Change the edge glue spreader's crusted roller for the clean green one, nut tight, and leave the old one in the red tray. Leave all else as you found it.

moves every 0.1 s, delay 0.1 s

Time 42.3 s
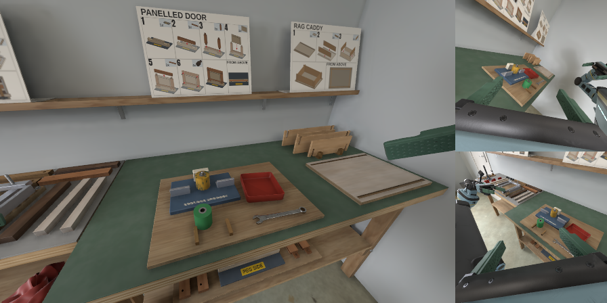C527 R538520273425550542539482590110e627549273 L418545281574507567566472431110e374597190 E492527

hold
B504503500
B514510500
B527518500
B538524499
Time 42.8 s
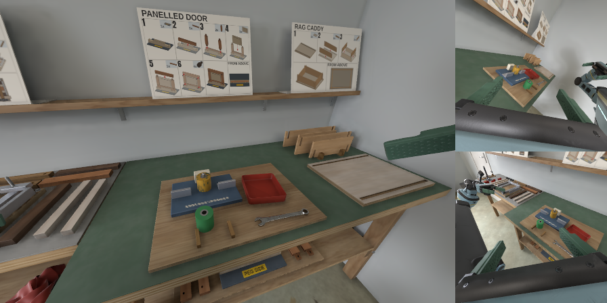C527 R538520273425550542539482590110e626549274 L418545281573507568566472431110e374597191 E492527

B542527499
B538525499
B529520500
B516511500
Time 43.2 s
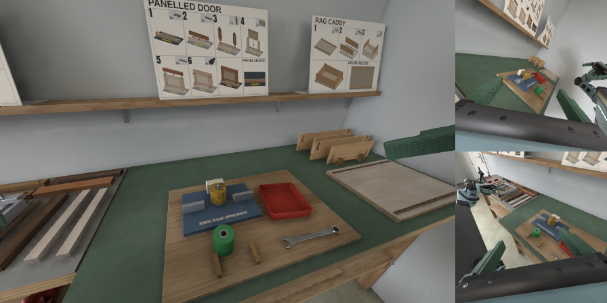C527 R538520273425551542539482590110e628548272 L418546281574507567566471431110e375597190 E492527

hold
hold
hold
hold
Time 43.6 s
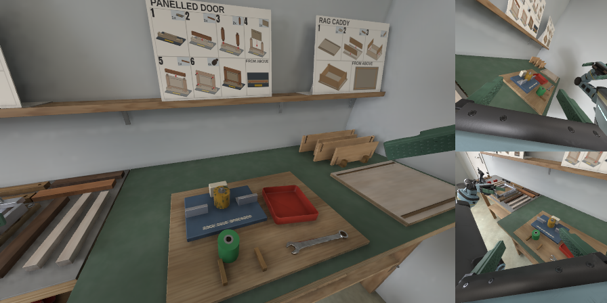C527 R538520273425550542539482590110e626549274 L418545281574507567566472431110e374597191 E492527

hold
hold
hold
E499502
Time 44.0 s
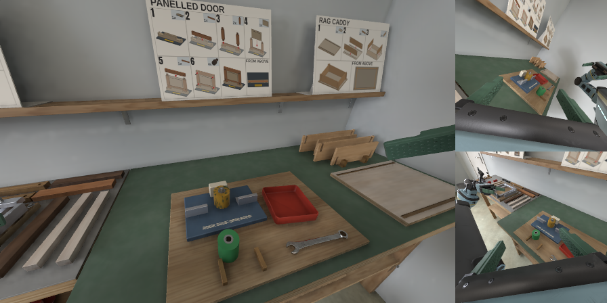C527 R538520273425550542539482590110e627549273 L418545281574507567566472431110e374597190 E492527

E494518
E485544
E477567
E476570
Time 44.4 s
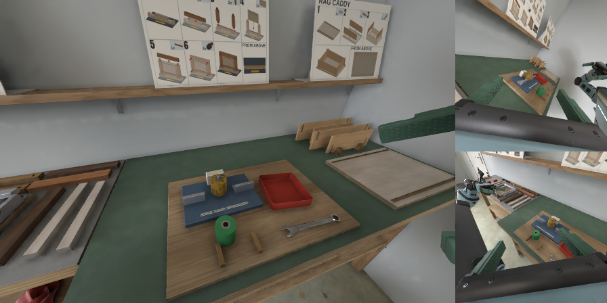C535 R536517276423550539534482592110e624545281 L415542278570507571570472434110e376594185 E489536

E482551
hold
hold
hold
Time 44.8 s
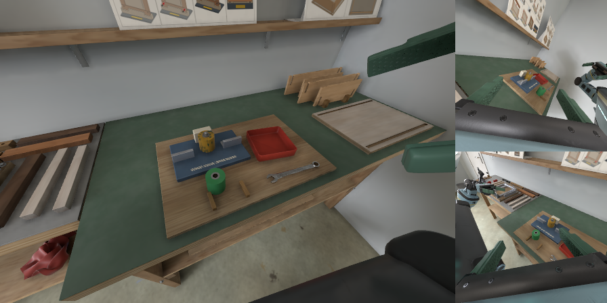C546 R533513281420550534528482594110e621541291 L412538275566507575573472438110e379590180 E486546

hold
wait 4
R499502502500500498500
R498504505500499496500
R498505508500498495500e499497500
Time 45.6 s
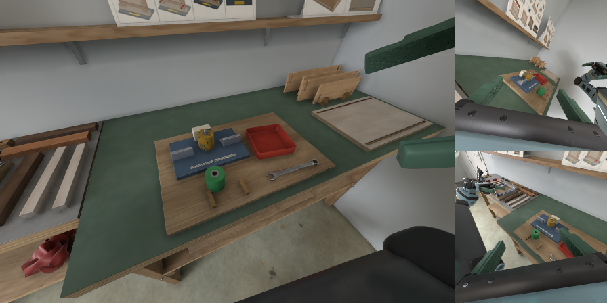C546 R532514282422553533527481594110e620541292 L412538275566507575574472439110e379590180 E486546

R497507510500498493500e501496500
R497510512501497491500e498496502
R496512515501497490500e497496503
R496515517500496488500e497495503
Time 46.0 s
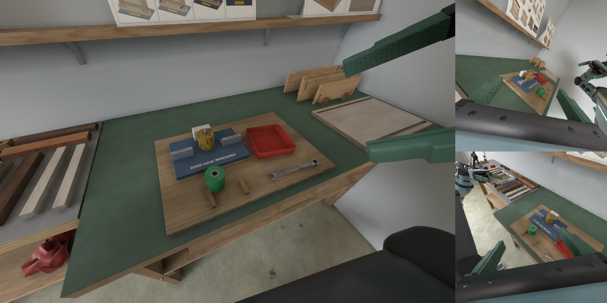C546 R531517287428562530521478595110e620539292 L412538275566507575574472439110e379590180 E486546

R496518519500496487500e498494502
R497520520500495486500e497493502
R499523521500495484500e497494503
R500525522499494484500e495493503
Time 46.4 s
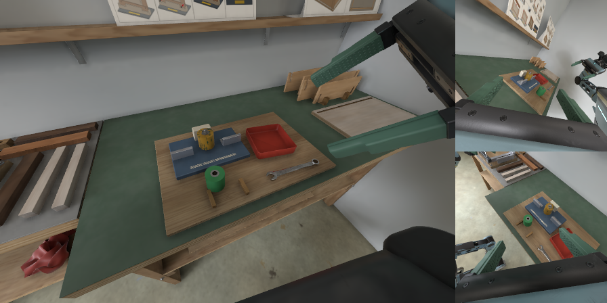C546 R530525294438574525510475596110e619537293 L412538275566507575574472439110e379590180 E486546

R502528522499494483500e498494502
R504529521498494483500e497492502
R506529520498493483500e496491502
R509530520497493483500e498495502
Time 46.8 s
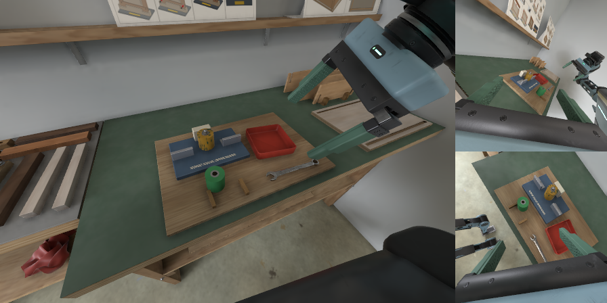C546 R531537304457588518494477597110e617534294 L412538275566507575574471439110e379590180 E486546

R511530519497494484500e499495501
R512529517497494485500e498494501
R514526514496494485500e499494501
R514524512496494486500e499494501
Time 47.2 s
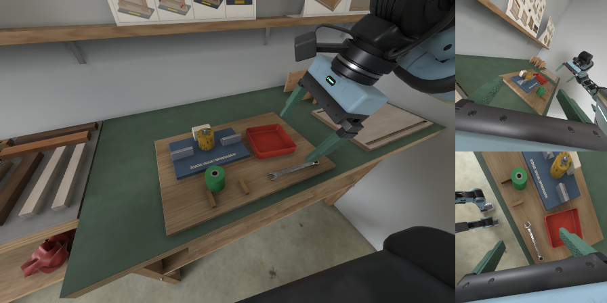C546 R537551312480598508478487597110e616531295 L412538275566507575574472439110e379589180 E486546

R514522511496495488500e499497501
R513519510497496490500e499498501
R512516507497497492500e500497500
R510512505497497493500e501496500
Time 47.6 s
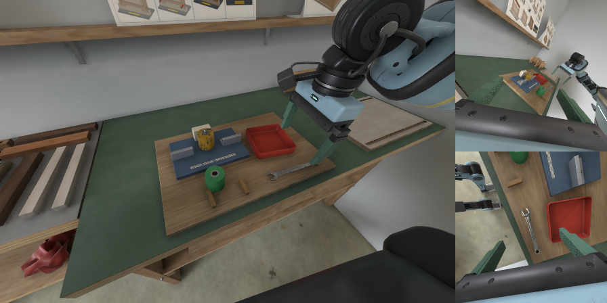C546 R542559316494600503471496596110e615530295 L412538275566507575574472439110e379590180 E486546

R508508504498498495500e500497500
R505505503499499497500
R502502501
hold
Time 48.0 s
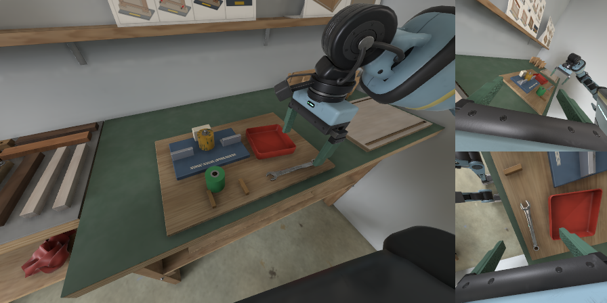C546 R545563317500600500469500595110e615529295 L412538275566507575574472439110e379590180 E486546

hold
R500503500500500500460
R500508500500500500460
R500515500500500500460
R500520500500500500460
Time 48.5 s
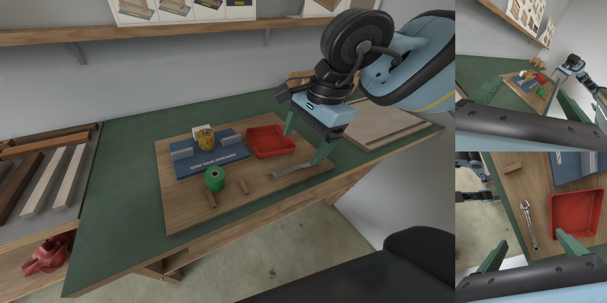C546 R545565317500600500469500595083e616531295 L412538275566507575574472439110e379590180 E486546

R500524500500500500460
R500526500500500500475
R500523500
R500518500
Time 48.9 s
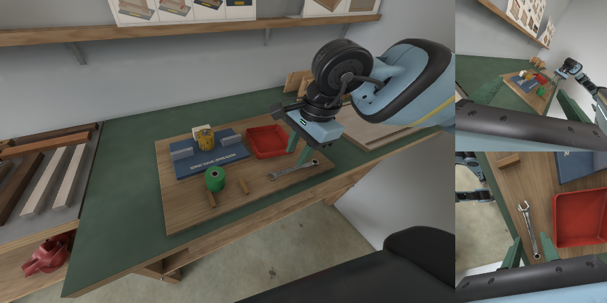C546 R545574317500600500469500595035e617535294 L412538275566507575574472439110e379590180 E486546

R500512499
R500507500
R500504500
hold
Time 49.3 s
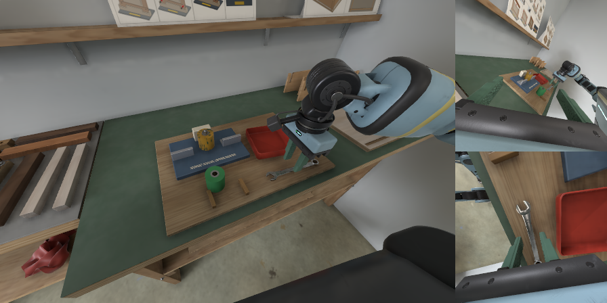C546 R545580317500600500468500595035e617537294 L412538275566507575574472439110e379590180 E486546

hold
hold
R500501500
R500503500
R500505500
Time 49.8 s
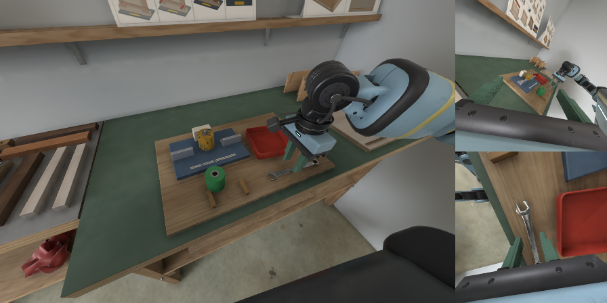C546 R545581317500600500469500595035e617538294 L412538275566507575574472439110e379590180 E486546

R501506500
R501506499501501500500
R500506499
R500506499
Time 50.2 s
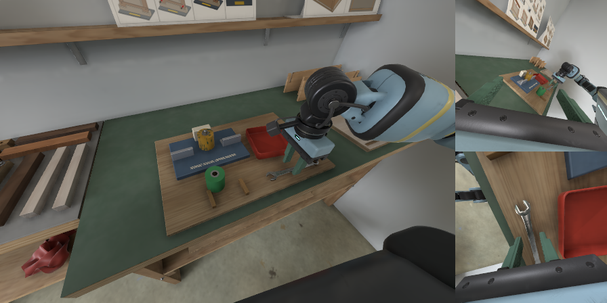C546 R545583317500600501469499595035e618539294 L412538275566507575574472439110e379590180 E486546

R500506500e502499499
R500505500
R500505500
R500506500
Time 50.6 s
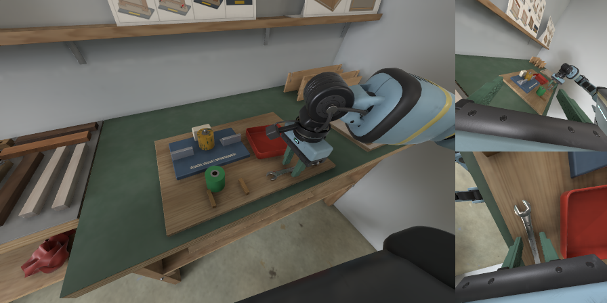C546 R545585317500600501469499595035e618538293 L412538275566507575574471439110e379590180 E486546

R500506500
R500506500
R500506500
R500500500
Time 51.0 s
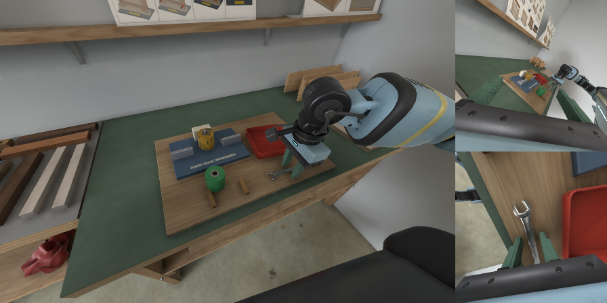C546 R545587317500600501469499595035e618539293 L412538275566507575574472439110e379590180 E486546

hold
hold
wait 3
R500500500500500500465
hold
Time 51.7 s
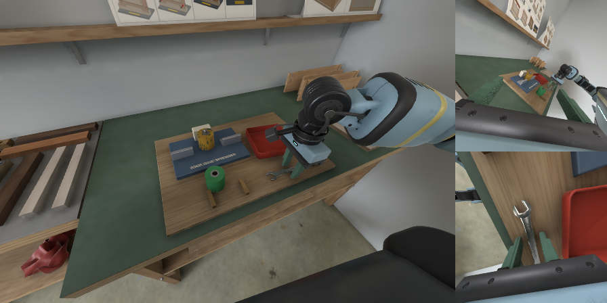C546 R545587317500600501469499595035e618539293 L412538275566507575574472439110e379590180 E486546

hold
hold
hold
hold
R500497500
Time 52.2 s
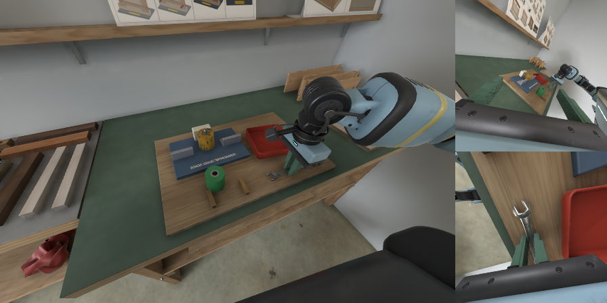C546 R545587317500600501469499595013e618539293 L412538275566507575574472439110e379590180 E486546

R500491500
R500480500
R499468500500501500500
R495463501500503500500
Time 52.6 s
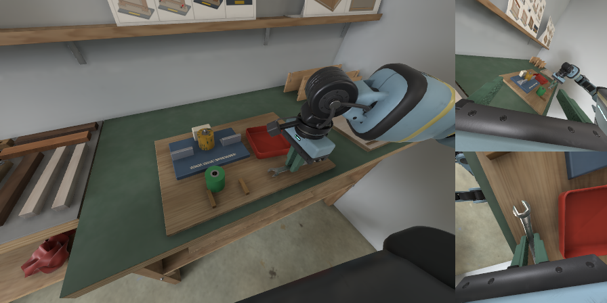C546 R545579317500600501470499595013e617536294 L412538275566507575574472439110e379590180 E486546

R489468505499506500500
R481477509499510500500
R472487513500515500500e474489517
R466493515500518500500
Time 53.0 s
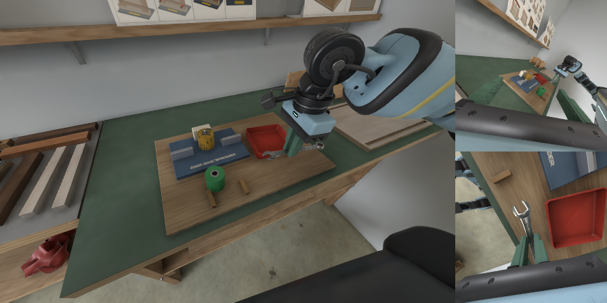C546 R537568320500600500484500599013e609531299 L412538275566507575574472439110e379590180 E486546

R465496515500519500500
R465496515501520500500
R465496516501520500500
R465496516500519500500
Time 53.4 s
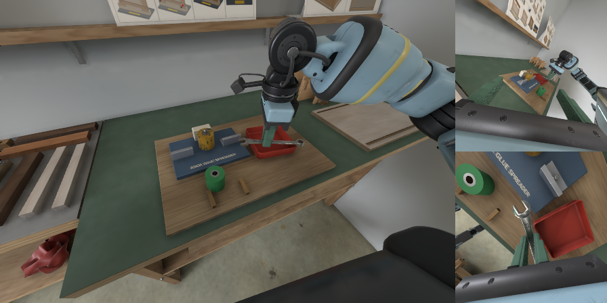C546 R522566327501600500514500599013e594528307 L412538275565507575574472439110e379590180 E486546

R465497515500518501500
R467498513501515501500
R471499509501510500500
R477501505500505500500
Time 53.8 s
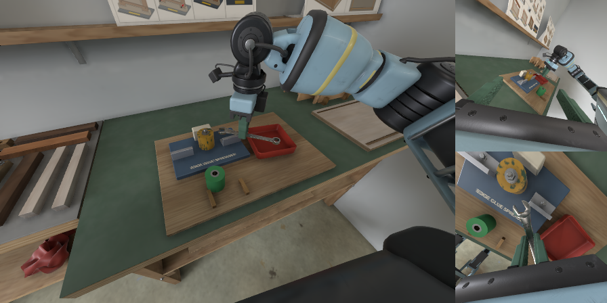C546 R510565333500600500534500594013e583527310 L412538275565507575574472439110e379590180 E486546

R484502503
R491501501
hold
hold
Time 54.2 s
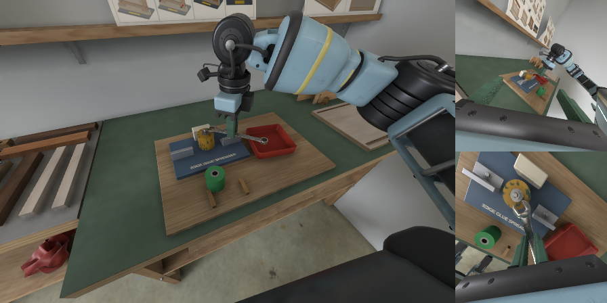C546 R503566334500600500537500593013e575527311 L412538275566507575574472439110e379590180 E486546

hold
R500501500500501500500
R499503500500502500500
R498505500500502500500
R497504499
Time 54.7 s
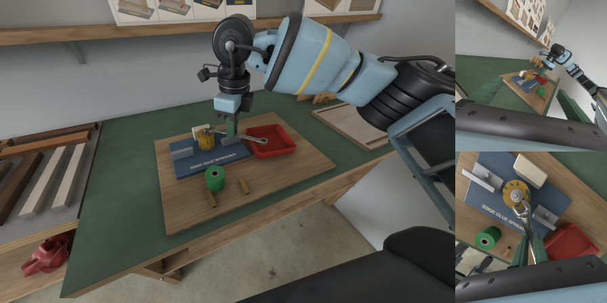C546 R503567334500600500538500592013e575527311 L412538275566507575574472439110e379590180 E486546

R496502499
R496501500
R497500501
R498500502
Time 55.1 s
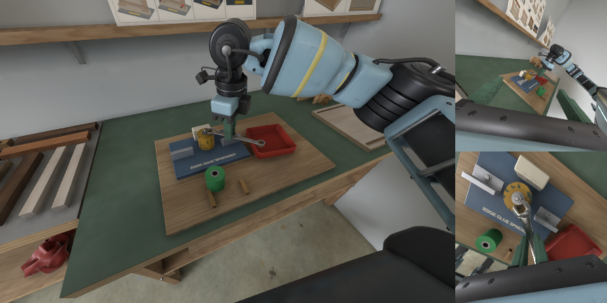C546 R502568333500600500539500592013e574528311 L412538275566507575574472439110e379590180 E486546

hold
R499500501
hold
hold
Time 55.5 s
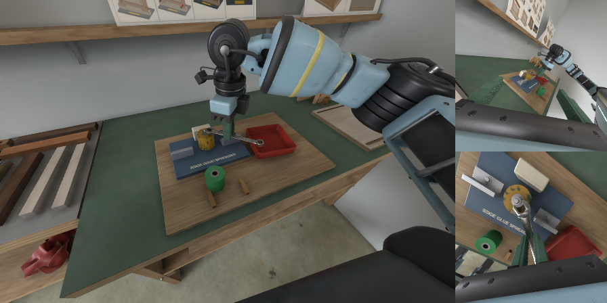C546 R501568334500600500539500592013e573528312 L412538275566507575574472439110e379590180 E486546

R499499500
R499499499500501500500
R498500499
R498500500
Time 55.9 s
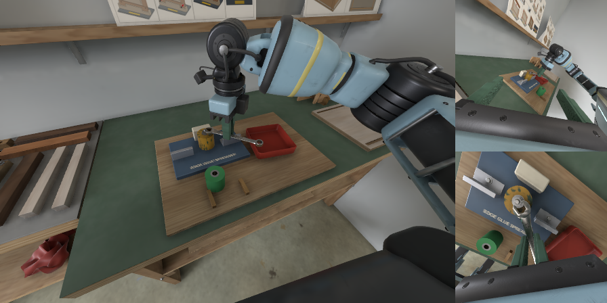C546 R501568334500600500540500592013e572528312 L412538275566507575574472439110e379590180 E486546

R498500501
R497500501
R496500501
R495501501
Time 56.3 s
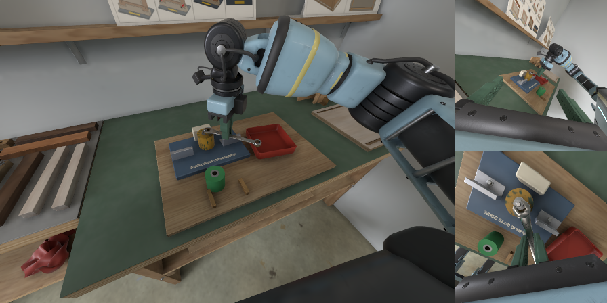C546 R499568334500600500539500592013e571528312 L412538275566507575574472439110e379590180 E486546

R496501501
hold
R499500500
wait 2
R501500503500494500500
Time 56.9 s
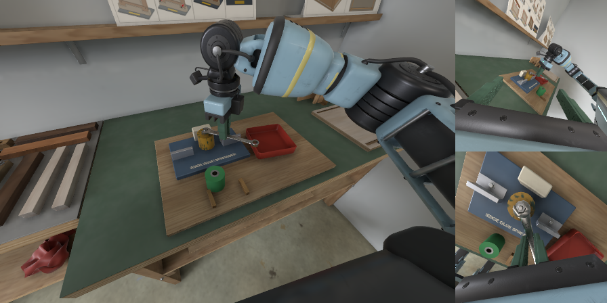C546 R498568334500600500539500592013e570528312 L412538275566507575574472439110e379590180 E486546

R502500506500488500500
R503500509500484500500
R503500511500481500500
R502500512500479500500e498498500
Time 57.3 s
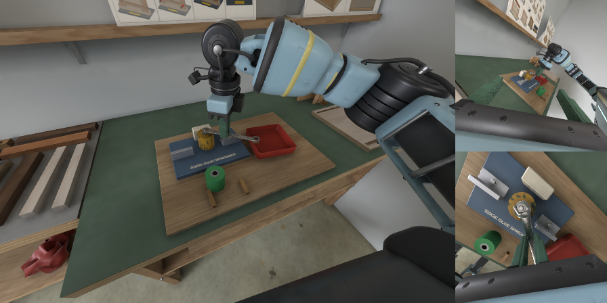C546 R499568337500600500523500597013e570528312 L412538275566507575574472439110e379590180 E486546

R501500512501480500500e497498500
R500500509501484500500e497497500
R500500507501489500500e498499500
R500500505501492500500e499500500
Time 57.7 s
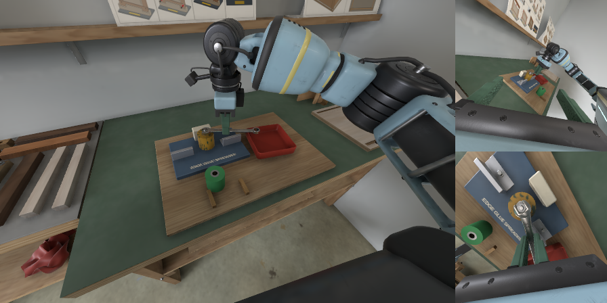C546 R499568341500600500498500600013e568527312 L412538275566507575574472439110e379590180 E486546

R500500504500493500500
R500500504500494500500
R500500505500493500500
R499500507501488500500
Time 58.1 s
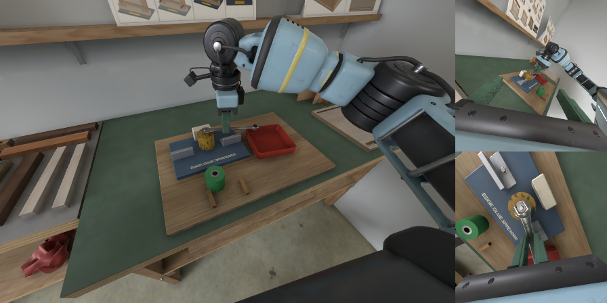C546 R499568342500600500488500599013e568528312 L412538275566507575574472439110e379590180 E486546

R498500509501483500500
R497500510500481500500
R496500509500482500500
R498500506501489500500
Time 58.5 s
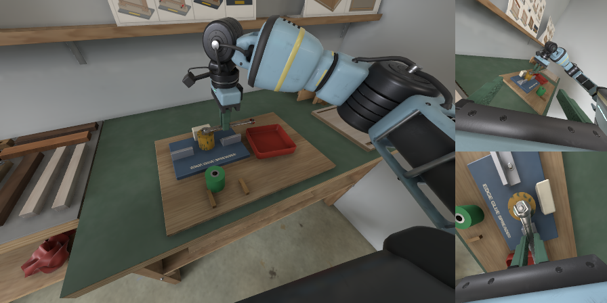C546 R498568346500600500467500594013e566528312 L412538275566507575574472439110e379590180 E486546

hold
hold
R502500502
R505500504
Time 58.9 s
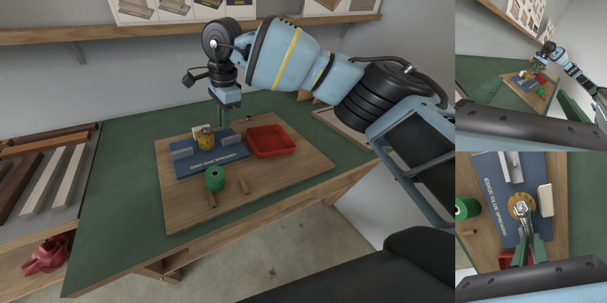C546 R497568347499600500458499591013e565528312 L412538275566507575574472439110e379590180 E486546

R509500508
R513500509
R519500502500501500500
R526500493
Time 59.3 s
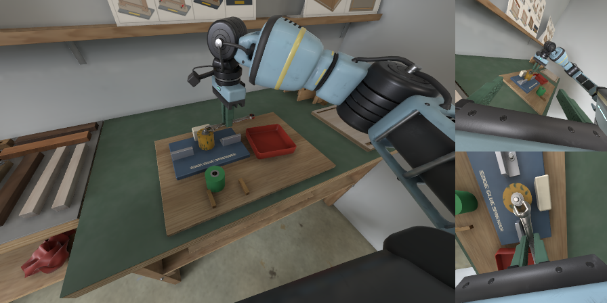C546 R502568350500600500458499591013e569528312 L412538275566507575574472439110e379590180 E486546

R533500481500502500500
R539500471500503500500
R541500467499504500500
R541500466499504500500
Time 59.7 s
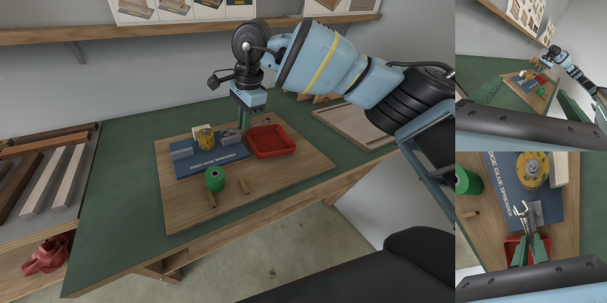C546 R517568341499600501461499592013e588530309 L412538275566507575574472438110e379590180 E486546

R541500466499504499500e545499483
R541500466499503499500
R540502467499503500500
R537505470499503500500
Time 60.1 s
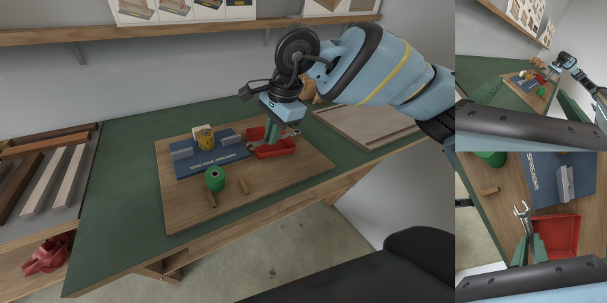C546 R534569326500600501466499594013e608531300 L412538275566507575574472438110e379590180 E486546

R528513477499503500500
R518522484
R509529492
R503532498
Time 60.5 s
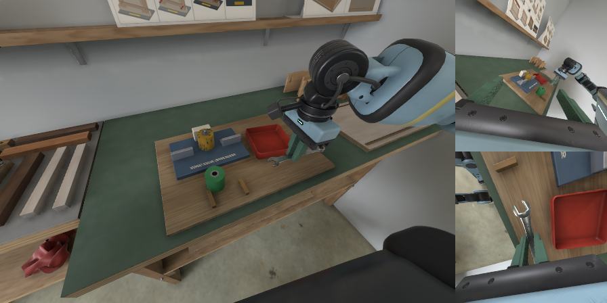C546 R545576317500600500469500595013e617536294 L412538275566507575574472438110e379590180 E486546

R500527500
R500518500
R500510500
R500505500
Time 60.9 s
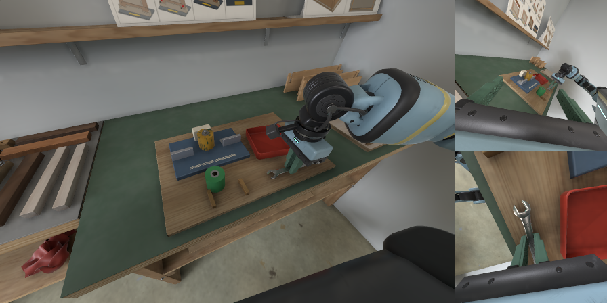C546 R545586317500600500469500595013e618539293 L412538275566507575574472439110e379590180 E486546

R500502500
hold
hold
R500500500500500499521 L504501501501502502460
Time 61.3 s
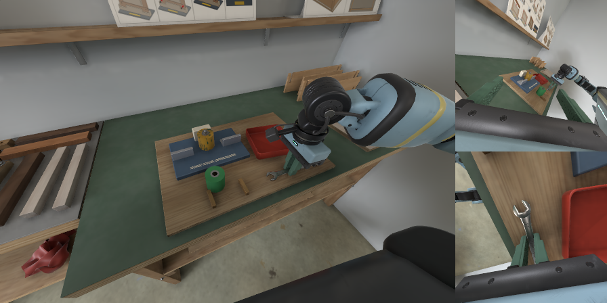C546 R545587317500600500469500595013e618540293 L412538275566507575574472439110e379590180 E486546

R500499500 L509501502502504504460
R500494500 L517502505503507506460
R500486500 L524504506504511509460
R500475500e499487501 L528505507505513511460
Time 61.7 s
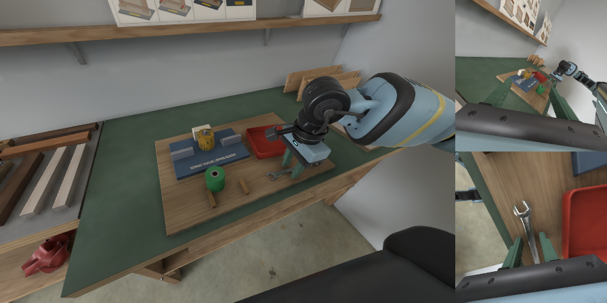C546 R545585317500600500469500595034e618538294 L418539277571509570570479432061e377588184 E486546

R500466501501501501500e497482501 L528505508505513511466
R499465503501504501500 L529505508506513512500
R498471505502507502536 L529505507506513512500
R497481509503511503500 L529506508505513512500
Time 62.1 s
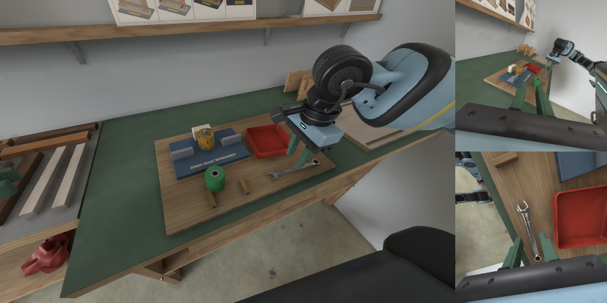C546 R545573317499600501472499596034e617533294 L429541280580516558559494420020e372583191 E486546

R496489512504514504500 L529506508505513511500
R495493514505516505500 L528505508505513511500
R495494514505517505500 L528505507505513512500
R495493515505517505500 L528506507506513512500
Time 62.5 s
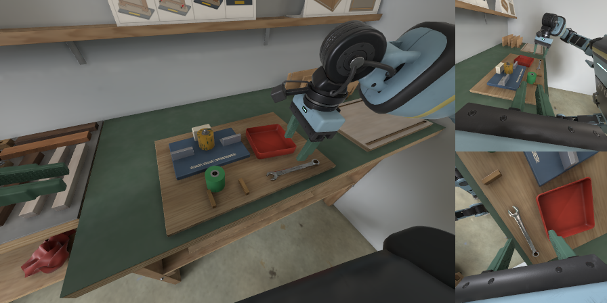C546 R544567322495600507491492599070e617531294 L441544283586527543542509410020e369577204 E486546

R496493515505517506500 L528506508506513511500
R496494515505517506500 L527506508505513511500
R496494514505517505500 L527506507505513512500
R495493514505517505500 L527506507505513512500
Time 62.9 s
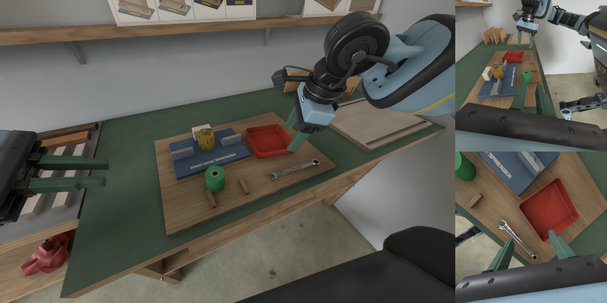C546 R542564328490598516518486597070e617531294 L453546286588539528521523405020e371575223 E486546

R495493514505517505500e499495501 L526506508506513512500
R496493514505517505500 L525506509506513512500
R497493515505517505500 L524505510505513512500
R497494515505517505500 L521505512505513512500
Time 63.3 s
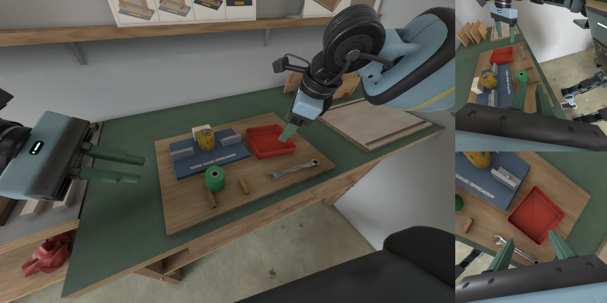C546 R540562335489596526543481588070e615530295 L464549290584553515497533406020e379572240 E486546

R497494514505516505500 L518505514505513511500
R497494512505514504500 L514504517505513511500
R497494510504513503500 L511503520506513512500
R498496508503509503500 L508503522506513512500
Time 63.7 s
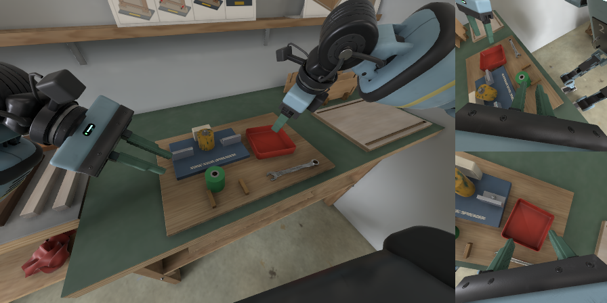C546 R538559341490592537566478572070e613529297 L473552297574567502469537412020e390564258 E486546

R499498505502505502500 L507503523505513511500
L506502524505513511500
R500500500500501500500 L505502525506513512500
L505502525506513512500e521474519
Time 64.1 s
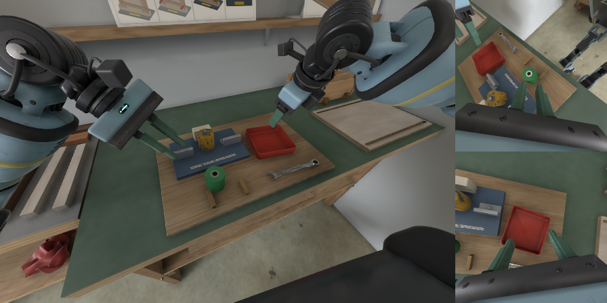C546 R538558343491591540572479566070e613529297 L476553307561579495446536424020e400555268 E486546

L505502525506513512500e518468516
L505502525506513512500e519466514
L505502526506513511500e522465513
L505502526505513511500e525468511
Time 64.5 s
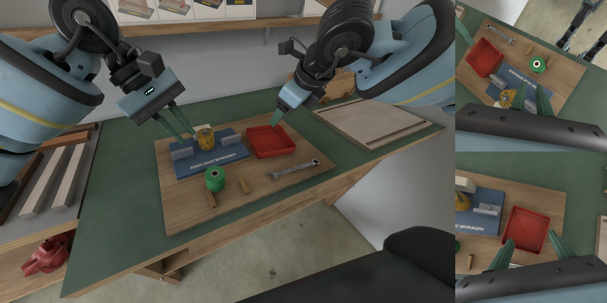C546 R538557343491591540572479566070e613529297 L478553318545589491426531440020e409540275 E486546

L504501526506513512500e528468510
L505502525506513512500e530469508
L505502526506512511500e531471506
Re499498499 L504501527506512511500
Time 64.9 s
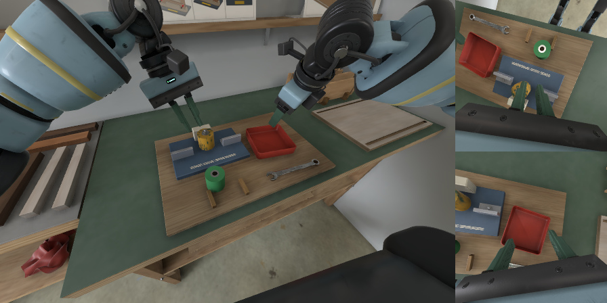C546 R538558343491591540572479566070e612529297 L480555330527596491412521458020e422527278 E486546

L504502526506513511500
L506506523506513512500
L505515519506513512500
L504518513505511509500
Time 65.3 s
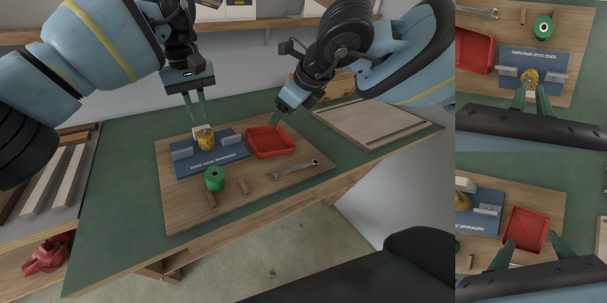C546 R538557343491591540572479566070e613528297 L482557340508600496403507477020e439522280 E486546

L503518508504507507500
L501511504502504504500
hold
hold
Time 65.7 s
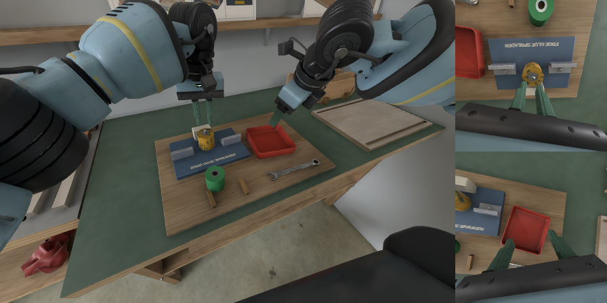C546 R538557343491591539572479566070e613528297 L483562343500600500401500487020e442523280 E486546

hold
L501501499
L501502498500499500500
L500503497
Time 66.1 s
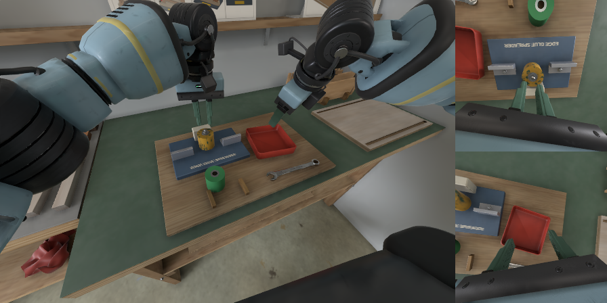C546 R538557343491591540572479566070e613528297 L483563343500600500401500487020e442523280 E486546

L499504496500498500500
L500505496
L500505496500499500500
L500504496500499500500
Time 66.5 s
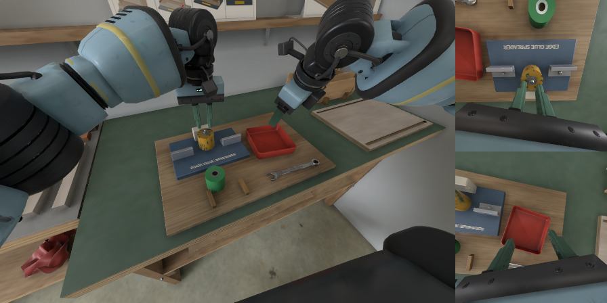C546 R538557343491591539572479566070e613528297 L483565341500600500401500485020e439525280 E486546

L500504497500498500500
L500505498
L500506498
L500506499
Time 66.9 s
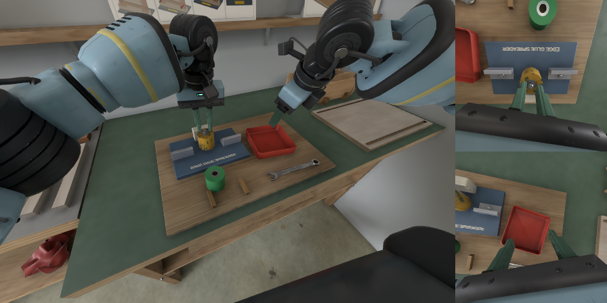C546 R538557343491591540572479566070e613528297 L483567340500600500401500483020e437526280 E486546

L500505500
L500505500
L500506500
L500505500
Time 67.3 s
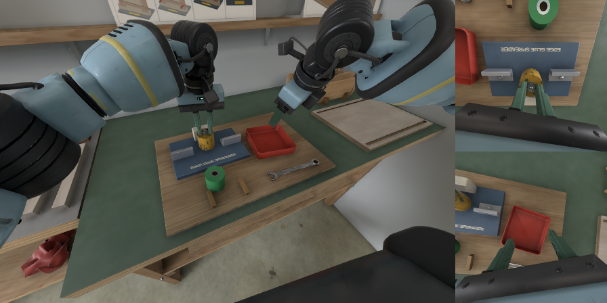C546 R538557343491591540572479566070e613528297 L483569340500600500401500483020e436527281 E486546

L500500500
hold
hold
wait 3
L500500500500500500490
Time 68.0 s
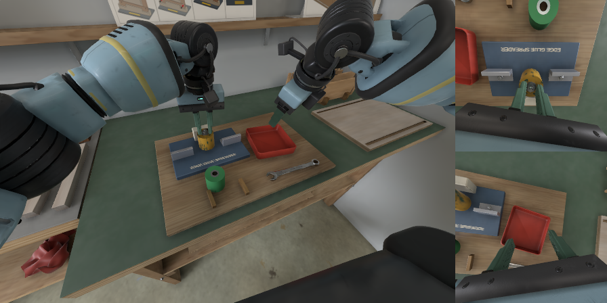C546 R538557343491591540572479566070e613528297 L483569340500600500401500483020e436527281 E486546

L500499500500496500500
L500499500500479500500
L500499500501460500496
L500499500501450500500
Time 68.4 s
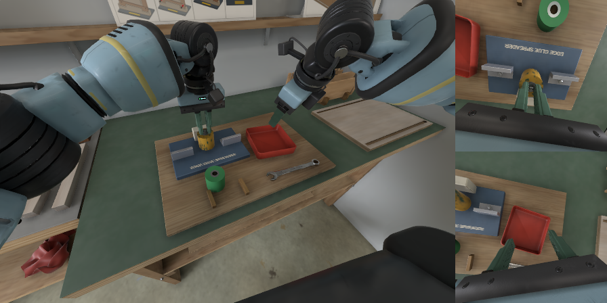C546 R538557343491591539572479566070e613528297 L483569340500600500411500454012e436527281 E486546

L500499500500448500500
L500499500500448500500
L500499500501449501500
L500499500501449501500
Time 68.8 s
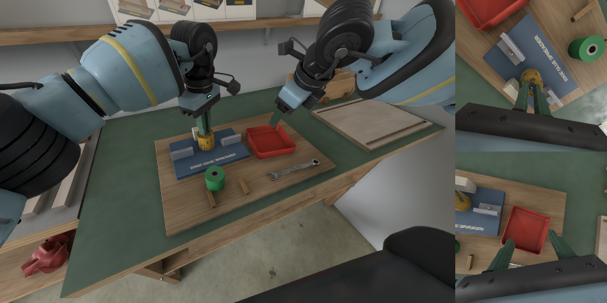C546 R538557343491591539572479566070e613528297 L483568340500600500460500409012e436527281 E486546

L500499500500448500500
L500499500500448500500
L500499500501448501500
L500499500501448501500
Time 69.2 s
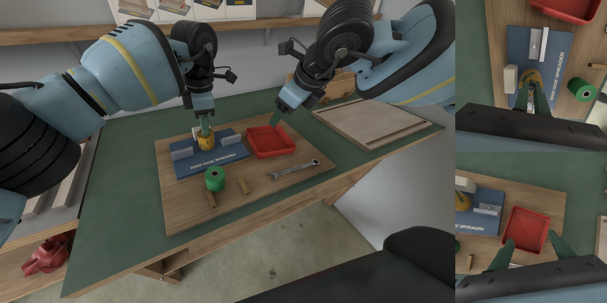C546 R538557343491591539572479566070e613528297 L483568340500600500535500406012e436527281 E486546

L500499499501449500500
L500499499500449500500
L500499499500448500500
L500499499500448501500
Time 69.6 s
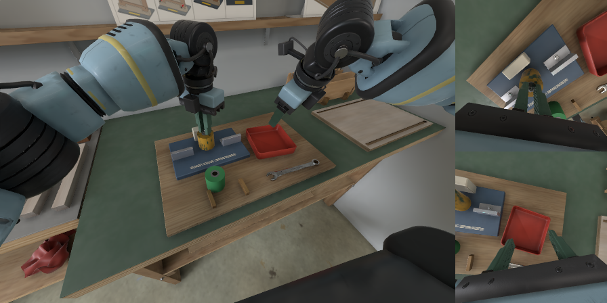C546 R538557343491591539572479566070e613528297 L483568340500600500594500466012e436527280 E486546

L500499499500448501500
L500499499500449501500
L500499499500449500500
L500499499500448500500
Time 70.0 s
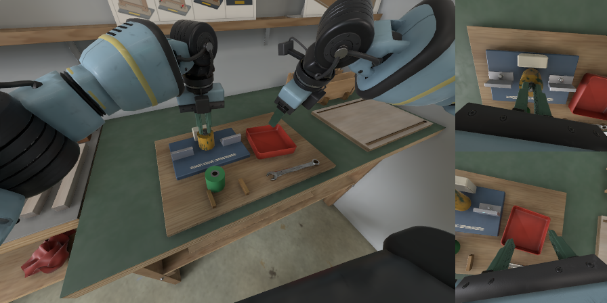C546 R538557343491591539572479566070e613528297 L483568340500600500591500541012e436527280 E486546

L500499499500448501500
L501499499500449501500
L501499499500449501500
L501499499500448500500
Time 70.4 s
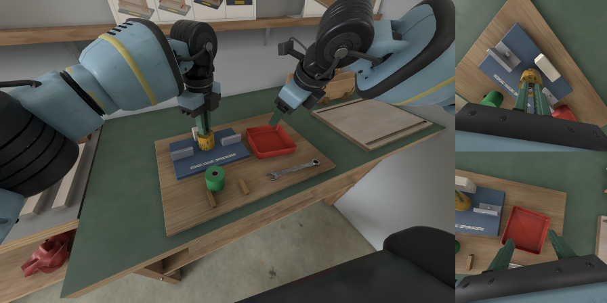C546 R538557343491591539572479566070e613528297 L483568340500600500546500589012e436526280 E486546

L501499499501449500500
L501499500500457500500
L501499500500468500500
L501499500500482500500
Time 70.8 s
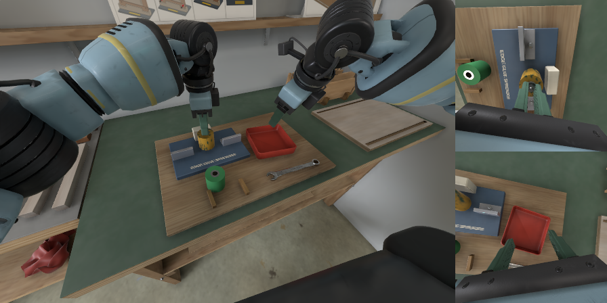C546 R538557343491591540572479566070e613528297 L483568340500600500475500597012e436526280 E486546

hold
L501499500500499500500
hold
L501499500500500500510
hold
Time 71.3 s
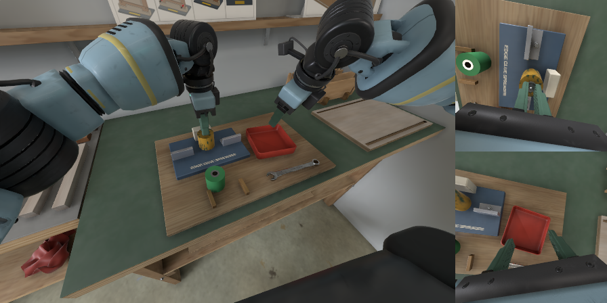C546 R538557343491591539572479566070e613528297 L483568340500600500469500595012e436526280 E486546

hold
hold
L499500500500504500500
L499500500500524500500
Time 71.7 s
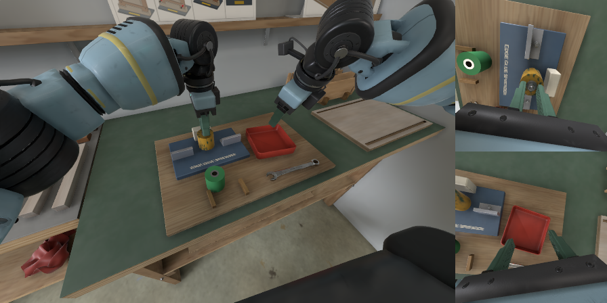C546 R538557343491591540572479566070e613528297 L483568340500600500469500595022e436526280 E486546

L500500500500544500500
L500500500500554500500
L500500500500556499500
L500500500499556499500
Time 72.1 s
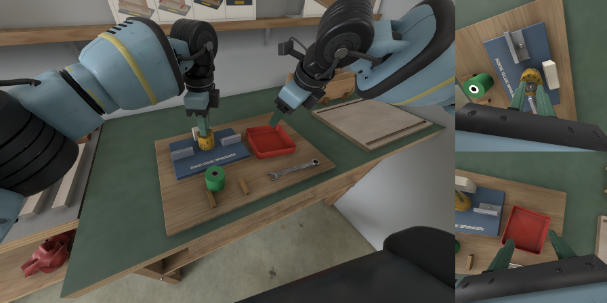C546 R538557343491591539572479566070e613528297 L483568340500600500533500594022e436526280 E486546

L500500500499556500500
L500500500500556500500
L500500500500556500500
L500500500500556500500
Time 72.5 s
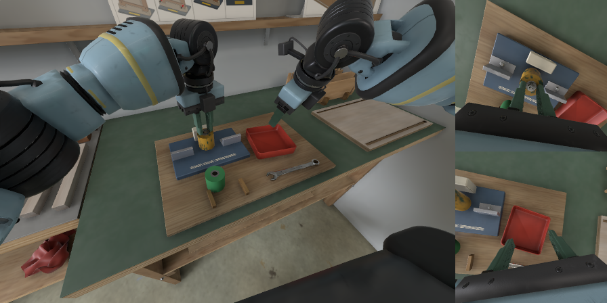C546 R538557343491591540572479566070e613528297 L483568340500600500592500539022e436526280 E486546

L500500500500556499500
L500500500499556499500
L500500500499555500500
L500500500500556500500
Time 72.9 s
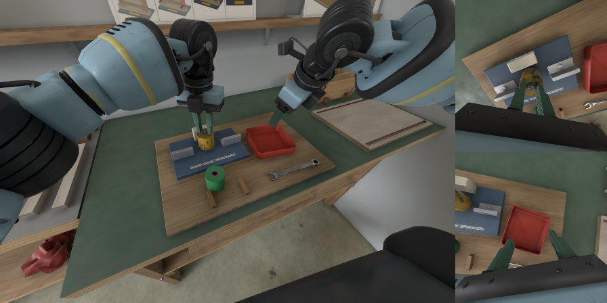C546 R538557343491591540572479566070e613528297 L483568340500600500595500467022e436526281 E486546

L500500500500556500500
L500500500500556499500
L500500500499556499500
L500500500499556500500
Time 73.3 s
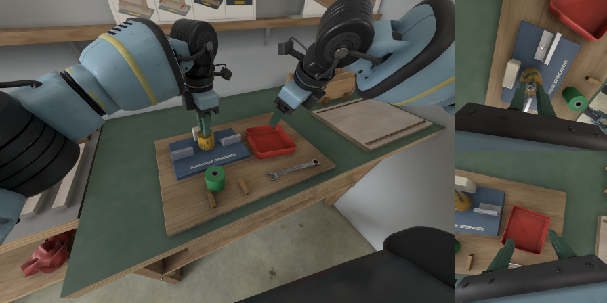C546 R538557343491591540572479566070e613528297 L483568340500600500539500408022e436527281 E486546

L500500500500556500500
L500500500500556500500
L500500500500555500500
L500501500499555500500
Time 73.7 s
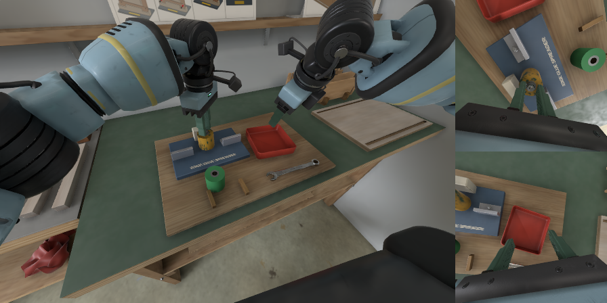C546 R538557343491591540572479566070e613528297 L483568340500600500449500414022e436527281 E486546

L500500500499556499500
L500500500499556499500
L500500500500554500500
L500500500500546500500
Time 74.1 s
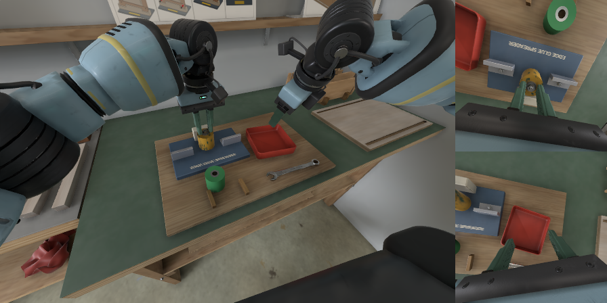C546 R538557343491591540572479566070e613528297 L483568340500600500405500470022e436527281 E486546

L500500500500534500500
L500500500500519500500
hold
hold
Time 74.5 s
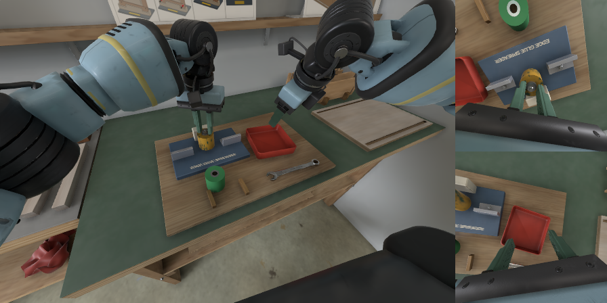C546 R538557343491591540572479566070e613528297 L483568340500600500402500521022e436527281 E486546

L500500500500499500487
hold
hold
hold
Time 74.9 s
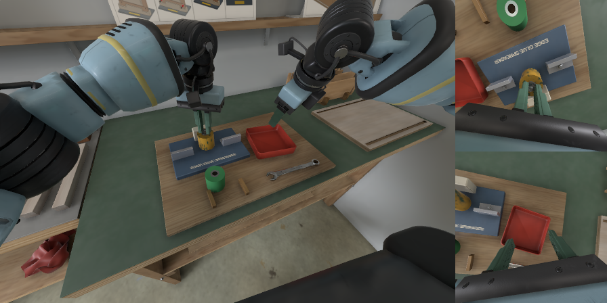C546 R538557343491591540572479566070e613528297 L483568340500600500402500521013e436527281 E486546

L500500500500496500500
L500500500500477500496
L500500500500456500500
L500500500500447500500
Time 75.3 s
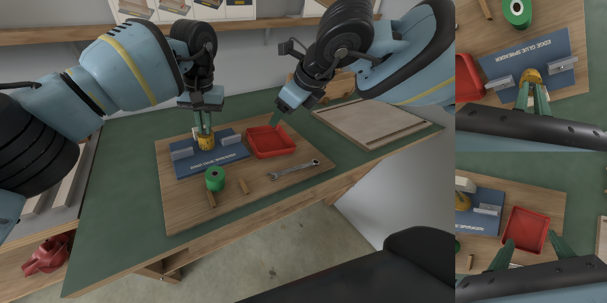C546 R538557343491591540572479566070e613528297 L483568340500600500400500498012e436527281 E486546

L500500500500445500500
L500500500500444501500
L500500500501443501500
L500500500501444501500
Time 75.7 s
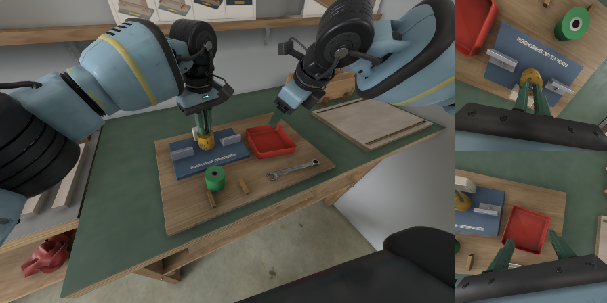C546 R538557343491591540572479566070e613528297 L483568340500600500434500425012e436527281 E486546

L500500500500444500500
L500500500500444500500
L500500500501444501500
L500500500501444501500
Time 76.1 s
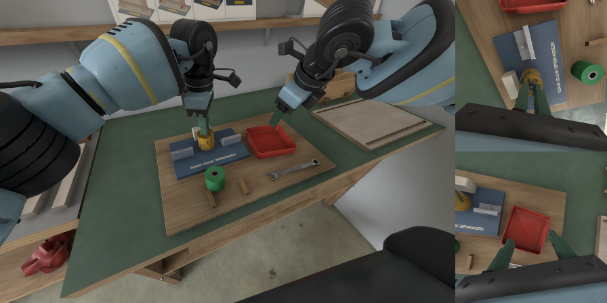C546 R538557343491591539572479566070e613528297 L483568340500600500501500400012e436527281 E486546

L500500500500444500500
L500500499500444500500
L500500499501444501500
L500500499500445501500
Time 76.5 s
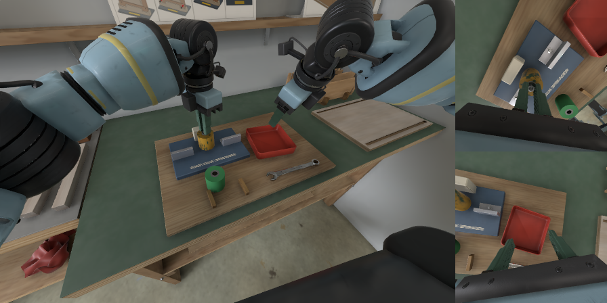C546 R538557343491591539572479566070e613528297 L483568340500600500581500442012e436526280 E486546

L500500499500445500500
L500500499500444500500
L500500499500444501500
L500500499500444501500
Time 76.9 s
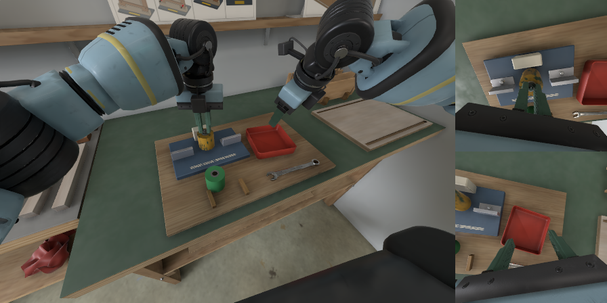C546 R538557343491591539572479566070e613528297 L483568340500600500598500521012e436526280 E486546

L500500499500444501500
L500500499500444500500
L501500499500444500500
L501500499500444501500
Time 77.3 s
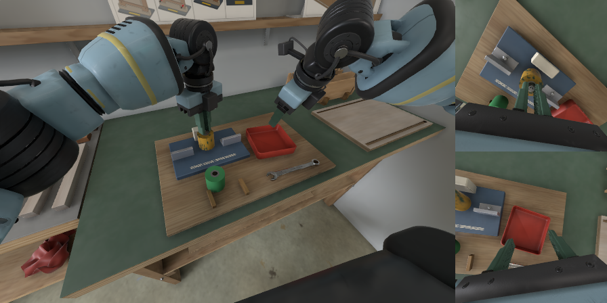C546 R538557343491591539572479566070e613528297 L483568340501600500550500587012e436526280 E486546

L501500499500446501500
L501500500500455500500
L501500500500466500500
L501500500500481500500
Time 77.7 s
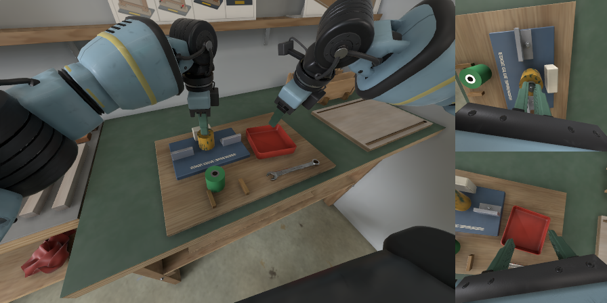C546 R538557343491591539572479566070e613528297 L483568340500600500486500599012e436526280 E486546

hold
L501500500500499500500
hold
hold
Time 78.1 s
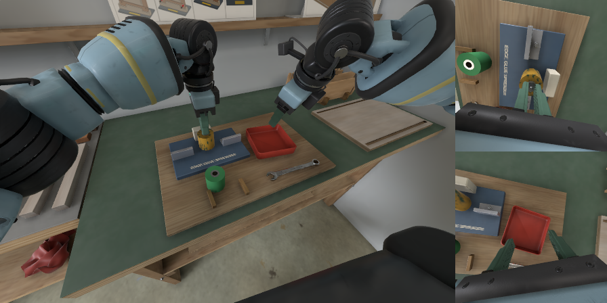C546 R538557343491591540572479566070e613528297 L483568340500600500469500595012e436526280 E486546

L501500500500501500510
hold
hold
hold
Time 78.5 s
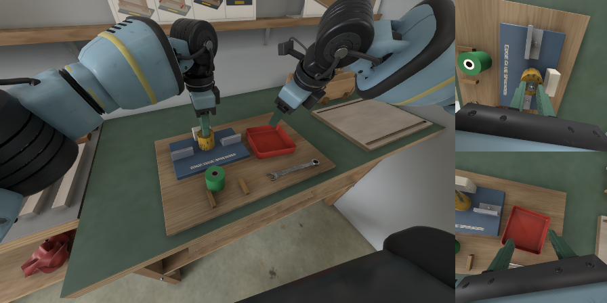C546 R538557343491591540572479566070e613528297 L483568340500600500469500595022e436526280 E486546

L499500500500504500500
L500500500500522500500
L500500500500541500500
L500500500500551500500
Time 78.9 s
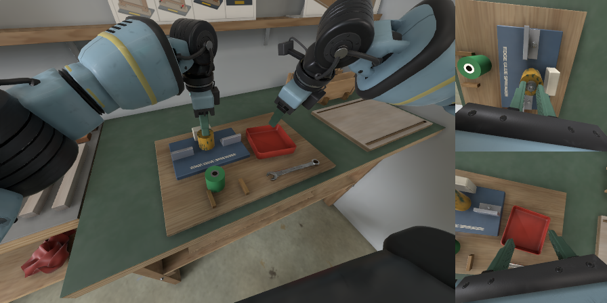C546 R538557343491591540572479566070e613528297 L483568340500600500483500599022e436526280 E486546

L500500500500553500500
L500500500499553499500
L500500500499553499500
L500500500500553500500
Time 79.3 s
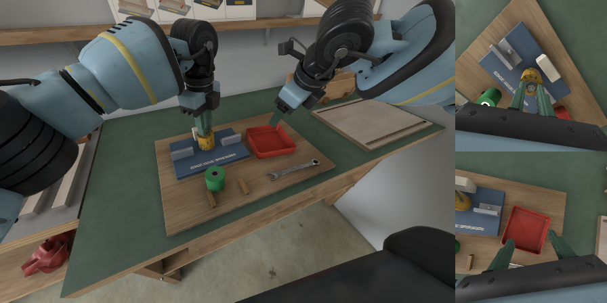C546 R538557343491591540572479566070e613528297 L483568340500600500556500583022e436526280 E486546

L500500500500553500500
L500500500500553500500
L500500500500553499500
L500500500500553499500
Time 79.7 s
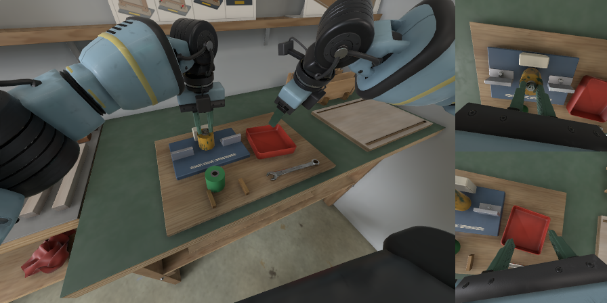C546 R538557343491591540572479566070e613528297 L483568340500600500600500508022e436526280 E486546

L500500500499553500500
L500500500499553500500
L500500500500553500500
L500500500500553500500
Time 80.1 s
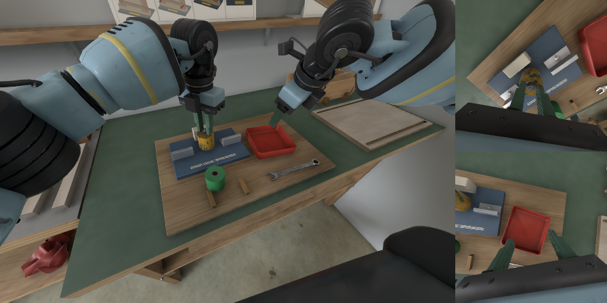C546 R538557343491591540572479566070e613528297 L483568340500600500582500442022e437526281 E486546

L500500500500554500500
L500500500499553499500
L500500500499553499500
L500500500500553500500
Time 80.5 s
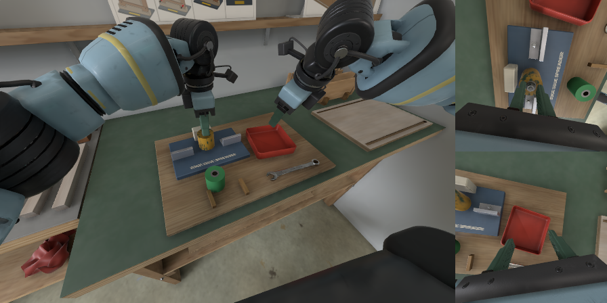C546 R538557343491591540572479566070e613528297 L483568340500600500506500400022e436527281 E486546

L500500500500551500500
L499500500500543500500
L500500500500533500500
L500500501500519500500
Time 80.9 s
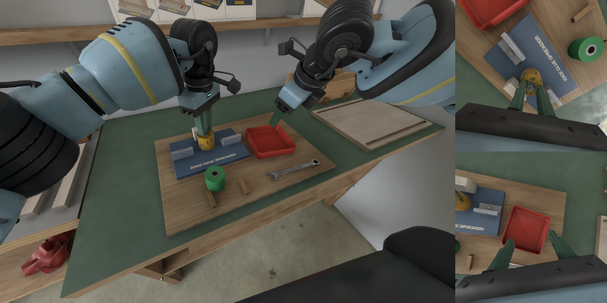C546 R538557343491591540572479566070e613528297 L483568340500600500446500416022e436527281 E486546

hold
L500500500
L500500499500500500487
hold
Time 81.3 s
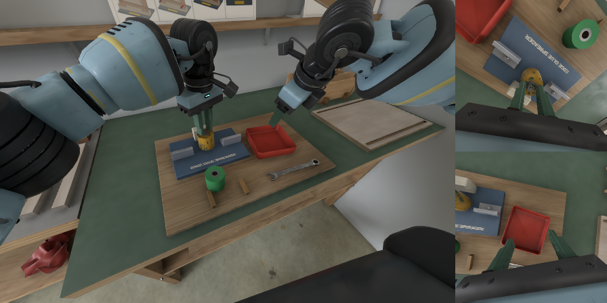C546 R538557343491591540572479566070e613528297 L483568340500600501433500426022e436527280 E486546

hold
hold
L500500500499496500500
L500500500500478500496
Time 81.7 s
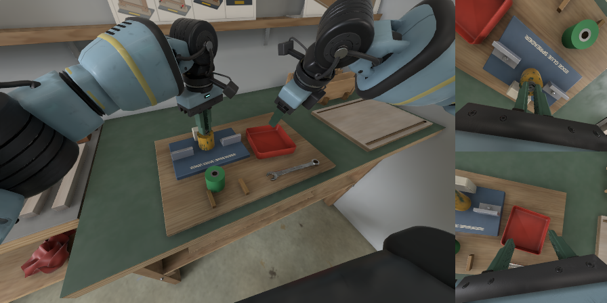C546 R538557343491591540572479566070e613528297 L483568340500600501433500426012e436527280 E486546

L500500500500458500500
L500500500500449500500
L500500500500447501500
L499500500501447501500
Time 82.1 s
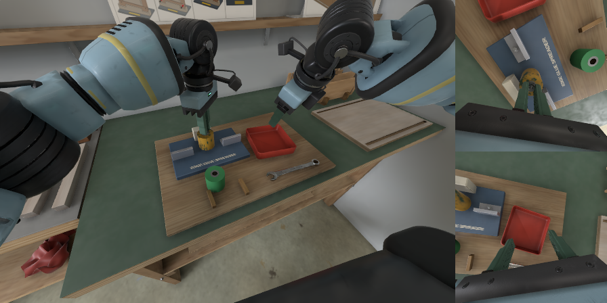C546 R538557343491591539572479566070e613528297 L483568340500600500478500402012e436527281 E486546

L499500500501447501500
L499500500500447500500
L500500499500447500500
L500500499501447501500
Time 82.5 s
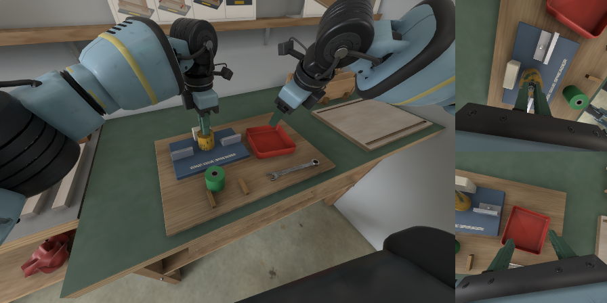C546 R538557343491591539572479566070e613528297 L483568340500600500554500416012e436526280 E486546

L500500499500447501500
L500500499500447501500
L500500499500447501500
L500500499500447501500
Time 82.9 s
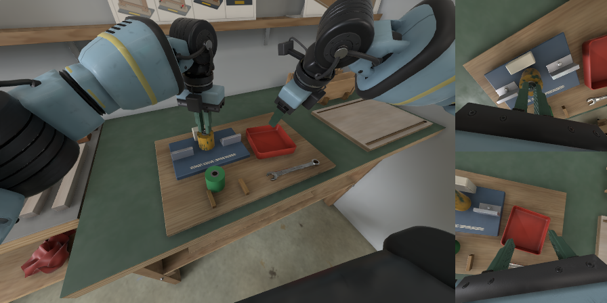C546 R538557343491591539572479566070e613528297 L483568340500600500598500479012e436526280 E486546

L500500499500447500500
L500500499500447501500
L500500499500447501500
L501500499500447501500
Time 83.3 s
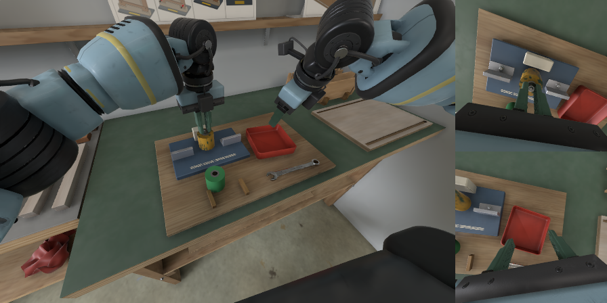C546 R538557343491591539572479566070e613528297 L483568340500600500578500563012e436526280 E486546

L501500499500447500500
L501500499500447500500
L501500499500448500500
L501500500500456501500
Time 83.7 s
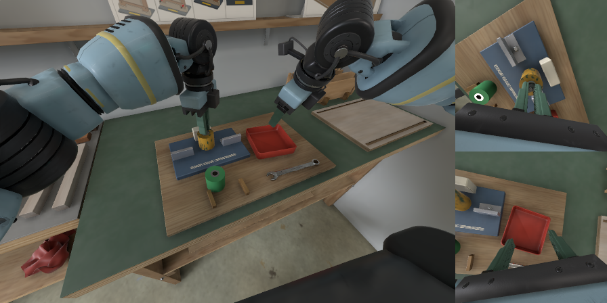C546 R538557343491591539572479566070e613528297 L483568340500600500520500598012e436526280 E486546

L501500500500467500500
L501500500500482500500
L501500500500494500500
hold
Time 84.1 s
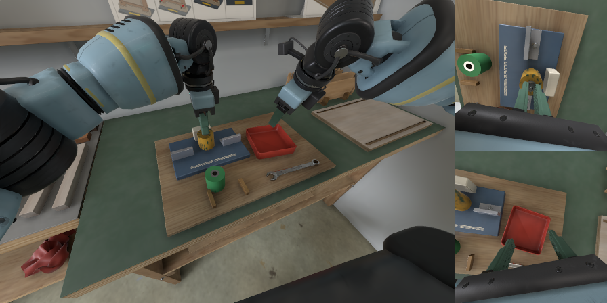C546 R538557343491591540572479566070e613528297 L483567340500600500470500595012e436526280 E486546

hold
L501500500500500500510
hold
hold
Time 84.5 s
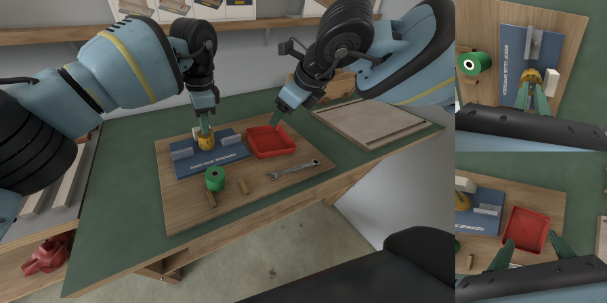C546 R538557343491591540572479566070e613528297 L483568340500600500469500595022e436526280 E486546

hold
L499500500500512500500
L500500500500533500500
L500500500500548500500
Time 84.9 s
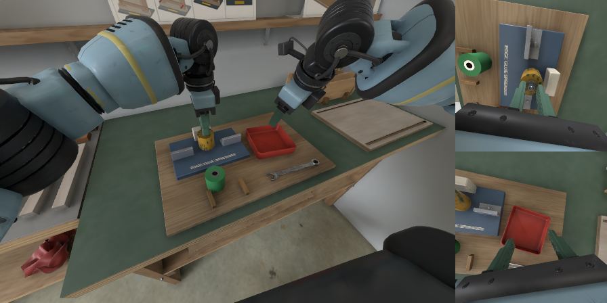C546 R538557343491591540572479566070e613528297 L483568340500600500476500597022e436526280 E486546

L500500500500553499500
L500500500499553499500
L500500500499553500500
L500500500500553500500
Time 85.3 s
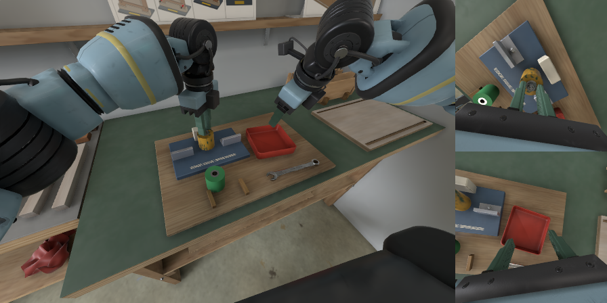C546 R538557343491591540572479566070e613528297 L483567340500600500548500588022e436526280 E486546

L500500500500553500500
L500500500500553500500
L500500500500553499500
L500500500499553499500
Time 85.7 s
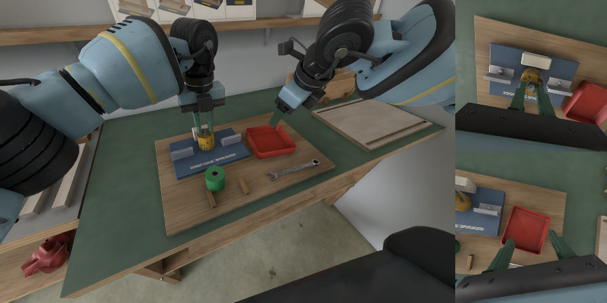C546 R538557343491591540572479566070e613528297 L483567340500600500598500518022e436526280 E486546

L500500500499553500500
L500500500500553500500
L500500500500553500500
L500500500500553499500
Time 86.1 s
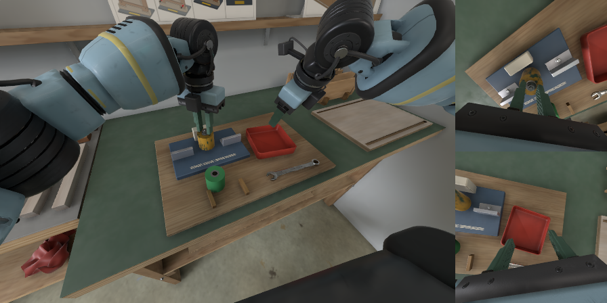C546 R538557343491591540572479566070e613528297 L483567340500600500582500442022e436526280 E486546

L500500500500553499500
L500500500500553500500
L500500500499553500500
L500500500499553500500
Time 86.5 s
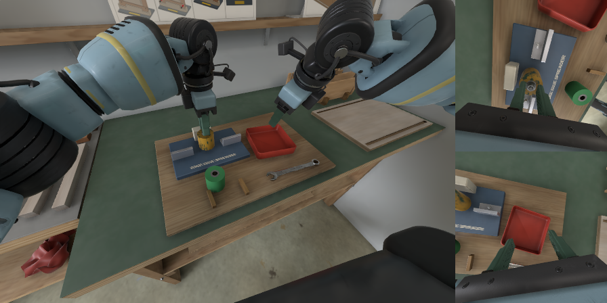C546 R538557343491591540572479566070e613528297 L483567340500600500516500401022e436526280 E486546

L500500501500553500500
L500500500500548500500
L500500500499539500500
L500500500499526500500
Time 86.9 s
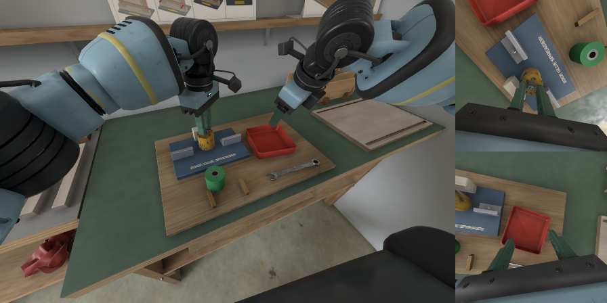C546 R538557343491591540572479566070e613528297 L483567340500600500446500416022e436526281 E486546

L500500500500512500500
hold
hold
L500500500500500500487
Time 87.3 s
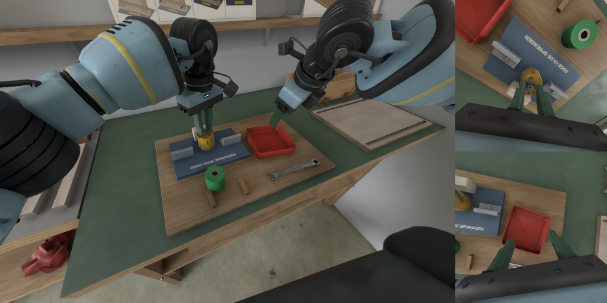C546 R538557343491591540572479566070e613528297 L483567340500600500432500426022e436526281 E486546

hold
hold
L500500500
L500500500500487500500
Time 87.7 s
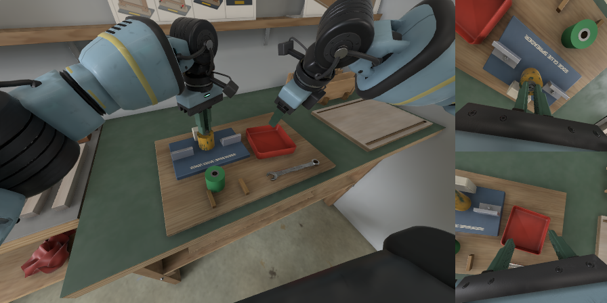C546 R538557343491591540572479566070e613528297 L483567340500600500432500426012e436526280 E486546

L500500500500466500496
L500500500500451500500
L500500500501446500500
L500500500501445500500
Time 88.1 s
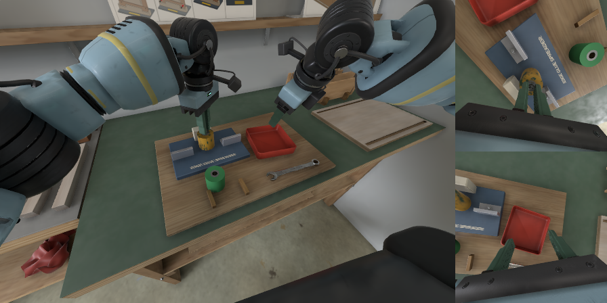C546 R538557343491591540572479566070e613528297 L483567340500600500469500405012e437526281 E486546

L500500500500445500500
L500500500500445501500
L500500500500445501500
L500500500501445501500
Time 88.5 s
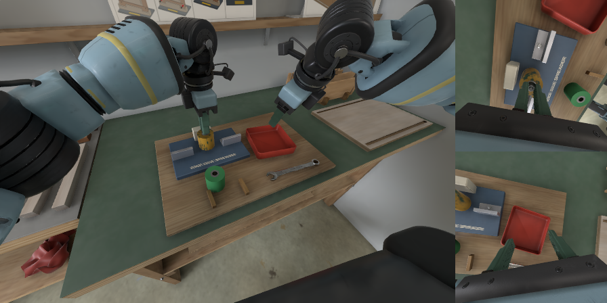C546 R538557343491591540572479566070e613528297 L483567340500600500557500418012e437526280 E486546

L500500500501446500500
L500500499501446500500
L500500499500445501500
L500500499500445501500
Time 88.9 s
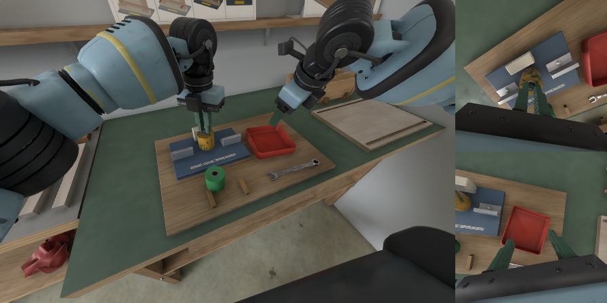C546 R538557343491591539572479566070e613528297 L483567340500600500597500475012e436526280 E486546

L500500499500445500500
L500500499500445500500
L500500499500445501500
L500500499500446501500
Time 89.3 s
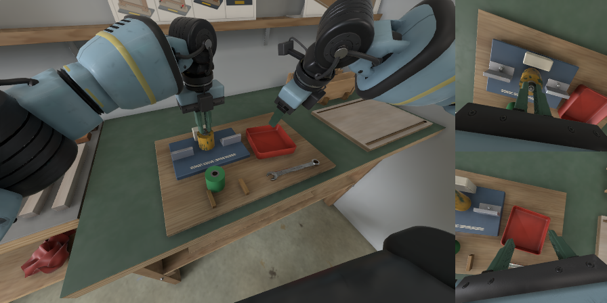C546 R538557343491591539572479566070e613528297 L483567340500600500578500563012e436526280 E486546

L500500500500446500500
L501500500500447500500
L501500500500450501500
L500499500500458500500
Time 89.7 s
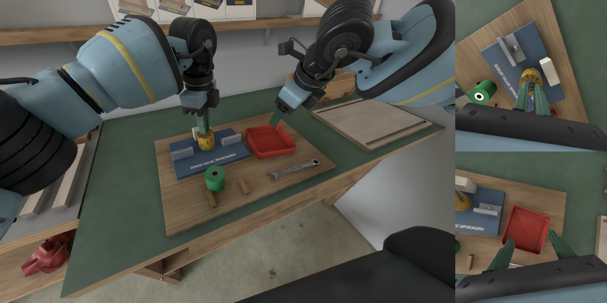C546 R538557343491591540572479566070e613528297 L483567340500600500519500598012e436526280 E486546

L500498500500470500500
L500498500500482500500
hold
L500500500500498500500
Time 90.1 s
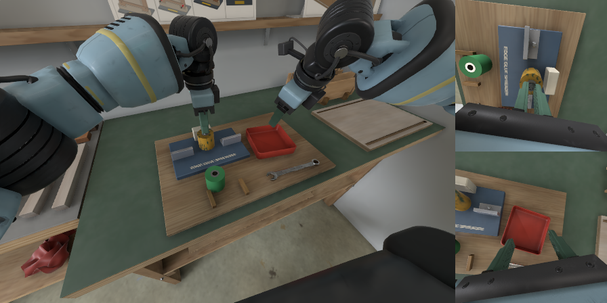C546 R538557343491591540572479566070e613528297 L483567340500600500473500596012e437525280 E486546

hold
hold
R495501499500501501500 L500497500
R489501499500502501500 L500493500
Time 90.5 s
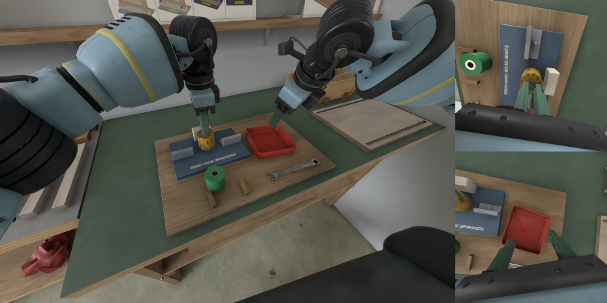C546 R538557343491591540572479566070e613528297 L483567340500600500471500596012e437525280 E486546

R479502497499503502500 L498487499501500500500
R469504496499505504500 L493485497502501500500
R459505495499507505500 L481488492506502500500
R452505494498508506500 L468494487510503501500
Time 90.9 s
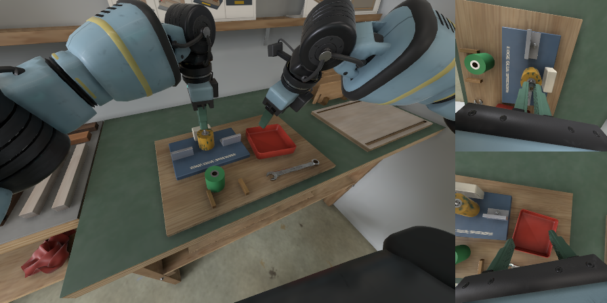C546 R529558342489591539576482563070e606528301 L482562339500600501471499596012e435523280 E486546

R449505493498509506500e460497517 L458499482512504501500
R449506493498509506500 L454502479513505501500
R450506493499508506500 L453503478514505501500
R451506494499508506500 L454503478514505501500
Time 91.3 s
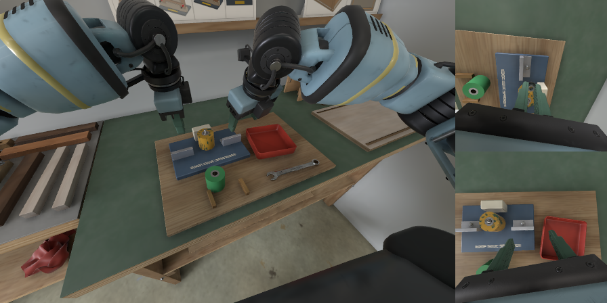C546 R506561339486591538585491551070e585528309 L463561331499598522478479595012e402524270 E486546

R456505494498507506500 L458503480512505501500
R463504495499506505500 L465502484510504501500
R475503497499504503500 L476501489507503501500
R485502498499503502500 L486500493505502500500
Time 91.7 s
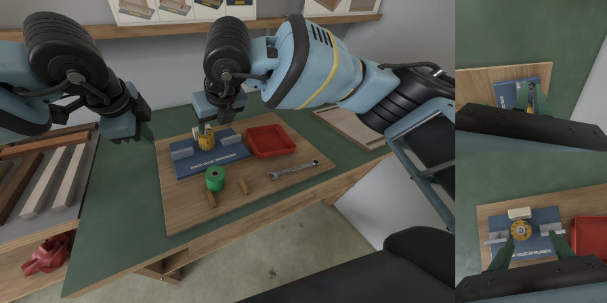C546 R488563337484591538590498543070e571529312 L446562323500592539484462591012e385527257 E486546

R493501500 L493501497
L498501499
R500500500 L500500500
hold
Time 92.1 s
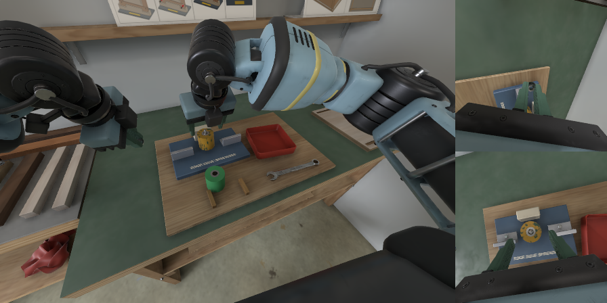C546 R485564337483591538591500541070e569529312 L443562322501591542485459590012e382528255 E486546

hold
R500504502
R499509505
R497516507
R495521508e497508501
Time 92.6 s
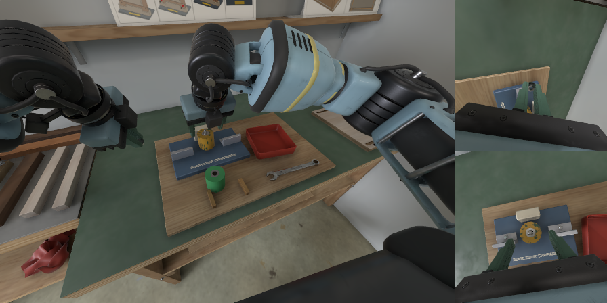C546 R485566338483591538591500541070e569531312 L443562322501591541485459590012e382528255 E486546

R496521507e498508501
R498517506e501507500
R499512503
R499508502
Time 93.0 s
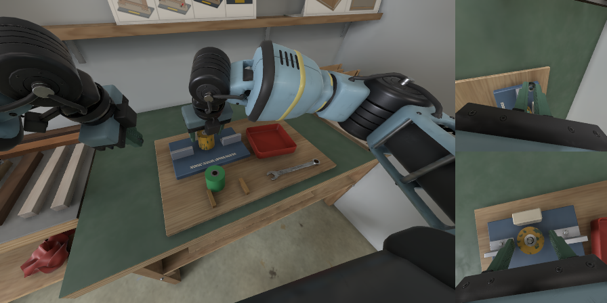C546 R483574340483591538591500541070e568534312 L443562322501591541485459590012e382528255 E486546

hold
R499501500
R500500500501500500473
hold
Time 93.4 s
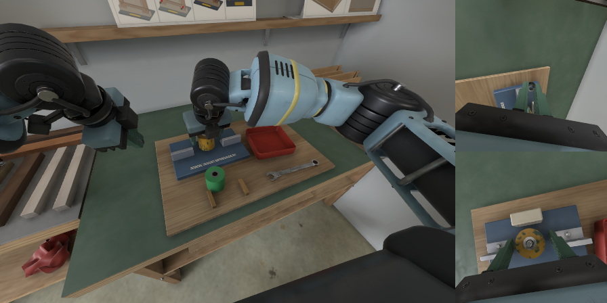C546 R483577341483591538591500541070e568535312 L443563322501591541485459590012e382528255 E486546

hold
hold
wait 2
R500495500500500500490
R500490500
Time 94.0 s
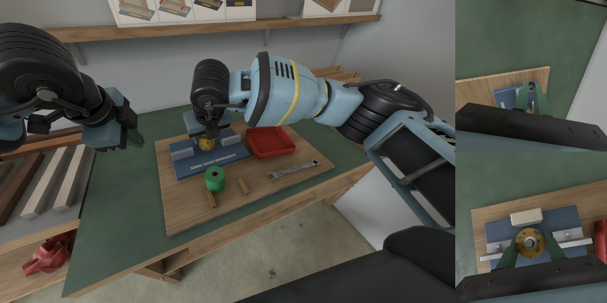C546 R483577341483591538591500541050e568535313 L443563322501591541485459590012e382528255 E486546

R500480500
R500473499
R500467499
R501466500
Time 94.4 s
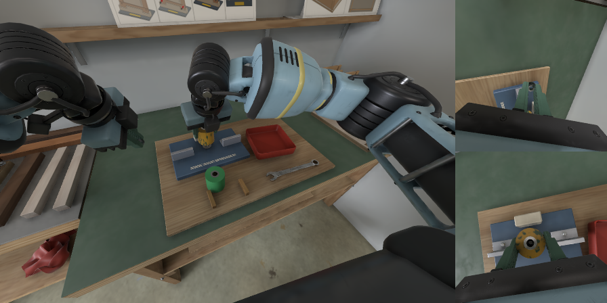C546 R483567341483591538591500541049e567530312 L443563322501591541485459590012e382528255 E486546

R507470501
R516478502
R530490505500502500500
R541499507500503500500
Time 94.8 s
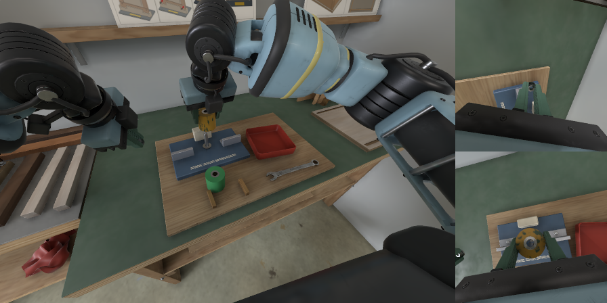C546 R486557341483591538591500541049e570526312 L443563322501591541485459590012e382528255 E486546

R549507508500503500500
R552510508500503500500
R551513507500504500500e545508488
R548514507500503500500e542509486
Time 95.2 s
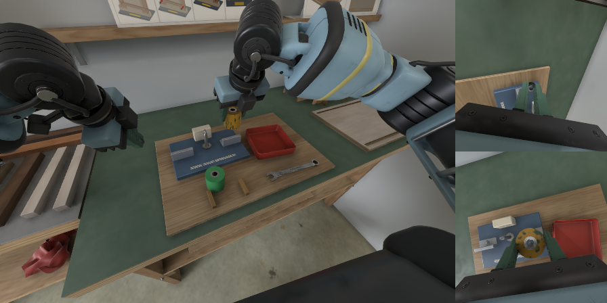C546 R506559344485591539593500537049e587529309 L443563322501591541485459590012e382528255 E486546

R545516507500503500500e538511485
R541516507e535511484
R535516505499502499500e527508486
R529513504e523507487
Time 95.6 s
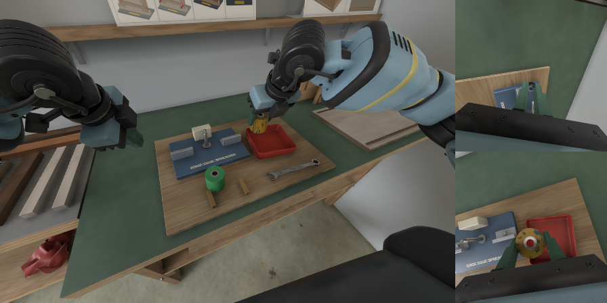C546 R528566347486591540595500532049e607533301 L443562322501591541485459590012e382528255 E486546

R519509503500501500500e517505490
R512505502
R505502501
hold
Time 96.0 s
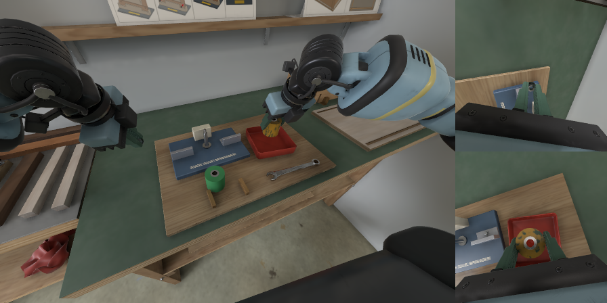C546 R535569348487591540595500531049e612535298 L443562322501591541485459590012e382528255 E486546

hold
R500505500
R500511500
R500518499
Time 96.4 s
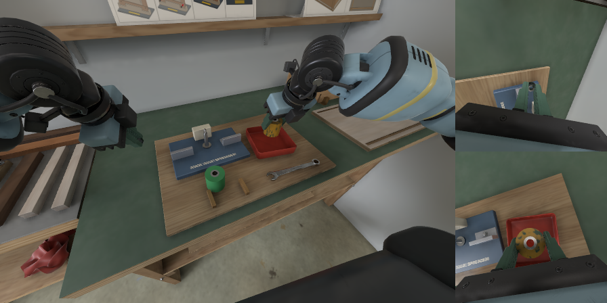C546 R535571348487591540595500531049e612536298 L443562322501591541485459590012e382528255 E486546

R500521500
R500517500
R500512500
R500507500
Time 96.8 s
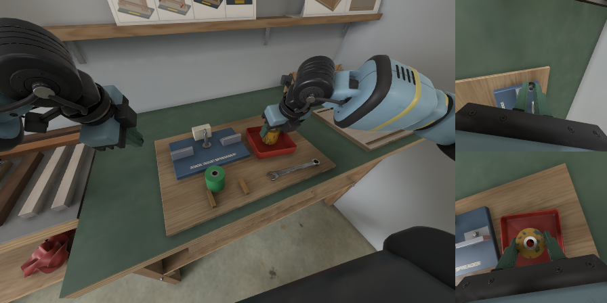C546 R535578348487591540595500531049e613538297 L443562322501591541485459590012e382528255 E486546

R500504500
hold
hold
R500501500500500500521
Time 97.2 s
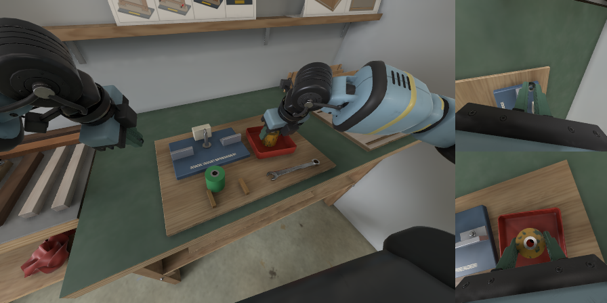C546 R535580348487591540595500531049e613539297 L443562322501591541485459590012e382528255 E486546

hold
hold
hold
R500498500
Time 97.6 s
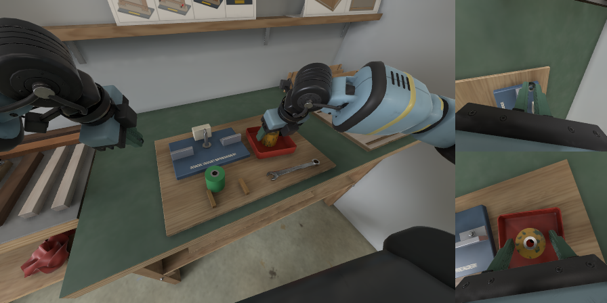C546 R535580348487591540595500531070e613539297 L443562322501591541485459590012e382528255 E486546

R500494500
R500487500
R500479500
R497476496
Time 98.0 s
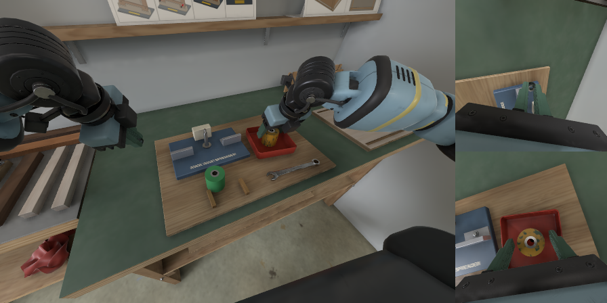C546 R535576348487591540595500531070e613538297 L443562322501591541485459590012e382528255 E486546

R491477490500499500500e495487503
R483484481500496500500
R474491471499494500500
R468497464499493499500
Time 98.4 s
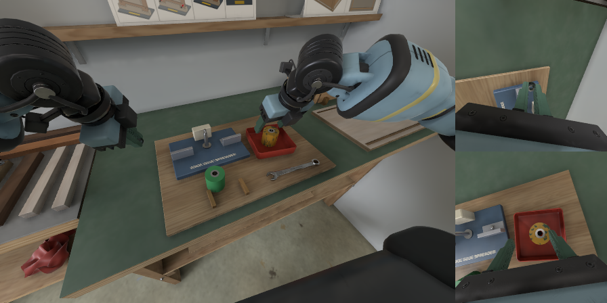C546 R528568341485591539593500536070e609534300 L443562322501591541485459590012e382528255 E486546

R464500461499493499500
R463502459499492500500
R463502459499492500500e472494513
R464501459499492500500
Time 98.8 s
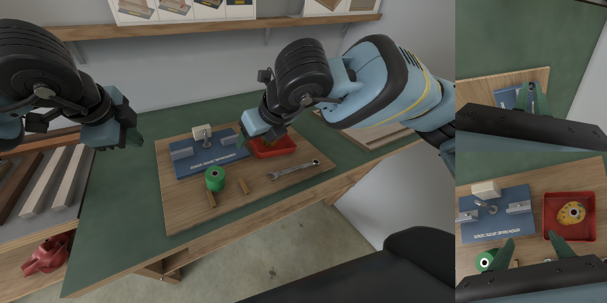C546 R513568323481591536589500546070e598532305 L443562322501591541485459590012e382528255 E486546

R464501459499492500500
R467501463499493500500
R472501468499494500500
R479501476500495500500
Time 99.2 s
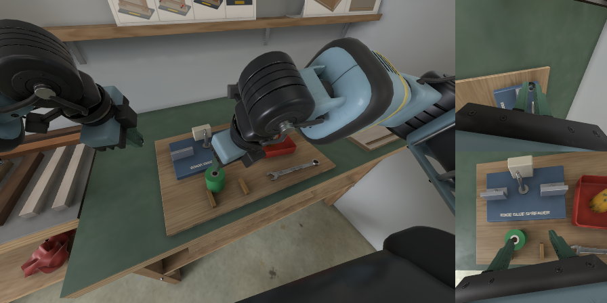C546 R499568307478592533583500555070e584531310 L443562322501591541485459590012e382528255 E486546

R486501484500497500500
R493500492
R497500497499499500500
hold
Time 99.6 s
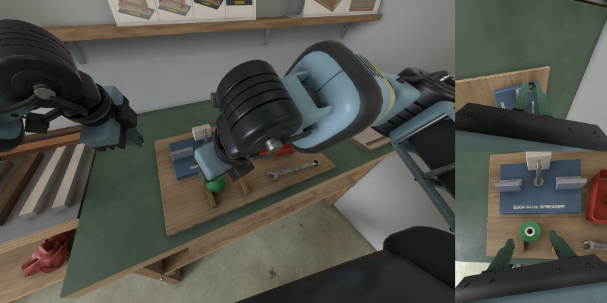C546 R495568303477592532582500558070e578530311 L443562322501591541485459590012e382528255 E486546

hold
hold
R499505502
R497510504
R495516506e499507501
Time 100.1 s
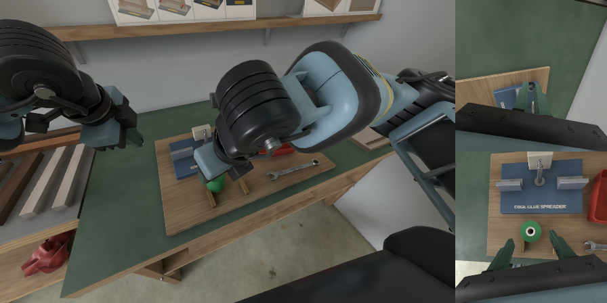C546 R494570303477592532581500558070e578532311 L443562322501591541485459590012e382528255 E486546

R494521508e499509501
R495521507
R497517505
R498512502
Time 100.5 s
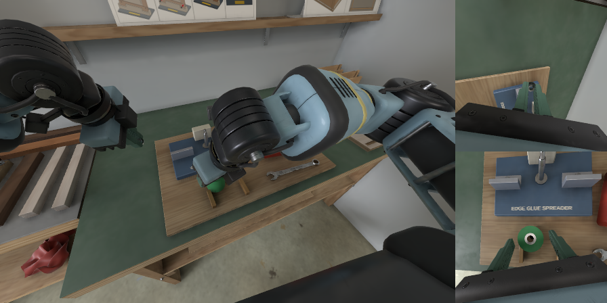C546 R492578306477592532581500558070e578536312 L443562322501591541485459590012e382528255 E486546

R499508501
hold
hold
R500500500501500500473
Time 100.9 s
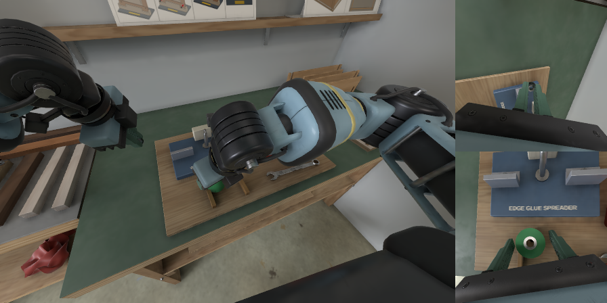C546 R492581307477592532581500558070e577537312 L443562322501591541485459590012e382528255 E486546

hold
R500500500500500500500
hold
hold
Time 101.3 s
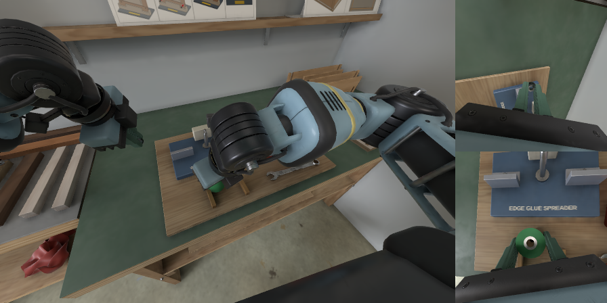C546 R492581307477592532581500558050e577537312 L443562322501591541485459590012e382528255 E486546

hold
hold
R500500500500500500490
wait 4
R500493500
R500485500
R499474502
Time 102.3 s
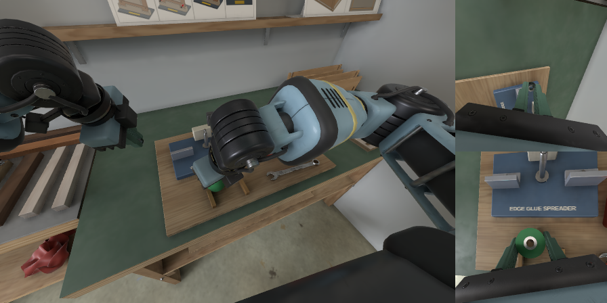C546 R492579307477592532581500558049e577537312 L443562322501591541485459590012e382528255 E486546

R499465505500501500500
R496463515500504500500
R493466528500506500500e494480499
R490471540500508500500e491483499
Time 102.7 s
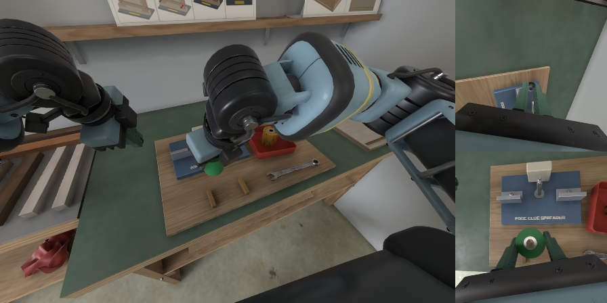C546 R490563313479592533584500554049e575527311 L443561322501591541485459590012e382528255 E486546

R488477546500510500500e486488500
R489486545500509500500e484493501
R490495540501506500500e487498501
R491500533501504501500
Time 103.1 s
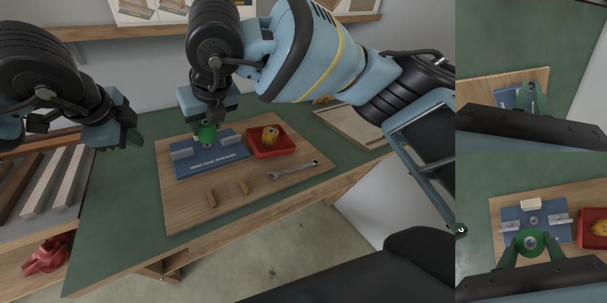C546 R485557332483592535590500543049e569524311 L443562322501591541485459590012e382528255 E486546

R493504525
R495505517501501500500
R497503511501501500500
R499501505
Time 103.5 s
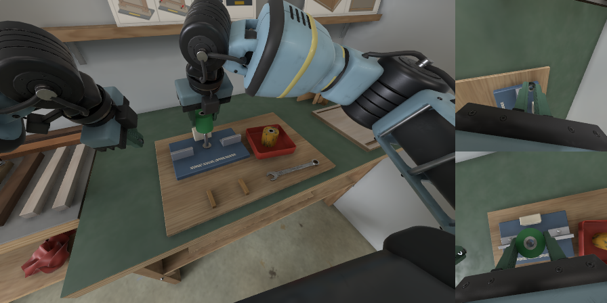C546 R483558341484592536591500541049e566525312 L443562322501591541485459590012e382528255 E486546

hold
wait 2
R500501499
R500503499
R500504499
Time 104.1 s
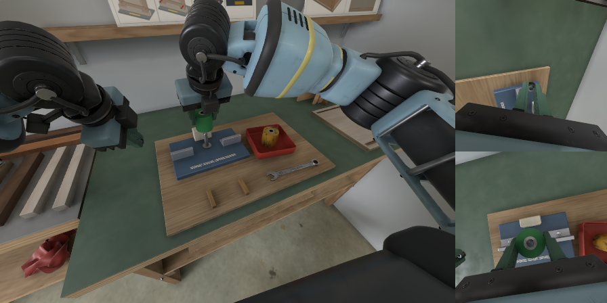C546 R483559341484592536591500541049e566526312 L443562322501591541485459590012e382528255 E486546

R500503500
R500503500
R500505500
R500506500
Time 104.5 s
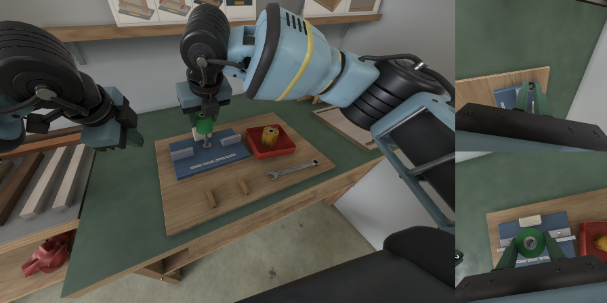C546 R483560341484592536591500541049e566527312 L443562322501591541485459590012e382528255 E486546

R500505500
hold
hold
hold
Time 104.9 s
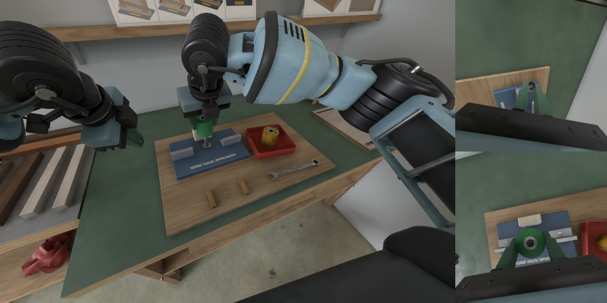C546 R483563341484592536591500541049e567528312 L443562322501591541485459590012e382528255 E486546

R500504500
R500509500
R500516500
R500520500
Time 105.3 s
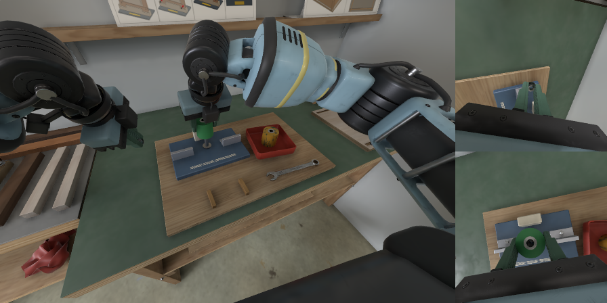C546 R483566341484592536591500541049e567530312 L443562322501591541485459590012e382528255 E486546

R501521500
R500519500
R500515499
R500510499
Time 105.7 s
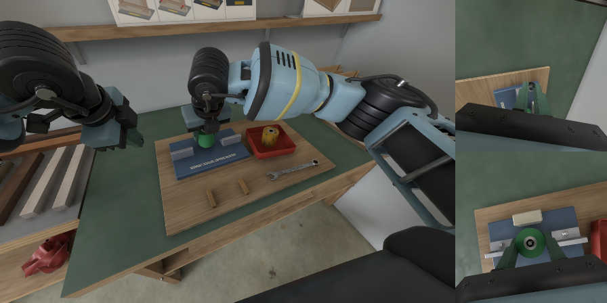C546 R483575341484592536591500541049e568534312 L443562322501591541485459590012e382528255 E486546

R500506500
R500504500
hold
hold
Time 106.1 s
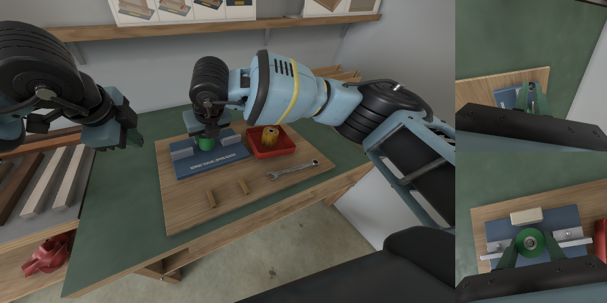C546 R483576341484592536591500541049e568535313 L443562322501591541485459590012e382528255 E486546

R500500500500500500521
hold
hold
hold
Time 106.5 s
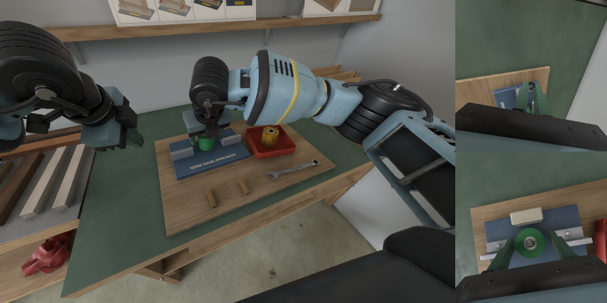C546 R483576341484592536591500541070e568535313 L443562322501591541485459590012e382528255 E486546

R500497499
R501491498
R503481496 L503500501499500500500
R507471495500499499500 L509499504497499500500
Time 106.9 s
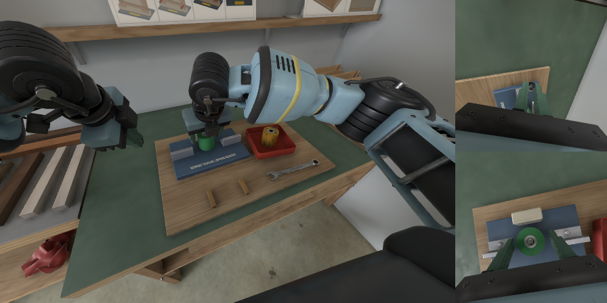C546 R484572340484592536591500541070e568533312 L444562322501591541485460590012e383528256 E486546

R517469496501496497464 L520498509494498500500
R531477498501492495500e527484496 L533498515490497500500
R544485502502488494500 L543497519487496499500
R552491504503485492500 L548496521486495499500
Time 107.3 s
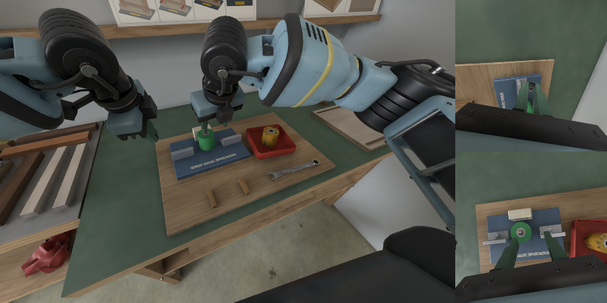C546 R496562339485592537586493551037e579527311 L456561328500596528481473594012e397525267 E486546

R553495505503485491500 L547496521486495499500
R551496505503486491500 L544496519487495499500
R550496504503486491500 L539497517488495499500
R552495504503485491500 L533500514490496500500
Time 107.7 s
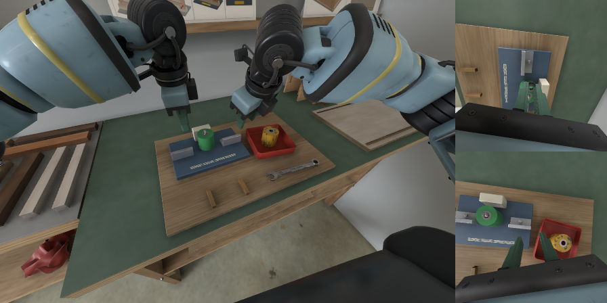C546 R515560340489592538573482566034e593527307 L473560335500600509474491596012e418523276 E486546

R553495505503485491500 L525504511493497500500
R549496505502486492500e536499478 L514507507
R540496504502489493500 L506509504499500500500
R527497502501492495500 L501508502
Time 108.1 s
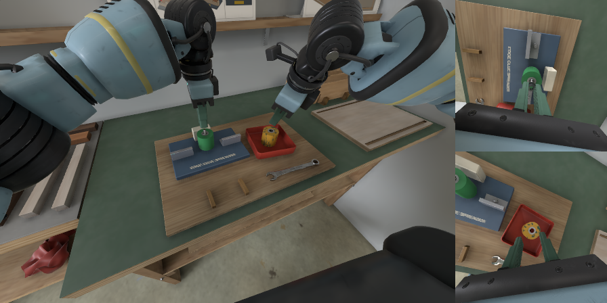C546 R539558342492592539553471580034e613527296 L483562340500600500471500596012e437523280 E486546

R516499502501495497500 L500505501
R507500501
L500501500
hold
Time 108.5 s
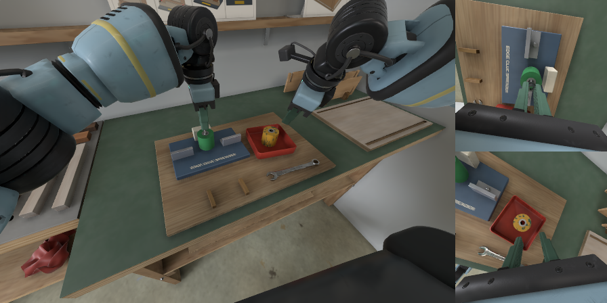C546 R543557343492591540548469582034e616528294 L483563340500600500471500596012e437524280 E486546

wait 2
L500501501
L500502501
L500504500
L500504500
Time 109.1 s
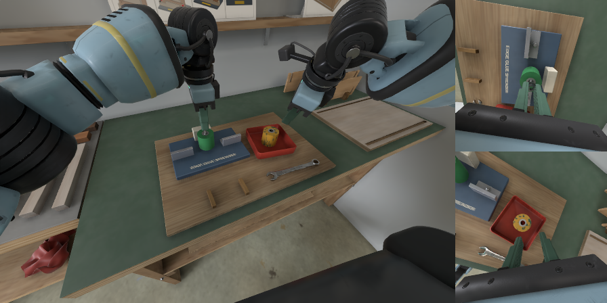C546 R543557343492591540548469582034e616528294 L483564340500600500471500596012e437524280 E486546

L500504500
L500505500
L500505500
L500505500
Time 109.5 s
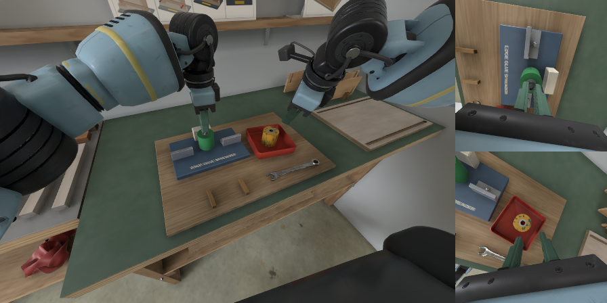C546 R543557343492591540548469582034e616528294 L483566340500600500471500596012e437525280 E486546

L500505500
L500505500
L500500500
hold
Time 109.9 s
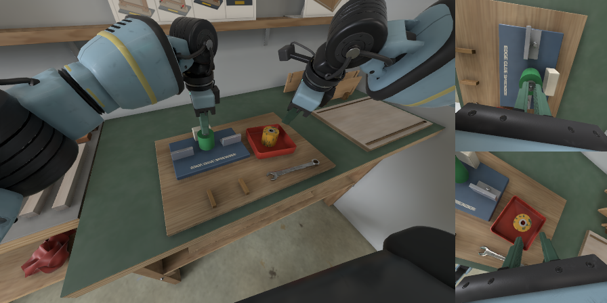C546 R543557343492591540548468582034e616528294 L483567340500600501471499596012e436526281 E486546

hold
hold
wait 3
L501500500500503500500
L501500500499521500500
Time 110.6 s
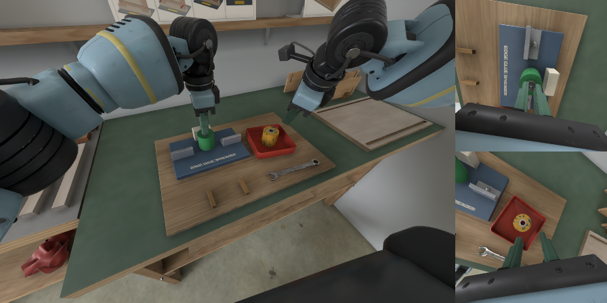C546 R543557343492591540548469582034e616528294 L483567340500600500472500596012e436526280 E486546

L501500500499541500500
L501501500500550499500
L501501500500552499500
L501501500499552500500
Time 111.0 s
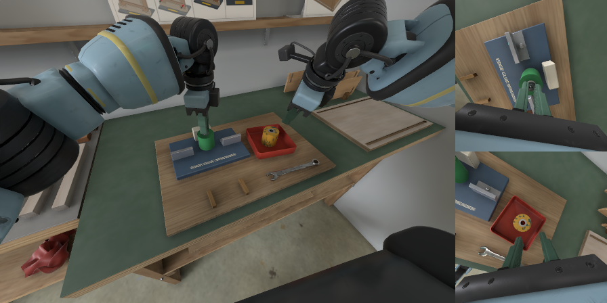C546 R543557343492591540548469582034e616528294 L483567340500600500521500598012e436526280 E486546

L501501500499552500500
L501501500499553499500
L500501500499553499500
L500501500499552500500
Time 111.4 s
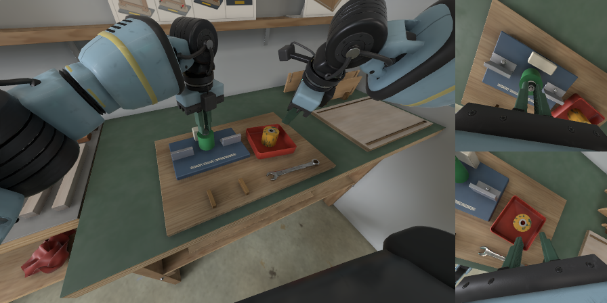C546 R543557343492591540548469582034e616528294 L483567340500600500584500555012e437526281 E486546

L500501500499552500500
L500501500499552500500
L500501500500552499500
L500501500500552499500
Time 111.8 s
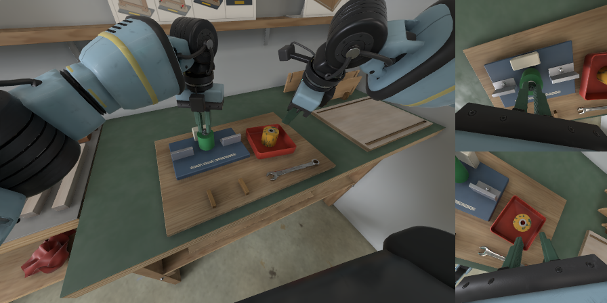C546 R543557343492591540548469582034e616528294 L483567340499600500596501471012e436526281 E486546

L500501500499552500500
L500501500499552500500
L500501500499552500500
L500501500499552500500
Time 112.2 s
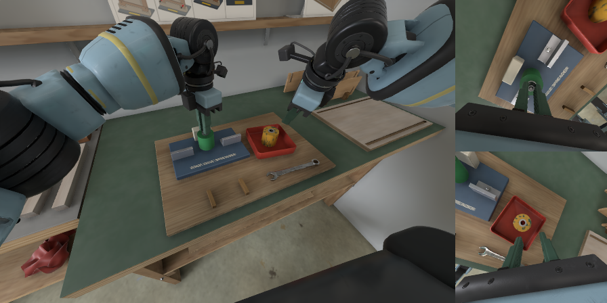C546 R543557343492591540548469582034e616528294 L483567340500600500548500412012e437526281 E486546

L500501500499553500500
L500501500499553499500
L500501500499552499500
L500501500499552500500
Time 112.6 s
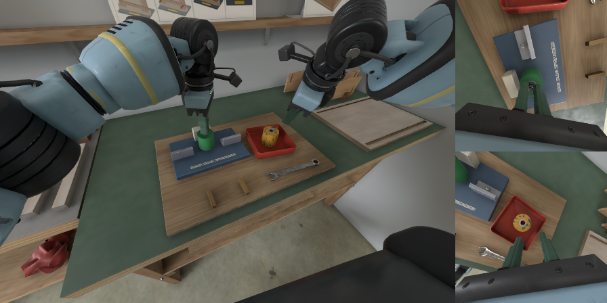C546 R543557343492591540548469582034e616528294 L483567340500600500482500402012e436526281 E486546

L500501500500552500500
L500501500499552500500
L500501500499552500500
L500501500499552500500
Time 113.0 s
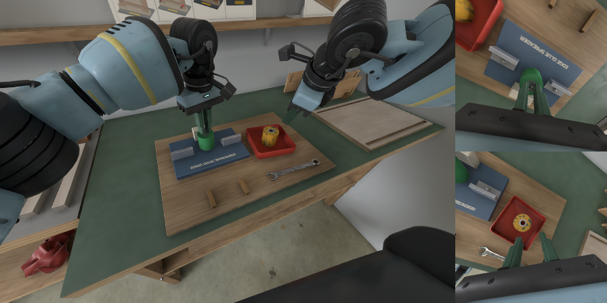C546 R543557343492591540548469582034e616528294 L483567340500600500418500443012e436527281 E486546

L500501500499551500500
L500501500499543500500
L500501500499533500500
L500501500500518500500
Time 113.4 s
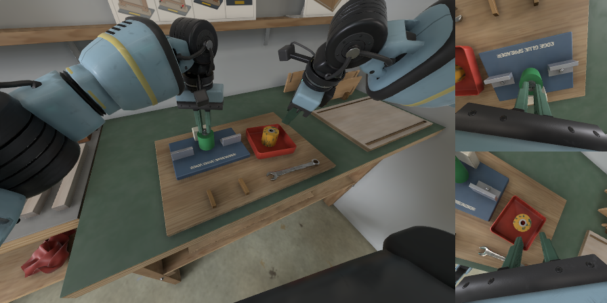C546 R543557343492591540548469582034e616528294 L483567340500600500402500517012e436527281 E486546

L500501500500506500500
hold
hold
L500501500500500500510
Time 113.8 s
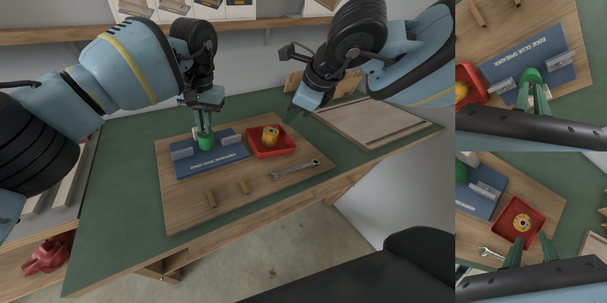C546 R543557343492591540548469582034e616528294 L483567340500600500404500528012e436527281 E486546

hold
hold
hold
L500499501500496500500
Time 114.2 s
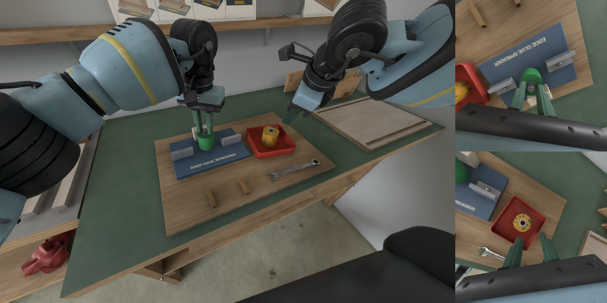C546 R543557343492591540548469582034e616528294 L483568340500600500404500528022e436527281 E486546

L500499501500476500500
L501500500500456500500
L500500499500446500500
L500500500501444500500
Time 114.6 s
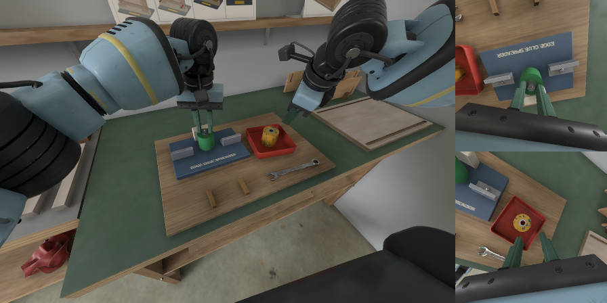C546 R543557343492591540548469582034e616528294 L483568340500600500400500495022e437527281 E486546

L500500500501444501500
L500500500500444500500
L500500500500444500500
L500500500500444500500
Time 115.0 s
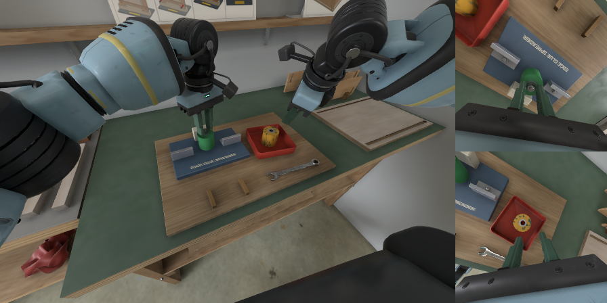C546 R543557343492591540548469582034e616528294 L483568340500600500445500416022e436527281 E486546

L500500500501444501500
L500500500501444501500
L500500500501444500500
L500500500500444500500
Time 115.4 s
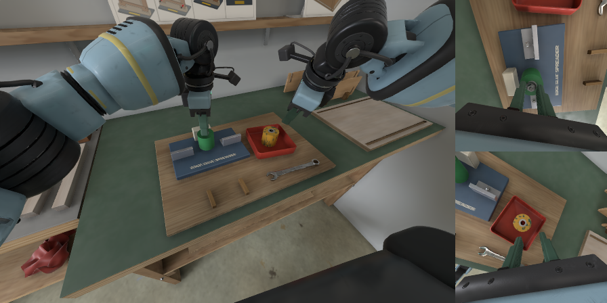C546 R543557343492591540548469582034e616528294 L483568340500600500526500403022e436526281 E486546

L500500500500445500500
L500500500501445500500
L500500500501444500500
L500500500500444500500
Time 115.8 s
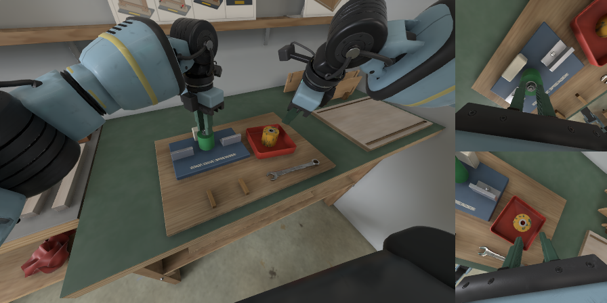C546 R543557343492591540548469582034e616528294 L483568340500600500583500445022e436526280 E486546

L500500500500444500500
L500500500500444501500
L500500500500444501500
L500500500500444500500
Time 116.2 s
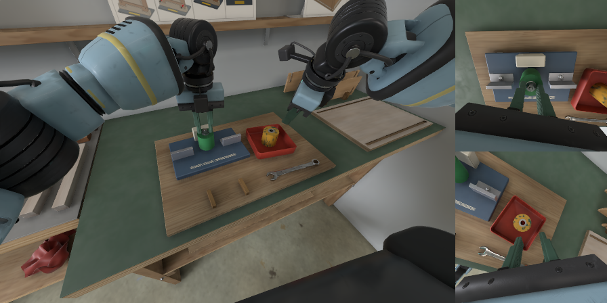C546 R543557343492591540548469582034e616528294 L483568340500600500597500525022e436526280 E486546

L500500500501444500500
L500500500501444501500
L500500500500444501500
L500500500500446500500
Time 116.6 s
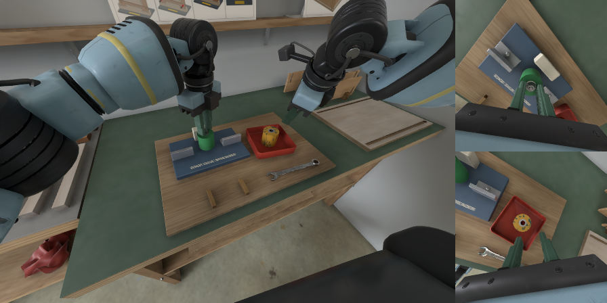C546 R543557343492591540548469582034e616528294 L483568340500600500547500589022e436526280 E486546

L500500500500455500500
L500500500500466500500
L500500500500481500500
hold
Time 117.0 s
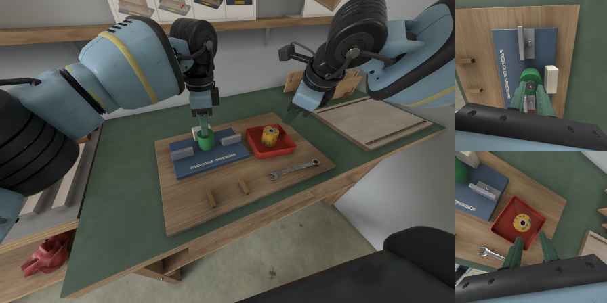C546 R543557343492591540548469582034e616528294 L483568340500600500478500597022e437526280 E486546

hold
L500500500500500500487
hold
hold
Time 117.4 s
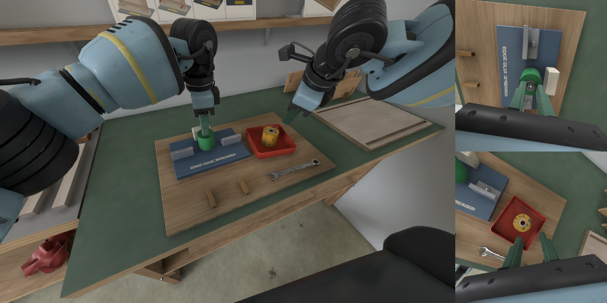C546 R543557343492591540548469582034e616528294 L483568340500600500475500597013e437526280 E486546

L500500500
L500500500500504500500
L500500500500523500496
L500500500500544500500
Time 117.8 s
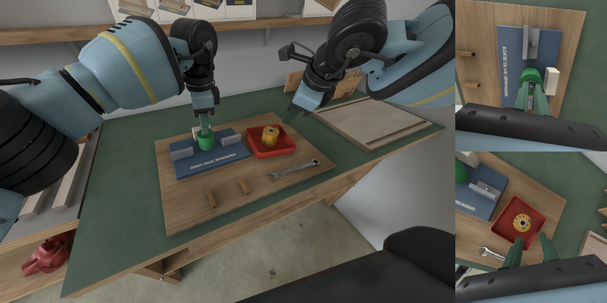C546 R543557343492591540548469582034e616528294 L483568340500600500478500597012e436526280 E486546

L500500500500554500500
L500500500499556500500
L500500500499556499500
L500500500499556499500
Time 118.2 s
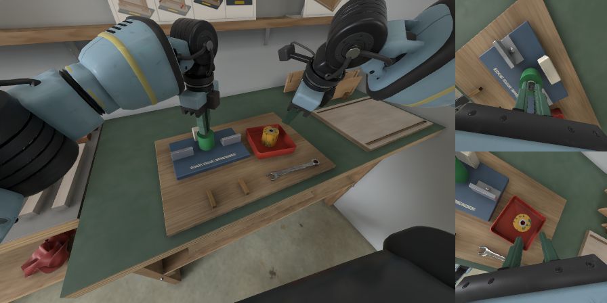C546 R543557343492591540548469582034e616528294 L483568340500600500557500582012e436526281 E486546

L500500500500556500500
L500500500500556500500
L500500501499556499500
L500500501499556500500
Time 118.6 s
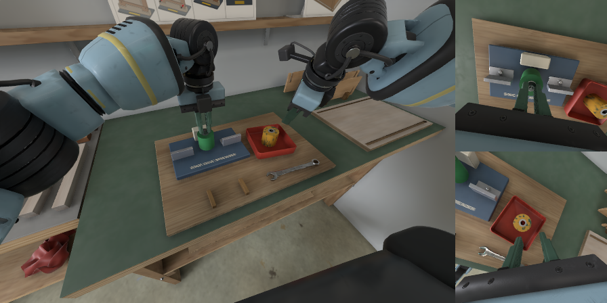C546 R543557343492591540548469582034e616528294 L483568340500600500599500512012e437526281 E486546

L500500501500556500500
L500500500500556499500
L500500500500556499500
L501500500500556500500
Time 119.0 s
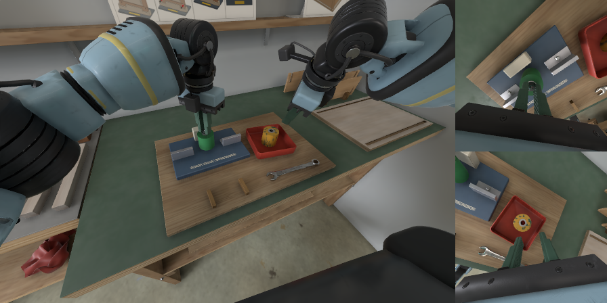C546 R543557343492591540548469582034e616528294 L483568340500600500576500435012e436526280 E486546

L501500500499556500500
L501500500499556499500
L501500500499556499500
L501500500499556499500
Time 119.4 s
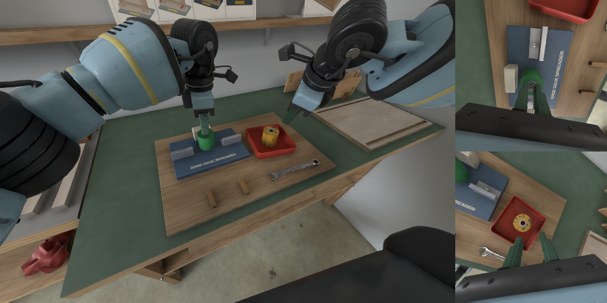C546 R543557343492591540548469582034e616528294 L483568340500600500503500400012e436527281 E486546

L501500500499556500500
L501500500499556500500
L501500500499556499500
L501500500499556499500
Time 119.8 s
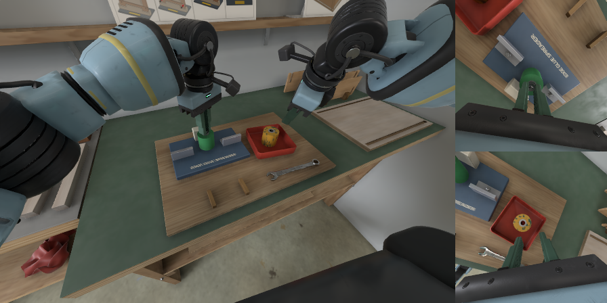C546 R543557343492591540548469582034e616528294 L483568340500600500435500424012e436527281 E486546

L501500500500556500500
L500500500500554500500
L500500500499546500500
L500500500499534500500
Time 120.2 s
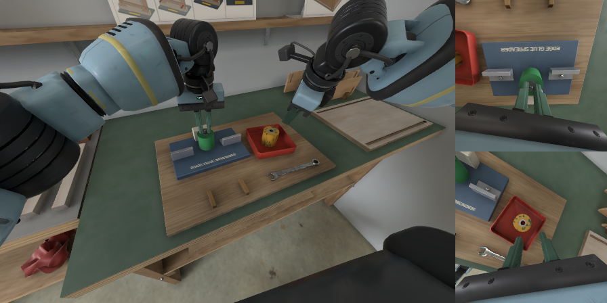C546 R543557343492591540548469582034e616528294 L483568340500600500400500504012e436527281 E486546

L500500500500518500500
L500500500500506500500
hold
hold
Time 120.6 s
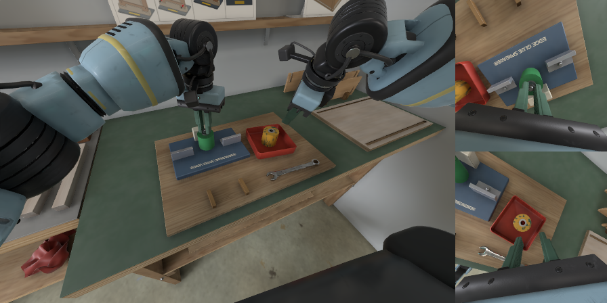C546 R543557343492591540548469582034e616528294 L483568340500600500404500527012e436527281 E486546

L500500500500500500510
hold
hold
hold
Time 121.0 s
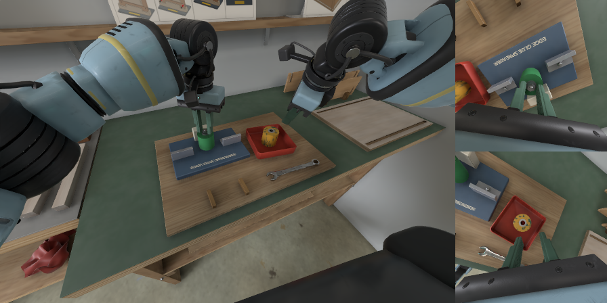C546 R543557343492591540548469582034e616528294 L483568340500600500404500528022e436527281 E486546

L500500500500496500500
L500500500500478500500
L500500500500459500500
L500500500500449500500
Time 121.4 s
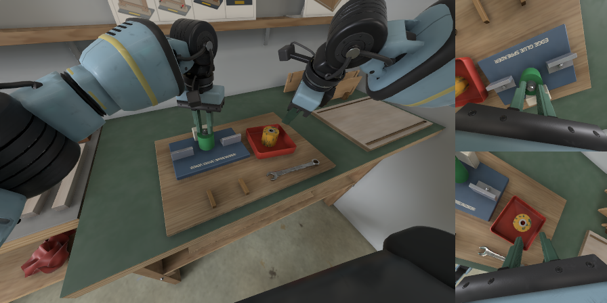C546 R543557343492591540548469582034e616528294 L483568340500600500401500514022e436527281 E486546

L500500500500447500500
L500500500500447500500
L500500500501447501500
L500500500501447501500
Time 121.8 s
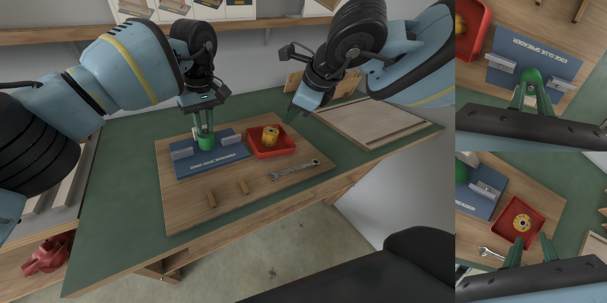C546 R543557343492591540548469582034e616528294 L483568340500600500419500441022e436527281 E486546

L501500500501447500500
L500500500500447500500
L500500500500447500500
L500500500501447500500
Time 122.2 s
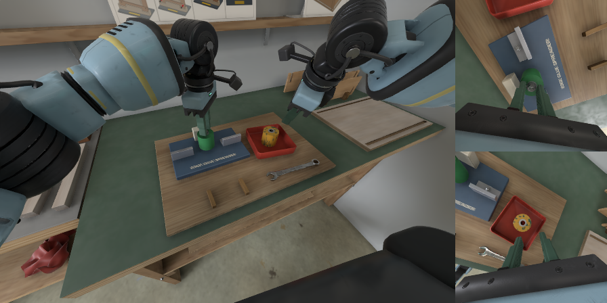C546 R543557343492591540548469582034e616528294 L483568340500600500495500400022e437527281 E486546

L500500500501447500500
L500500500500447500500
L500500500500447500500
L500500500500447501500
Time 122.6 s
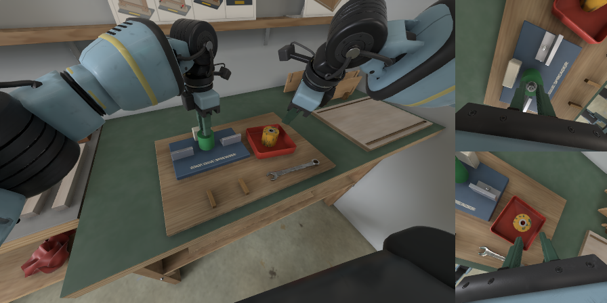C546 R543557343492591540548469582034e616528294 L483568340500600500568500426022e436527281 E486546

L500500500500447501500
L500500500501447500500
L500500500501447500500
L500500500500447500500
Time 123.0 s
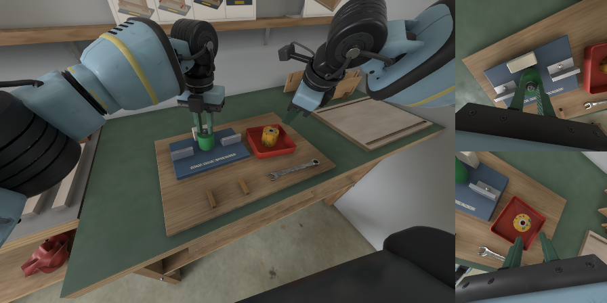C546 R543557343492591540548469582034e616528294 L483568340500600500600500497022e436526280 E486546

L500500499500448500500
L500500499500456501500
L500500500500467501500
L500500500500482500500
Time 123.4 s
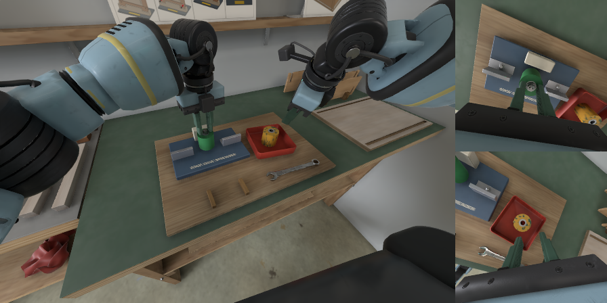C546 R543557343492591540548469582034e616528294 L483568340500600500582500557022e436526280 E486546

L500500500
L500500500500499500500
L500500500500500500487
hold
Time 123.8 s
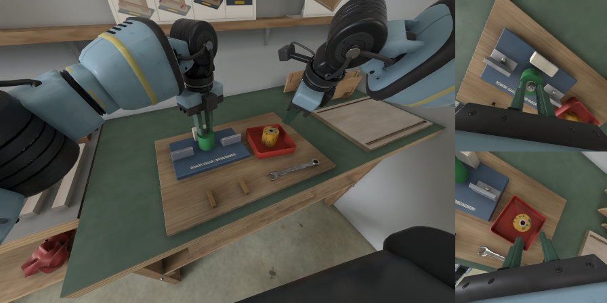C546 R543557343492591540548469582034e616528294 L483568340500600500572500570022e436526280 E486546

hold
hold
L500500500500504500496
L500500500500522500500
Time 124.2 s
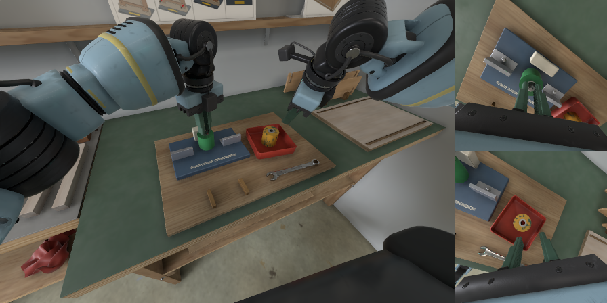C546 R543557343492591540548469582034e616528294 L483568340500600500572500569012e436526280 E486546

L500500500500542500500
L500500500500551500500
L500500500500553500500
L500500500499553499500
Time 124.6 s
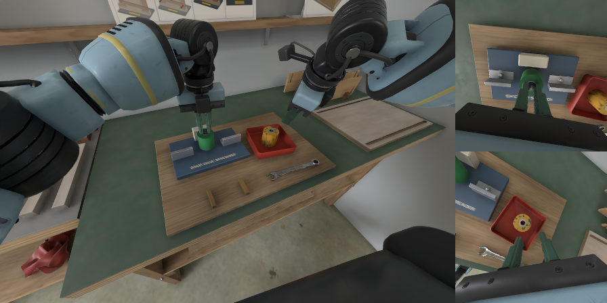C546 R543557343492591540548469582034e616528294 L483568340500600500600500505012e436526280 E486546

L500500500499553499500
L500500500499553500500
L500500500500553500500
L500500500500553500500
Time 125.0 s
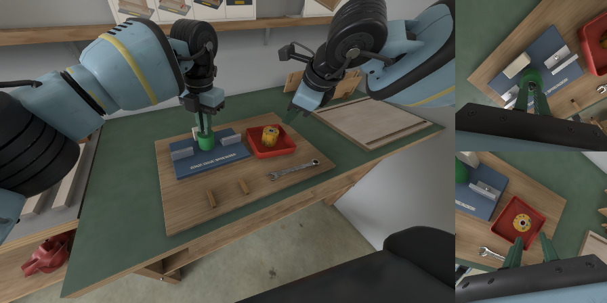C546 R543557343492591540548469582034e616528294 L483568340500600500580500441012e436526281 E486546

L500500500499553499500
L501500500499553500500
L501500500500553500500
L501500500499553499500
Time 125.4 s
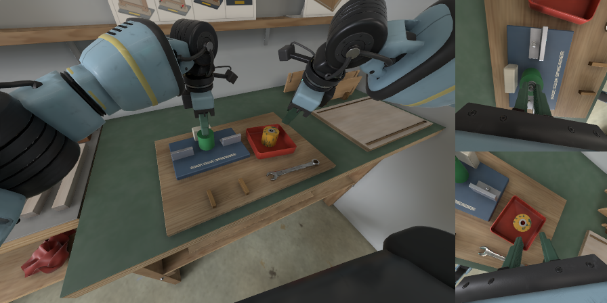C546 R543557343492591540548469582034e616528294 L483568340499600501504501400012e436527281 E486546

L500500500499553499500
L500500500500553500500
L500500500500553500500
L501500500499554500500
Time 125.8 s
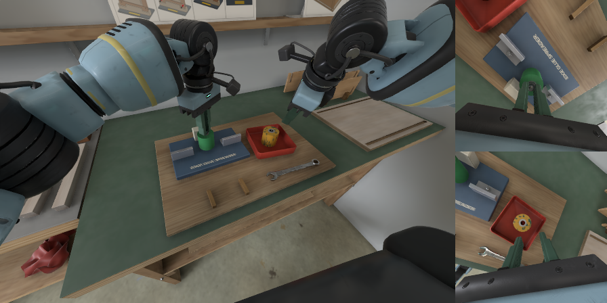C546 R543557343492591540548469582034e616528294 L483568340500600501432500427012e436527281 E486546

L501500500499553500500
L500500500499553500500
L500500500499552500500
L500500500499544500500
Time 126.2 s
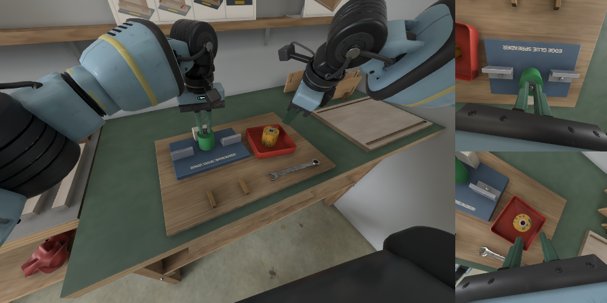C546 R543557343492591540548469582034e616528294 L483568340500600500401500487012e436527281 E486546

L500500500500533500500
L500500500500518500500
hold
L500500500500501500500
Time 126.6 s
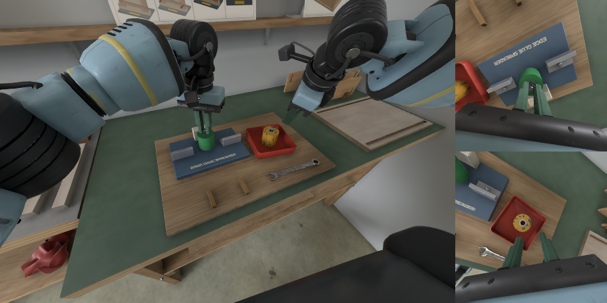C546 R543557343492591540548469582034e616528294 L483568340500600500404500527012e436527281 E486546

hold
L500500500500500500510
hold
hold
hold
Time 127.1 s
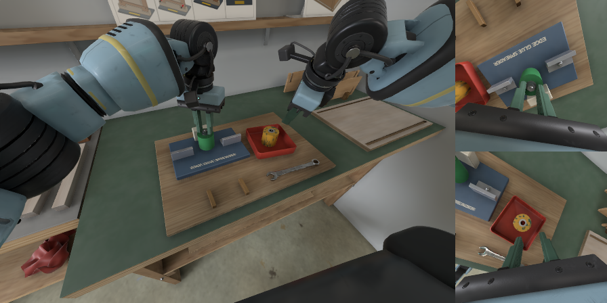C546 R543557343492591540548469582034e616528294 L483568340500600500404500528022e436527281 E486546

L500500500500496500500
L500500500500478500500
L500500500500459500500
L500500500500449500500
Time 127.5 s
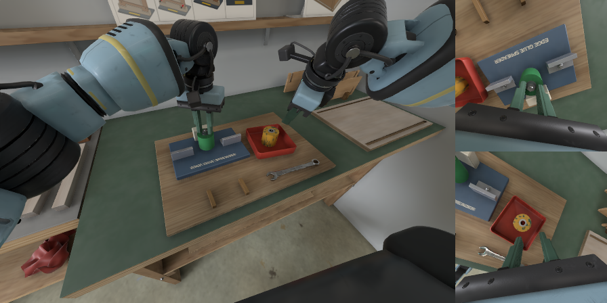C546 R543557343492591540548469582034e616528294 L483568340500600500400500506022e436527281 E486546

L500500500500447500500
L500500500501447500500
L500500500501447501500
L500500500500447500500
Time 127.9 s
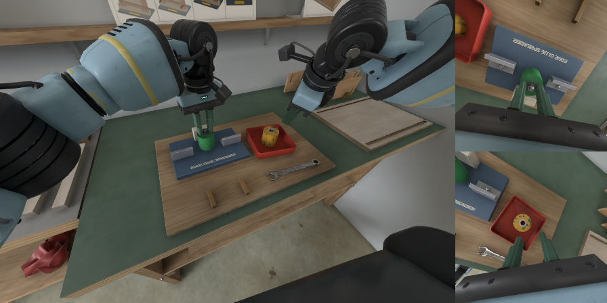C546 R543557343492591540548469582034e616528294 L483568340500600500419500441022e436527281 E486546

L500500500500447500500
L500501500500447500500
L500500500501447501500
L500500500501447501500
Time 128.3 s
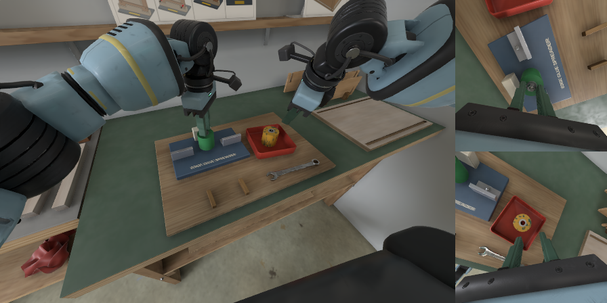C546 R543557343492591540548469582034e616528294 L483568340500600500495500400022e436527281 E486546

L500500500501447500500
L500500500500447500500
L500500500500447500500
L501500500501447500500
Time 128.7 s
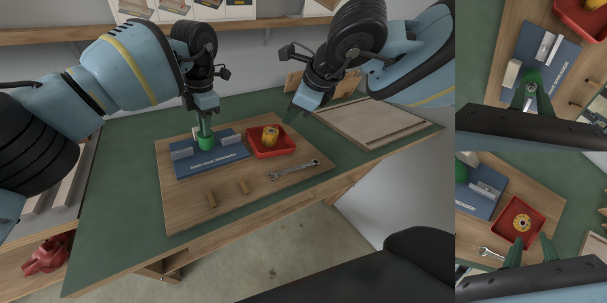C546 R543557343492591540548469582034e616528294 L483568340500600500560500420022e436527281 E486546

L500500500501447500500
L500500500500447500500
L500500500500446500500
L500500500500447501500
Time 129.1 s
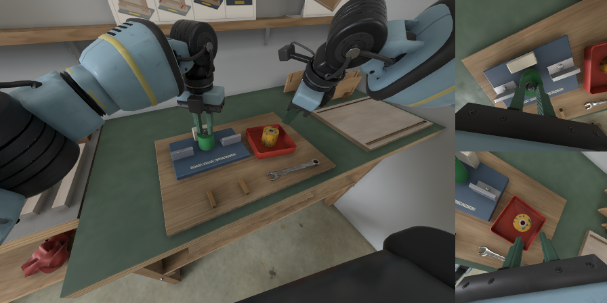C546 R543557343492591540548469582034e616528294 L483568340500600500599500487022e436527281 E486546

L500500500500449501500
L500500500500456500500
L500500500501467500500
L500500500500482500500
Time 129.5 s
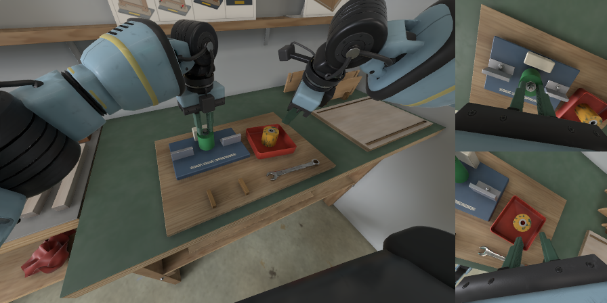C546 R543557343492591540548469582034e616528294 L483568340500600500579500562022e436526280 E486546

L500500500500494500500
L500500500500499500500
L500500500500500500487
hold
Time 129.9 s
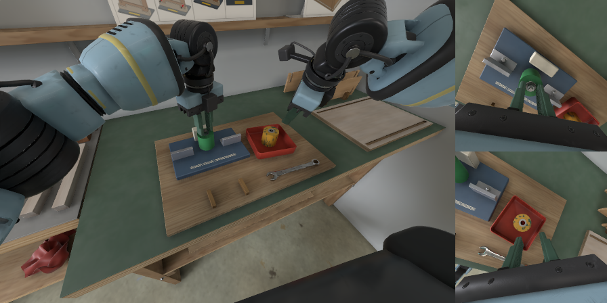C546 R543557343492591540548469582034e616528294 L483568340500600500572500570022e436526280 E486546

hold
hold
L500500500500504500500
L500500500500522500496
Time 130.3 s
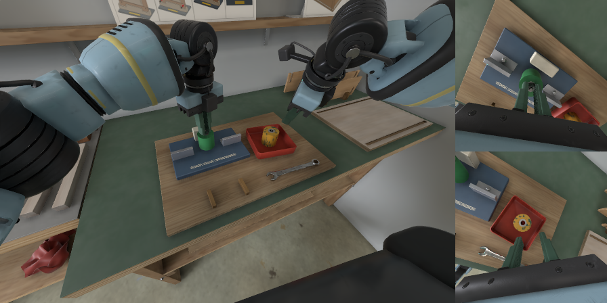C546 R543557343492591540548469582034e616528294 L483568340500600500572500570012e436526281 E486546

L501500500500541500500
L501500500500550500500
L500500500499552499500
L500500500499553499500
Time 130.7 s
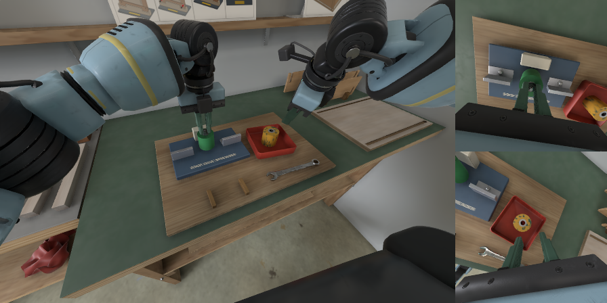C546 R543557343492591540548469582034e616528294 L483568340500600500597500526012e436526281 E486546

L500500500500552500500
L500500500500552500500
L500500500499553500500
L500500500499553500500
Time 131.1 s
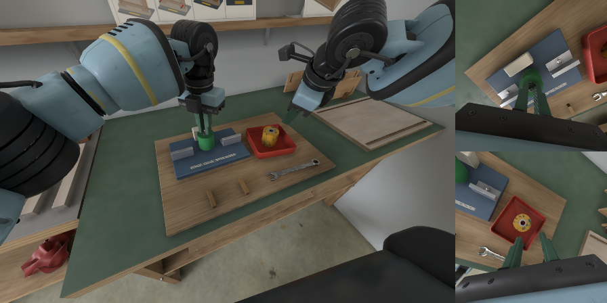C546 R543557343492591540548469582034e616528294 L483568340500600500587500450012e436527281 E486546

L500500500499552499500
L500500500499552499500
L500500500500552500500
L500500500500552500500
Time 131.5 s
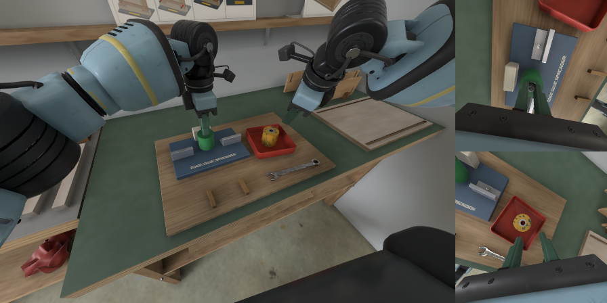C546 R543557343492591540548469582034e616528294 L483568340500600500517500401012e436527281 E486546

L500500500499552500500
L500500500499553500500
L500500500499552499500
L500500500499546499500
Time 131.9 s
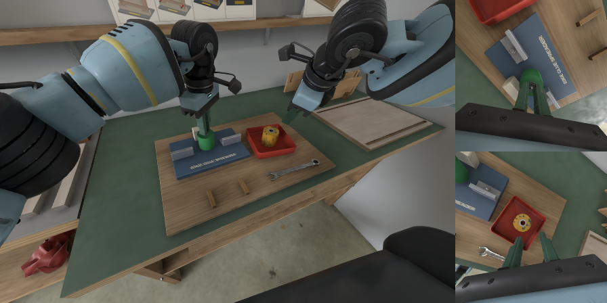C546 R543557343492591540548469582034e616528294 L483568340500600501451500413012e436527281 E486546

L500500500499539500500
L500500500500531500500
L500500500500525500500
L500500501500522500500
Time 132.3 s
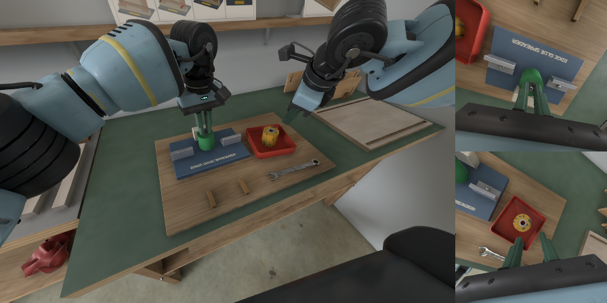C546 R543557343492591540548469582034e616528294 L483568340500600500409501459012e436527281 E486546

L500500501500521500500
L500500501500520500500
L500500500500520500500
L500500500500521500500
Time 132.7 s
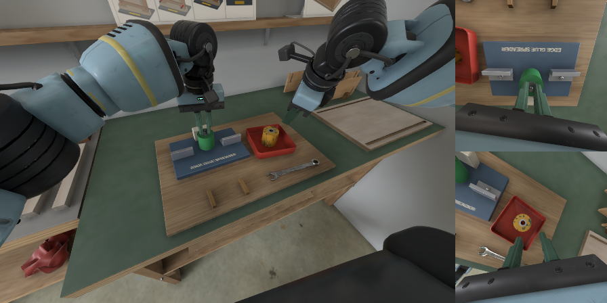C546 R543557343492591540548469582034e616528294 L483568340500600500401500489012e436527281 E486546

L500500500500494500500
hold
hold
hold
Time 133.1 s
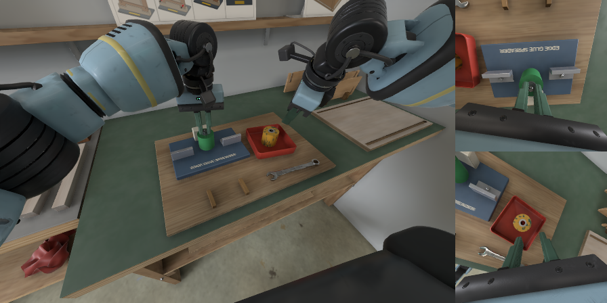C546 R543557343492591540548469582034e616528294 L483568340500600500401500489012e436527281 E486546

hold
L500500500500499500518
hold
hold
hold
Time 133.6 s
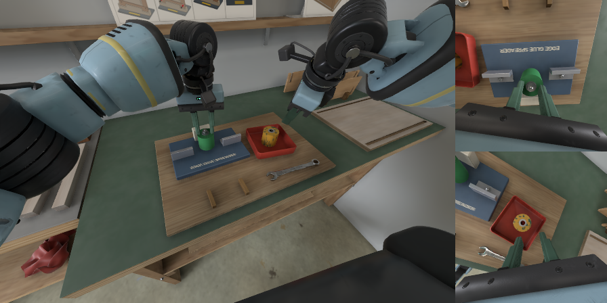C546 R543557343492591540548469582034e616528294 L483568340500600500401500488030e436527281 E486546

L500498500
L500492500
R500500499500499500500 L499486499500499500500
R500502496499497499500 L495482498502497499500
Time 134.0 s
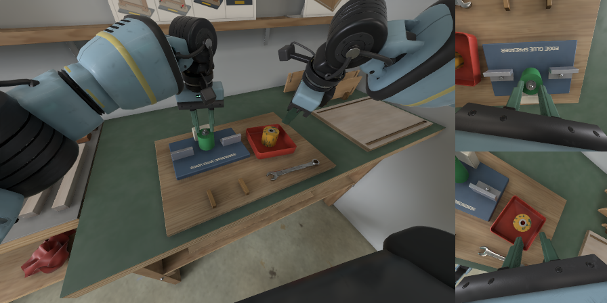C546 R543557343492591540548469582034e616528294 L483565340500600500401500487030e436525280 E486546

R500504492497493498500 L489483496504493498540
R500506486495489496500 L482489493506488497540
R501508481493485495500 L477495490507485497540
R502510479492483495500 L475498488508484496540
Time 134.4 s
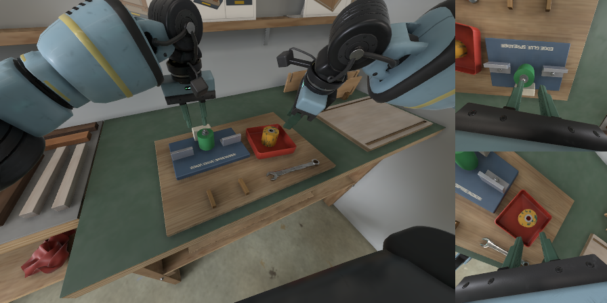C546 R543560337491594532533472590034e617529293 L476560337503600509404506472030e423524278 E486546

R502510479492483495500 L475498488508484496540
R502509479492483495500 L475498489508484496540
R502510479492483495500 L474497489508484496534
R502511479492483495500 L474497489508484496500
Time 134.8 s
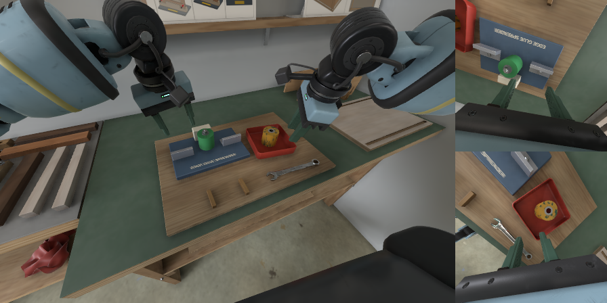C546 R544563329491598520510481598034e618530293 L466559332505598521413515454069e409525274 E486546

R501514480492484494500 L474497489508484496500
R502520482493484494500 L474498489508484496500
R502526484493485495500e501505500 L475498489508485497500
R502530487494487496500 L478498490507486497500
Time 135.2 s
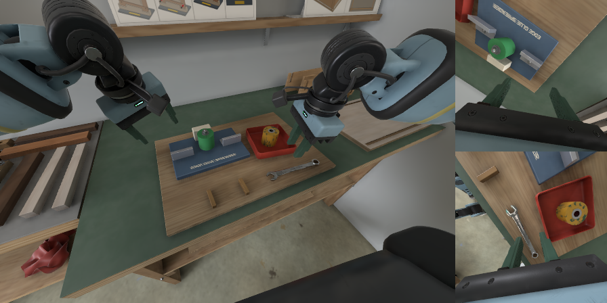C546 R545572320497600506482493598034e618532293 L454558327504593536429528435080e392527264 E486546

R501528490495489497500 L482497492506489497500
R501521493496492498500 L487498495504492498500
R500511496498495499500 L493499498
R500505498 L498500499500498500500
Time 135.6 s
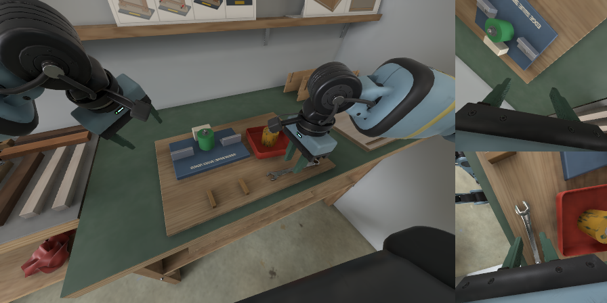C546 R545581317499600500470499595034e618536293 L448557324502591542438534429080e386528259 E486546

hold
hold
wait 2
R501503501
R501505501499501499500
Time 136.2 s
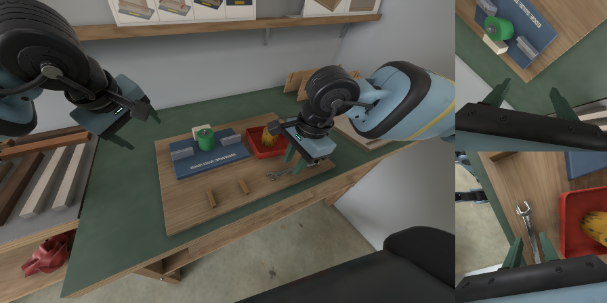C546 R545582317499600500469499595034e618536293 L448557324502591542439534428080e386528259 E486546

R501506501
R500506501
R500506501
R500505500
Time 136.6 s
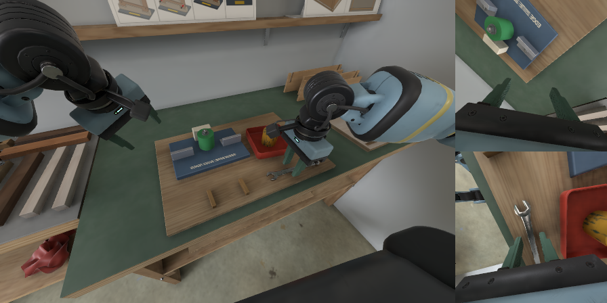C546 R546585317500600499470501595034e618537293 L448557324502591542439534428080e386528259 E486546

R500505500
R500506500
R500506500
R500505500
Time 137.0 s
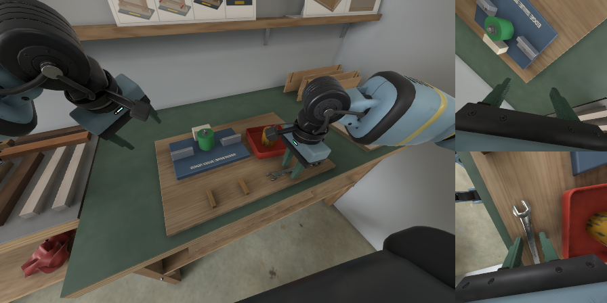C546 R545587317500600499470501595034e618538293 L448557324502591542439534428080e386528259 E486546

R500500500
hold
hold
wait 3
R500500500500500500466
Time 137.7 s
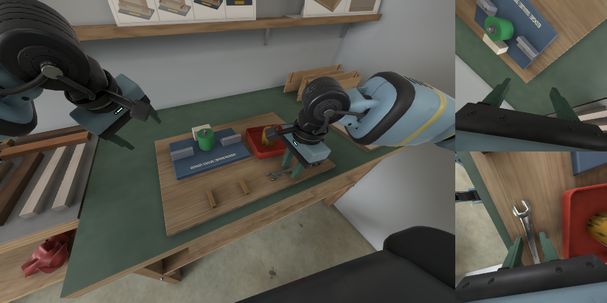C546 R545587317500600499470501595034e618538293 L448557324502591542439534428080e386528259 E486546

hold
hold
hold
R500498500
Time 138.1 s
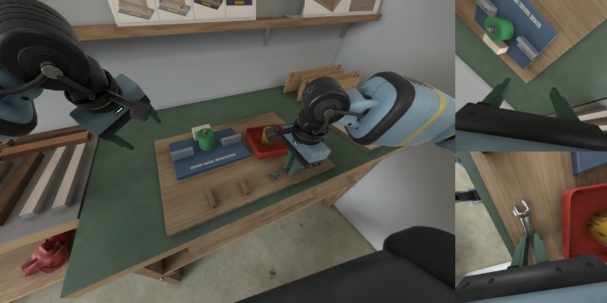C546 R545587317500600499470501595013e618538293 L448557324502591542439534428080e386528259 E486546

R500493500
R500484500
R499472500
R497465502
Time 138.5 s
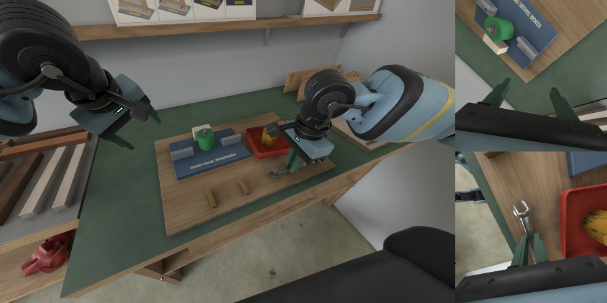C546 R545580317500600500470500595013e618536294 L448557324502591542439534428080e386528259 E486546

R490466509
R482474517500499500500
R472484526500498500500
R465491532500498500500e462490522
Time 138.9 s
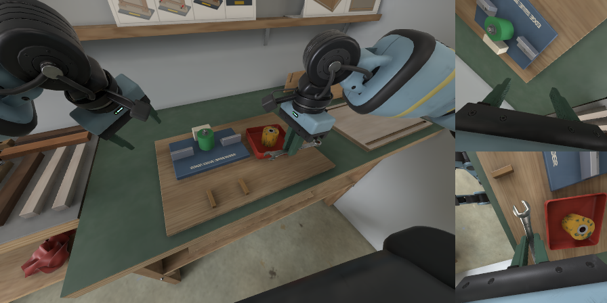C546 R538569324500600499469501595013e609531300 L448557324502591542439534428080e386528259 E486546

R461494535500498500500
R460495537501498500500
R460497537501498500500
R461497537501498500500
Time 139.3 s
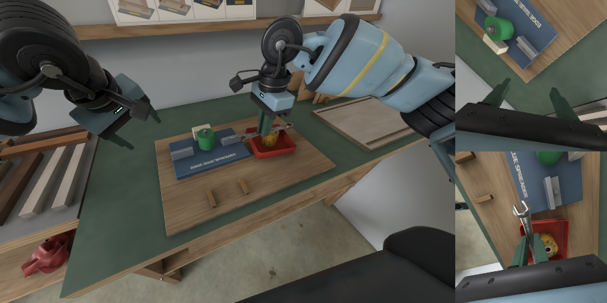C546 R521566339500600499466501594013e589528308 L448557324502591542439534428080e386528259 E486546

R462497534501498500500
R465498527501498500500
R471500514
R478501503
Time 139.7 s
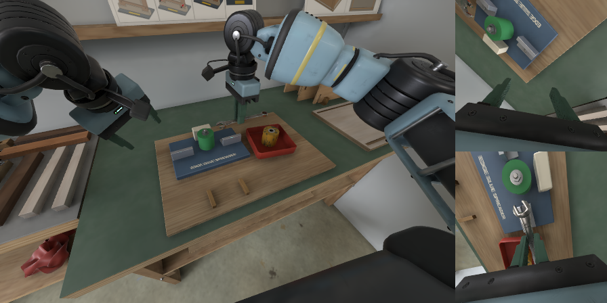C546 R508565350501600499464501593013e573527311 L448557324502591542439534428080e387528259 E486546

R486502497
R492502496
R496501497
R499500499
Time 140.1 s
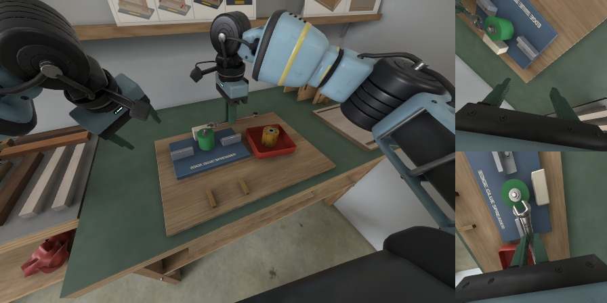C546 R502566349501600500464500593013e567527312 L448557324502591542439534428080e386528259 E486546

hold
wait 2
R500502498500502501500
R500504496500504501500
R500504496500503500500
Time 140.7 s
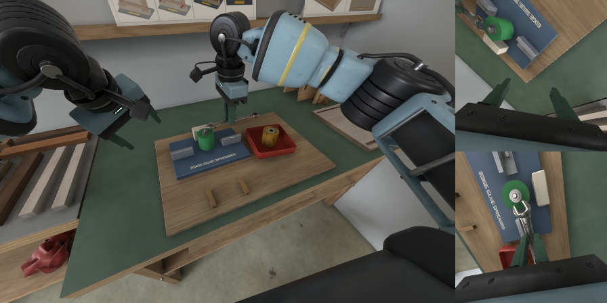C546 R502566349500600500465500594013e568527312 L448557324502591542439534428080e387528259 E486546

R498502497
R497501497
R497501498
R498501499
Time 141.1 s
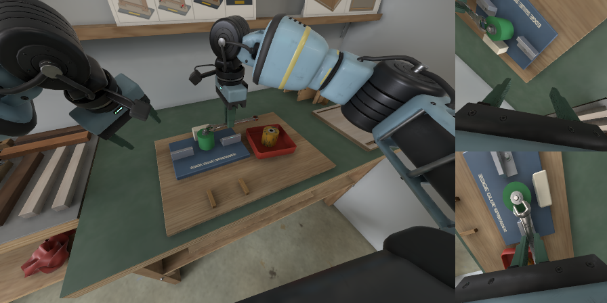C546 R501568348500600500467500594013e568528312 L448557324502591542439534428080e386528259 E486546

R498500500
R498500501
R498499501
R499499500500501500500
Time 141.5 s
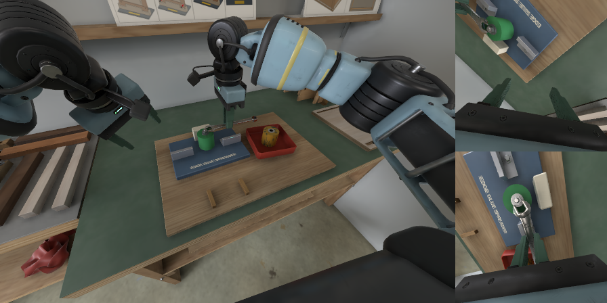C546 R500568347500600500467500594013e567528312 L448557324502591542439534428080e386528259 E486546

R499500499
R499500499
R500500499
R499500499
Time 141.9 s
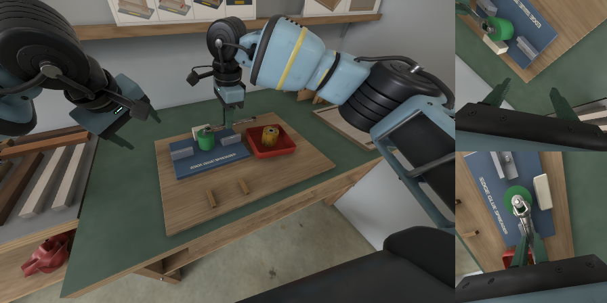C546 R500568347500600500468500595013e567528312 L448557324502591542439534428080e386528259 E486546

R498500499
R497500499
R497500498
R496500498
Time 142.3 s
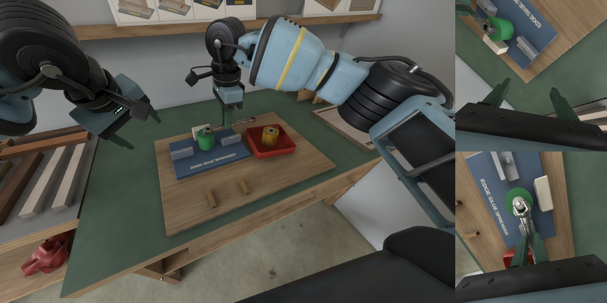C546 R499568346500600500468500595013e566528312 L448557324502591542439534428080e386528259 E486546

R496501498
R496501498
hold
hold
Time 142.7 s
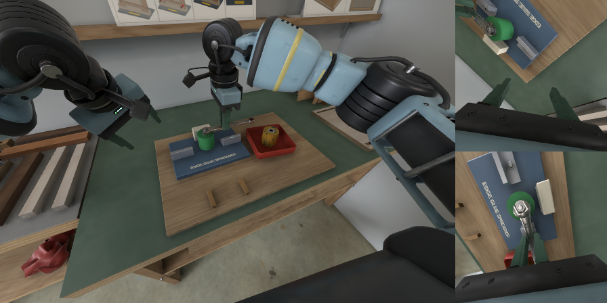C546 R498568346500600500468500595013e565528312 L448557324502591542439534428080e386528259 E486546

hold
R501499498500505500500
R502499495500510500500
R502500494500513501500
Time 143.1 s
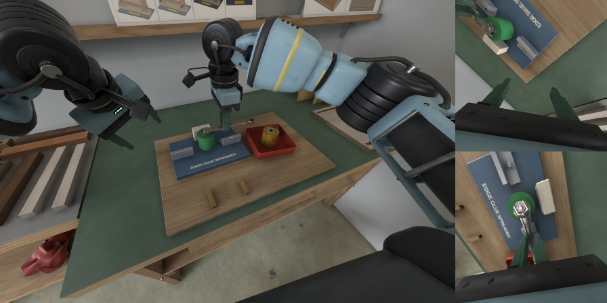C546 R498568344500600500474500597013e566528312 L448557324502591542439534428080e386528259 E486546

R501500494500513501500
R501500494500513500500
R501499494500513500500
R500500493500514500500
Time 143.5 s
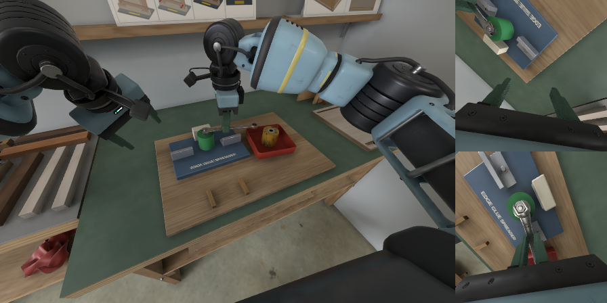C546 R499568342500600500491500600013e568528312 L448557324502591542439534428080e386528259 E486546

R500500493500514500500
R500500495499511500500
R500500496499508500500
Re502495499
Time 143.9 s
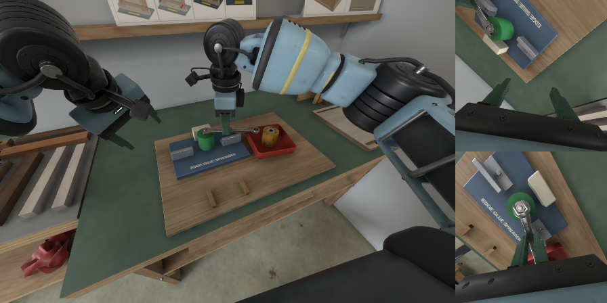C546 R499568340500600500505500600013e569528312 L448557324502591542439534428080e386528259 E486546

R500500498500504500500
R499500498500504500500
hold
R499500499500503501500
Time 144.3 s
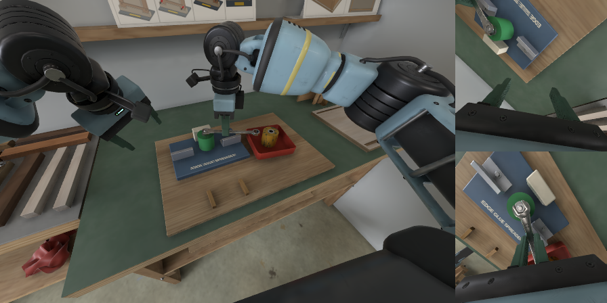C546 R499569340500600500508500600013e569527312 L448558324502591542439534428080e386528259 E486546

R500500498500504501500
hold
R499499499499503500500
R499499499499503500500
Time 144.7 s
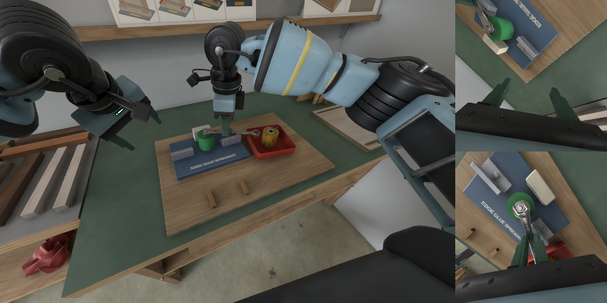C546 R499569339500600500510500600013e570527312 L448558324502591542439534428080e386528259 E486546

R499500498500504500500
hold
R499500498499504501500
hold
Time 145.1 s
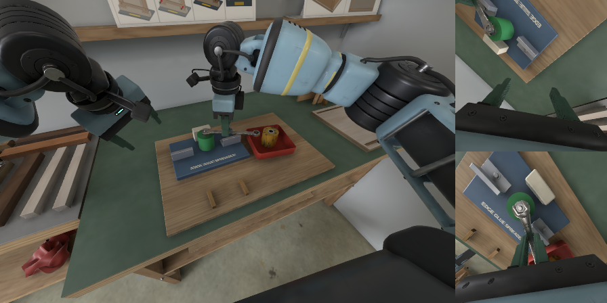C546 R499569339500600500512500599013e570527312 L448558324502591542439534428080e386528259 E486546

R499499498500504500500
R499499497500505500500
hold
R500499499500501500500
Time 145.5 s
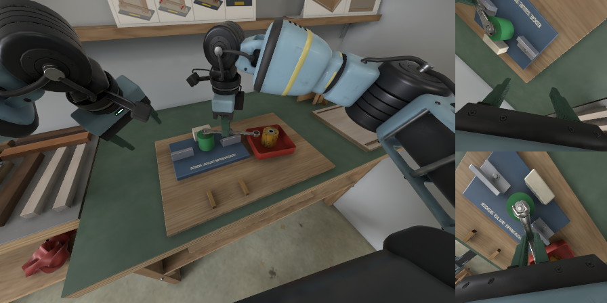C546 R499569339500600501513499599013e570527312 L448558324502591542439534428080e386528259 E486546

hold
hold
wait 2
R500499499500501500500
R500499501500497500500
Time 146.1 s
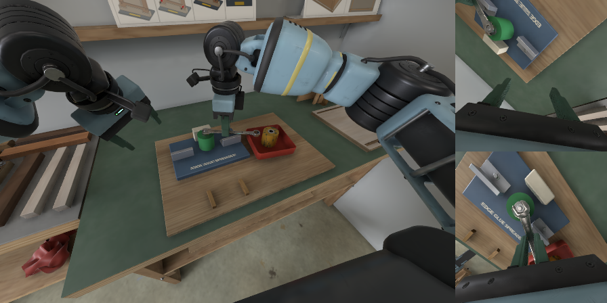C546 R499569339500600501512499599013e570527312 L448558324502591542439534428080e386528259 E486546

R500499503500493500500
R503499504500495500500
R506500503
R512501504
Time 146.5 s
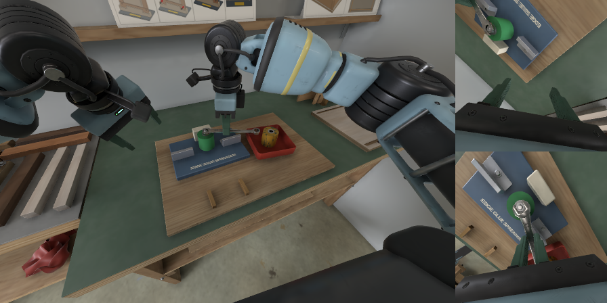C546 R500569340500600501505499600013e570527312 L448558324502591542439534428080e386528259 E486546

R517500503500499500500
R525500497500497500500
R532500489500495500500
R539500480500492500500
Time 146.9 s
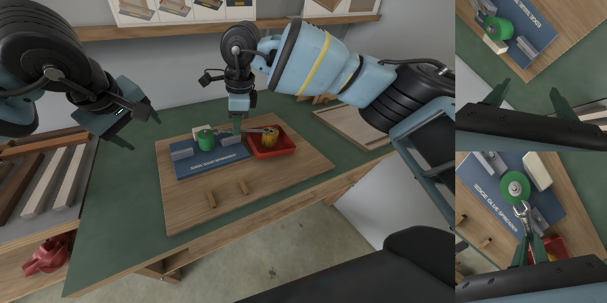C546 R509569340500600501502499600013e577528311 L448558324502591542439534428080e386528259 E486546

R544500473499489500500
R546500470499489499500
R546500471499489499500
R545501471499489499500
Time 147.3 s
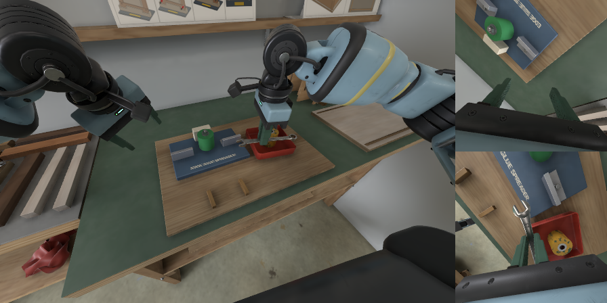C546 R530569327500600501485499599013e601531304 L448558324502591542439534428080e386528259 E486546

R542504473499489500500e544504475
R534512479499491500500e534506478
R524520485499494499500e525509483
R512529492e515511490
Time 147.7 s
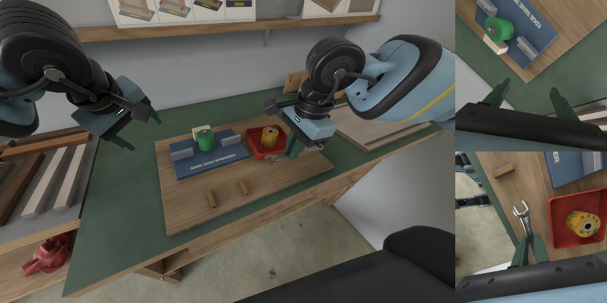C546 R544574317500600500472500596013e616534295 L448558324502591542439534428080e386528259 E486546

R504533498500499500500
R501528500
R500519500
R499511500
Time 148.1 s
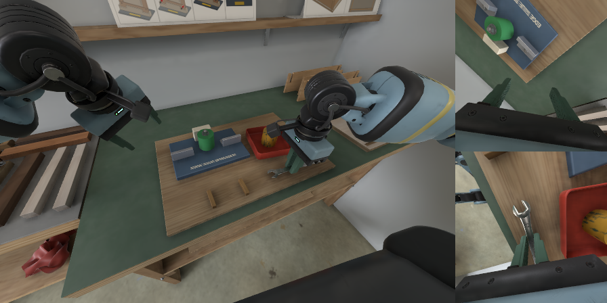C546 R546585317500600500471500596013e618537293 L448558324502591542439534428080e386528259 E486546

R500506500
hold
hold
hold
R500500500500500500521
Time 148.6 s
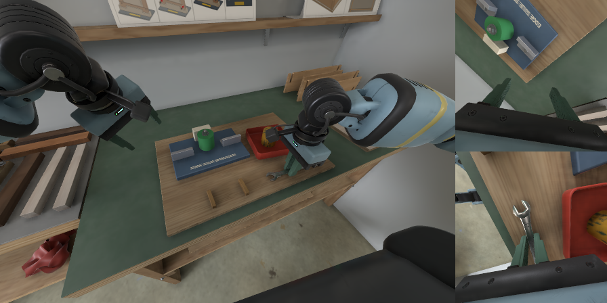C546 R545587317500600500471500596013e618539293 L448558324502591542439534428080e386528259 E486546

hold
hold
hold
R500497500
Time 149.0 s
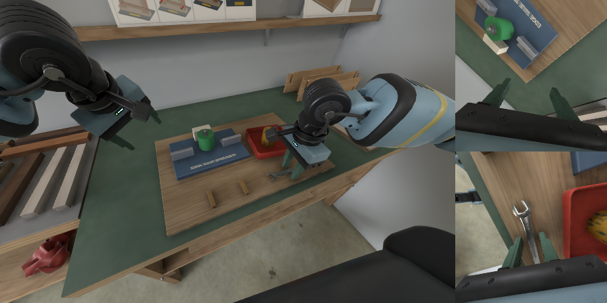C546 R546587317500600500471500596034e619539293 L448558324502591542439534428080e386528259 E486546

R500491500
R500481500
R500469500
R500463501501501500500
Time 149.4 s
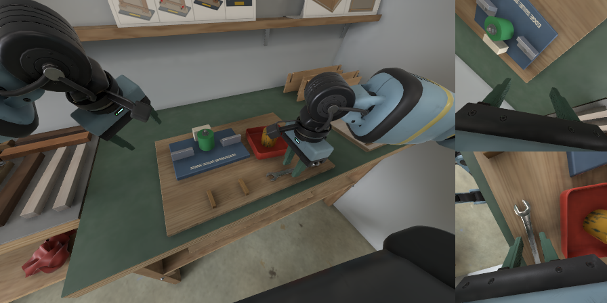C546 R546583317500600500471500596034e618537293 L448558324502591542439534428080e386528259 E486546

R500465504503503501500
R502470509506507502540e503486497
R503476514509510503540
R504480516511512504540
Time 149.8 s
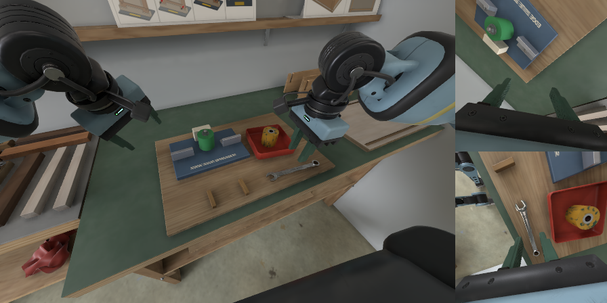C546 R546567319498600507478493597043e618530292 L448558324502591542439534428080e386528259 E486546

R504482517512513505529
R504482517512513505500
R504482518512513505500
R504483517511512504500
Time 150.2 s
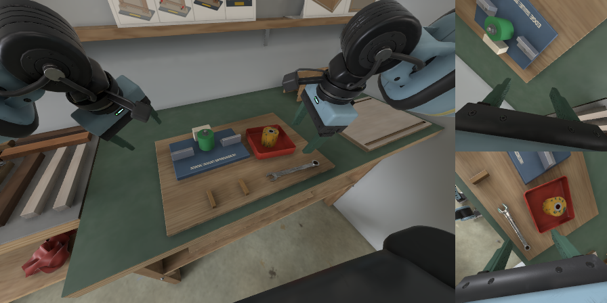C546 R548559327494597525498475597080e621529290 L448558324502591542439534428080e386528259 E486546

R504485514510511504500
R503489511508508503500
R502493507505505502500
R501496504503503501500
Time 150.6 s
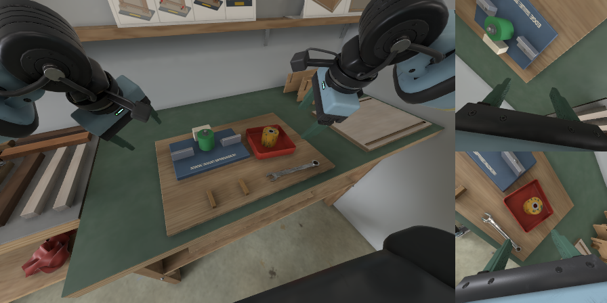C546 R549554332494592538513463592080e622528289 L448558324502591542439534428080e386528259 E486546

hold
hold
hold
hold
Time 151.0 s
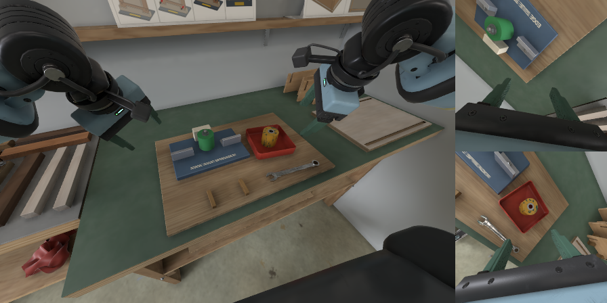C546 R549553333494591540515461591080e622528289 L448558324502591542439534428080e386528259 E486546

hold
hold
hold
hold
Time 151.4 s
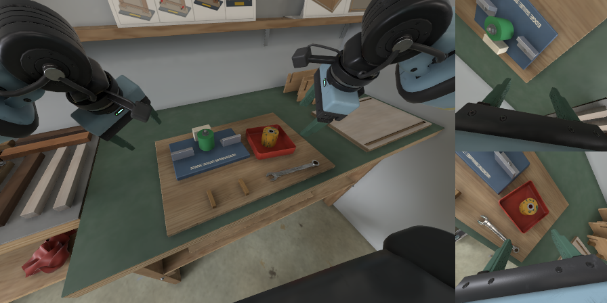C546 R549553333494591540515461591080e622528289 L448558324502591542439534428080e386528259 E486546

hold
hold
hold
hold
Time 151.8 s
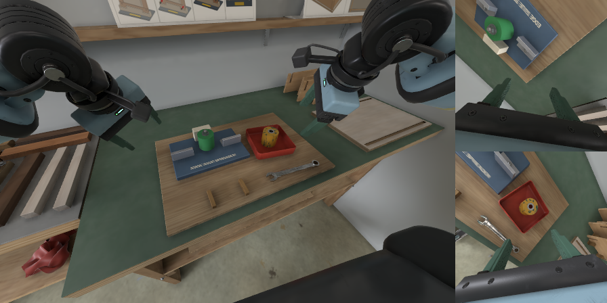C546 R549553333494591540515461591080e622528289 L448558324502591542439534428080e386528259 E486546

done
